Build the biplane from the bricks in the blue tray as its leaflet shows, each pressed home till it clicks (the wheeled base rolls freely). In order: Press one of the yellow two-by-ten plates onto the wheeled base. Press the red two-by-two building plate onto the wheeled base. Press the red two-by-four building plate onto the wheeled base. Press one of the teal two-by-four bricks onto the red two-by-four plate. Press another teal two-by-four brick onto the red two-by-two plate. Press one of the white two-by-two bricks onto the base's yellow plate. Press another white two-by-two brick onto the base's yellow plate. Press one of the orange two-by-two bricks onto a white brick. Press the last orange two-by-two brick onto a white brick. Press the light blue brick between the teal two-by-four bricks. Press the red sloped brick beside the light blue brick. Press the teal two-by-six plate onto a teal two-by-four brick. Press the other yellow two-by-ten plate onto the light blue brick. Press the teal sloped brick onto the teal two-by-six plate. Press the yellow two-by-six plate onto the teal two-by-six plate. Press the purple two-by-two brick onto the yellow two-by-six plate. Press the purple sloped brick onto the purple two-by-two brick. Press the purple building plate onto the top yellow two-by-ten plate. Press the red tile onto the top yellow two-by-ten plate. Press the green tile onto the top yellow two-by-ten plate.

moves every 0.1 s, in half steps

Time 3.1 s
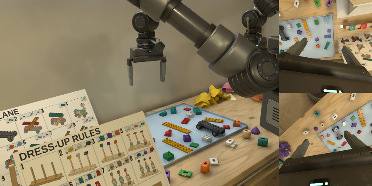C518 R612578548500600500405500469110e666474525 L506575513500600500405500469110e499491452

hold
B500500495
B500500481
R502500500 L502500502 B500500464
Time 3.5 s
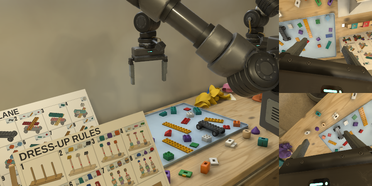C518 R616578549500600500404500473110e668474524 L508575517500600500404500473110e500491455

R506500502 B500500449
L506498506 B500500439
B500500437
R502500500 B500500439
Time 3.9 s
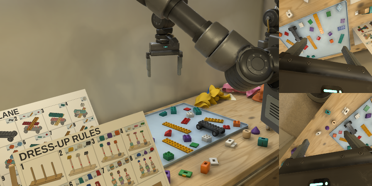C518 R637578552500600500400500490110e683474518 L526575541500600500400500491110e505491479

B500500448
B500500462
B500500479
R496500500 L496500496 B503500493
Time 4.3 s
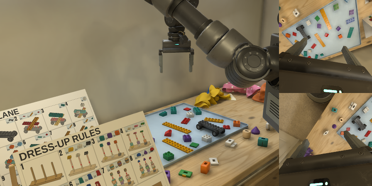C518 R649578552500600500400500500110e693474512 L537575551500600500400500500110e511491495

R494500500 B513500501
R496500500 B528500501
B541500500
B550500500
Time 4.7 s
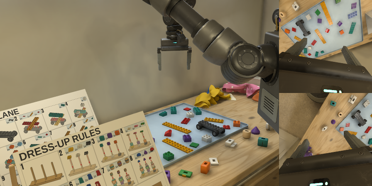C518 R648578564500600500400500500110e692474523 L536574564500600500400500500110e511491506

B557500500
B560500500
B557500501
B551500501
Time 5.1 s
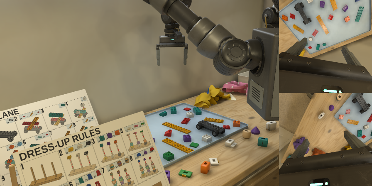C518 R648578591500600500400500500110e692474548 L536575590500600500400500500110e511491531

R500498498 B542500500
B530500500
L500496494 B516500500
B505500503
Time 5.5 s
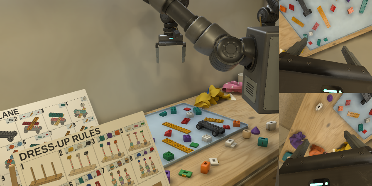C518 R648578602500600499400500500110e692475562 L536575602500600499400500500110e511491545

B500500511
B500500523
R498500500 B502500534
R496502504 L496504502 B503500545
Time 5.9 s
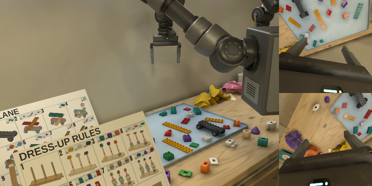C518 R639578602500600500400500492110e688474566 L527574592500600500400500492110e508491537

B504500554
B504500561
R498498496 B504500568
L500498496 B504500573
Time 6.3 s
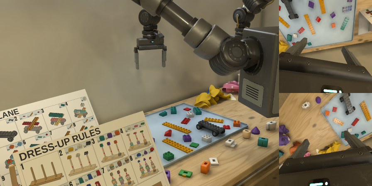C518 R616578601500600500404500473110e672475575 L509575570500600500404500473110e501491513

B505500577
B506501579
B506500578
B505500576
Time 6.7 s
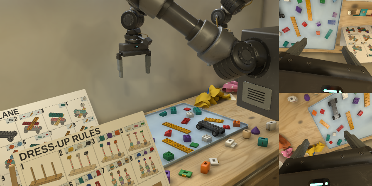C518 R593578596500600500411500454110e650475582 L494575543500600500411500454110e498491482

B504500572
B504500566
B504500560
R502500502 B504500552
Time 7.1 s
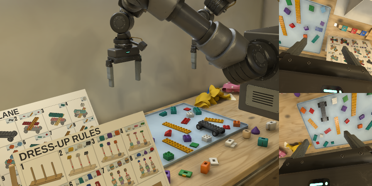C518 R569578585500600500424500435110e630475584 L485575511500600500424500435110e502491455

L500500502 B503500542
B502500532
R504500502 L502498502 B501500521
L502498504 B501500509
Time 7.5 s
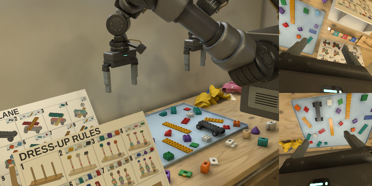C518 R561578579500600500430500429110e620475584 L483575498500600500430500429110e506491442

hold
hold
hold
hold
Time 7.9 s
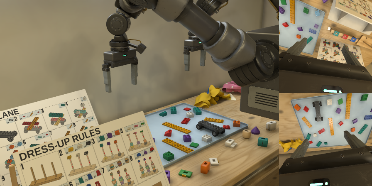C518 R561578580500600500430500429110e620475584 L483575499500600500430500429110e506491442

hold
L514482514
L530462532
L548440550
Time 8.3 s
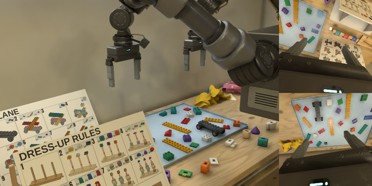C518 R561578579500600500430500429110e620475584 L487569503500600500430500429110e508488444

L558432556
L552436550
L538452538
L518476520
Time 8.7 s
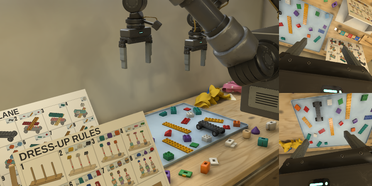C518 R562578580500600500430500429110e620475584 L497557513500600500430500429110e514480452

hold
L500500500
hold
hold
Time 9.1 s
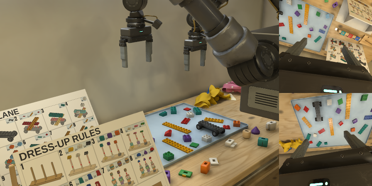C518 R561578579500600500430500429110e620475584 L497557513500600500430500429110e515479452

hold
hold
hold
L498500500
hold
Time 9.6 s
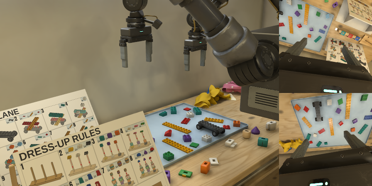C518 R561578580500600500430500429110e620475584 L497557513500600500430500429110e515479452

hold
hold
L500500498
L498498494
L494494488502500500500
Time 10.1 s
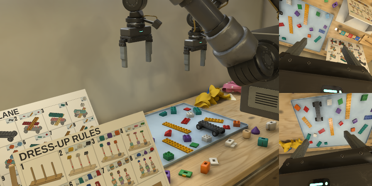C518 R561578580500600500430500429110e620475584 L497557513500600500430500429110e515479452

L490490480504500500500
L486490472506500502500e508500462
L484488464508500502500e510500454
L484486460508500500500e510502446
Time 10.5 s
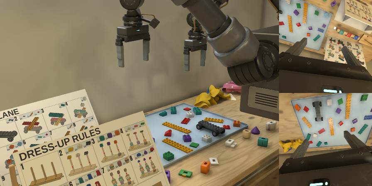C518 R561578580500600500430500429110e620475584 L494555507499600504430503429110e516479444

L482486454510502500500e512506440
L482488448512502502500e512512432
L484490444512504502500e514518426
L486494440514504500500e514526424
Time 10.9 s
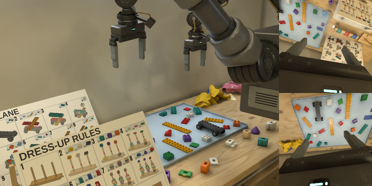C518 R561578580500600500430500429110e620474584 L491552498499599512429508430110e519482429

L488498440516506498500e514534420
L492504442518508498500e511540418
L494512446520512498500e509548418
L498518452522514498500e508558422
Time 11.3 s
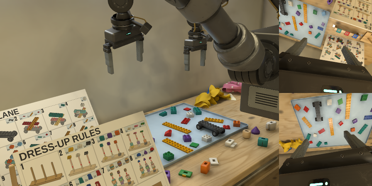C518 R562578580500600500430500429110e620474584 L488553484502596527424519438110e521491411

L504524460522516498500e506568426
L508532470524520498500e502578432
L512536484526524500500e496586442
L518538498528528500500e490592452
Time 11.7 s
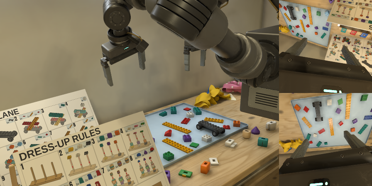C518 R562578579500600500430500429110e620475584 L489559478507591542418529451110e521508396

L522540512528532500500
L526540524528536502500
L530536538530540506500
L534530552530544508500e466588506
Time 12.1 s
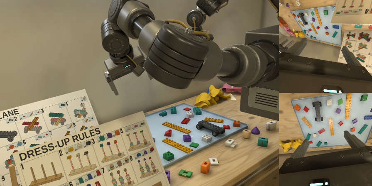C518 R561578579500600500430500429110e620474584 L495568482521578559407535486110e517529391

L540524562528546510500e454588526
L546518572530550512500e448580540
L550510576530552514500e450570550
L554502578528552516500e450556562
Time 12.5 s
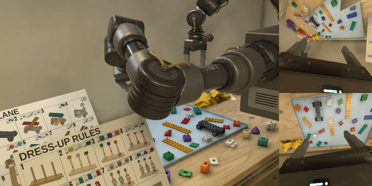C518 R561578579500600500430500429110e620474584 L505572497538567564407525528110e506547399

L560498576526552520500e448540568
L564490576526556524500e448524580
L566488570524556524500e451514586
L568486564522554526500e457498586
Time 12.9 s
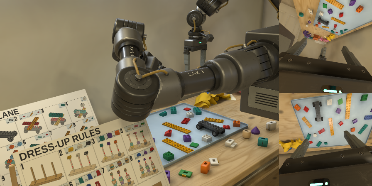C518 R561578579500600500430500429110e620474584 L516571511551563559422505562110e495553416

L566486556520552526500e461484584
L564484548518552528500e467470586
L564486540516550528500e473462582
L558488532514546528500e480458576
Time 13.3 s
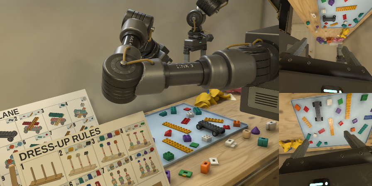C518 R561578580500600500430500429110e620475584 L530568523559566546453481586110e488547434

L554490526512546530500e484450576
L548492520510542528500e492444568
L542496516508538526500e498442560
L534498510506534526500e502444552
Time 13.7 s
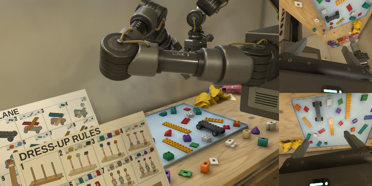C518 R562578580500600500430500429110e620474584 L543566528556576532493466594110e486536449

L530498508506532524500e508444550
L524498506504528522500e508450542
L520498502502526520500e510452536
L516500500502522518500e512456530
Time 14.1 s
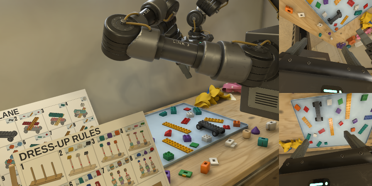C518 R562578580500600500430500429110e620475584 L548566530548585522520464591110e487524459

L512500500502518514500e512464524
L508500500500514512500e508472520
L504502500500510510500e508478516
L504502500500506506500
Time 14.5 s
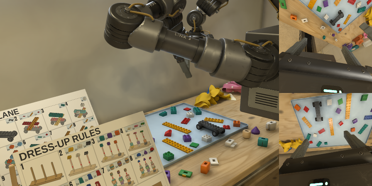C518 R562578580500600500430500429110e620475584 L550566530542589518533466588110e489518463

hold
hold
L500498500500500500500
hold
L500500500
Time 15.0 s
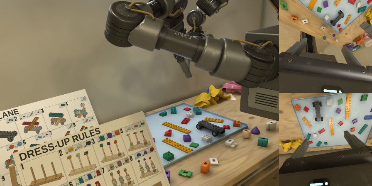C518 R561578580500600500430500429110e620475584 L550566530542589517534467588110e489517464

R500502500 L500504500
R500512500e500512500 L500514500e500510498
R500524500e500526500 L500524500e502522498
R500528500e502528500 L500526500e502526500
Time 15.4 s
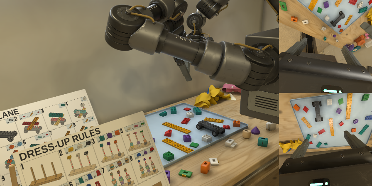C518 R562582579500600500430500429110e620477584 L550570530542589517534467588110e490520463

R500518500e502518500 L500516500e500518500
hold
hold
hold
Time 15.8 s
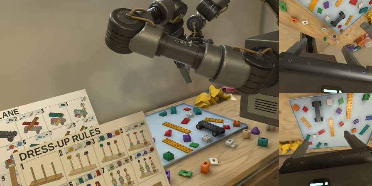C518 R562583579500600500430500429110e620480584 L550571529542589517534467588110e490522463

hold
R502504500500500500493 L498504502500500500494
R508520498 L496522504500502502500
R516540496500502500477 L492544508498506506481
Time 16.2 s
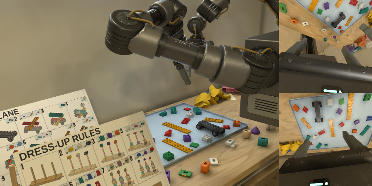C518 R562585579500600500430500429103e620480584 L550573530541589517535467588110e489523464

R526568492500506500500e480532538 L484574514494512512500
R534592490500510500480e470546546 L478596520494518518480e500516560
R540606488500512500500e462562554 L474612524492524526500e510502570
R544612486500514500478e458576556 L470620524492528530484e517498584
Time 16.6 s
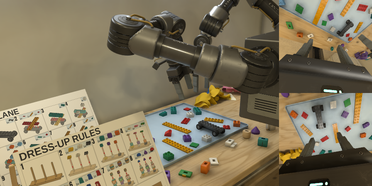C518 R569603577500600500425500434069e614490594 L545593534531595508550476583077e490526476

R546612484500512500500e456590560 L468620524494530534500e523500590
R546614484500512500490e456600554 L468620524496532534485e523518594
R540604484500508500500e458596540 L468618526498528532500e521542588
R538594486500506500500e466598538 L470618526500524528500e522542580
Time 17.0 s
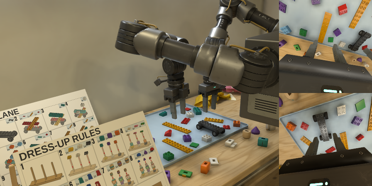C518 R579629573501600500420500440045e604510605 L538622540507600499572495569048e494531496

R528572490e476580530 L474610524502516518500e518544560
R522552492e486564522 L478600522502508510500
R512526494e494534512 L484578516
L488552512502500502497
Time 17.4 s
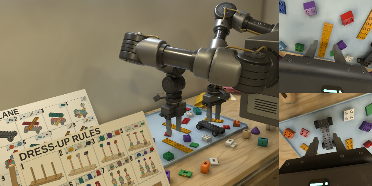C518 R583639572500600500419500441045e601524610 L533641544501600499576500565048e496542505

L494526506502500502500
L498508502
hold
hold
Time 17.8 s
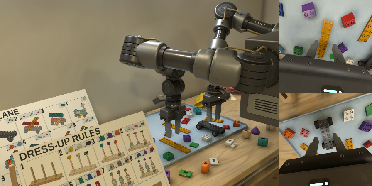C518 R583639572500600500419500441045e601524610 L533643544500600500576500565045e496545506

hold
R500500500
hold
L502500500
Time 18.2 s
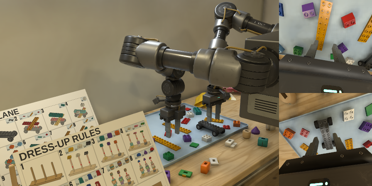C518 R583639572500600500419500441045e601524610 L533643544500600500576500565045e496545506

hold
R500504500 L498502498
R500518500 L486516488
R498534500500498500500e492542512 L476532478
R498542500e494558518 L478542482
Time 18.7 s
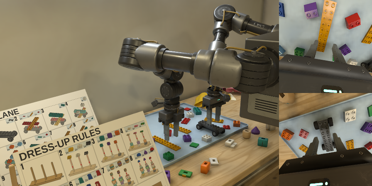C518 R583643572500600500419500441045e600528611 L530647542500600500576500565045e495547503

R498542500e494554514 L488544492
R500528500 L498530498
R502512500 L502514500
hold
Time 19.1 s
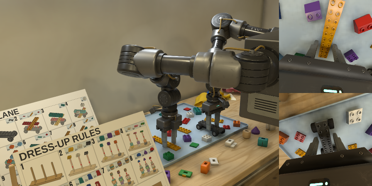C518 R583649572500600500420500441045e599536613 L529654541500600500576500565045e494552503

R500500500
R498500502500500500460 L500500500500500500460
R500500500500500500460 L500500500500500500460
R502500500500500500460 L500500500500500500460
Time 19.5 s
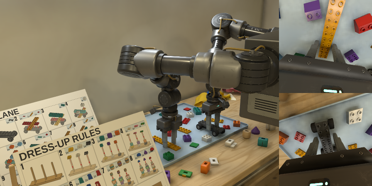C518 R583649572500600500420500441044e599536613 L529654541500600500576500565036e494553503

R500498500500500500460 L500498500500500500465
R500500500500500500469
hold
R500498500500498500500 L500500500
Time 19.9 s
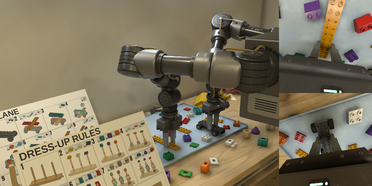C518 R583649572500600500420500441030e599536613 L529654541500600500576500565031e494552503

R496488498500490500500
R492480496500482500500
R492492494500480500500
R492508494500482500500
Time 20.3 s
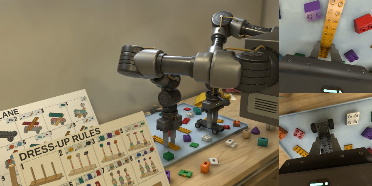C518 R582647571500600500425500434030e599534612 L529654541500600500576500565031e494552503

R494514498500490500500
R496510500
hold
hold
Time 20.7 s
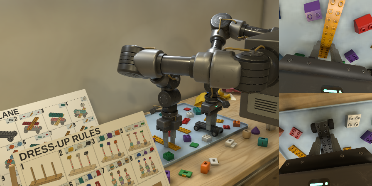C518 R581649571500600500430500429030e598536611 L529654541500600500576500565031e494552503

hold
R500500500500500500510
hold
hold
hold
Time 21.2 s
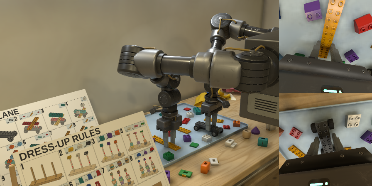C518 R581649571500600500430500429040e598536611 L529654541500600500576500565031e494552503

hold
hold
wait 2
R502486500
R504464500500504500500
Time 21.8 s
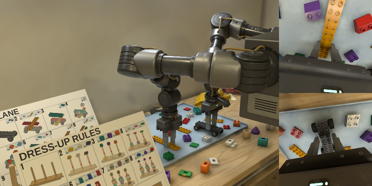C518 R581647571500600500429500429040e598535611 L529654541500600500576500565031e494552503

R510456506500522500500
R520464516500548500500
R530474524500572500500e530478524 L500488500
R536484526500584500500e530484524 L500464500
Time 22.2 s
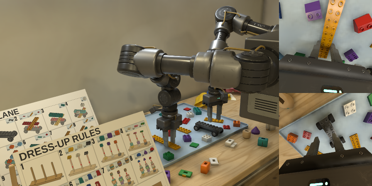C518 R586640575500600500407500463040e603528615 L529652541500600500576500565031e494552502

R538490526500590500503 L512450510500486500500
R538490526500590500500 L532454524500466500500
R538490530500590500500 L554466542500444500500
R538492530500590500500e536490528 L570480556500426500500
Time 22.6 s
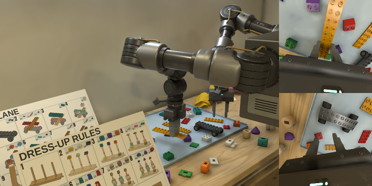C518 R594638580500600500404500529043e611527622 L537643547500600501553500585031e497546508

R540492528500592498500e542502536 L578490562498414500500
R540490528500592498500e548512540 L582492563500412500500
R538490528500592500500e546504534 L580494564500412500500e566502574
R538490528502592500500 L582492563500410500500e570486574
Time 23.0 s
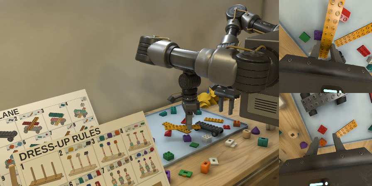C518 R602636587500600500445500583043e621528629 L554641561500600499490501599031e510547525

R538490528502590500500 L580492562502412500500e574490568
R538490526500590500500 L582492561502412500500e578488564
R536490526500582500500e554510532 L580492562500422500500e580490558
R532492524500564500500e552516530 L574494558500446500500e576500548
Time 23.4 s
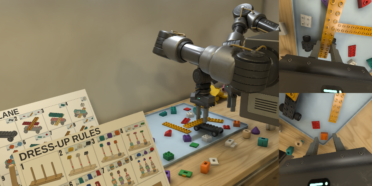C518 R610634592500600500504500600043e631527635 L572640574500600499436500577031e527545539

R534494524500540498500 L562500550502470500500e564508538
R536492526500518498500 L546510536502486500500
R528492520 L526512518
R514494510 L510506508
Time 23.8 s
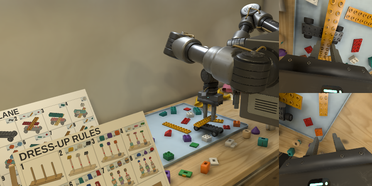C518 R617632597500600500517500599043e642527639 L581641581499600500429500570031e538547545

hold
hold
hold
hold
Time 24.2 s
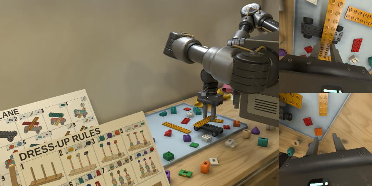C518 R617632597501600500516500599043e643527639 L580642581500600500429500570031e538547545

L502510500
L500520500500502500500
L498518500
L498508500
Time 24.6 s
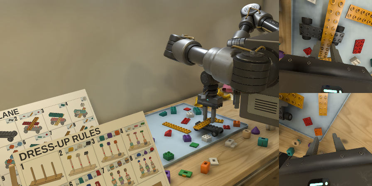C518 R617632597501600500516500599043e643527639 L580645581500600500430500571031e538549546

L500502500
L502502500
L500502498
hold
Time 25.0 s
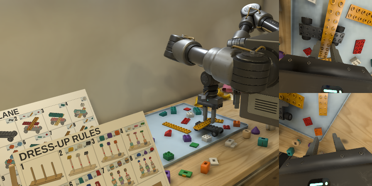C518 R617632597500600500516500599043e643527639 L580645581500600500430499571031e538550546

L500502500
L502502502
L502502500
L502500498
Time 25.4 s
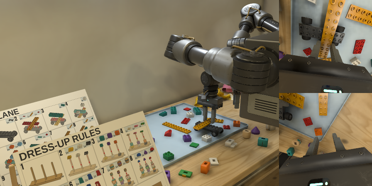C518 R617632597501600500516500599043e643527639 L580645581499600500429499571031e539550546

L500500500
L498502502
hold
L500504498
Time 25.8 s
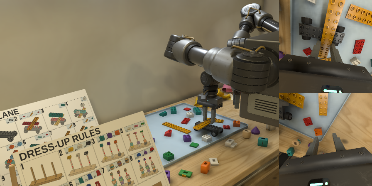C518 R617632597501600500516500599043e643527639 L580645581499600500429500571031e539550546

L502508498
L500510500
hold
L500508500500500498500
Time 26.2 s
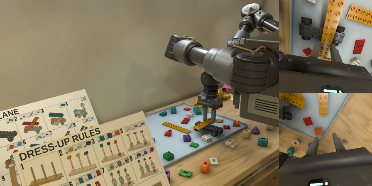C518 R617632597500600500516500599043e643527639 L580645581499600500429499571031e539550546

hold
hold
hold
L500504500
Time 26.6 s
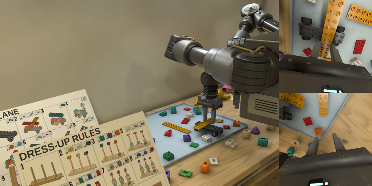C518 R617632597500600500516500599043e643527639 L580646581499600500429500571031e539550546

L500500500502500498510
hold
hold
L502500500500500500500
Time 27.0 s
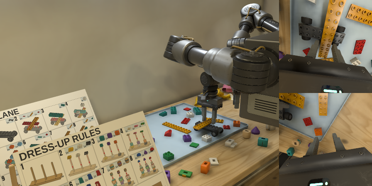C518 R617632597501600500516500599043e643527639 L580646581500600500429500571041e538550546

hold
hold
L498498498
L494484494
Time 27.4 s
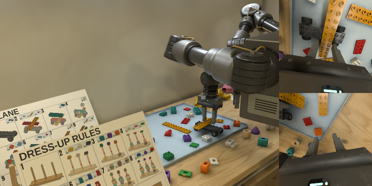C518 R617632597501600500516500599043e643527639 L580645581500600500429500571041e538550546

L488472488500500500472
L478478478
L474490472
L480500480
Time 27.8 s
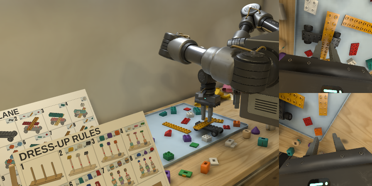C518 R617632597500600500516500599043e643527639 L576641577500600500429500571023e533547543

L492506492
L500516498
L502522500
L500520502
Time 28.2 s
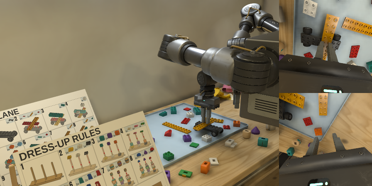C518 R617632597500600500516500599043e643527639 L575644576500600500429500571013e532549542

L502520502
hold
hold
L500522502
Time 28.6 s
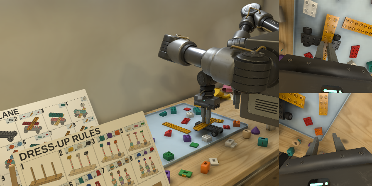C518 R617632597500600500516500599043e643527639 L575644576500600500429500571013e532549542

hold
hold
hold
hold
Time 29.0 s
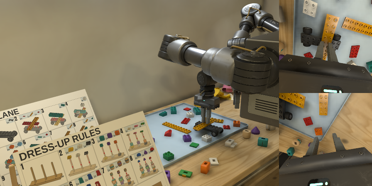C518 R617632597500600500516500599043e643527639 L575644576500600500429500571013e532549542

L500510500
R496502500 L500498500
R484512486 L492484500e496478496
R470522468 L478474496500498500509e482474488
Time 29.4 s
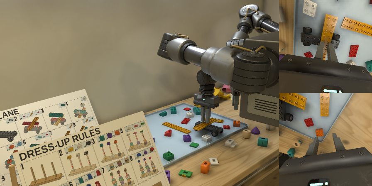C518 R615634595501600500516500599043e640528638 L574641576500600500429500571013e532548542

R454536450 L446480490500492500500e460482474
R442546442 L416494487500486500516e440492460
R448542450 L392502485500478500500e432498450
R464530462500500502500 L380506483500472500509e426500440
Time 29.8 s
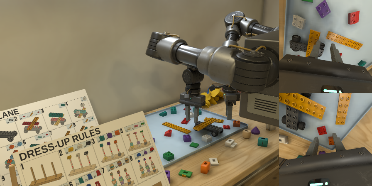C518 R604642584501600500516500599043e621535631 L555640573500600500421500561039e520545534

R484516480 L378508483500472500500
R496504492 L380510483500474500504
L386512483500480500500
R500500500 L396512485500486500500
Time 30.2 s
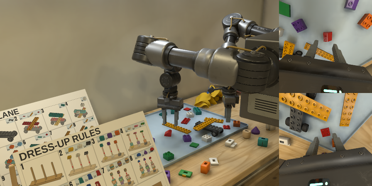C518 R603643583500600500516500599043e617537629 L530642569501600500411500547046e507547521

L416510489
L446506490
L474502496
L492500500
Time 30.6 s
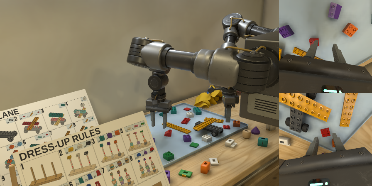C518 R603643583500600500516500599043e617537629 L519644568501600500411501545046e502548516

hold
hold
R500518500
R498536502
R498544502
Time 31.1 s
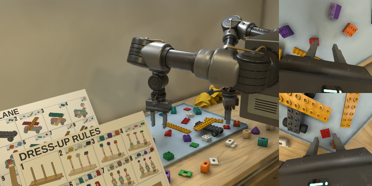C518 R603646583500600500516500599043e617541630 L519644568500600500411500545046e503548516

R500540502
R500528500
R500514498500500500460e500520502
R500504498500500500460e504512504
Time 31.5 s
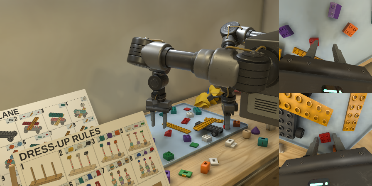C518 R602654583500600500516500599043e617548630 L519644568500600500411500545046e503547516

R500500500500500500460
hold
R500500502502500500469
R500500500
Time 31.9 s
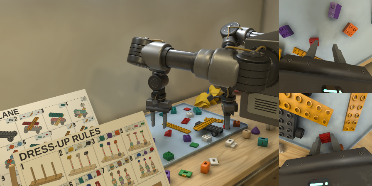C518 R602654583500600500516500599031e617549631 L519644568500600500411500545046e503548516

R500496500500500500500
R496474500
R492452500500502500500
R484442498500508500500
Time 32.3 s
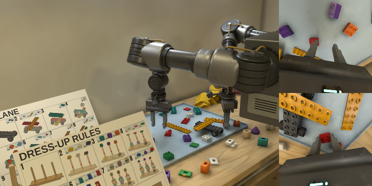C518 R602650583500600500516500599031e617544630 L519644568500600500411500545046e503548516

R470444498500516500500
R440460498500540500500
R408478499500566500500
R390490497500574500500e456492464
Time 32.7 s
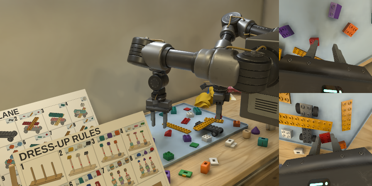C518 R589640583500600500545500589031e614536626 L520644568500600500411500545046e503548516

R390496497500568500500e454500462
R416506497500540500500e460508466
R448516498e472516478
R476512500500502502500
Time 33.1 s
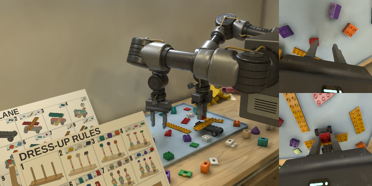C518 R572640582501600500571499571031e605537619 L519644568500600500411500545046e503547516

R492504500
hold
R500500500
R500502500
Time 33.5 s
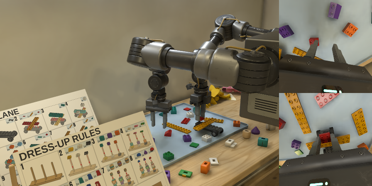C518 R570641582500600500571500571031e605538619 L519644568500600500411500545046e503548516

R498512502
R498520504
R500516502
R502506498
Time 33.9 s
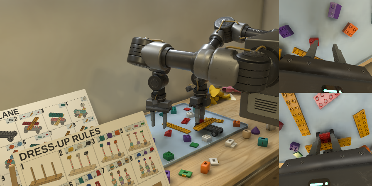C518 R569644582500600500571500571031e604540619 L519644568500600500411500545046e503548516

R502502496
R502504496
R500504498
hold
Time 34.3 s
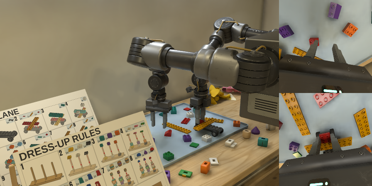C518 R570645582500600500571500571031e604541619 L519644568500600500411500545046e503547516

R500500500
R502500502
R502502502
R500504500
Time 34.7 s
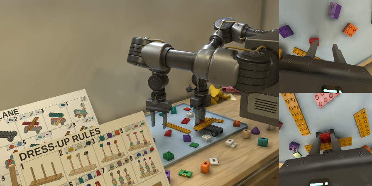C518 R570645582500600500571500571031e604541619 L519644568500600500411500545046e503547516

R500510500
R500516500
R500520500
R500520500
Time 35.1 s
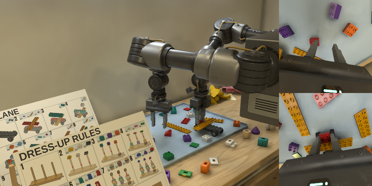C518 R570646582500600500571500571031e604542619 L520643568500600500411500545046e503547516

hold
hold
R500520500
hold
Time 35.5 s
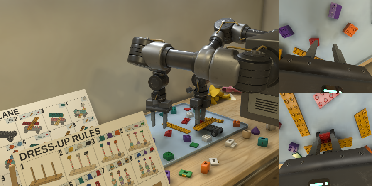C518 R570646582500600500571500571031e604542619 L520644568500600500411500545046e503548516

hold
R502510500
R502502500500498500510
R500500500
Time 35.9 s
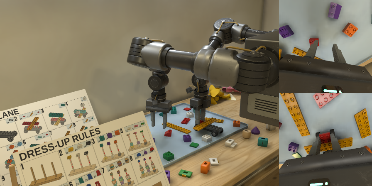C518 R570646582500600500570500571031e604542619 L519644568500600500411500545046e503548516

R500500500
hold
hold
hold
R500496500
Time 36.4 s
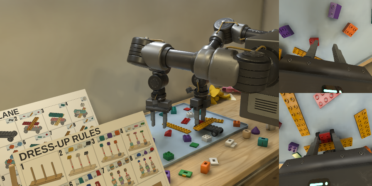C518 R570646582500600500570500571041e604542619 L519644568500600500411500545046e503547516

R502480504500502500500
R502466512500504500500 L504500502
R504470540500514500500 L518500516
R510486570500526500503 L536500536e530498538
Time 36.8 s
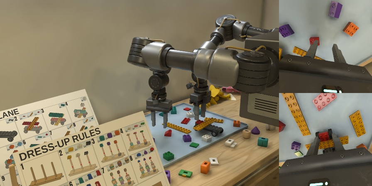C518 R570641586500600500574500568041e607538621 L521644569500600500411500545046e504548517

R515498600500544500500 L558500562e550500560
R517504618500560500504 L579500582e570506576
R517508624500566500500 L593500591e591510585
R517508622500564500500 L595500593
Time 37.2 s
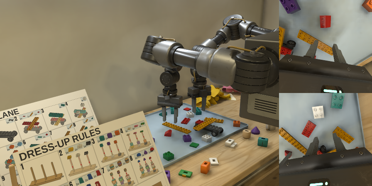C518 R573641609500600500594500534045e620539632 L536644585500600500411501545046e518549533

R515506614500548500500 L589498589
R515506602500532500500 L582500579
R510504580502516500500 L566500564
R506504554e510496504 L544500544
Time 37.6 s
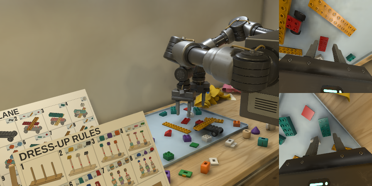C518 R576642631500600500600500508045e629542637 L554644602500600499411501545046e540552547

R502500528e502496500 L520498522
R498498508e502496500 L504500506
hold
L500500500
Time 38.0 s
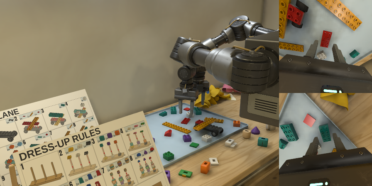C518 R576643635500600500600500508045e629541637 L556644605500600500411500545046e545553549

hold
hold
R508480506 L500518500
R518458516 L500536500
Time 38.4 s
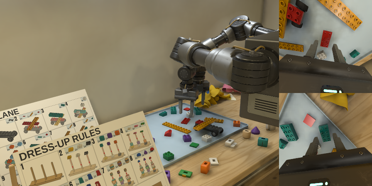C518 R577642635500600500600500508045e630540637 L557644605500600500411500545046e545554549

R530434532 L500544498
R540420542 L500540500
R544412544 L502528500
R544416542 L500512500500500502460
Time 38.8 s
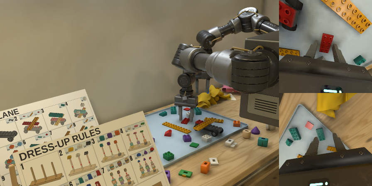C518 R585625644500600501600500508045e641530639 L557653605500600500411500545046e547560549

R534436534 L500504498500500502460
R524454524 L500500498500500500460
R512476512 L498500500500500500464
hold
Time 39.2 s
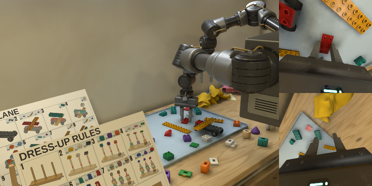C518 R590614649500600500600500508045e648524639 L556654605500600500411500545031e548560549

R500500500
L502496498500502500500
L506480490500514500500
L512462482500530500500e474456492
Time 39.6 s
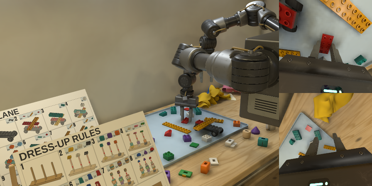C518 R591614649500600500600500508045e647524639 L557652605499600500413500549031e546559549

Re498494498 L524450468500554498500e466438488
L534448454500576498500e468430484
L538454448500588500500
L538468446498590500500
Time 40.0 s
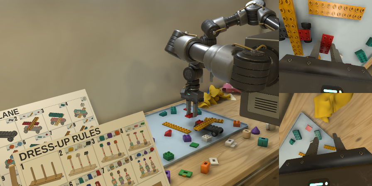C518 R590614649500600500600500508045e647522639 L563642596499600501448499585031e540545546

L538482448498590500500
L540492448498590498500
L538498448498590498500
L538498448500588500500e508466496
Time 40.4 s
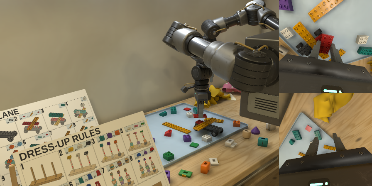C518 R591614649500600500600500508045e647523639 L571639586500600500504500600031e538537544

L538498448500588500500
L536498450498584500500e502490498
L532496456498562500500e494502498
L528500460500538500500
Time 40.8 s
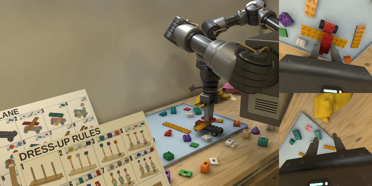C518 R591614649500600500600500508045e647523639 L579639574499600500565500576031e539534544

L526510464500518500500
L524516470
L514512482
hold
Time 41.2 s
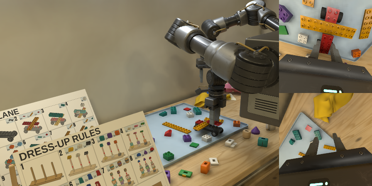C518 R591614649500600500600500508045e647523639 L584641568499600500571500570031e540535545

hold
hold
hold
L502512498500498500500
R500500500 L504524498500496500500e496528504
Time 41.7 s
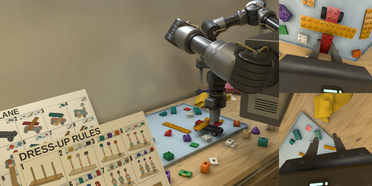C518 R591614649500600500600500508045e647523639 L584642568499600500571500571031e540536545

L502518500e492530502
L498508502e486524498
Le492510498
L500504500
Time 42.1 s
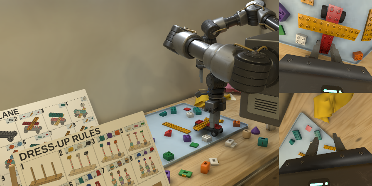C518 R590615649500600500600500508045e647523639 L584645568500600500570500572031e539541545

L500502498
L498502498
L500502500
L502502502
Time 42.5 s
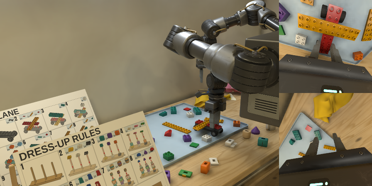C518 R591614649500600500600500508045e647523639 L584645568500600500570500572031e539542545

hold
L500506500
L500512500
L500518500
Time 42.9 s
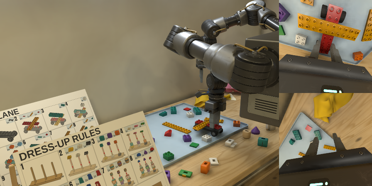C518 R591614649500600500600500508045e647523639 L584645568499600500570500572031e539542545

L500524500
L500530498
hold
hold
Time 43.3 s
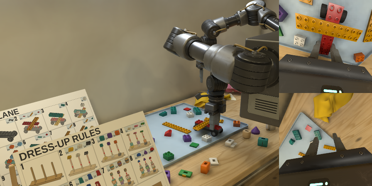C518 R591614649500600500600500508045e647523639 L584647568500600501570500572031e539544545

hold
hold
hold
hold
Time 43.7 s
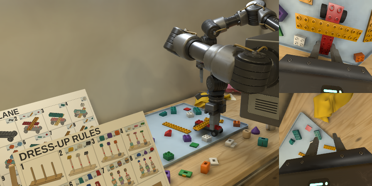C518 R591614649500600501600500508045e647523639 L584647568499600501570500572031e539544545

hold
hold
L500508500
L500502500498500500510
L500500500
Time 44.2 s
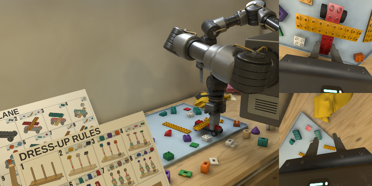C518 R590614649500600500600500508045e647523639 L584647568499600500570500572031e539543545

hold
hold
hold
hold
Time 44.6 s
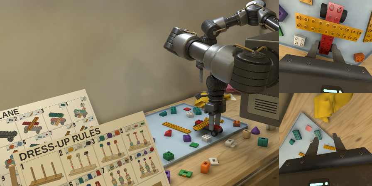C518 R591614649500600500600500508045e647523639 L584647568499600500570501572041e539543545

L500496500
L500478500
L498462500500500500472
L498468498
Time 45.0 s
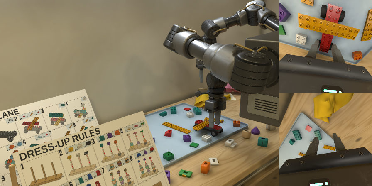C518 R590614649500600500600500508045e647523639 L584643568499600500570501571041e538540545

hold
L500500500500500498500
L500506502
L500516500
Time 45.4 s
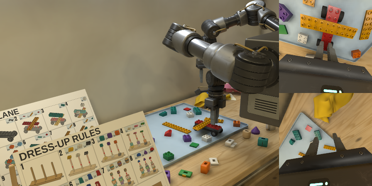C518 R590614649500600500600500508045e647523639 L583642568500600500570500572013e538539544

L500524498
L500524500
L498524500
hold
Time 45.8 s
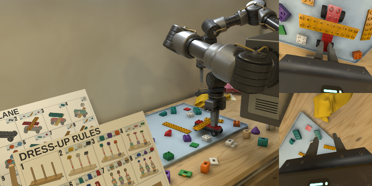C518 R591614648500600501600500508045e647523639 L584644568500600500570500571013e538541544

hold
hold
hold
hold
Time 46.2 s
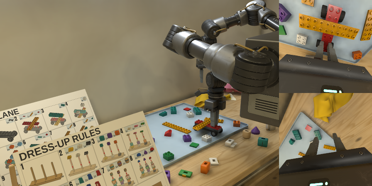C518 R591614649500600501600500508045e647523639 L583644568500600500570500571013e538541544

hold
hold
L498506500
L498494500
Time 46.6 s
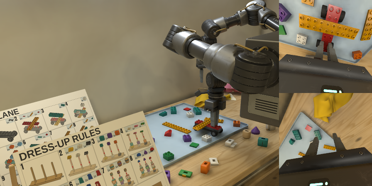C518 R591614649500600501600500508045e647523639 L584644568500600500570500571013e538541544

L498502502
L500514500e506506504
L502522498
L500530498
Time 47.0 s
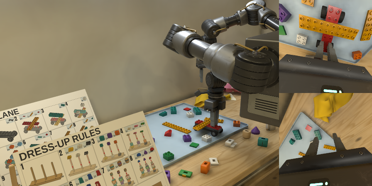C518 R591614649500600501600500508045e647523639 L583644568500600500570500572013e538541545

L498532500
hold
hold
hold
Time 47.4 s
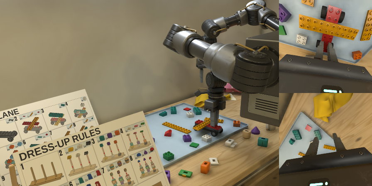C518 R591614648500600501600500508045e647523639 L583644568500600500570500572013e538541545

R488518494 L500514500
R478540484 L498498498500500500503
R464564470 L490484492
R456578458 L480474478500502500513
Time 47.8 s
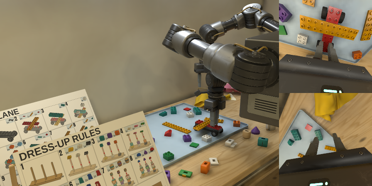C518 R586622645500600500600500508045e642528639 L583642568500600500570500572016e537539544

R456586450 L458480448500506500500
R458584454 L434496422500510500511
R466568466 L417508405500514500500e418492443
R476548478 L411514397498516500508e412496433
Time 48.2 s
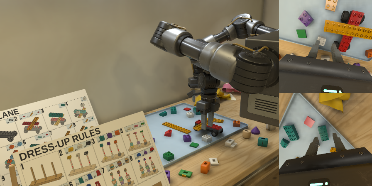C518 R578639636501600500600499508045e631540637 L570641553500600500575500566038e523536535

R490524490500498502500 L415514399498512500500e414504427
L421514404500510500500e418510421
L438510426e436510430
L456508448e456506448
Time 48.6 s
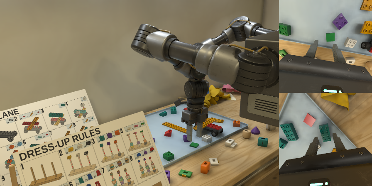C518 R576642635500600500600500509045e630542637 L553643533500600501579499561046e506538518

R500500500 L478504474
hold
hold
hold
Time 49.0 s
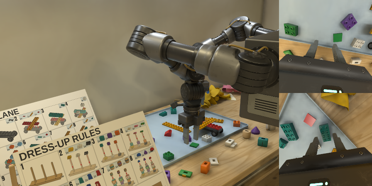C518 R576642635500600500600500509045e630542637 L550644530500600500579500561046e503538515

R500518500
R500536500500502500500e490522498
R500544500e490524498
R500542500500500500500
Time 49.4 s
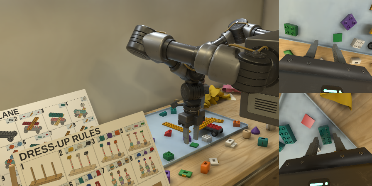C518 R576648635500600500600500508045e628545637 L550644530500600500579500561046e503538515

R502528500
R500514498500500500460
R500504500500500500460
R500500500500500500460
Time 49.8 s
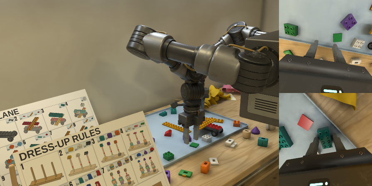C518 R576653635500600500600500508037e627548637 L550644530500600500579500561046e503538515

R500500500500500500463
hold
hold
R500496500
R500476498
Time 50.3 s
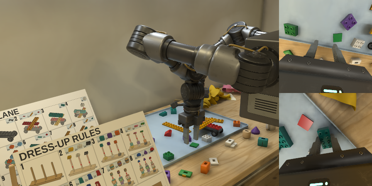C518 R576652635500600500600500508030e627548637 L550644530500600500579500561046e503538515

R500456494
R504458474500494500500
R508470448500488500500
R509476416500474500500
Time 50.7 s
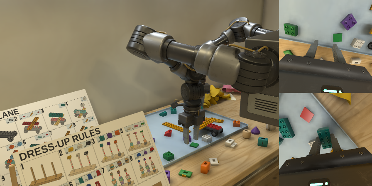C518 R577644629500600500599500513030e629543637 L550644530500600500579500561046e503538515

R509474388500460500500e476468482
R513472372500448498500
R515476366498442498500
R515482364498442498500
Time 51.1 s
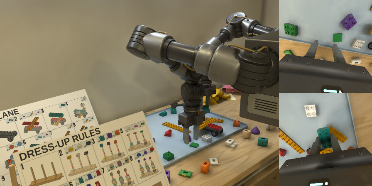C518 R579639607500600501591500542030e622536632 L550644530500600500579500561046e503538515

R515490366498448500500
R513492370498462500500e430490444
R511494384500478500500
R509504412500490500500
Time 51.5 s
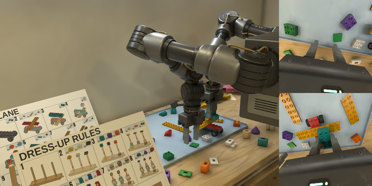C518 R582637576500600500571500570030e607534620 L550644530500600500579500561046e503538515

R508514444
R504512474
hold
hold
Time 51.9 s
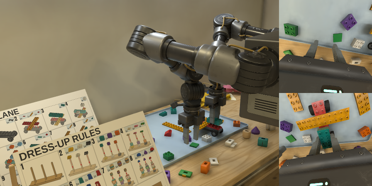C518 R584639568500600500570500571030e602536616 L550644530500600500579500561046e503538515

hold
R500510500
R500518502
R500514502
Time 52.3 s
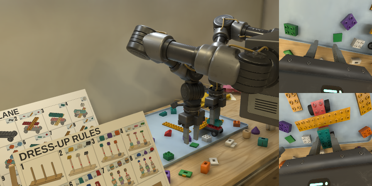C518 R584640568500600500570500571030e602538616 L550644530500600500579500561046e503538515

R500506502
R500504500
R500504500
R500502498
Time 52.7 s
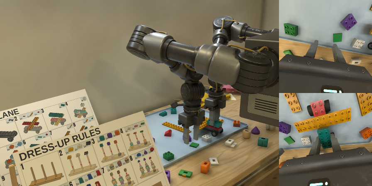C518 R583642568500600500570500571030e602539616 L550644530500600500579500561046e503538515

R498502498
R500502500
R502502502
R502504502
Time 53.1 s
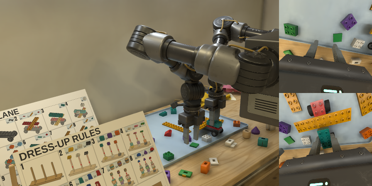C518 R583642568500600500570500571030e602539616 L550644530500600500579500561046e503538515

R502506500 L500500500
R500512500
R500520502
R500526502
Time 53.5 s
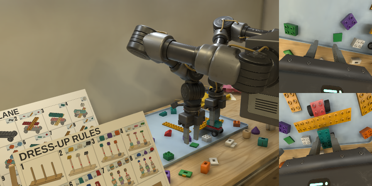C518 R583642568500600500570500571030e602540616 L551644530500600500579500561046e503538515

R500532500
hold
R500530502
hold
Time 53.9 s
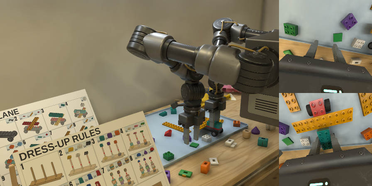C518 R583644568500600500570500571031e601542616 L550644530500600500579500561046e503538515

hold
hold
hold
hold
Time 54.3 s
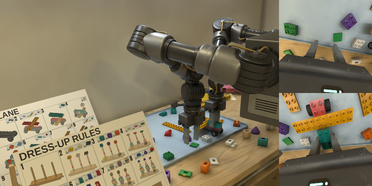C518 R583644568500600500570500571031e601542616 L551644530500600500579500561046e503538515

hold
hold
hold
hold
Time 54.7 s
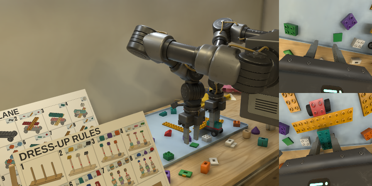C518 R583644568500600500570500571031e601542616 L550644530500600500579500561046e503538515

hold
R500508500
R500502500500500500510
R498500500
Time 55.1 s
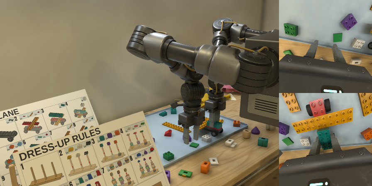C518 R583644568500600500570500571031e601542616 L550644530500600500579500561046e503538515

hold
R500500500
hold
hold
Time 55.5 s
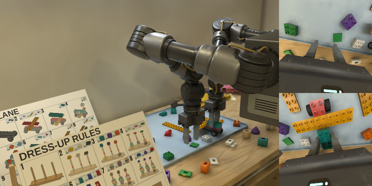C518 R583644568500600500570500571041e601542616 L550644530500600500579500561046e503538515

hold
hold
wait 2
R500496500
R500476500
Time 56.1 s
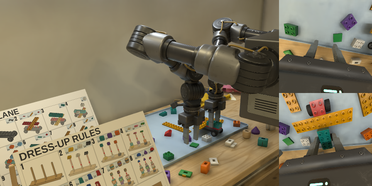C518 R583643568500600500570500571041e601541616 L550644530500600500579500561046e503538515

R498458504
R488458524500504498500e520456510
R472468548500512498500
R456486578500526500500
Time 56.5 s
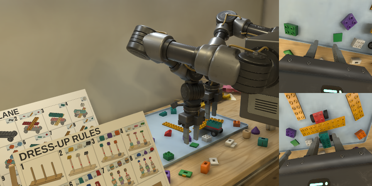C518 R579635575500600500575500567041e605533618 L550644530500600500579500561046e503538515

R445504600500540500503
R439514612500550500500
R437514614500554500500e520518522
R437514614500558500500e508520512
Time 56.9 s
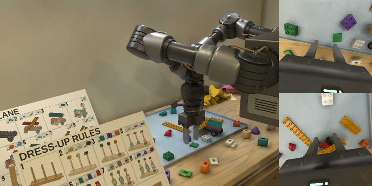C518 R566638599501600499594500535044e612536625 L550644530500600500579500561046e503538515

R437514614502558502500e498524504
R437516614502552502500e486528494
R437516612502544500500
R439514606502530500500
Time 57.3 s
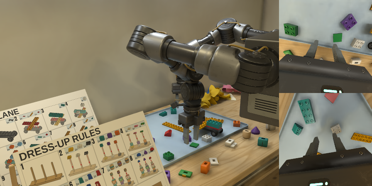C518 R553641624501600499600499499044e609542624 L550644530500600500579500561046e503538515

R443512596502516502500
R456510576502508502500
R470508552
R482504526e476530474
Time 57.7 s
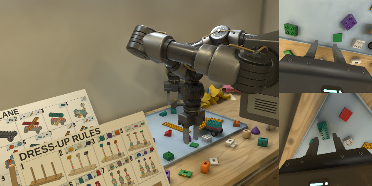C518 R545642638500600499600500494044e600550616 L550644530500600500579500561046e503538515

hold
R498500500
hold
hold
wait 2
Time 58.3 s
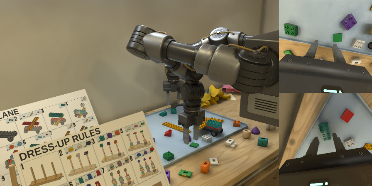C518 R544643639500600500600500494044e598553614 L550644530500600500579500561046e503538515

R500518500500498500500
R500534500
R500542500
R500540500
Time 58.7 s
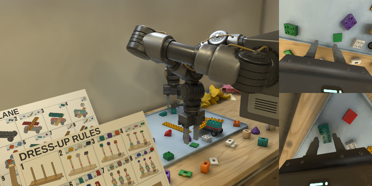C518 R544648639500600500600500495044e597557613 L550644530500600500579500561046e503538515

R500528500
R500514500500500500460
R500504500500500500460
R500500498500500500460
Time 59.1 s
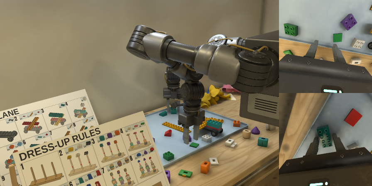C518 R544653639500600500600500495039e597561612 L550644530500600500579500561046e503538515

R500500500500500500461
hold
hold
R500496500
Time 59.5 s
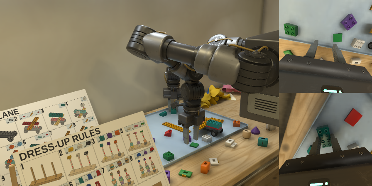C518 R544653639500600500600500495030e596561612 L550644530500600500579500561046e503538515

R502478496
R506460488500496500500
R520456460500486500500
R536464430500474500500
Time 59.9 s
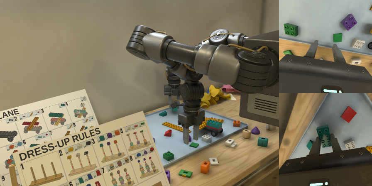C518 R546646635500600500600500500030e601553617 L550644530500600500579500561046e503538515

R547468406500458500500e550442546
R553472392498444500500e538448530
R555476386498438498500e526452516
R557476384498434498500
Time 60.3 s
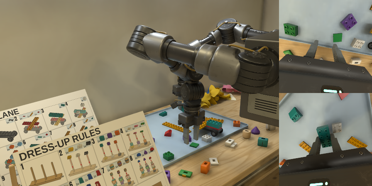C518 R556640613499600501593500536030e610542624 L550644530500600500579500561046e503538515

R557476384498438498500
R557476388498446498500
R553478394498464498500
R545484406498482498500
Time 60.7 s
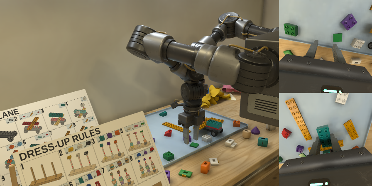C518 R568635589499600500573500568030e610535623 L550644530500600500579500561046e503538515

R534498430500492498500e478492478
R522510458
R510508480
R504504492498500500500
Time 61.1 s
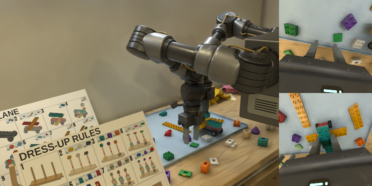C518 R573635579500600501571500571030e606535620 L550644530500600500579500561046e503538515

hold
R500500500
R498502500
R498520502
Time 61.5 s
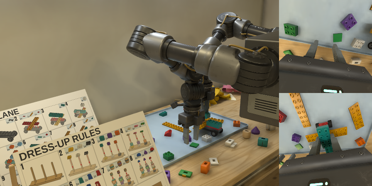C518 R573635579500600500571500571030e606535620 L550644530500600500579500561046e503538515

R498536502
R500532500
R502518498
R502510496
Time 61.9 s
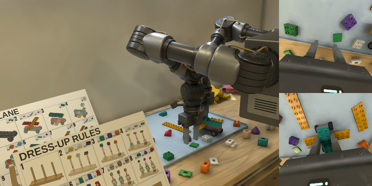C518 R573641579500600500571500571030e605540620 L550644530500600500579500561046e503538515

R502506498
R500502498
R498502498
R500502500
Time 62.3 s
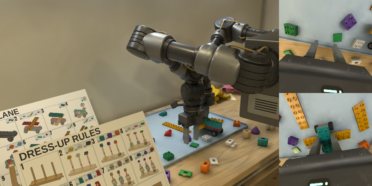C518 R573642578500600500570500571030e605541620 L550644530500600500579500561046e503538515

R502502502
hold
R500506500
R500512500
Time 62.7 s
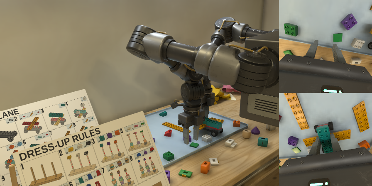C518 R573642579500600500570500571030e605541620 L550644530500600500579500561046e503538515

R500518500
R500524500
R500528500
R502524500
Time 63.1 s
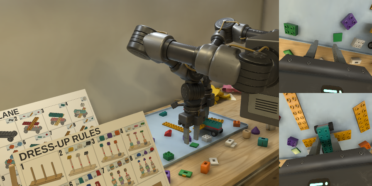C518 R573643579500600500570500571031e605542620 L551644530500600500579500561046e503538515

R502524500
hold
hold
hold
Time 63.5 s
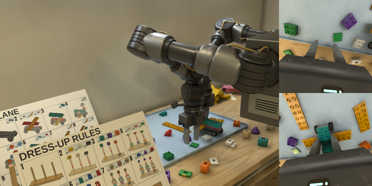C518 R573643579500600500571500571030e605542620 L551644529500600500579500561046e503538515

hold
hold
R500512500
R500502500500500498510
R500500500
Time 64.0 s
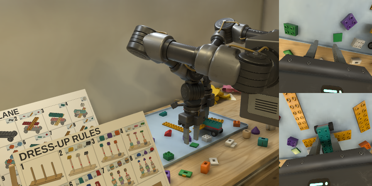C518 R573643579500600500570500571030e604542620 L550644530500600500579500561046e503538515

hold
hold
hold
hold
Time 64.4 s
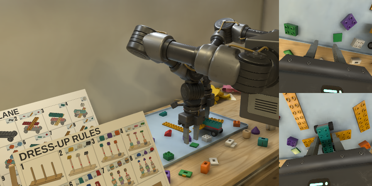C518 R573643578500600500570500571040e604542619 L550644530500600500579500561046e503538515

R500496500 L502502502
R500474502 L514500514
R498454510500502500500 L528498528
R492460540500512500500e524464514 L548496548
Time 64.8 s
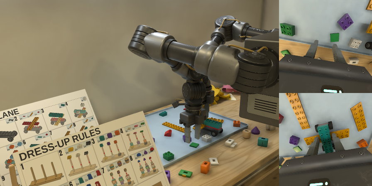C518 R573638579500600500571500571040e606538620 L553644533500600500579500561046e506538519

R488478574500526500503e538480530 L562496564
R481500606500544500500e546504542 L566496568
R477516626500558500505e544518540 L562496564
R475528628500556500500e532526530 L550498550
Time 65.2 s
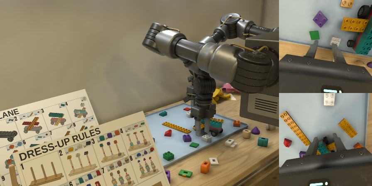C518 R569637600501600500589500546045e614537627 L567643546500600500579500561046e519538532

R477530616500542500500 L534498534
R481524592502524502500 L518498518
R488518562
R492508534
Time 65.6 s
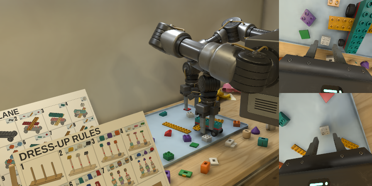C518 R565642619500600500596500527045e617542630 L571643551500600500579500561046e524538536

hold
R500500498500500500500
hold
R500504500 L500502500
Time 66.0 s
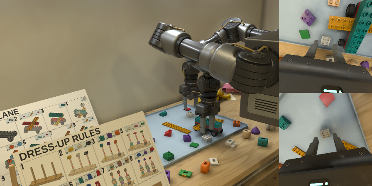C518 R565642622500600500596500527045e618543630 L571643551500600500579500561046e524538536

R500518500 L500518500
R500534498 L498534498
R498542498 L498542498
R498540498 L498540500
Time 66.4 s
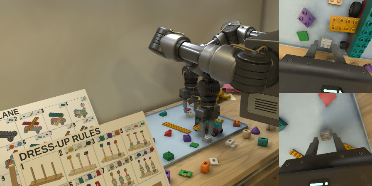C518 R565649622500600500596500527045e616547630 L571649551500600500579500561046e524543536

R500526498 L500526500
R502514500500500500460 L502514500500500500460
R500504500500500500460 L502504500500500500460
R500500500500500500460 L500500500500500500460
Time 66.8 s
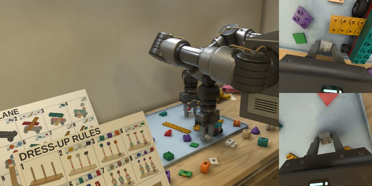C518 R565653622500600500596500527040e616550630 L571653551500600500579500561041e524547537

R500498500500500500467 L498500500500500500467
R502496498500502500500 L500498500500498500500
R508484488500512500500 L502484498500488500500
R516468474500528500500 L504472498500476500500
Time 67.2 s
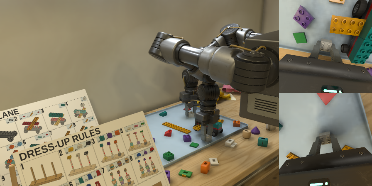C518 R565651621500600500597500523030e616549630 L571651551500600500577500564031e524546537

R532458448502554500500e522476512 L504474498500462500500e504476500
R548458426500576500500e522480512 L508480496500450500500
R555458416500588500500 L508482496500436500500
R557458416498590498500 L506484500500422500500
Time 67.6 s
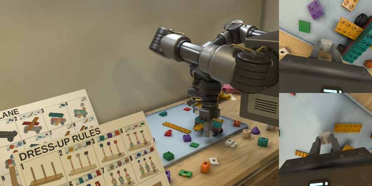C518 R574642607499600501596501473030e621545633 L573646550500600500549500587031e524542536

R553460416498582498500e502482500 L504486500498416500500
R550462420498572498500e488460486 L504486502498412500500
R540478436500542498500e482468484 L502486504500412500500
R530496458500514498500e484490486 L500486504500414500500
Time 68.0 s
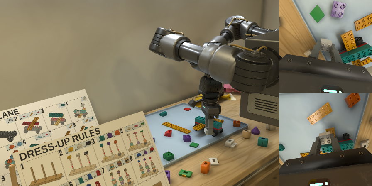C518 R583635592499600500573501431030e620540632 L573644551500600499495501600031e524542536

R514504478 L498486508500414500500
R504502494 L496488512500418500500
L494484516500438500500
L488478522500462500500
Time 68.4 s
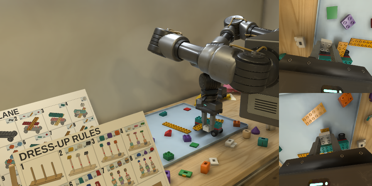C518 R586635588500600500571500430030e619539631 L573640553500600500436500576031e522542535

L470470540500480502500e492472490
L458468554e492468488
L462482550500500500500e496478492
L472500536e496498496
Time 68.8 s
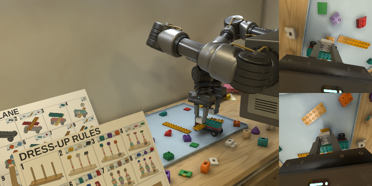C518 R586635588500600500571500430030e619539631 L566635563500600499429500571031e521536533

L486504518
hold
hold
hold
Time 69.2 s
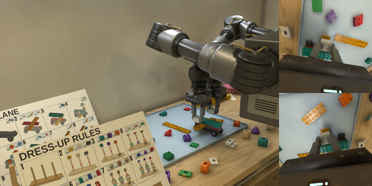C518 R586635588500600500571500430030e619539631 L564635565500600500429500571031e521537533

R500512500500502500500 L500512500
R500526502 L500524500
R500530502 L500530500
R500526500 L500528500
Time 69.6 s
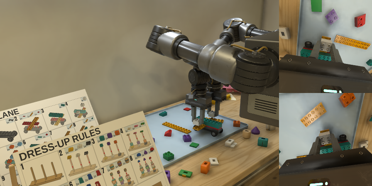C518 R586639588500600500571500429030e619543631 L564639565500600500429500571031e521540534

R500516498 L500518500
R500506498
R500504500 L502504498
R500504500
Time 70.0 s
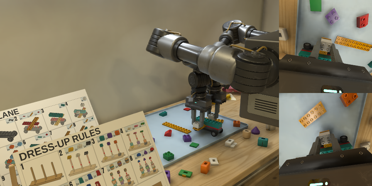C518 R586642588500600500571500429030e618545631 L564642565500600500429500571031e521543534

L498502498
R502502502
R500502500 L500502500
R498502498 L502502502
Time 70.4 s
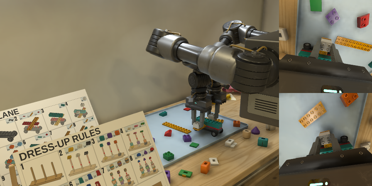C518 R586642588500600500571500429030e618545631 L564642565500600500429500571031e521543534

hold
R498502502 L502502500
R502502500 L500502500
R504502498 L498502502
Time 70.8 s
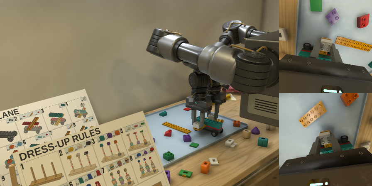C518 R586642588500600500571500429030e618545631 L564642565500600500429500571031e521543534

R502504498
R500506502 L500506500
R500510502 L500512500
R500516500 L500516500
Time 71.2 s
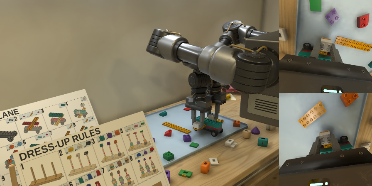C518 R586643588500600500571500429030e618546631 L564643565500600500429500571031e521543534

R500520502 L500520500
R500520502 L500522500
hold
hold
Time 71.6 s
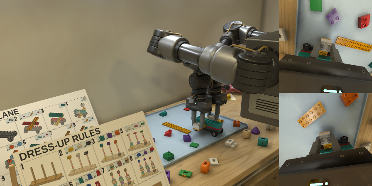C518 R587643588500600500571501429030e618547631 L564643565499600500429499571031e521544534

hold
hold
R498520502
hold
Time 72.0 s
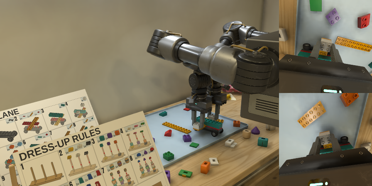C518 R586643588500600501571501429030e618547631 L564643565499600500429499571031e521544534

R500510500 L500512500
R502502500498500500510 L500502498498502498510
R500500500 L500500500
L500500500500500500500
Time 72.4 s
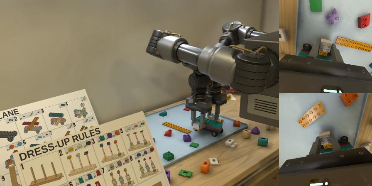C518 R587643588500600500571500429030e618547631 L564643565500600500430500571036e521544534

hold
hold
hold
R500496500 L500498500
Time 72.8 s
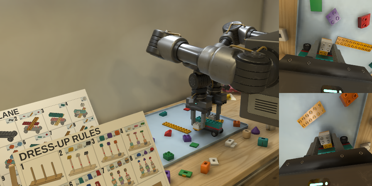C518 R587643588500600500571500429040e618547631 L564643565500600500430500571041e521544534

R502480500 L500478500
R506464500 L494460498e498464492
R522462500500490500500 L468460498
R546470500500478498500 L440474498500500500503
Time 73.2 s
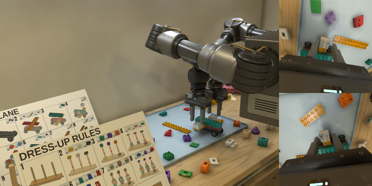C518 R588638588500600500571500430040e620542632 L563637565500600500430500571041e519538532

R572488502500456498500e536482518 L408494499
R590506503500438500500 L384508499500498500500
R594522503500442500500 L372514497
R586532503500456500500 L372516497500498500500
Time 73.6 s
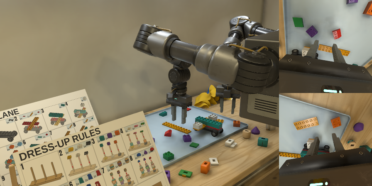C518 R606637588500600500593500462040e629542637 L538637564500600500429500570044e508538521

R564532502500476500500 L374518497500498500500e464508456
R544524502 L376520497e474506466
R522512500 L382516497500498502500
L390516497
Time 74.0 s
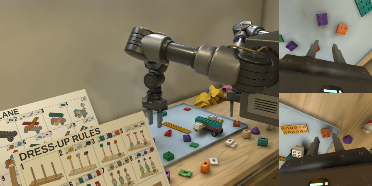C518 R616642589500600500596500473040e635548640 L515640564500600500428501570044e501539512

L416512499
L444508498
L472504500
L492500500
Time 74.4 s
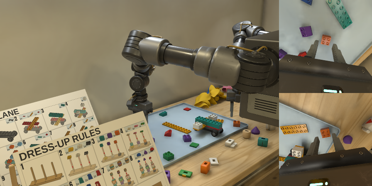C518 R616642588500600500596500472040e634548640 L498643563500600500428500569044e499542510

hold
hold
R500518504 L500518500
R500536508 L500536500
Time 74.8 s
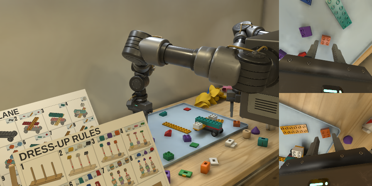C518 R616643588500600500596500472040e635549640 L498643563500600500428500569044e499543510

R500544508 L502544500
R500542504500502500500 L500540500500498500500
R500528500 L500528500
R500512498500500500460 L500514500500500500460
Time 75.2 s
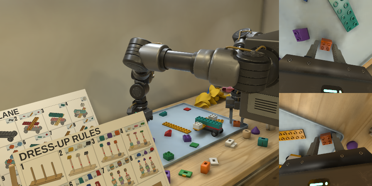C518 R616652590500600500596500471040e636557641 L498652564500600500427500569044e500549512

R500504498 L500504498500500500460
L502500498500500500460
L500500500500500500460
L500500500500500500469
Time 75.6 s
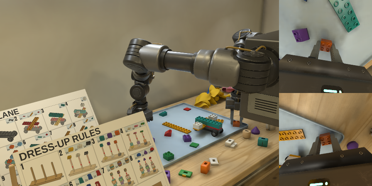C518 R616652589500600500596500472030e636558641 L498652563500600500427500569031e500549512

hold
R500496500 L502496500
R496474500500502500500 L504480500
R486448500500506500500e486442494 L512462500
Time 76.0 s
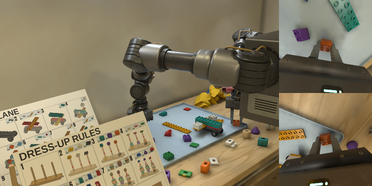C518 R616650590500600500596500471030e636556641 L499651563500600500427500569031e499548511

R454426498500526500500 L534456500
R420418494500546500500 L560462500
R396434495500562498500 L590468501500502500500
R390460495500564498500 L612468503
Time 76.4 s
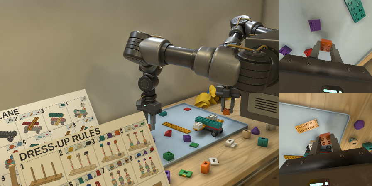C518 R601635589500600500583500444030e628539636 L511642564500600500428500569031e500542512

R412488497500542500500 L626470503500502498500
R446506498500516502500 L630470503500502498500
R474510500 L632468503
L628470505498502500500e552482556
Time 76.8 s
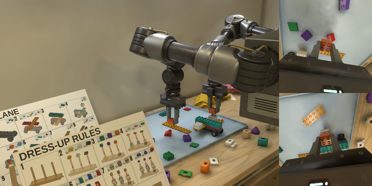C518 R587634588501600500570499429030e620539632 L538636564500600501428499570031e507539520

L622478503e558482558
L610486501
L580498502500502498500
L550510500
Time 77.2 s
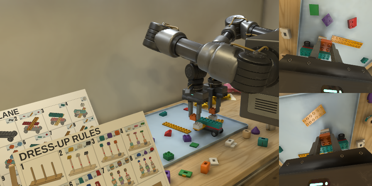C518 R587634588500600500570500429030e620539632 L561633565500600500429500571031e518537531

L520510500
hold
L500500500
hold
L500502500
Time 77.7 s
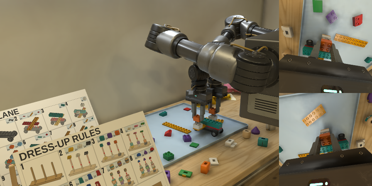C518 R587634588500600500571500429030e620539632 L564634565500600500430500571031e520538532

R500508500 L500510500
R500516500 L500518498
R500514500 L500514498
L500506500
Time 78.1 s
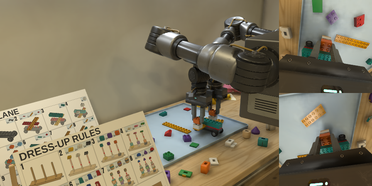C518 R587636588500600500571500429030e620541632 L564636565500600500430500571031e520540533

R500502500 L500502500
R500502500 L500504500
R500502500
R502502502 L498500498
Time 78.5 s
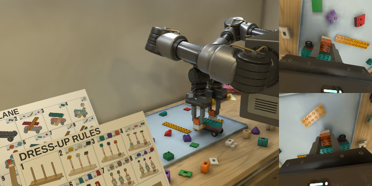C518 R587637588500600500571500429030e620541632 L564637565500600500429500571031e520541533

R500502500 L500500500
R498502498 L502500502
L504500500
R498500500 L502500498
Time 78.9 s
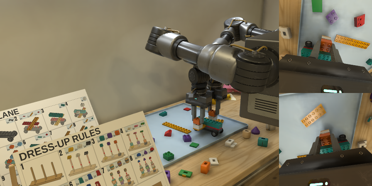C518 R587637588501600500571500429030e620542632 L564637565500600500429500571031e520541533

R500500500 L500500500
R502500498 L498500502
R502502498 L498502502500500500500
R500504500 L500504500
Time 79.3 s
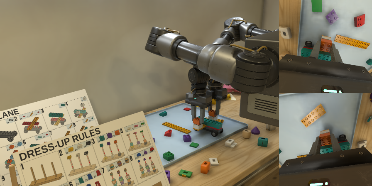C518 R587637588500600500570500429030e620542632 L564637565500600500430501571031e520541533

R500510500 L500510498
R500516500 L500516498
R500520502e496508498 L500520500
R498520502 L500520500
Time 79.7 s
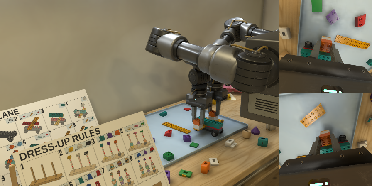C518 R587638588500600500570500429030e619542632 L564638565500600500429500571031e520542533

L500520500
hold
hold
R500510500 L500510500
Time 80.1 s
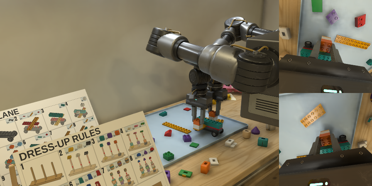C518 R587638588500600500570500429030e619542632 L564638565500600500429499571031e520542533

R502502498500500500510 L502502498500500498510
R500500500 L500500500
L500500500
hold
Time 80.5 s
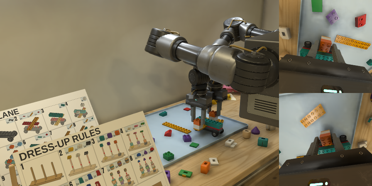C518 R587638588500600500570500429040e619542631 L564638565500600500429500571041e520542533

hold
hold
R500496500 L500496500
R500476500500498500500 L500478500
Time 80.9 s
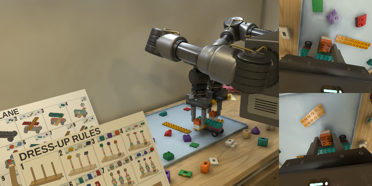C518 R588638588500600500570500429040e619541631 L564638565501600500429500571041e520541533

R500458504500492500500 L498460496e500462492
R502460516500470500500 L486460480500506502500
R502474528500446500500 L472472464498512500500
R502490540500428500500 L462490454498516500500
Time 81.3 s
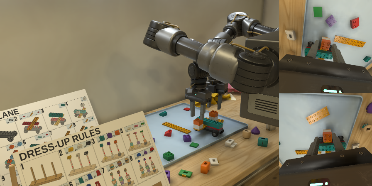C518 R588630591500600500584500446040e623535633 L561630561500600500432500574041e517534529

R500500548500416500503e532492516 L454502446500524500503
R502504550500410500500e530492514 L442512430500538500500
R504502550500410500500 L429514412500552500500
R504502550500410500500 L423516404500562500500
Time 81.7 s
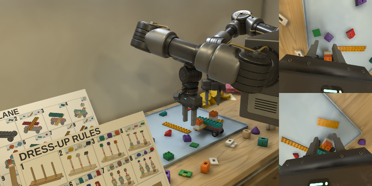C518 R588630602500600500600500507043e630534636 L549632546500600500455500589044e505534516

R502502550500408500500 L421518402500568500500
R502504550500408500500e524492508 L421518402498568500500e439510390
R502504550500408500500 L421518402498566500500e445510380
R504502550502410502500 L421518402500558500503e453514370
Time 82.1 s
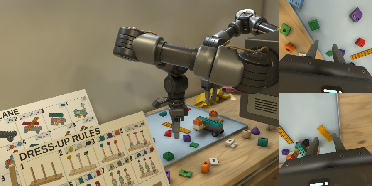C518 R589631611500600499579500562043e636533638 L534635528500600500497500600044e491537491

R504502548500412502500 L421516402500548500500
R502502544500426500500 L425516408500532502500
R502502540502444500500 L433514416500516502500
R502502542502468500500 L448512434
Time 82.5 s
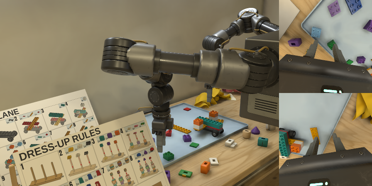C518 R589632622500600500527500596043e640532639 L516639505500600500527500596047e485541462

R504502542500490500500 L466508456500502500500
R502502528 L482504478
R502502512
hold
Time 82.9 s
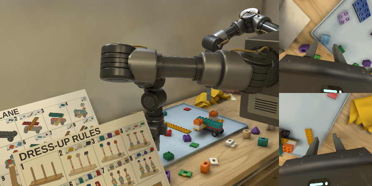C518 R590632628500600500522500597043e642532640 L511640499500600500528499596047e485543452

hold
hold
hold
R498500498
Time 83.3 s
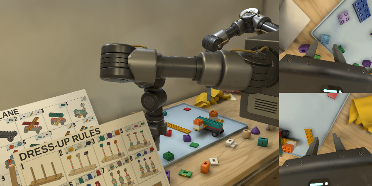C518 R590632628500600500523500597043e642532640 L511640499500600500528500596047e485543453

hold
hold
hold
L500518498e500502510
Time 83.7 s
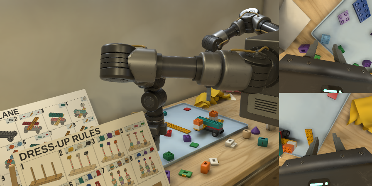C518 R590632628500600500523500597043e641532640 L511640499500600500528500596047e485543453

L500536498e498520510
L500542500e498540508
L500540498500500500500e498546500
L500526498e498534500
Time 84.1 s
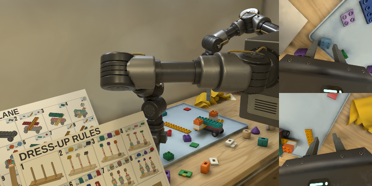C518 R590632628500600500523500597043e642532640 L511650499500600500528500596047e484549454

L500514498500500500460
L500504502500500500460
L502502500500500500460
L500498500500500500460
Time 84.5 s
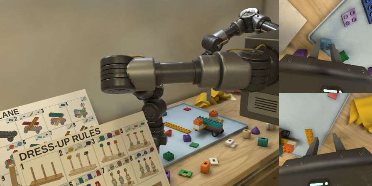C518 R590632628500600500523500597043e641532640 L511650499500600500528500596031e484551454

L500500500500500500469
L500500500
L500496500
L502476502
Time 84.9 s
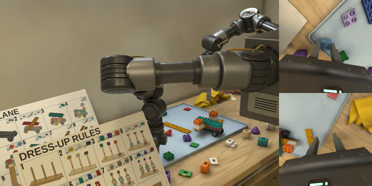C518 R590632628500600500523500597043e641532640 L511650499500600500528500596031e484551454

L506458506
L516458518500502500500
L528468534500504500500
L544474554500508500500
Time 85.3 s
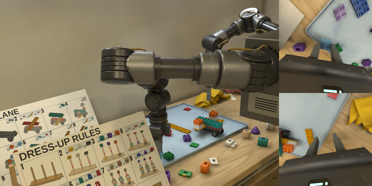C518 R590632628500600500523500597043e641532640 L515642503500600500530500596031e484546458

L558476572500514500500e511474612
L571476584500518500500e521470632
L577472592500522500500
L581470596500524500500
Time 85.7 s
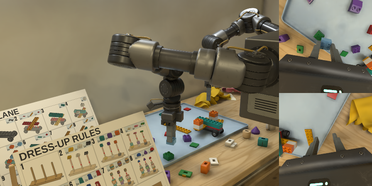C518 R590632628500600500523500597043e641532640 L531636523500600500544500590031e488540485

L583472595500526498500
L581474596500528498500
L581474598500528500500e569474612
L581472596500524500500e575472602
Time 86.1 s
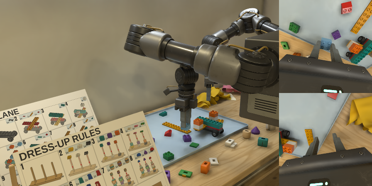C518 R590632628500600500523500597043e641532640 L546631541500600499559501581031e501536511

L583472595502522500500e579478592
L583480597502520500500e581488586
L581488596500516500500e582496579
L577494592e584500571
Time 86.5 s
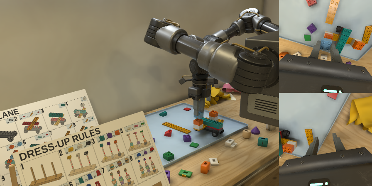C518 R590632628500600500523500597043e641532640 L566626565500600499571501571031e519533530

L569498582502502500500
L548508560
L528516536
L510512514
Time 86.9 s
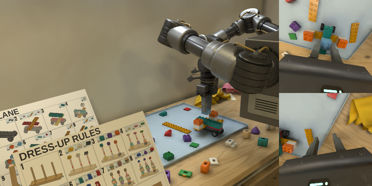C518 R590632628500600500523500597043e642532640 L576628576500600500571500570031e532535540

hold
L500500500
hold
L500502500
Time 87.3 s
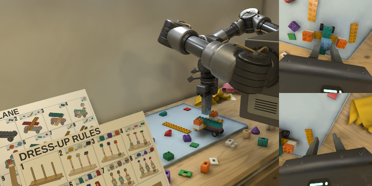C518 R590632628500600500523500597043e641532640 L576628576500600500571500571031e533535540

L500512498
L500524498
L500528498
L500526500
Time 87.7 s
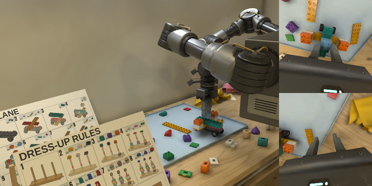C518 R590632628500600500523500597043e642532640 L575633576500600500571500571031e533538541

L500518500
hold
L500502500
L500502500
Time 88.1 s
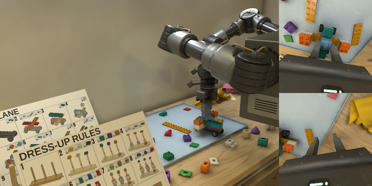C518 R590632628500600500523500597043e642532640 L576635576500600500571500571031e533540542

L498502498
hold
L500502500
L504502502
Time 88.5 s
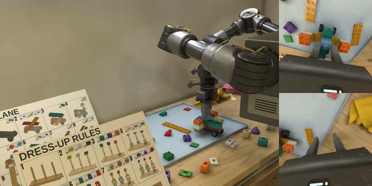C518 R590632628500600500523500597043e642532640 L576635576500600500571500571031e532540541

L502502500
L500504500
L500510500
L500516500
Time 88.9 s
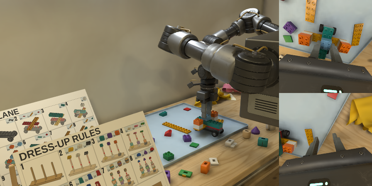C518 R590632628500600500523500597043e641532640 L576636576500600500571500571031e533541542

L500520500
L500520500
L500522500
hold
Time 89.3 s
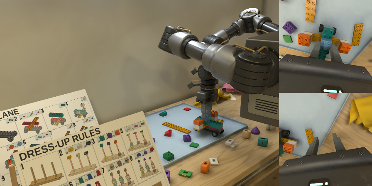C518 R590632628500600500523500597043e641532640 L576636576499600500571500571031e533541542

hold
hold
hold
hold
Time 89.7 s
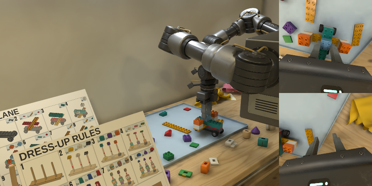C518 R590632628500600500523500597043e641532640 L576636576499600501571500571031e533541542

hold
L500520500
L500510500
L500502500498500498510
L500500500
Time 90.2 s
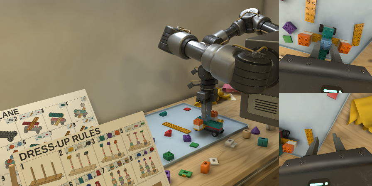C518 R590632628500600500523500597043e642532640 L576636576500600500571500571031e533541542

hold
hold
hold
hold
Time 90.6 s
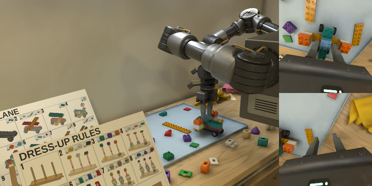C518 R590632628500600500523500597043e642532640 L576636576500600500571500571041e532541542

L500496500
L496478498
R498500496 L486464496
R482502480 L454470490500506500500
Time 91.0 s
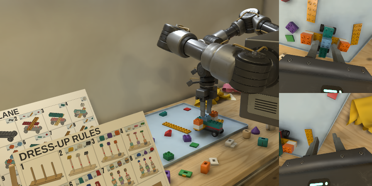C518 R590632628500600500523500597043e641532640 L574632576500600500571500571041e531538540

R462506460 L420486482500512500500e444476458
R436512436 L390500477500518500500
R415516419e406510459 L376508473500524500503
R405518407e394510445 L370516471500530500500
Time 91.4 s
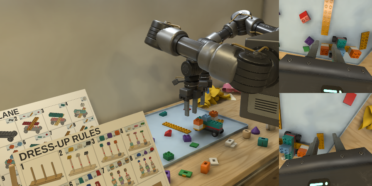C518 R577634615500600500523500597043e626534634 L553631571500600500580500561041e517535530

R405516403 L372518471500532500500
R405518399 L372520471500534500500
R403518401 L374522473500534500500
R403518403 L374522473500532500500
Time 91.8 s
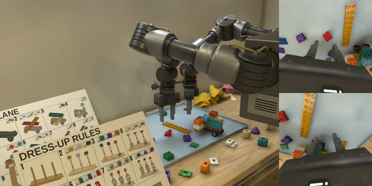C518 R559638597501600500523500597043e604539618 L529635566500600500591500542044e504536516

R403518403 L374522473500530500500e468502454
R409518407 L374520473500526502503e472506458
R417516413 L374518475502520502500e470524458
R434512432 L380520475502514500500e474536466
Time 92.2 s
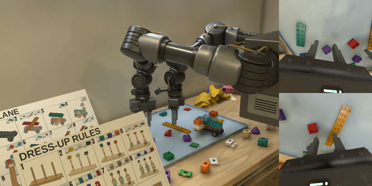C518 R537642574501600500523500597043e587545596 L498640560500600500598500521047e498539506

R452508452 L390520477e480540474
R476504478 L414514483500502502500e488530484
R494500494 L442508488
R502498502 L472504494
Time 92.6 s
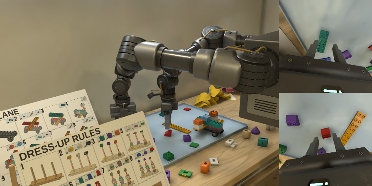C518 R530643567501600500523500597043e582548587 L479643555501600500598499518047e495545502

hold
hold
hold
R500518500 L500518500500502500500
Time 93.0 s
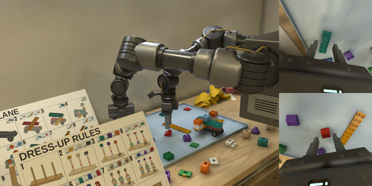C518 R530643567500600500523500597043e582548588 L478644555500600500598500518047e495545502

R500536500 L500536500
R498546500 L500544500
R498542502 L498540500e498538502
R500528500 L500528500e498532500
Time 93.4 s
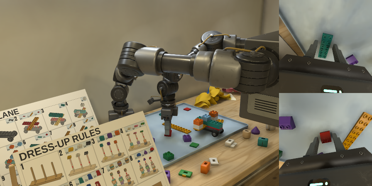C518 R530650568500600500523500597043e582554586 L477651555500600500599500517047e495552504

R502514500500500502460e504520506 L500514498500500500460e498518498
R502504500500500500460e502512502 L502502500500502500460
R500500500500500500460e500508500 L500500500500500502460
R500500500500500500469e498502500 L500500500500500502468
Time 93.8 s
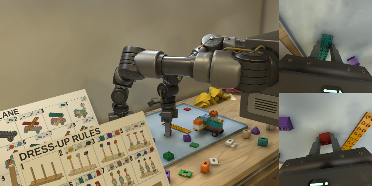C518 R530653568500600500523500597031e582557586 L477653555500600500599500516031e495554504

R502496500 L500500500500500500500
R512480504500504500500 L500500500
R528464510500510500500
R556450522500524500500
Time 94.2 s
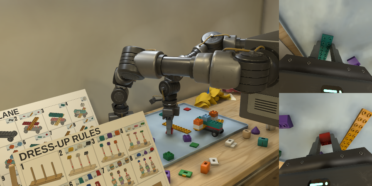C518 R533649568500600500526500597031e584553591 L477653555500600500599500517031e495554504

R584440529500540500500
R596436533500550500500e561444594
R596440533498554498500e560440578
R582450527498546496500e552452560
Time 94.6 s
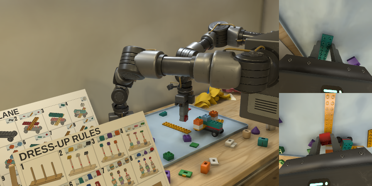C518 R551636575499600500557501582031e596543610 L477653555500600500599500516031e495554503

R566462522500532498500e542454540
R558472520500520498500e536460530
R558478520500512498500
R550496518500506498500
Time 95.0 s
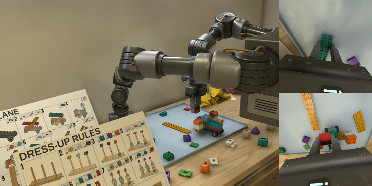C518 R563630579499600500570500572031e605535618 L477653555500600500599500516031e495554503

R536510514
R518510506
R506504502
hold
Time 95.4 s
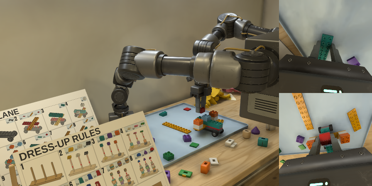C518 R570631581500600500571500571031e607536621 L478653555500600500599500516031e495554503

hold
R500510502
R498520504
R498526502
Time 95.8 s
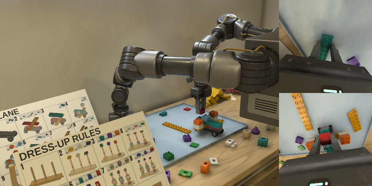C518 R570633582500600500571500571031e607537621 L477653555500600500599500516031e495554504

R498524500
R502518498
R504510498
R504508498
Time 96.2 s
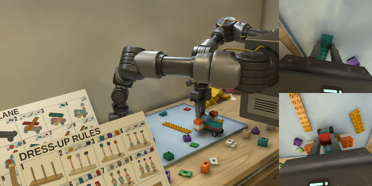C518 R570637582500600500571500571031e606541621 L477653555500600500599500516031e495554503

R502508498
R498504498
hold
R500500500
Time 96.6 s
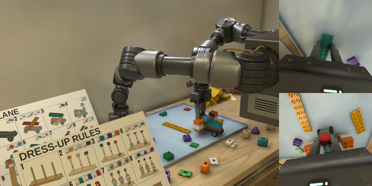C518 R570638581500600500571500571031e606541621 L477653555500600500599500516031e495554504

R504502502
hold
R502504500
R500510500
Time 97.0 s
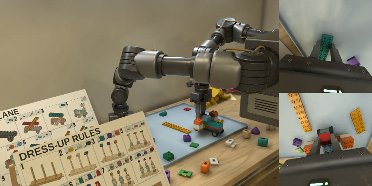C518 R570638581500600500571500571031e606541622 L477653555500600500599500516031e495554504

R500516500
R502520500
R500520502
R500520502
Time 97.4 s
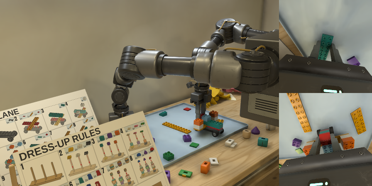C518 R570639581500600500571500571031e606542621 L478653555500600500599500516031e495554504

hold
hold
L498502502
hold
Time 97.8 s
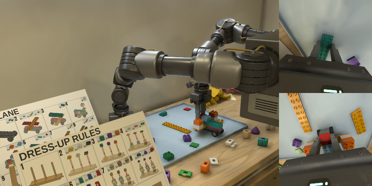C518 R570639581500600501571500571031e606542621 L478653555500600500599500516031e495554504

L498502502
L496502502
hold
hold
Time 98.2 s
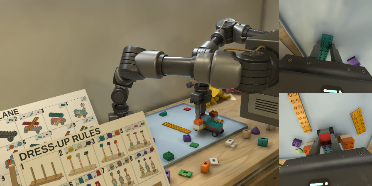C518 R570639581500600501571500571031e606542621 L477653555500600500599500516031e495554504

hold
R500510500
R500502500498502500510 L500500502
R500500500 L512484504500498500500
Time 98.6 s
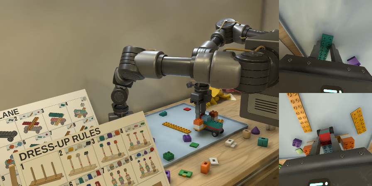C518 R570639581500600500571500570031e606542621 L477653555500600500599500516031e495554504

R500500500500500500500 L532468506500496500500
L568454508500492500500
R502494498 L602452509500486500500
R502474500500502500500 L622456515500480500500
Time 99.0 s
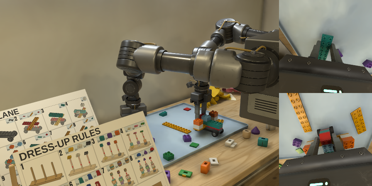C518 R570639581500600500571500570041e606542621 L491645556500600500597500523031e494548502

R504454504500508500500 L632464517500474498500
R518454514500530500500e526462516 L636466517498468498500
R534466522500556500500e536474526 L636466517498466500500e532472550
R548480532500578500500e546490536 L638466517500466500500e542462560
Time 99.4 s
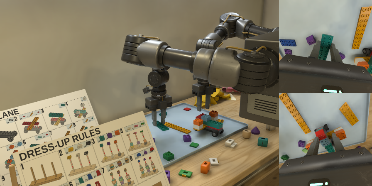C518 R575629585500600500589500547041e611536624 L522636560499600500589501546031e498544509

R556490538500588500500e554500540 L638466515500466498500e548466564
R558496538498592500500e554484534 L638470517498468498500e560462570
R556498536498592498500e554478528 L636474515498472498500e566470574
R556494538500596498500e556486530 L640482515500474498500e574486576
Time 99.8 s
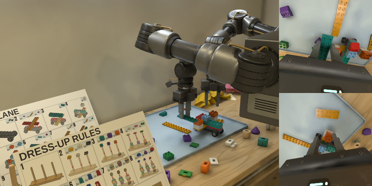C518 R587628593500600500598500479041e623533632 L552630564500600500576500565031e510536523

R558496536500592498500e560498532 L638492515500478500500
R550496534500580500500 L630496515500488500500e590494571
R544498530500566500500 L622500513e592482561
R542496526500540500500 L590508509e574494546
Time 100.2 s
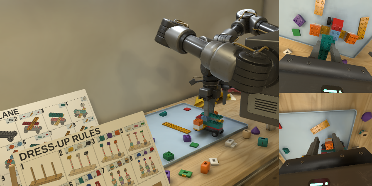C518 R597628599499600500575500434041e635532638 L576629567499600500571500571031e529534538

R540496524 L556516506e542510528
R524498516 L524512504
hold
hold
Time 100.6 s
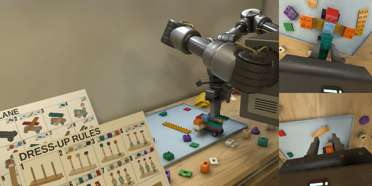C518 R602627603500600500571500429041e642532641 L584632568500600500571500571031e536535542

hold
hold
hold
L502498498
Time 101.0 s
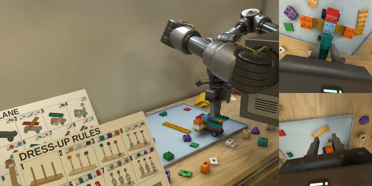C518 R602627603500600500571500430041e642532640 L584632568500600500571500571031e535535542

R500500500 L502498498
R500500500
hold
hold
L500520498
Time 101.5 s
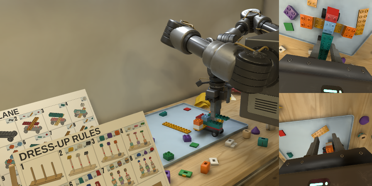C518 R602627603500600500571500430041e642532640 L584631567500600500571500571031e536535542

L500536498
L500532500
L498518502
L498508502
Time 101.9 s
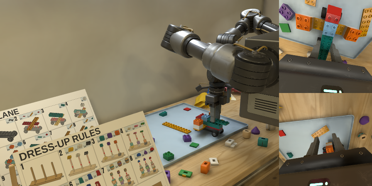C518 R602627603500600500571500430041e642532640 L584638567500600500571500571031e536540543

L498506500
hold
L498502498
L500500500
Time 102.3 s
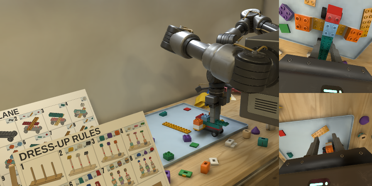C518 R602627603500600500571500430041e642532640 L584638567500600500571500571031e535541543

L502502502
hold
L500506500
L500512500
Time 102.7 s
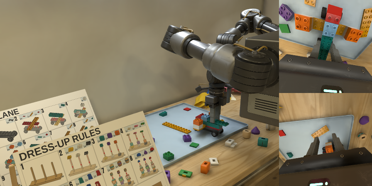C518 R602627603500600500571500430041e642532640 L584638568500600500571500571031e536541543

L500518500
L500524500
L500528500
L500524500
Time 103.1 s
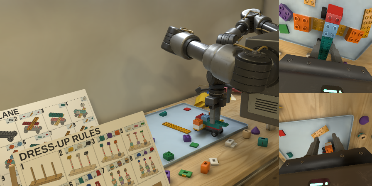C518 R602627602500600500571500430041e642532641 L584640568500600500571500571032e536542544

hold
hold
L500510500
L500502500498500498510
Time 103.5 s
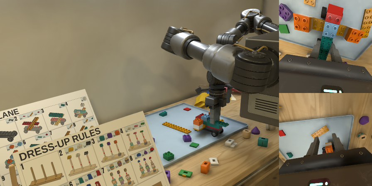C518 R602627602500600500571500430041e642533640 L584640568500600500571500571031e536542544

L500500500
hold
hold
L500498500
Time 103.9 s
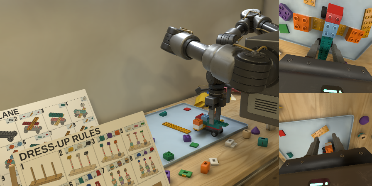C518 R602627603500600500571500430041e642532640 L584640568500600500571500571041e535542543

hold
L500496500
L500474500
L494452502
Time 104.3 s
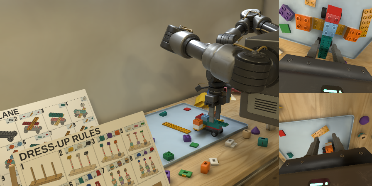C518 R602627603500600500571500430041e642532640 L584636568500600500571500571041e535540543

L470454514
L440468530500502500503
L410486549e466478474
L386500561500502500504
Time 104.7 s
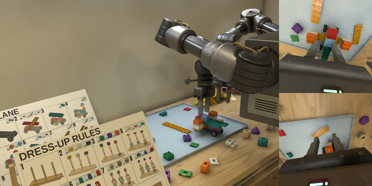C518 R602627603500600500571500430041e642532640 L569630576500600500571500570045e530534539

L376512565500504500500
L380526563
L390544557
L402556551502502502500
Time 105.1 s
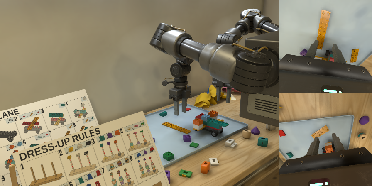C518 R602627603500600500571500430041e642532640 L544637588501600499573500569045e525538536

L426550538
L450536526
L474520514
hold
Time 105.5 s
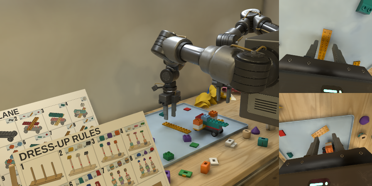C518 R602627603500600500571500430041e642532640 L534643593500600500573500568045e526546538

hold
hold
L500518500
L498536498
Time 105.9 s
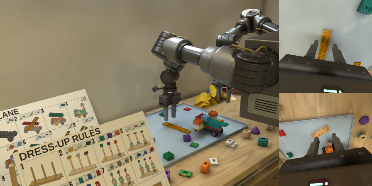C518 R602627603500600500571500430041e642532640 L535646593500600500573500568045e526547539

L498544498
L500542498
L500528500
L500512500500500500460
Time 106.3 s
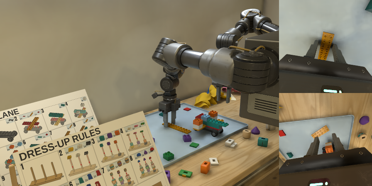C518 R602627603500600500571500430041e642532640 L534653593500600500573500568045e527553539

L500504500500500500460
L502500500500500500460
L500500500500500500467
L500494500
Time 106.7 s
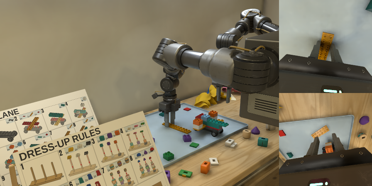C518 R602627603500600500571500430041e642532640 L534654593500600500573500568031e527553540

L500474498
L502444498500498500500
L506412496500490500500e490434488
L512396490500478500500e490424484
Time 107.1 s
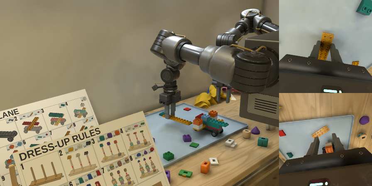C518 R602627603500600500571500430041e642532640 L535643593500600500571500571031e526545538

L528416478500456500500e486440480
L544446468498432500500e484470482
L552474462498416498500
R498498498500500500487 L556490458498408498500e482508488
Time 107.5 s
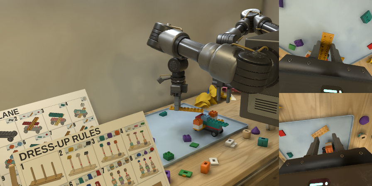C518 R602627603500600500571500430041e642532640 L545629586500600500524500597031e522537534

R486494486 L558498458500406500500e494494494
R472486472500500500468 L560496456500404500500e502486498
R460480460 L558496456500404500500e504486500
R452478452502500500485 L556496456498408498500e504496502
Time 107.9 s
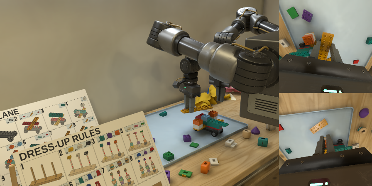C518 R596624596500600500571500430001e635530637 L557629577499600501455499590031e521535533

R452482452 L550496462498428498500e506496504
R456492458 L542500468500448500500e512486506
R472510472498502500500 L538508472500472500500e514490508
R490528488 L534514476
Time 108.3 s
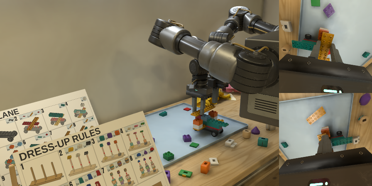C518 R588624589500600500570500429000e624529631 L566629569500600500430500571031e524534534

R498522498 L522510488498498498500
R498508500 L506504496
hold
hold
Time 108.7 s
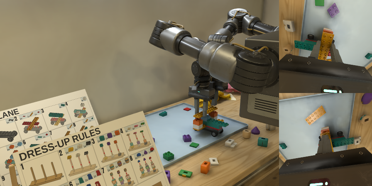C518 R588626589500600500570500429000e622531631 L568630568500600499429501571031e524535535

hold
hold
R502514500 L502510502
R504526500 L500520500500502500500
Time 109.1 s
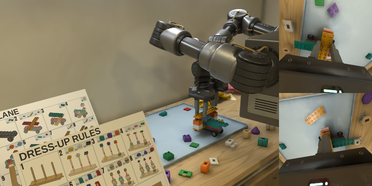C518 R588628588500600500570500429000e622532631 L568632569500600499429501571031e524536535

R502522500 L500516500
R500510500 L500506500
R500504500 L500502500
L500504498
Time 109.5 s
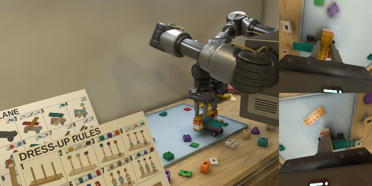C518 R588631589500600500570500429000e622535632 L568634569500600500430501571031e524537536

R500502500
L498502498
L500502500
L502502502
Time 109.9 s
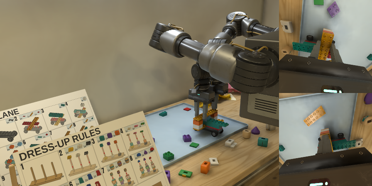C518 R588631589500600500570500429000e622535632 L568634569501600500430501571031e524538535

L504502500
L502502498
L500502500
L496502502
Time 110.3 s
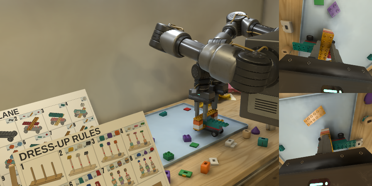C518 R588631589500600500570500429000e622535632 L568634569501600500430501571031e524538535

R500504500 L498504502
R500508500 L502506500
R500510500 L502512498
R500512500 L502518498
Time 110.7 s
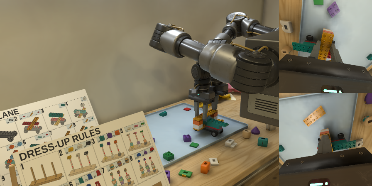C518 R588632588500600500570500429000e621536632 L568634569500600500430500571031e524538536

R500516500 L502524498500500500500
R498518502 L500530500
hold
R498514502
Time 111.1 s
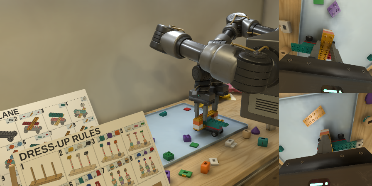C518 R588632588500600500570500429000e621537632 L568635569500600501429499571032e524539536

L500520500
hold
hold
R498506502 L500510500
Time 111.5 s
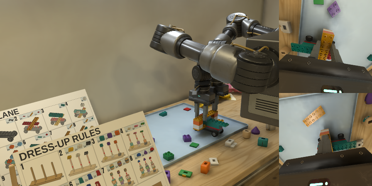C518 R588632588500600500570500429000e621537632 L568635569500600501429499571031e524539536

R498498502 L500502500498500500510
R498496502 L500500500
hold
hold
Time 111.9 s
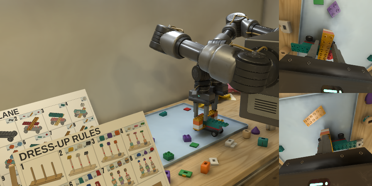C518 R588632589500600500570500429000e621536632 L568635569500600500429500571041e524539536

hold
hold
R498498502500500500510 L500498500
R490488508500504500506 L500482500
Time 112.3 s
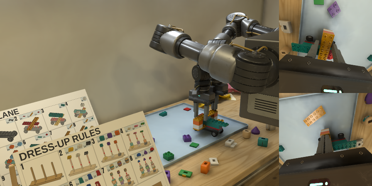C518 R588631589500600500570500429008e622536632 L568635569500600500429500571041e524539536

R480478514500510500508 L494466494500504500500
R466484522500520502500 L478466480500514500500
R450496530498534504514 L456478464500526498500e460470460
R432510542498554504500 L434494446500546498500
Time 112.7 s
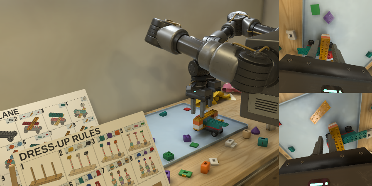C518 R579629595498600499554500416016e622535632 L561629563500600500441500581041e519533531

R420518552498572506508e488524498 L422506434500560500500
R418522555498584508500e482528494 L422514434500556500500
R420522554498592510508e480530492 L430516440500542500500
R420522554500592510500 L448514454498522500500
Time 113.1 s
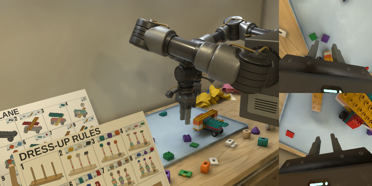C518 R564633605493600499503500400032e618540631 L547631551500600501471499596041e506532517

R420522556504592510510 L464510468498508500500
R416524561506590510500 L480506484
R408526567506588510503
R404528569504568506500
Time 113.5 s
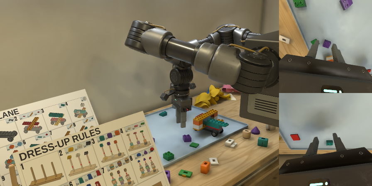C518 R546638618490599508441500420045e609549624 L542633547500600500475500597041e502533511

R408528565504544504500e422532422
R424522552504522502500e426524420
R444512536e444524430
R470506518502500502500e470518460
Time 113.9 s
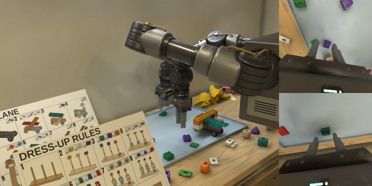C518 R530643629491599511425500434045e594555608 L542633547500600500475500597041e502534511

Re490504488
R500500502
hold
R498502500
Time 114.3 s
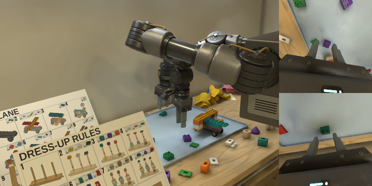C518 R529643630490599511425500434045e592556606 L542633547500600500475500597041e502533512

R498518498500502502500
R500534498
R502542500500502500500
R500540500
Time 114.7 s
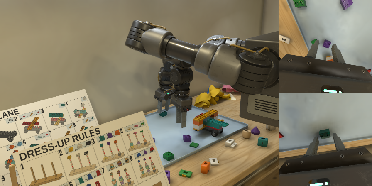C518 R529650630490599512424500435045e592560606 L542633547500600500475500597041e502533512

R500528500
R500514500502500500460
R500504500502500500460
R500500498500500500460
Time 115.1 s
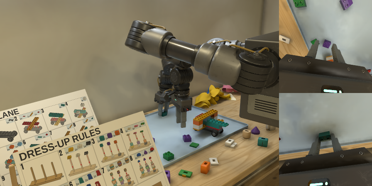C518 R528653630490599512424500435031e591564604 L542633547500600500475500597041e502533512

R500500500500500500467
R502498500500498500500
R508486492500486500500
R516470482500470500500
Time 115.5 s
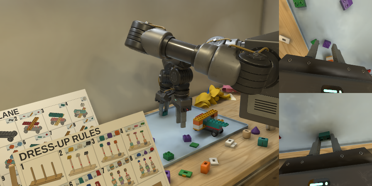C518 R529651628489599512429501429031e593562606 L542633547500600500475500597041e502533512

R528464468500444500500
R538468454498424500500
R542470448498414500500e548442552
R544470446498410498500
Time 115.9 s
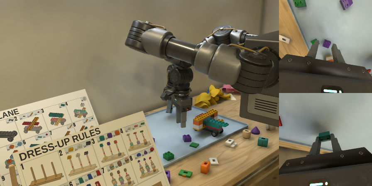C518 R537644619484599504478501402031e603550619 L542632547500600500475500597041e502533512

R546470444498408498500
R548472444498410498500 L500500498
R548470446500410500500
R548470446500408500500e522448508
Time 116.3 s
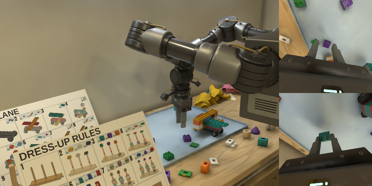C518 R546638608485599495536501407031e610540624 L542633547500600500475500597041e502533512

R548470446498410498500
R548470448500410498500
R546472448500410498500
R548474448500410498500e500454484
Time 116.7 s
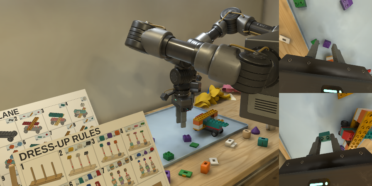C518 R556632597492599487587501451031e612530624 L542633547500600500475500597041e502533512

R544480454500420498500e496458482
R538484460500430498500e496468484
R534490464498436500500e494476484
R534494466498436500500
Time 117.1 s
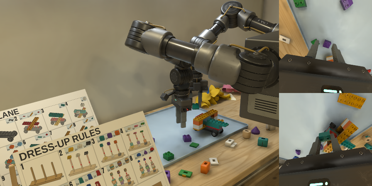C518 R566628587501599485600501509031e611523620 L542633547500600500475500597041e502533512

R540494460500426498500
R544494454500418500500
R542496456500422500500e482474468
R540498460500434500500e482476466
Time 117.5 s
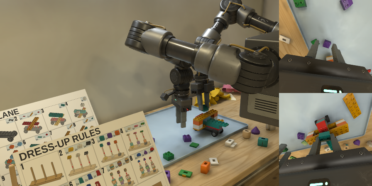C518 R575627578509599488578500562031e608518614 L542633547500600500475500597041e502533512

R542498458500462498500
R546500452
R540508456500498500500
R530514468
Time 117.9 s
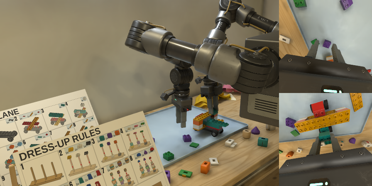C518 R583628568511599489571500570031e606516611 L542632547500600500475500597041e502533512

R516510482
R504504494
hold
hold
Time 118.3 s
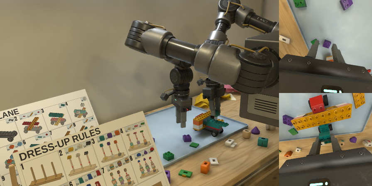C518 R584629567511599489571500570031e605517610 L542633547500600500475500597041e502533512

R498512502
R498524502
R498530502
R498526502
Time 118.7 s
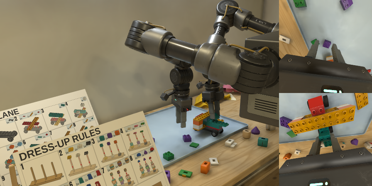C518 R584634567511599489571500570031e603521611 L542633547500600500475500597041e502533512

R500516500
R500506500
R500504500
R500504500
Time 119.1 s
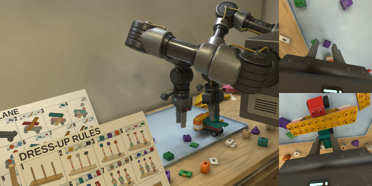C518 R584636567511599489571500570031e602523611 L542632547500600500475500597041e502533512

R498504498
hold
R500504500e498498498
R504504502e500498500
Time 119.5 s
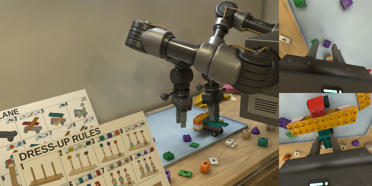C518 R584636567511599489571500570031e602523611 L542632547500600500475500597041e502533512

R502506502e498502498
R500508500
R500514500
R502520500
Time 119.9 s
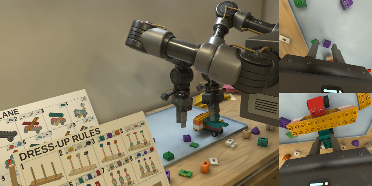C518 R584636567511599489571500570031e602523611 L542632547500600500475500597041e502533512

R502524500
R500528500
R500520500
hold
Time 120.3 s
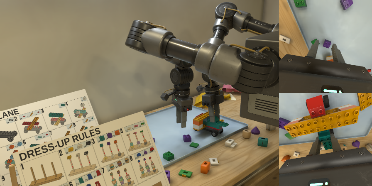C518 R584637567511599489571500570031e602524611 L542632547500600500475500597041e502533512

hold
hold
R500510500
R500502500500500500510
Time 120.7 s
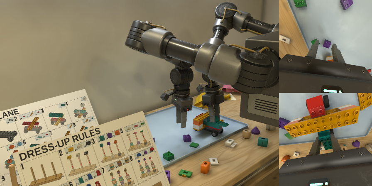C518 R584637567511599489571500570031e602524611 L542633547500600500475500597041e502533512

R500500500
hold
hold
hold
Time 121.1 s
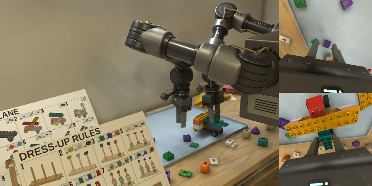C518 R584637567511599490571500570041e601524610 L542632547500600500475500597041e502533512

hold
R500496500
R502474502
R502454506500506500515
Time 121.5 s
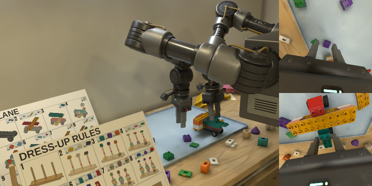C518 R584634568511599489571500570041e602522611 L542633547500600500475500597041e502533512

R506454524502528502500e538460520
R510468548506554504536e550470536
R514486570508576506500e560492552
R517500582510588504532e566518568
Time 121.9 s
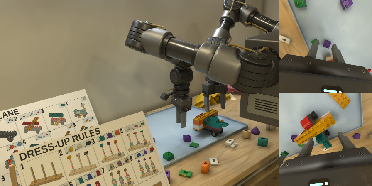C518 R587628579503600491594500533083e613516618 L542633547500600500475500597041e502533512

R519510586512590502500
R519520588512590500519e556540558
R519542582510582500500e544562552
R518564578510570498500e536584550
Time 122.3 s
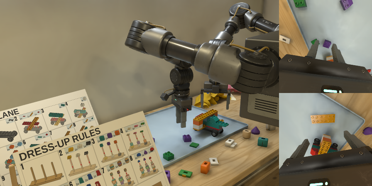C518 R590633595499600497597500476110e625525631 L542632547500600500475500597041e502533512

R516564562506542498500e526574536
R510550544e524558526
R506526522e512534512
Re504514504
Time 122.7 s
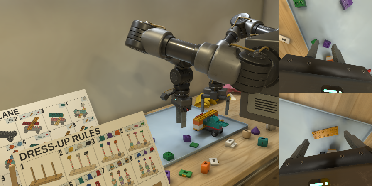C518 R593644605500600500591500458110e630538637 L542632547500600500475500597041e502533512

R498500498
hold
R500504500
R500518500
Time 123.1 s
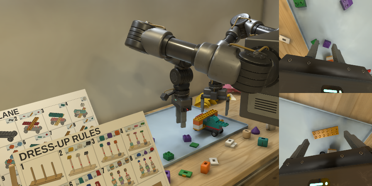C518 R592644605500600500591500459110e630538637 L542633547500600500475500597041e502533512

R500534498
R498542498
R498540500
R500526500
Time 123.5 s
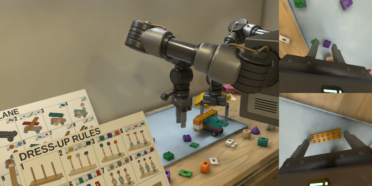C518 R592653605500600500591500459110e629545637 L542633547500600500475500597041e502533512

R502514500502500500460e500520502
R502504500502500500460
R500500500500500500460
hold
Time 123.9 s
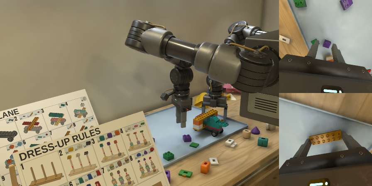C518 R592654605500600500591500459095e629548637 L542633547500600500475500597041e502533512

R500500500500500500460
R500500500500500500490
R500496498500500500490
R500476496500498500490
R500448494500494500500
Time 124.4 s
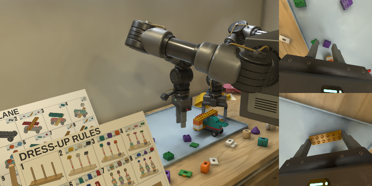C518 R592652605500600500591500459095e629546637 L542633547500600500475500597041e502533512

R502416486500488500500
R500398474500478500500
R500408456500460498500e490424478
R500434436500444498500e472436468 L502498502500500500493
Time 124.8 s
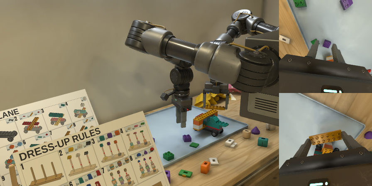C518 R592633599499600500597501476095e630532635 L542633547500600500475500597041e502533512

R499464418500428498500 L514494514502500494500
R499486404500414498500 L532488530506500484479
R499496400498410500500 L556482550510500466500
R499498398498412500500 L576478568514500448486e476540478
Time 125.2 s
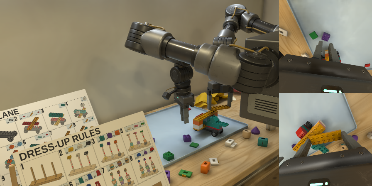C518 R592628580500600500594500535095e616526625 L549630553513599503475500597020e501535511

R499498406500426500500 L588480579518500434500e474564476
R499500416500444500500 L591486583520500432494e480584484
R500510436498470500500 L582492579516498446500
R502516456498490500500 L570498570510498468500
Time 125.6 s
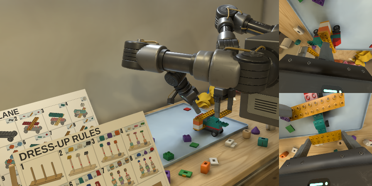C518 R592628562500600501571500570095e602527613 L567627570554583514475500597000e498550509

R504512478 L550510548504500486500
L528522526
L510520510
R498500498 L502514500
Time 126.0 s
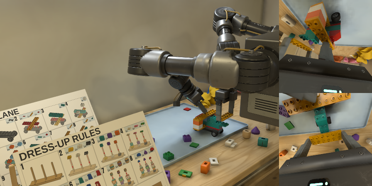C518 R592630559500600500571500571095e600528610 L574630577559579515475500597000e501556515

L498512500
L500510500
L502512500
hold
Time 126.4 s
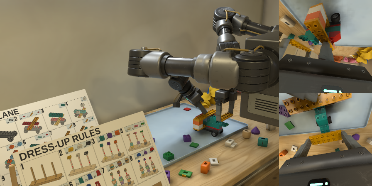C518 R592630559500600500571500571095e599528610 L574631577559579516475500597000e501557515

hold
hold
hold
R498500504
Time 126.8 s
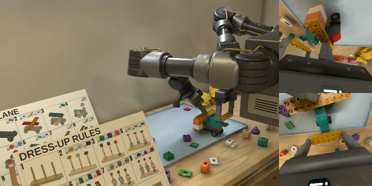C518 R592630559500600500571500571095e599529610 L574631577559579516475500597000e501557515

hold
hold
hold
hold
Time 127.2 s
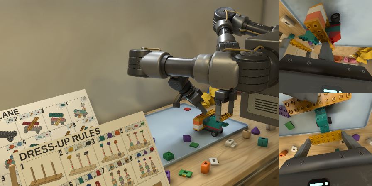C518 R592630559500600500571500571095e600529610 L574631577559579516475500597000e501557515

R500512502
R500524504
R500530504e492520498
R500526502e492518496
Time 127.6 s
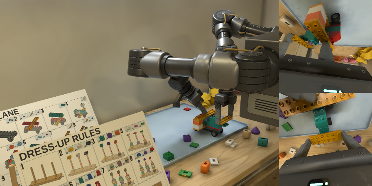C518 R592635560500600500571500571095e599532610 L574631577559579516475500597000e501557515

R500516500
R500508500
R500504502
R500504502
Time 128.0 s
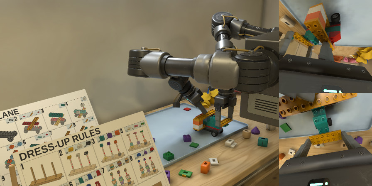C518 R592637559500600500571500571095e598534610 L574631577559579516475500597000e501557515

R498502500
hold
R500502502
R502502504
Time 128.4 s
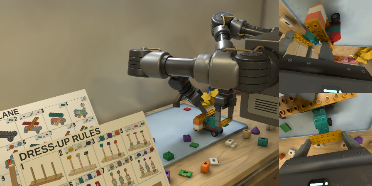C518 R592637559500600500571500571095e598534610 L574631577559579516475500597000e501557515

R502502502
R502502500
R500502502
R496502504
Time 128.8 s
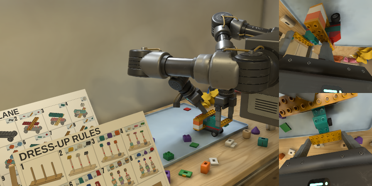C518 R592637559500600500571500571095e598534610 L574631577559579516475500597000e501557515

R498504504
R500506502
R500510500
R500514500
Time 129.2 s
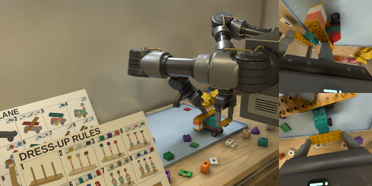C518 R592637559500600500571500571095e598535610 L574631577559579516475499597000e501557515

R500516502
R500516502
hold
hold
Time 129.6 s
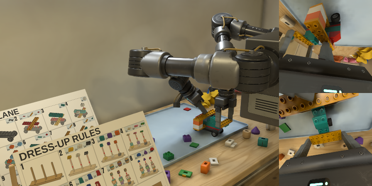C518 R592638559500600500571500571095e597536610 L574631577559579516475499597000e501557515

hold
hold
hold
hold
R500508502
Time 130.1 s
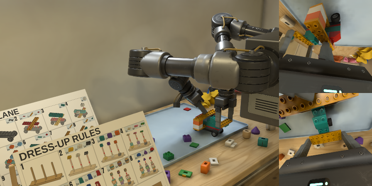C518 R592638559500600500571500571095e597535610 L574631577559579516475499597000e501557515

R500502502500500500510 L500510500
L500504500
L498500500
R500498500 L498498498500500500500
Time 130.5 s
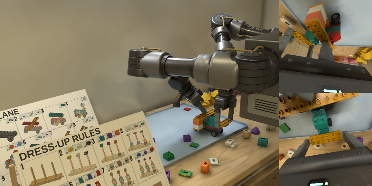C518 R592638559500600500571500571105e597536610 L574631577559579516475500597000e501557515

R500494500500500500497
R502478506500502500500
R508462518500508500484 L500498500500500500510
R518464554500524500500 L496486494498500504507
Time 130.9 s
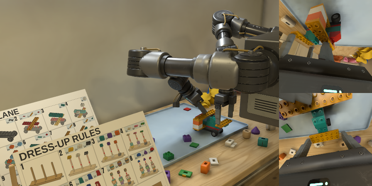C518 R593633561500600500573500569088e600531612 L574630576560579516475500597000e501556514

R533478592500546500480 L486476484496502510521
R541488616500568500500e613482591 L464486464492508532500e506430510
R545492626500584500477e629486587 L444500442488514554530e526404526
R547496630500592500500e639496581 L430510428486518572500
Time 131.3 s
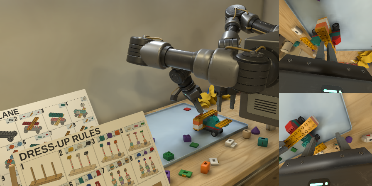C518 R600630584500600500596500528054e623527630 L566628569541591509480500598010e503543516

R545502626500586500485e636506567 L424518428486518574536
R543508624500568500500e632510553 L430540438490514558500
R541512618500546500500 L446562450494510534500
R531510592502524498500 L464564462498504516500
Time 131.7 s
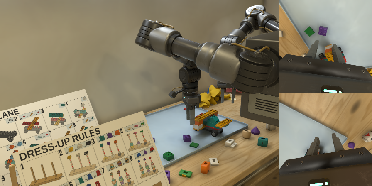C518 R610631611499600499597500477039e651529642 L553636556502600500490500599047e510535523

R520508564e558530518 L476550474
R510504532502500500500e536524512 L488526486
Re512512504 L498508496
hold
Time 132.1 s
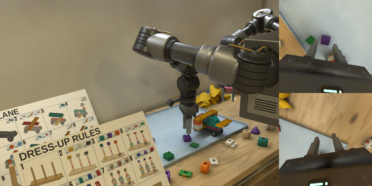C518 R613632620500600500596500474039e660533645 L550642553500600500490500600046e509540522

hold
hold
hold
R500498498
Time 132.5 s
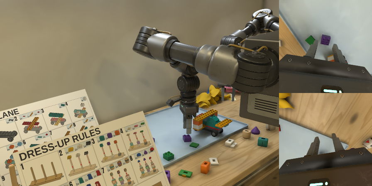C518 R613632619500600500597500474039e660534645 L550642553500600500490500600046e509540522

hold
R498500498
hold
hold
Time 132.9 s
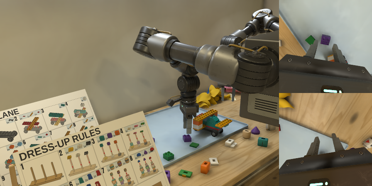C518 R613632619500600500597500474039e660533644 L550642553500600500490500600046e509540522

hold
L500518500
L500538498
L500546498
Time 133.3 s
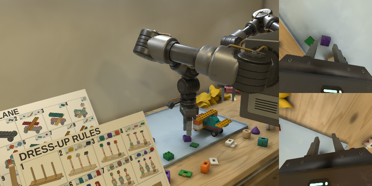C518 R613632619500600500597500474039e659533644 L550646553500600500490500600046e509543523

L500540498
L500526500500498500500
L500514500500498500460
L500504500500500500460
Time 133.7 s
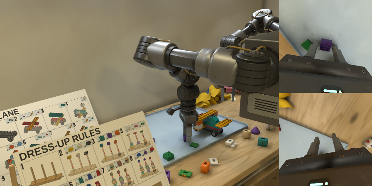C518 R613632619500600500597500474039e659533644 L550652553500600500489500599046e509548524

L500500500500500500460
L500500500500500500460
hold
hold
L500496500
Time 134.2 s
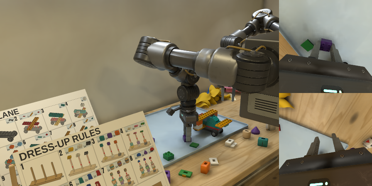C518 R613632619500600500597500474039e659533644 L550653553500600500490500599031e509549524

L502474500
L508446500500502500500
L520412502500508500500e510424498
R498498496498500500494 L534394506500518500500e522406502
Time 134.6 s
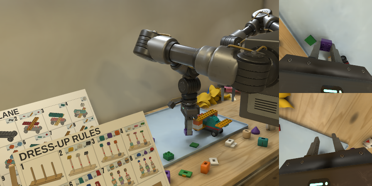C518 R613632619500600500597500474039e659533644 L552642553500600500492500600031e510540523

R484496478492500502500 L556408508498536500500
R462492456484500504481 L578440512498556500500
R434488428466500508500 L594468515500576500500
R413484405448500514487 L602488517500586500500
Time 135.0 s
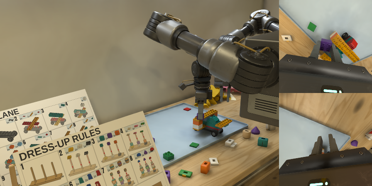C518 R605630610497599487597500474020e656535644 L567627555500600500531500595031e521527530

R403482391436500518500e482546504 L610496517498580500500
R399482385432500518493e474558504 L612498517500566498500
R405488397448500514500e454560496 L586508513500536498500
R411496409466500510500e440550490 L554516508
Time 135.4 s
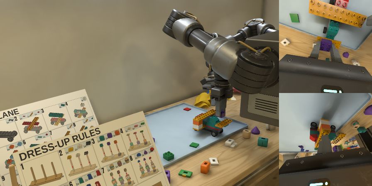C518 R584627587487583447597499474000e649546644 L589627559500600499571501571031e539527542

R436508432484502506500 L524512502
R462520460494502504500
R484520484 L502500500
R496516496
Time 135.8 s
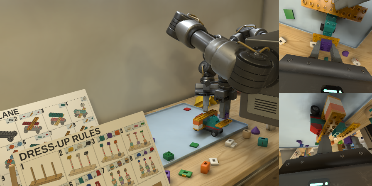C518 R575630577484579441597500474000e640552642 L592629559500600500571500571031e542529543

R500512500500500500500
R500510498
R500512498
R500512498
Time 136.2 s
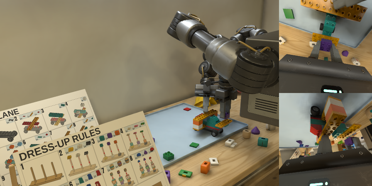C518 R575631577484579440597500474000e640553642 L593629559500600500571500571031e542529544

hold
hold
hold
hold
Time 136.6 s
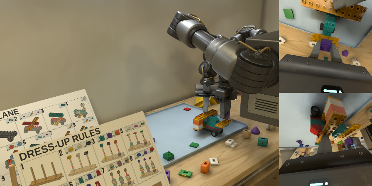C518 R575631577484579440597500474000e640553642 L593629559500600500571500571031e542529544

L496500500
hold
hold
hold
L498518502
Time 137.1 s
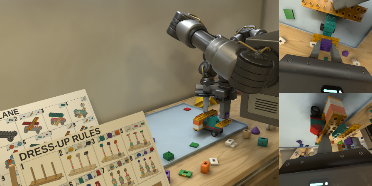C518 R575631577484579440597500474000e640553642 L592629559500600500571500571031e542529543

L496532502500502500500
L496526502
L498510500
L498504500
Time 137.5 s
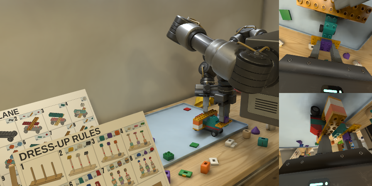C518 R575631577484579440597500474000e640553642 L592634559500600500571500570031e542532545

hold
L498502498
L496502498
L498502500
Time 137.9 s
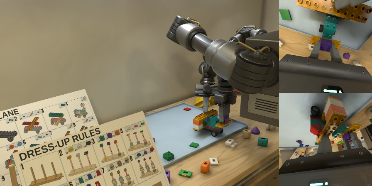C518 R575631577484579440597500474000e640553642 L592634559500600500571500570031e541533544

L500502502
L502502500
L500502498
L496502500
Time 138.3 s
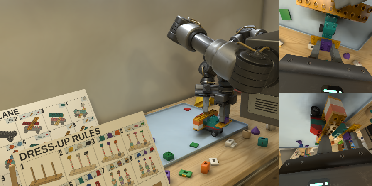C518 R575631577484579440597500474000e640553642 L592634559500600500571500570031e542533545

L494502502e500494498
hold
L498504500
L498508500
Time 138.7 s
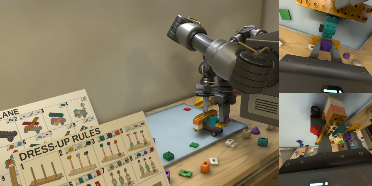C518 R575631577484579440597500474000e640553642 L592634559500600500571500570031e542532545

L498514500
L498516500
L496514500
L496514500500500500500
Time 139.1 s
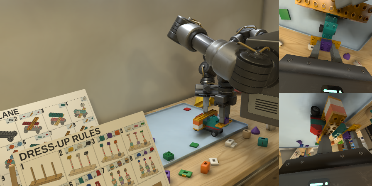C518 R575631577483579441597501474000e640553642 L592635559500600500571500570031e542533545

hold
hold
hold
L498508500
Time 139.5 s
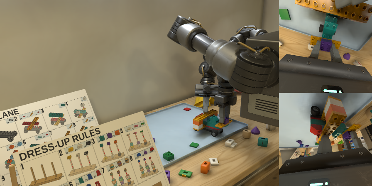C518 R575631577483579441597501474000e640553642 L592635559500600500571500570031e542533545

R500510498 L498502500500500500510
R500504500 L498500500
R500500502
R502498500
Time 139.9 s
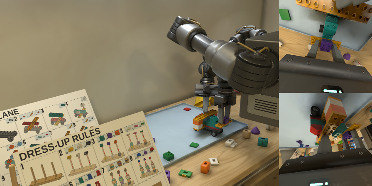C518 R575631577484579440597500474000e640553642 L592635559500600500571500570041e542533545

R502496502502500500510 L500494500
R508484510506500500507 L500476500
R518476520514500496522 L492458500
R542486546538500488500 L462460494500496500500
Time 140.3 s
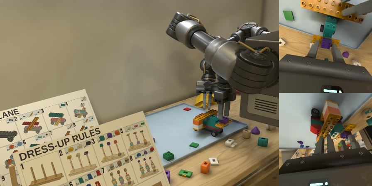C518 R578627581486584447596500474014e641549643 L590629559500600500571500570041e541529543

R562502572564500482530e476408480 L430474490500492500500
R573512588578500480500 L396494485500488500500
R573516590576500480500 L372504483500484500503
R558520572548500486500 L366508483500480500500e404502427
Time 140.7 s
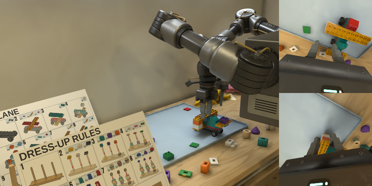C518 R592630598498600495596501474040e635532638 L567628556500600500563500577041e524527532

R542522550520500492500 L368512485500476500504e412502423
R526516528506500498500 L370520487500476500500
L370530485498478500500
L370538483500480500500
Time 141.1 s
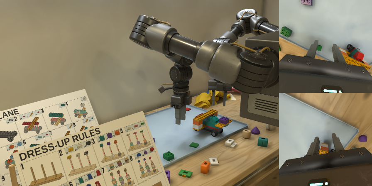C518 R597632603499600500596501473040e636532638 L539633553501600500549500587045e506530516

L372542481500482502500
L378542483500488502500e460526446
L390538487500494502500
L416528491
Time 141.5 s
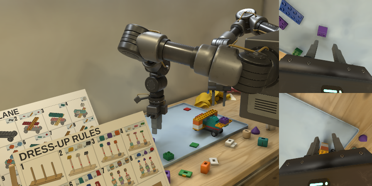C518 R597632603500600500596500473040e636532638 L514641549500600499542500591045e496536503

L442520492
L468510498
L490502500
hold
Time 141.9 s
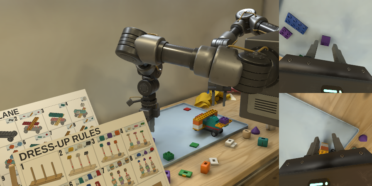C518 R597632603500600500596500473040e636532638 L508643549500600500543500590045e495538500

hold
hold
hold
L502500500
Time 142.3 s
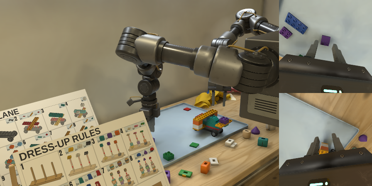C518 R597632603500600500596500473040e636532638 L508643549500600500543500590045e495538500

hold
L502500500
hold
hold
L500518498
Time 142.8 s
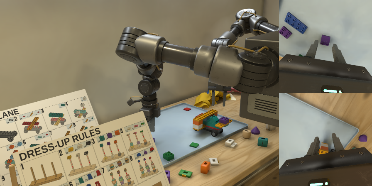C518 R597632603500600500596500473040e636532638 L508643549500600500543500590045e495538500

L502536496
L500546498
L498542500e492546496
L500528500
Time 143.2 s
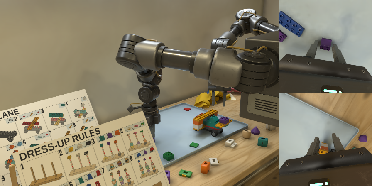C518 R597632603500600500596500473040e636532638 L508651548500600500543500590045e494546501

L500512498500500500460
L502504500500500500460
L502500500500500500460
L500500500500500500469
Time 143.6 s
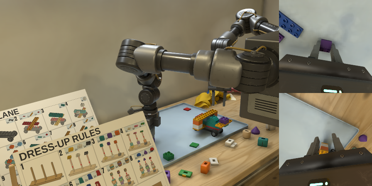C518 R597632603500600500596500473040e636532638 L509653548500600500543500590031e494548501

L500496500
L512484502
L528466504502502500500
L560454508500506500500
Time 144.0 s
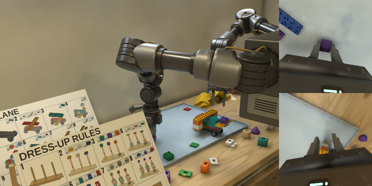C518 R597632603500600500596500473040e636532638 L511650549500600501543500590031e494545501

L590450511498510500500
L610448515500516500500
L618444515500518500500
L620442513498520500500e550456564
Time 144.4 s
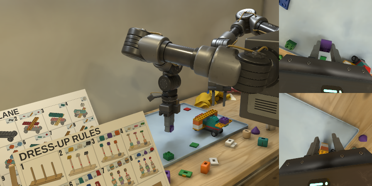C518 R597632603500600500596500473040e636532638 L530640551500600501551500586031e500538510

L620444515498522498500e562450568
L622454515500522498500
R498498496498500500491 L624462515500520500500
R484488482490500502500 L628472515500518500500
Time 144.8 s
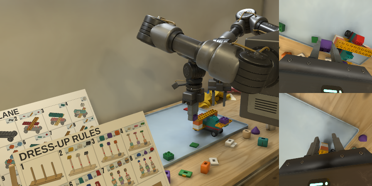C518 R597632603500600499596500473038e636532638 L559628555500600500565500576031e515529526

R468480462474500506475 L628484517500516498500
R448480436448500514500 L622488515500510498500
R436482420428500520483e548560526 L608490513500504500500
R427486416428500520500 L580502512500502500500
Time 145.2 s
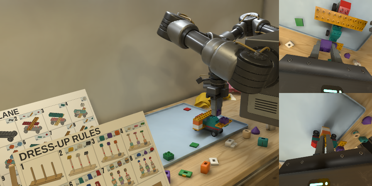C518 R587628590491594466596499474000e642539642 L585625558500600500571500571031e534528540

R428490420438500518500 L550512508
R444506440462500512500 L520512502
R464520464
R484520482 L500500498
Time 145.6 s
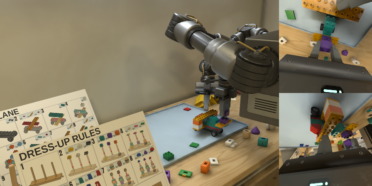C518 R576629579484579441597500474000e640551642 L592627559500600500571500570031e540530543

R496514494
R500510500
R500512498
hold
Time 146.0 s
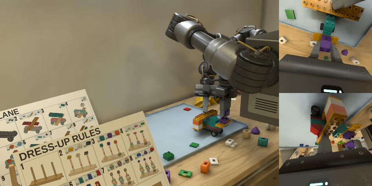C518 R574631577483579440597501474000e640553642 L592627559500600500571500570031e540530543

hold
hold
hold
L498500502
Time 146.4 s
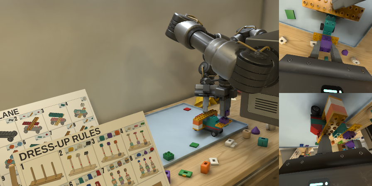C518 R574631577483579440597501474000e640553642 L592627559500600500571500570031e540530543

L496500502
hold
hold
hold
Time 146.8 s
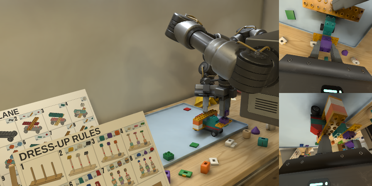C518 R574631577483579440597501474000e640553642 L592627559500600500571500570031e540530543

L498510502
L498520502
L498516500
L498506502
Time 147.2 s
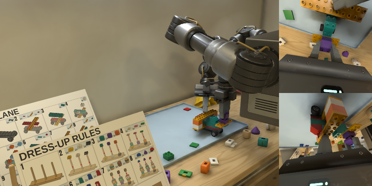C518 R574631577483579440597501474000e640553642 L592630559500600500571500570031e540532544

L498504502
L498504500
L498502498
hold
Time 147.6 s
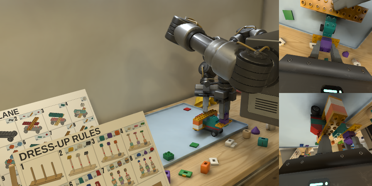C518 R574631577483579440597501474000e640553642 L592630559500600500571500570031e540532544

L500502502
L502502504
L502502502
L500500498
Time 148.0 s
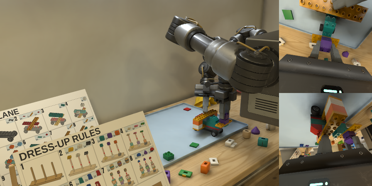C518 R574631577483579440597501474000e640553642 L592630559500600500571500570031e540533544

L496500500
L494500502
L496502502
L498504500
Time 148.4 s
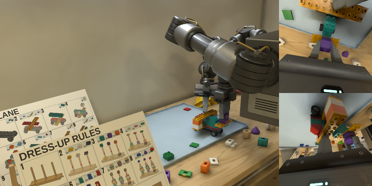C518 R574631577483579441597501474000e640553642 L592630559500600500571500570031e540533544

L498508498e506498502
L498512500
L498516500
L496516500
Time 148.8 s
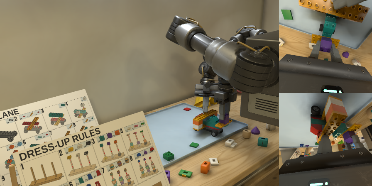C518 R574631577483579441596501474000e640553642 L592631559500600500571500570031e540533544

hold
hold
hold
hold
L498508500
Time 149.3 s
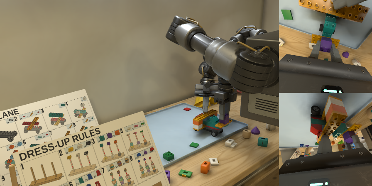C518 R574631577483579441596501474000e640553642 L592631559500600500571500570031e540533544

R502510498 L498502500500500500510
R502504500 L498500500
R502498502
R500484508502502498500
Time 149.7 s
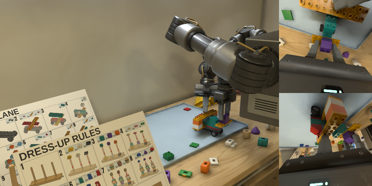C518 R574631577484579441597500474000e640553642 L592631559500600500571500570041e540533544

R498474520504504498510 L502494500
R492484552512508496500e504464500 L502476500
R487500584520516492521e502464498 L496458498
R481516608532528488500e492464494 L472458488500502500500
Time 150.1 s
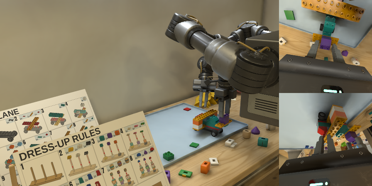C518 R573627585483583446595500469011e641546642 L592628559500600500571500570041e540529543

R481528624540536482514 L448468476500504500500
R481534628544538476500 L418490463500508500500
R483538628544540474511 L394508453498510500500
R483538630542538472500 L382520449498512500500
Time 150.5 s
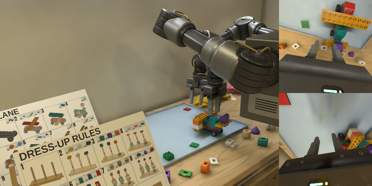C518 R570633612486596476584499446039e634541639 L579623553500600501574500567041e525526532

R483536628534534474500 L384528447500514500500e404516421
R485532614524522482500 L386530449500516500500e411518415
R489530602514512490500 L386528449500516500500
R490524580508506494500 L386530447500516500500
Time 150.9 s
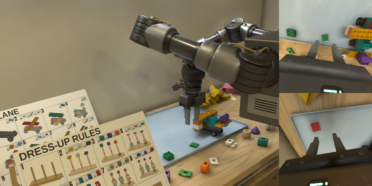C518 R566640638499600498571500429044e621544633 L553628542500600500581500559041e504530513

R492516554 L386530447500516502500
R494508528 L384530449500516502500e441522394
L386530449500514500500e453520394
L386530447500512500500
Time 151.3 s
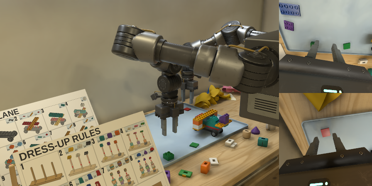C518 R565643648501600500569500428044e618547631 L525636530501600500588499548041e491535490

L386528449500510502500
L392526453
L402524457e483534418
L424518466e490530438
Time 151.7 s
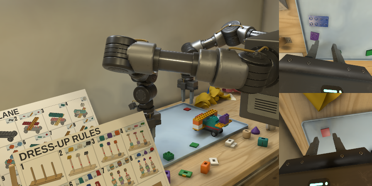C518 R565643647500600500569500428044e618547631 L504641520500600500590500544041e485541469

L446514474
L474506488
hold
hold
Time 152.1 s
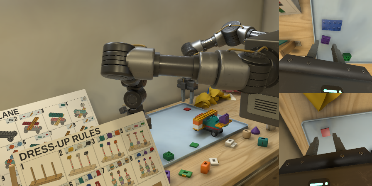C518 R565643647500600500569500428044e618547631 L494644516500600500590500544041e485544464

hold
L500500500
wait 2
L502500500
hold
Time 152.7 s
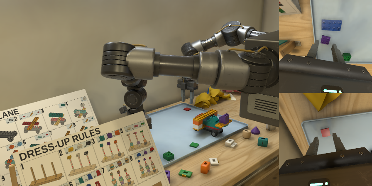C518 R565643648500600500569500428044e618547631 L495644516500600500590500544041e485544464

hold
hold
R500518498 L502518498
R500536498 L502536498
R500546500 L502544498
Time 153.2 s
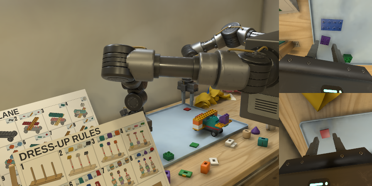C518 R565647647501600500569500428044e617550631 L495647515500600500590500544041e484546464

R498542502 L500540500
R500528500 L500528500
R502512500500500502460 L500512500500502500460
R500502500500500502460
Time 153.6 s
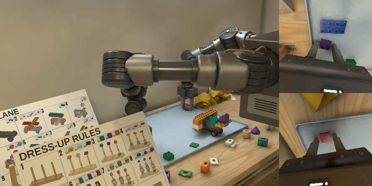C518 R564653647501600500569500428044e617554631 L495653515500600500590500544041e484550466

R500500500500500500460 L502500500500500500500
R500500500500500500460
hold
L500500500
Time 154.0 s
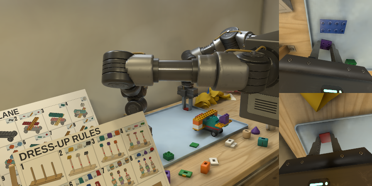C518 R565654647500600500569500428031e617554631 L495654515500600500590500544031e484550466

L500496500
L504478502
L512460508500496500500
L536456528500482500500
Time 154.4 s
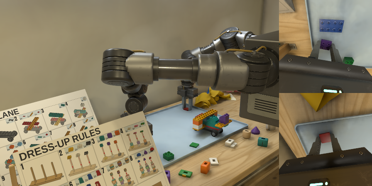C518 R564654647500600500569500428031e617554631 L495651516500600500590500544031e484548465

L564460550500464500500e508476560
L584464565498444500500e515478588
L594468571498430498500e521482598
R500500500 L592470569500422498500
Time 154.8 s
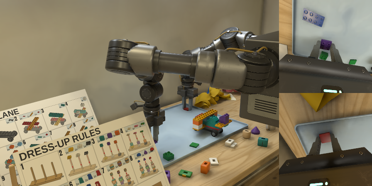C518 R565654647500600500569500428031e617554631 L510642527500600500571500570031e487543482

L588470565500416500500
L584472561500414500500
L584474563500414500500
L584474565500414500500e551472592
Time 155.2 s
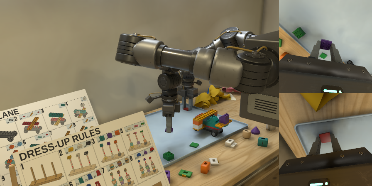C518 R564654647500600500569500428031e617554631 L531635543500600500510500600031e495542502

L586472565500414500500e561460592
L592468569500414500500e567470590
L594470569500420498500e569480582
L596468571500432500500e583466581
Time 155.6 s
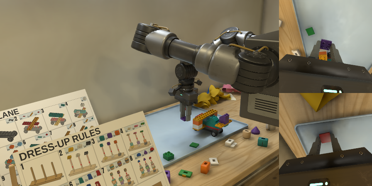C518 R565654647500600500569500428031e617554631 L550629558500600500450500587031e509535521

L596468573500446500500e590466577
L592470569500468500500e584478565
L582476561e576488554
L558490544
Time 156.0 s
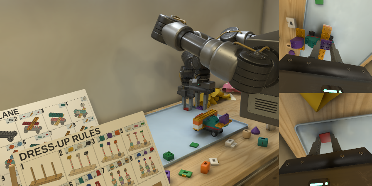C518 R565654647500600500569500428031e617554631 L570623573500600499429501571031e528530536

L534504526
L516506512
hold
L500500500
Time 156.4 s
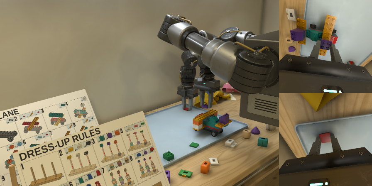C518 R565654647500600500569500428031e617554631 L575623576500600499430501571031e532531539

hold
L500502500
L500516500
L500530500
L500536500
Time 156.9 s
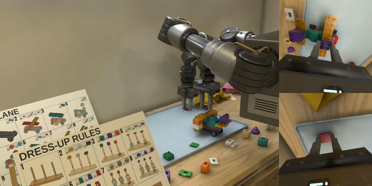C518 R565654647500600500569500428031e617554631 L575627576500600499430500571031e532533540

L500534500
L500522500502498500500
hold
L500502500
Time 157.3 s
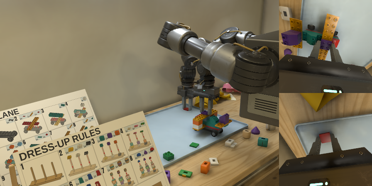C518 R565654647500600500569500428031e617554631 L575632576500600500429500570031e532537541

L500504500
L498504498
hold
L500500500
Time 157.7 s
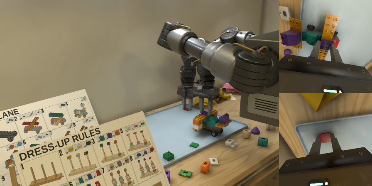C518 R565654647500600500569500428031e617554631 L575632576500600500429500570031e532537541

L504500502
L502502500
L500504500
L500510500
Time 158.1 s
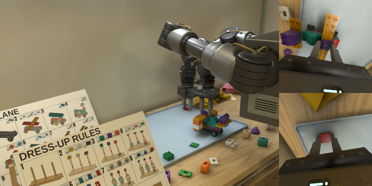C518 R565654647500600500569500428031e617554631 L575632576500600500429500570031e532537541

L500516500
L500520498
L500520498
hold
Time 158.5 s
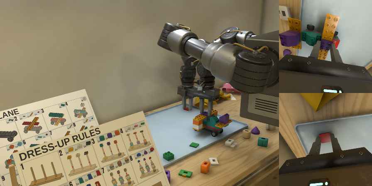C518 R565653647500600500569500428031e617554631 L575633576500600501429500570031e532538541

hold
L498520500
hold
hold
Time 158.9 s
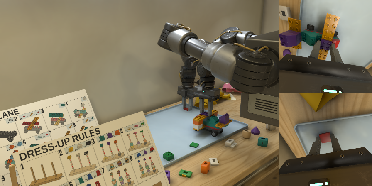C518 R565653647500600500569500428031e617554631 L575633576500600501429500570031e532538541

hold
hold
R498502504
hold
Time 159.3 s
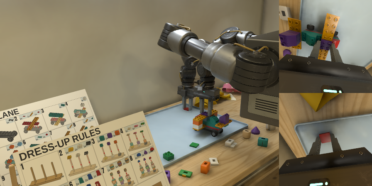C518 R565653647500600500569500428031e617554631 L575633576500600501429499570031e532538541

hold
hold
L500510498
L500502498498500500510
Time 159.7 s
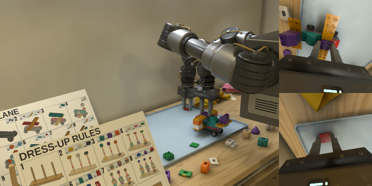C518 R565654647500600500569500428031e617554631 L575633576500600501429500570031e532538541

L500500500
hold
hold
R500498498
R496490484
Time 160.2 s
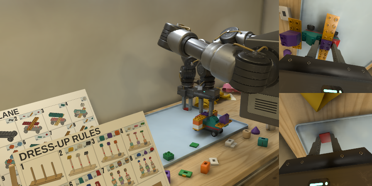C518 R564653647500600500569500428031e617554631 L575633576500600500429500570041e532538541

R490482466 L498496498
R482484434500504500500 L496478494
R473492404500506500500 L490462488
R467498382500508500500 L474470474e472472476
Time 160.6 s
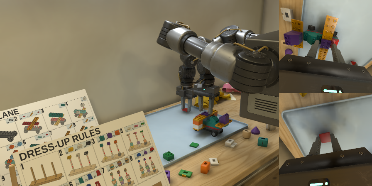C518 R561651634500600500568500426031e615552630 L574629575500600500429500570041e531535540

R463500372500508498500 L458486458e456480466
R461500370500508498500 L440502440e436492452
R463500372500508500500 L426512424e422502438
R465500380498506500500 L413530413e412518427
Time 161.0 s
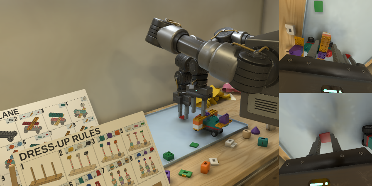C518 R554651610500600501563500423031e605554621 L564628566500600500429500570041e518533530

R471500398 L411544411e416530423
R480508426 L415556415e424538422
R490518456 L424560422e436542426
R496516482 L440550438
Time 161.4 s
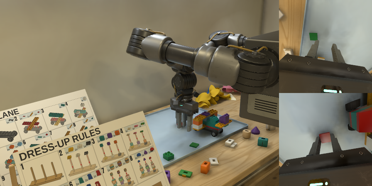C518 R548652590500600500562500421031e598556613 L544639545500600500429500570041e501541513

R498510496 L460534458
L480516478
R502502500 L494504492
hold
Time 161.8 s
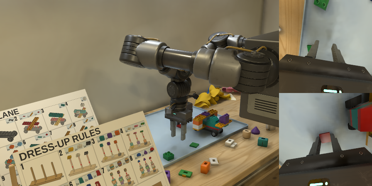C518 R548654589500600500562500422031e597557613 L538644539500600500429500570041e497544506

hold
hold
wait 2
R502500500
hold
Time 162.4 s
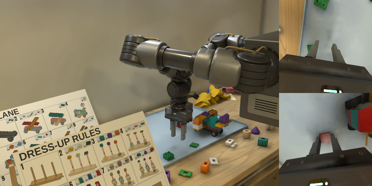C518 R548654589500600500562500422031e597557613 L538644539500600500429500570041e497544506

hold
hold
R500500498500500500510
hold
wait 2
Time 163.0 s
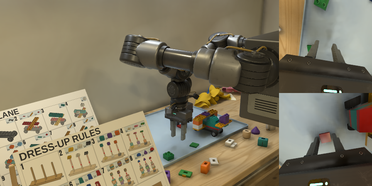C518 R548654589500600500562500422041e597557613 L538644539500600500429500570041e497544506

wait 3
R500498500
R500486500
R502468500
R508442496
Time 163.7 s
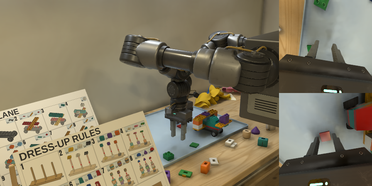C518 R548651589500600500562500422041e598555613 L538644539500600500429500570041e497544506

R516414490500498500500e512428510
R524406486500496500500e516414510
R532418482500492500500e518426508
R540440476500488500500
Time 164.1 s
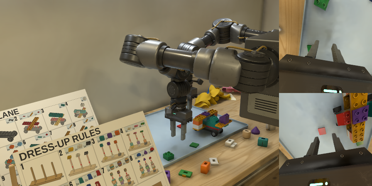C518 R553632586499600500564500424041e601540616 L538644539500600500429500570041e497544506

R546464474500486498500e516458506
R558474466500480498500e516456504 L502500514500502500500
R578478454500472498500e520460508 L508500536
R590478445500472500500e518468506 L514500564500504500500
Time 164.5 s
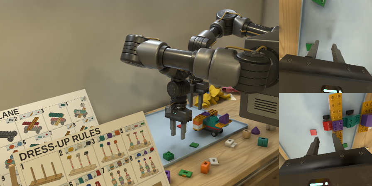C518 R566626579500600501575501434041e605531617 L539644542500600500430500571041e498544509

R592478447498476500500e516474504 L521498594500508500500
R578482456498484498500 L525498616500512500504
R560486468 L527498628500512500500
R536492478 L525498626502510500500
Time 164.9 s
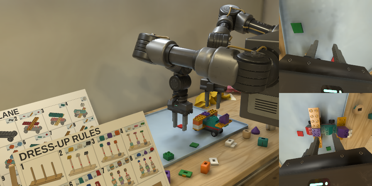C518 R582622569500600500583501444041e607526618 L543644565500600499435501576045e510545524

L523498618502508500500e576500572
R502500496 L521498600502506500500
L514498578
L508500546
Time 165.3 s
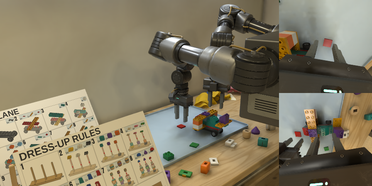C518 R584621568500600500583500444041e607526617 L548643587501600500438501579045e524546537

L502500518
hold
hold
hold
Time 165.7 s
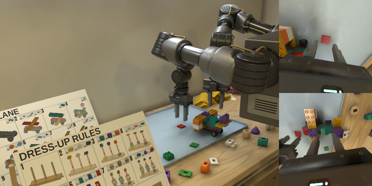C518 R584621568500600500583500444041e607526617 L548644589501600500438500579045e526547538

R486502486 L502518500
R468506466 L502534500500500502500
R448514444 L500544498
R432524430 L498540498
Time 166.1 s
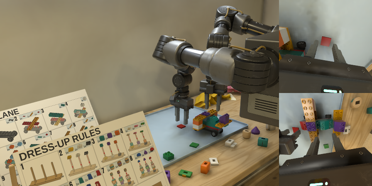C518 R579622563500600500583500444041e601528611 L549648589500600500438500579045e527551539

R428542426 L500526498
R430560426e436548422 L500512500500500500460
R436570434e444554424 L500504500500500500460
R446568446e456556432 L500502500500500500460
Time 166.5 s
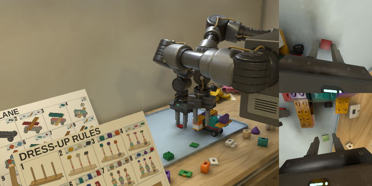C518 R562635546501600500583499444041e587538594 L548653589500600500438500579031e528554540

R460556458e470546448 L502502500500500500469
R472540470 L502500500
R486520486
hold
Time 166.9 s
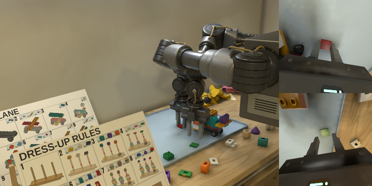C518 R556644539501600500583499444041e582545586 L548653589500600500438500579031e528554540

hold
hold
hold
R500500500500498500505 L488488488
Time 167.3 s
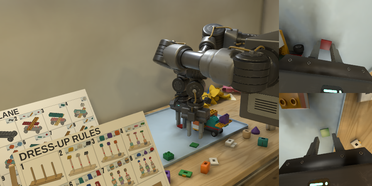C518 R556644539500600500583500444041e582545586 L548653589500600500438500579031e528554540

L472476472500498500500
L446474446500494500500
L424478422500490500500e420472432
R498500500 L407482407500488498500e411472415
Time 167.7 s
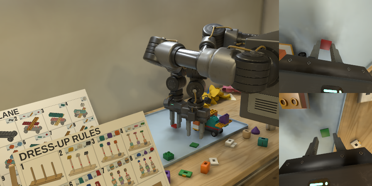C518 R556644540500600500583500444046e582545586 L538649579499600500435499576031e515549530

L403482403500488498500
L407484405498490500500
L415484413498492500500
L432488430
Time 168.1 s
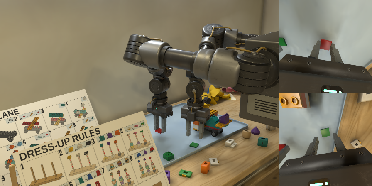C518 R556644540500600500583500444046e582545586 L520646561500600500430500571031e498545509

L452490452e474484450
L476496476
hold
hold
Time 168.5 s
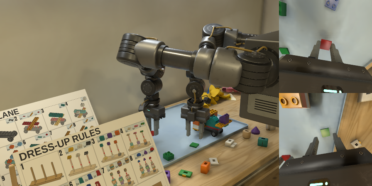C518 R556644540500600500583500444046e582545586 L511644552500600500429500571031e495543502

hold
R500516498500500502494
R500534498
R502544500500500500500
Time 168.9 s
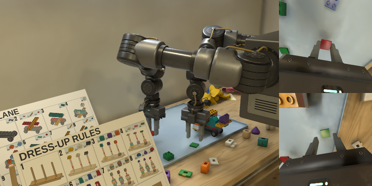C518 R556647539500600500583500444045e582548586 L512644552500600500429500571031e495543502

R500540502
R500526500
R500512498500500500460e498518502
hold
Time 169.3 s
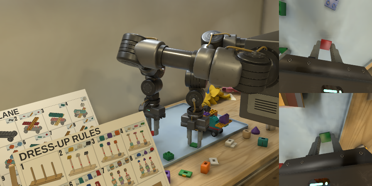C518 R556653539500600500583500444031e581553585 L512644552500600500429500571031e495543502

hold
hold
R502498500
R506478502
R516454502 L502496500
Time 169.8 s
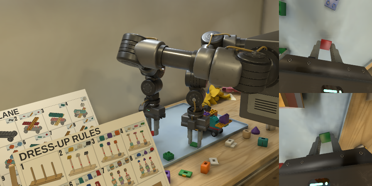C518 R556652540500600500583500444031e582552586 L511644552500600500429500571031e495543502

R546434508500502500500 L512484502
R576424518500506500500 L528472508
R590418531500510500500 L560462516
R590416547500512498500 L588460523
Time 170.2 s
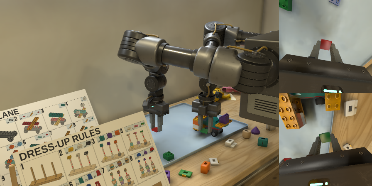C518 R570636543499600500581501441031e587541596 L518639554500600500429500571031e497540505

R582420567500514498500e560428576 L604458525
R571434586500516498500e575436584 L610456527
R555458606500516498500e589460595 L614456529
R539484620500514498500e597482597 L614458529
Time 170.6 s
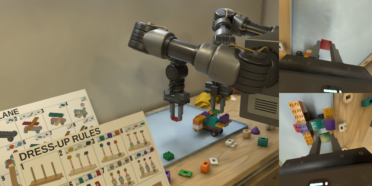C518 R583622558499600500575501433031e602529614 L538631559500600500429500571031e506534517

R521496626500510498500e599476583 L606460527500502500500
R507500618e586478561 L596464523
R497506584 L570482516
R494514550 L542500508
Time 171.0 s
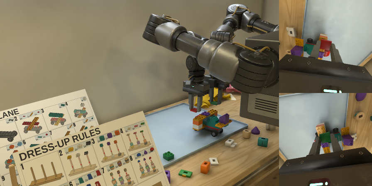C518 R587622584500600500571500429031e620526628 L562623565499600500430499571031e518529529

R494512524 L518506502
hold
L500500500
hold
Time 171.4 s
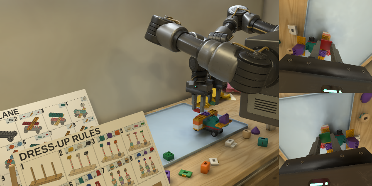C518 R586624588500600500571500429031e621528629 L564624565500600500430500571031e520530530

hold
hold
R500514500 L498514500
R500528500500502500500 L498530500
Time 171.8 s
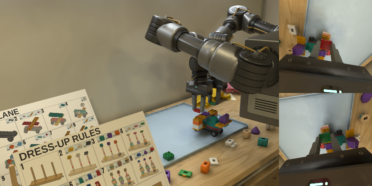C518 R587625588500600500571500429031e621528629 L564625565500600500430500571031e520531531

R498536500 L500538500
R498534500 L500534500e500520506
R500522500 L500522500
hold
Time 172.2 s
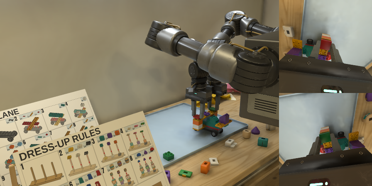C518 R586631588500600500570500429031e619534630 L564632565500600500430500571031e520535532

R500502498 L502502498
R500504498 L500504498
R502504502
L498502498
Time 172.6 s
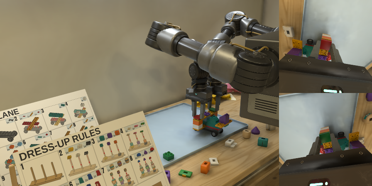C518 R586632587500600501570501429031e619534630 L564632565500600500430500571031e520536532

R500502500 L500502500
R498502498 L502502502
L502502500
R498502502
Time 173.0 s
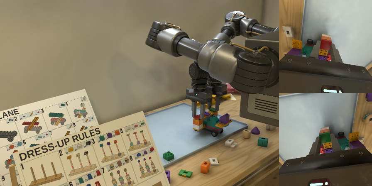C518 R586632587500600501570500429031e619534630 L564632565499600500430500571031e520536532

R500502500 L500502502
R502502498 L498502502
R500502498
R500506500 L500506500
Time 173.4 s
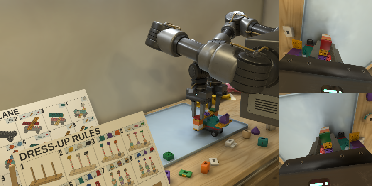C518 R586632587499600501570501429031e619535630 L564632565500600500430500571031e520536532

R500510500 L500510500
R500516500 L500516500
R498520500 L500522502
R498520500 L498522502
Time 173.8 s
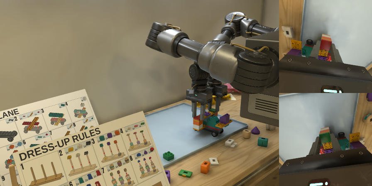C518 R587633587500600501570501429031e619536630 L564633565500600500430499571032e520537532

R498520500
hold
hold
R498520502
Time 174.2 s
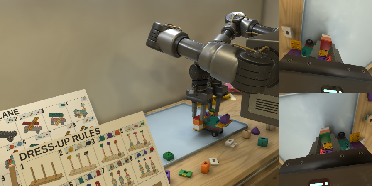C518 R587633587499600501570501429031e619536630 L564633565499600501430499571031e520537532

hold
hold
R500510500 L500510500
R500502500498500498510 L500502500498500498510
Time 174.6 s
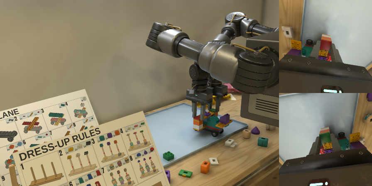C518 R587633587499600501570501429031e619536630 L564633564499600501430499571031e520537532

R500500500 L500500500
hold
hold
hold
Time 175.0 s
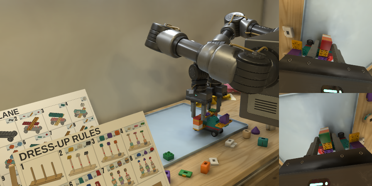C518 R587633587500600500570500429041e619536630 L564633565500600500430500571041e520537532

hold
R500498500 L498498500
R502484502500494500500 L498484498500506500500
R508470504500482500500 L496470492500516500500
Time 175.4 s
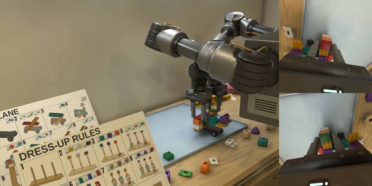C518 R587631587500600500571500430041e620534630 L564632564500600500431500572041e520536532

R520474510500460502500e524470506 L490474480500538500500
R530488518500438500503e532482516 L482486470500560500503
R536498524500424500500e538496520 L476498464500576500500
R538502526500416500500e542498522 L476502462500584500500
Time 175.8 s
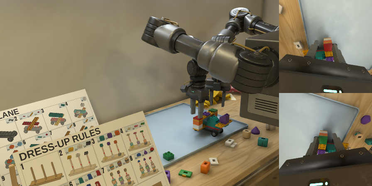C518 R593628591500600500594500465044e626530633 L560628559500600500465500594044e516531527

R540502526500412500500 L476502458500586500500
R542502526500412500500 L474502456500588500500e476486470
R542502526500412500500 L474504456500588500500e476488470
R540504526500412498500 L474504458500586500503e474494468
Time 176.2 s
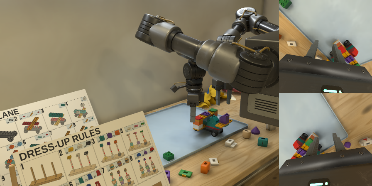C518 R601628596499600500596501529044e636531638 L555628550500600500529500596044e511528521

R536504524502420498503 L476502462500578500500e478496470
R532502522500432500500 L478502466500566500500e480494472
R534500522500458500500 L480502466500540500500
R534502520500484500500 L482502466500516500500
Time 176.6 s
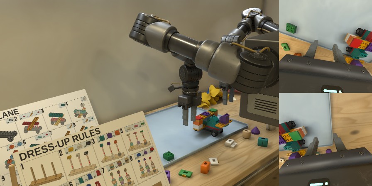C518 R608629601500600500573500569047e645532641 L550629543500600500568500574047e506528514

R522502512 L488500478
hold
hold
hold
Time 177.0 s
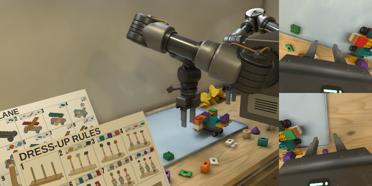C518 R612629603500600500570500571047e649532642 L548629539500600501570499571047e504528512

hold
R500500500
hold
hold
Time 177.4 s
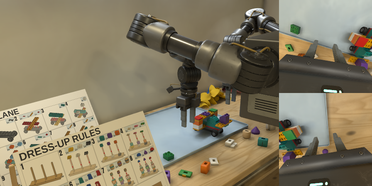C518 R612629603500600500570500571047e649532642 L548629539500600500570500571047e504528512

hold
hold
hold
hold
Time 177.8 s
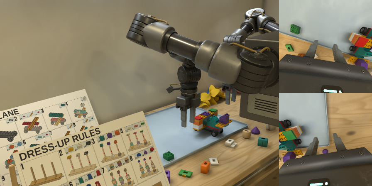C518 R612629603500600500570500571047e649532642 L548629539500600500570500571047e504528512

done
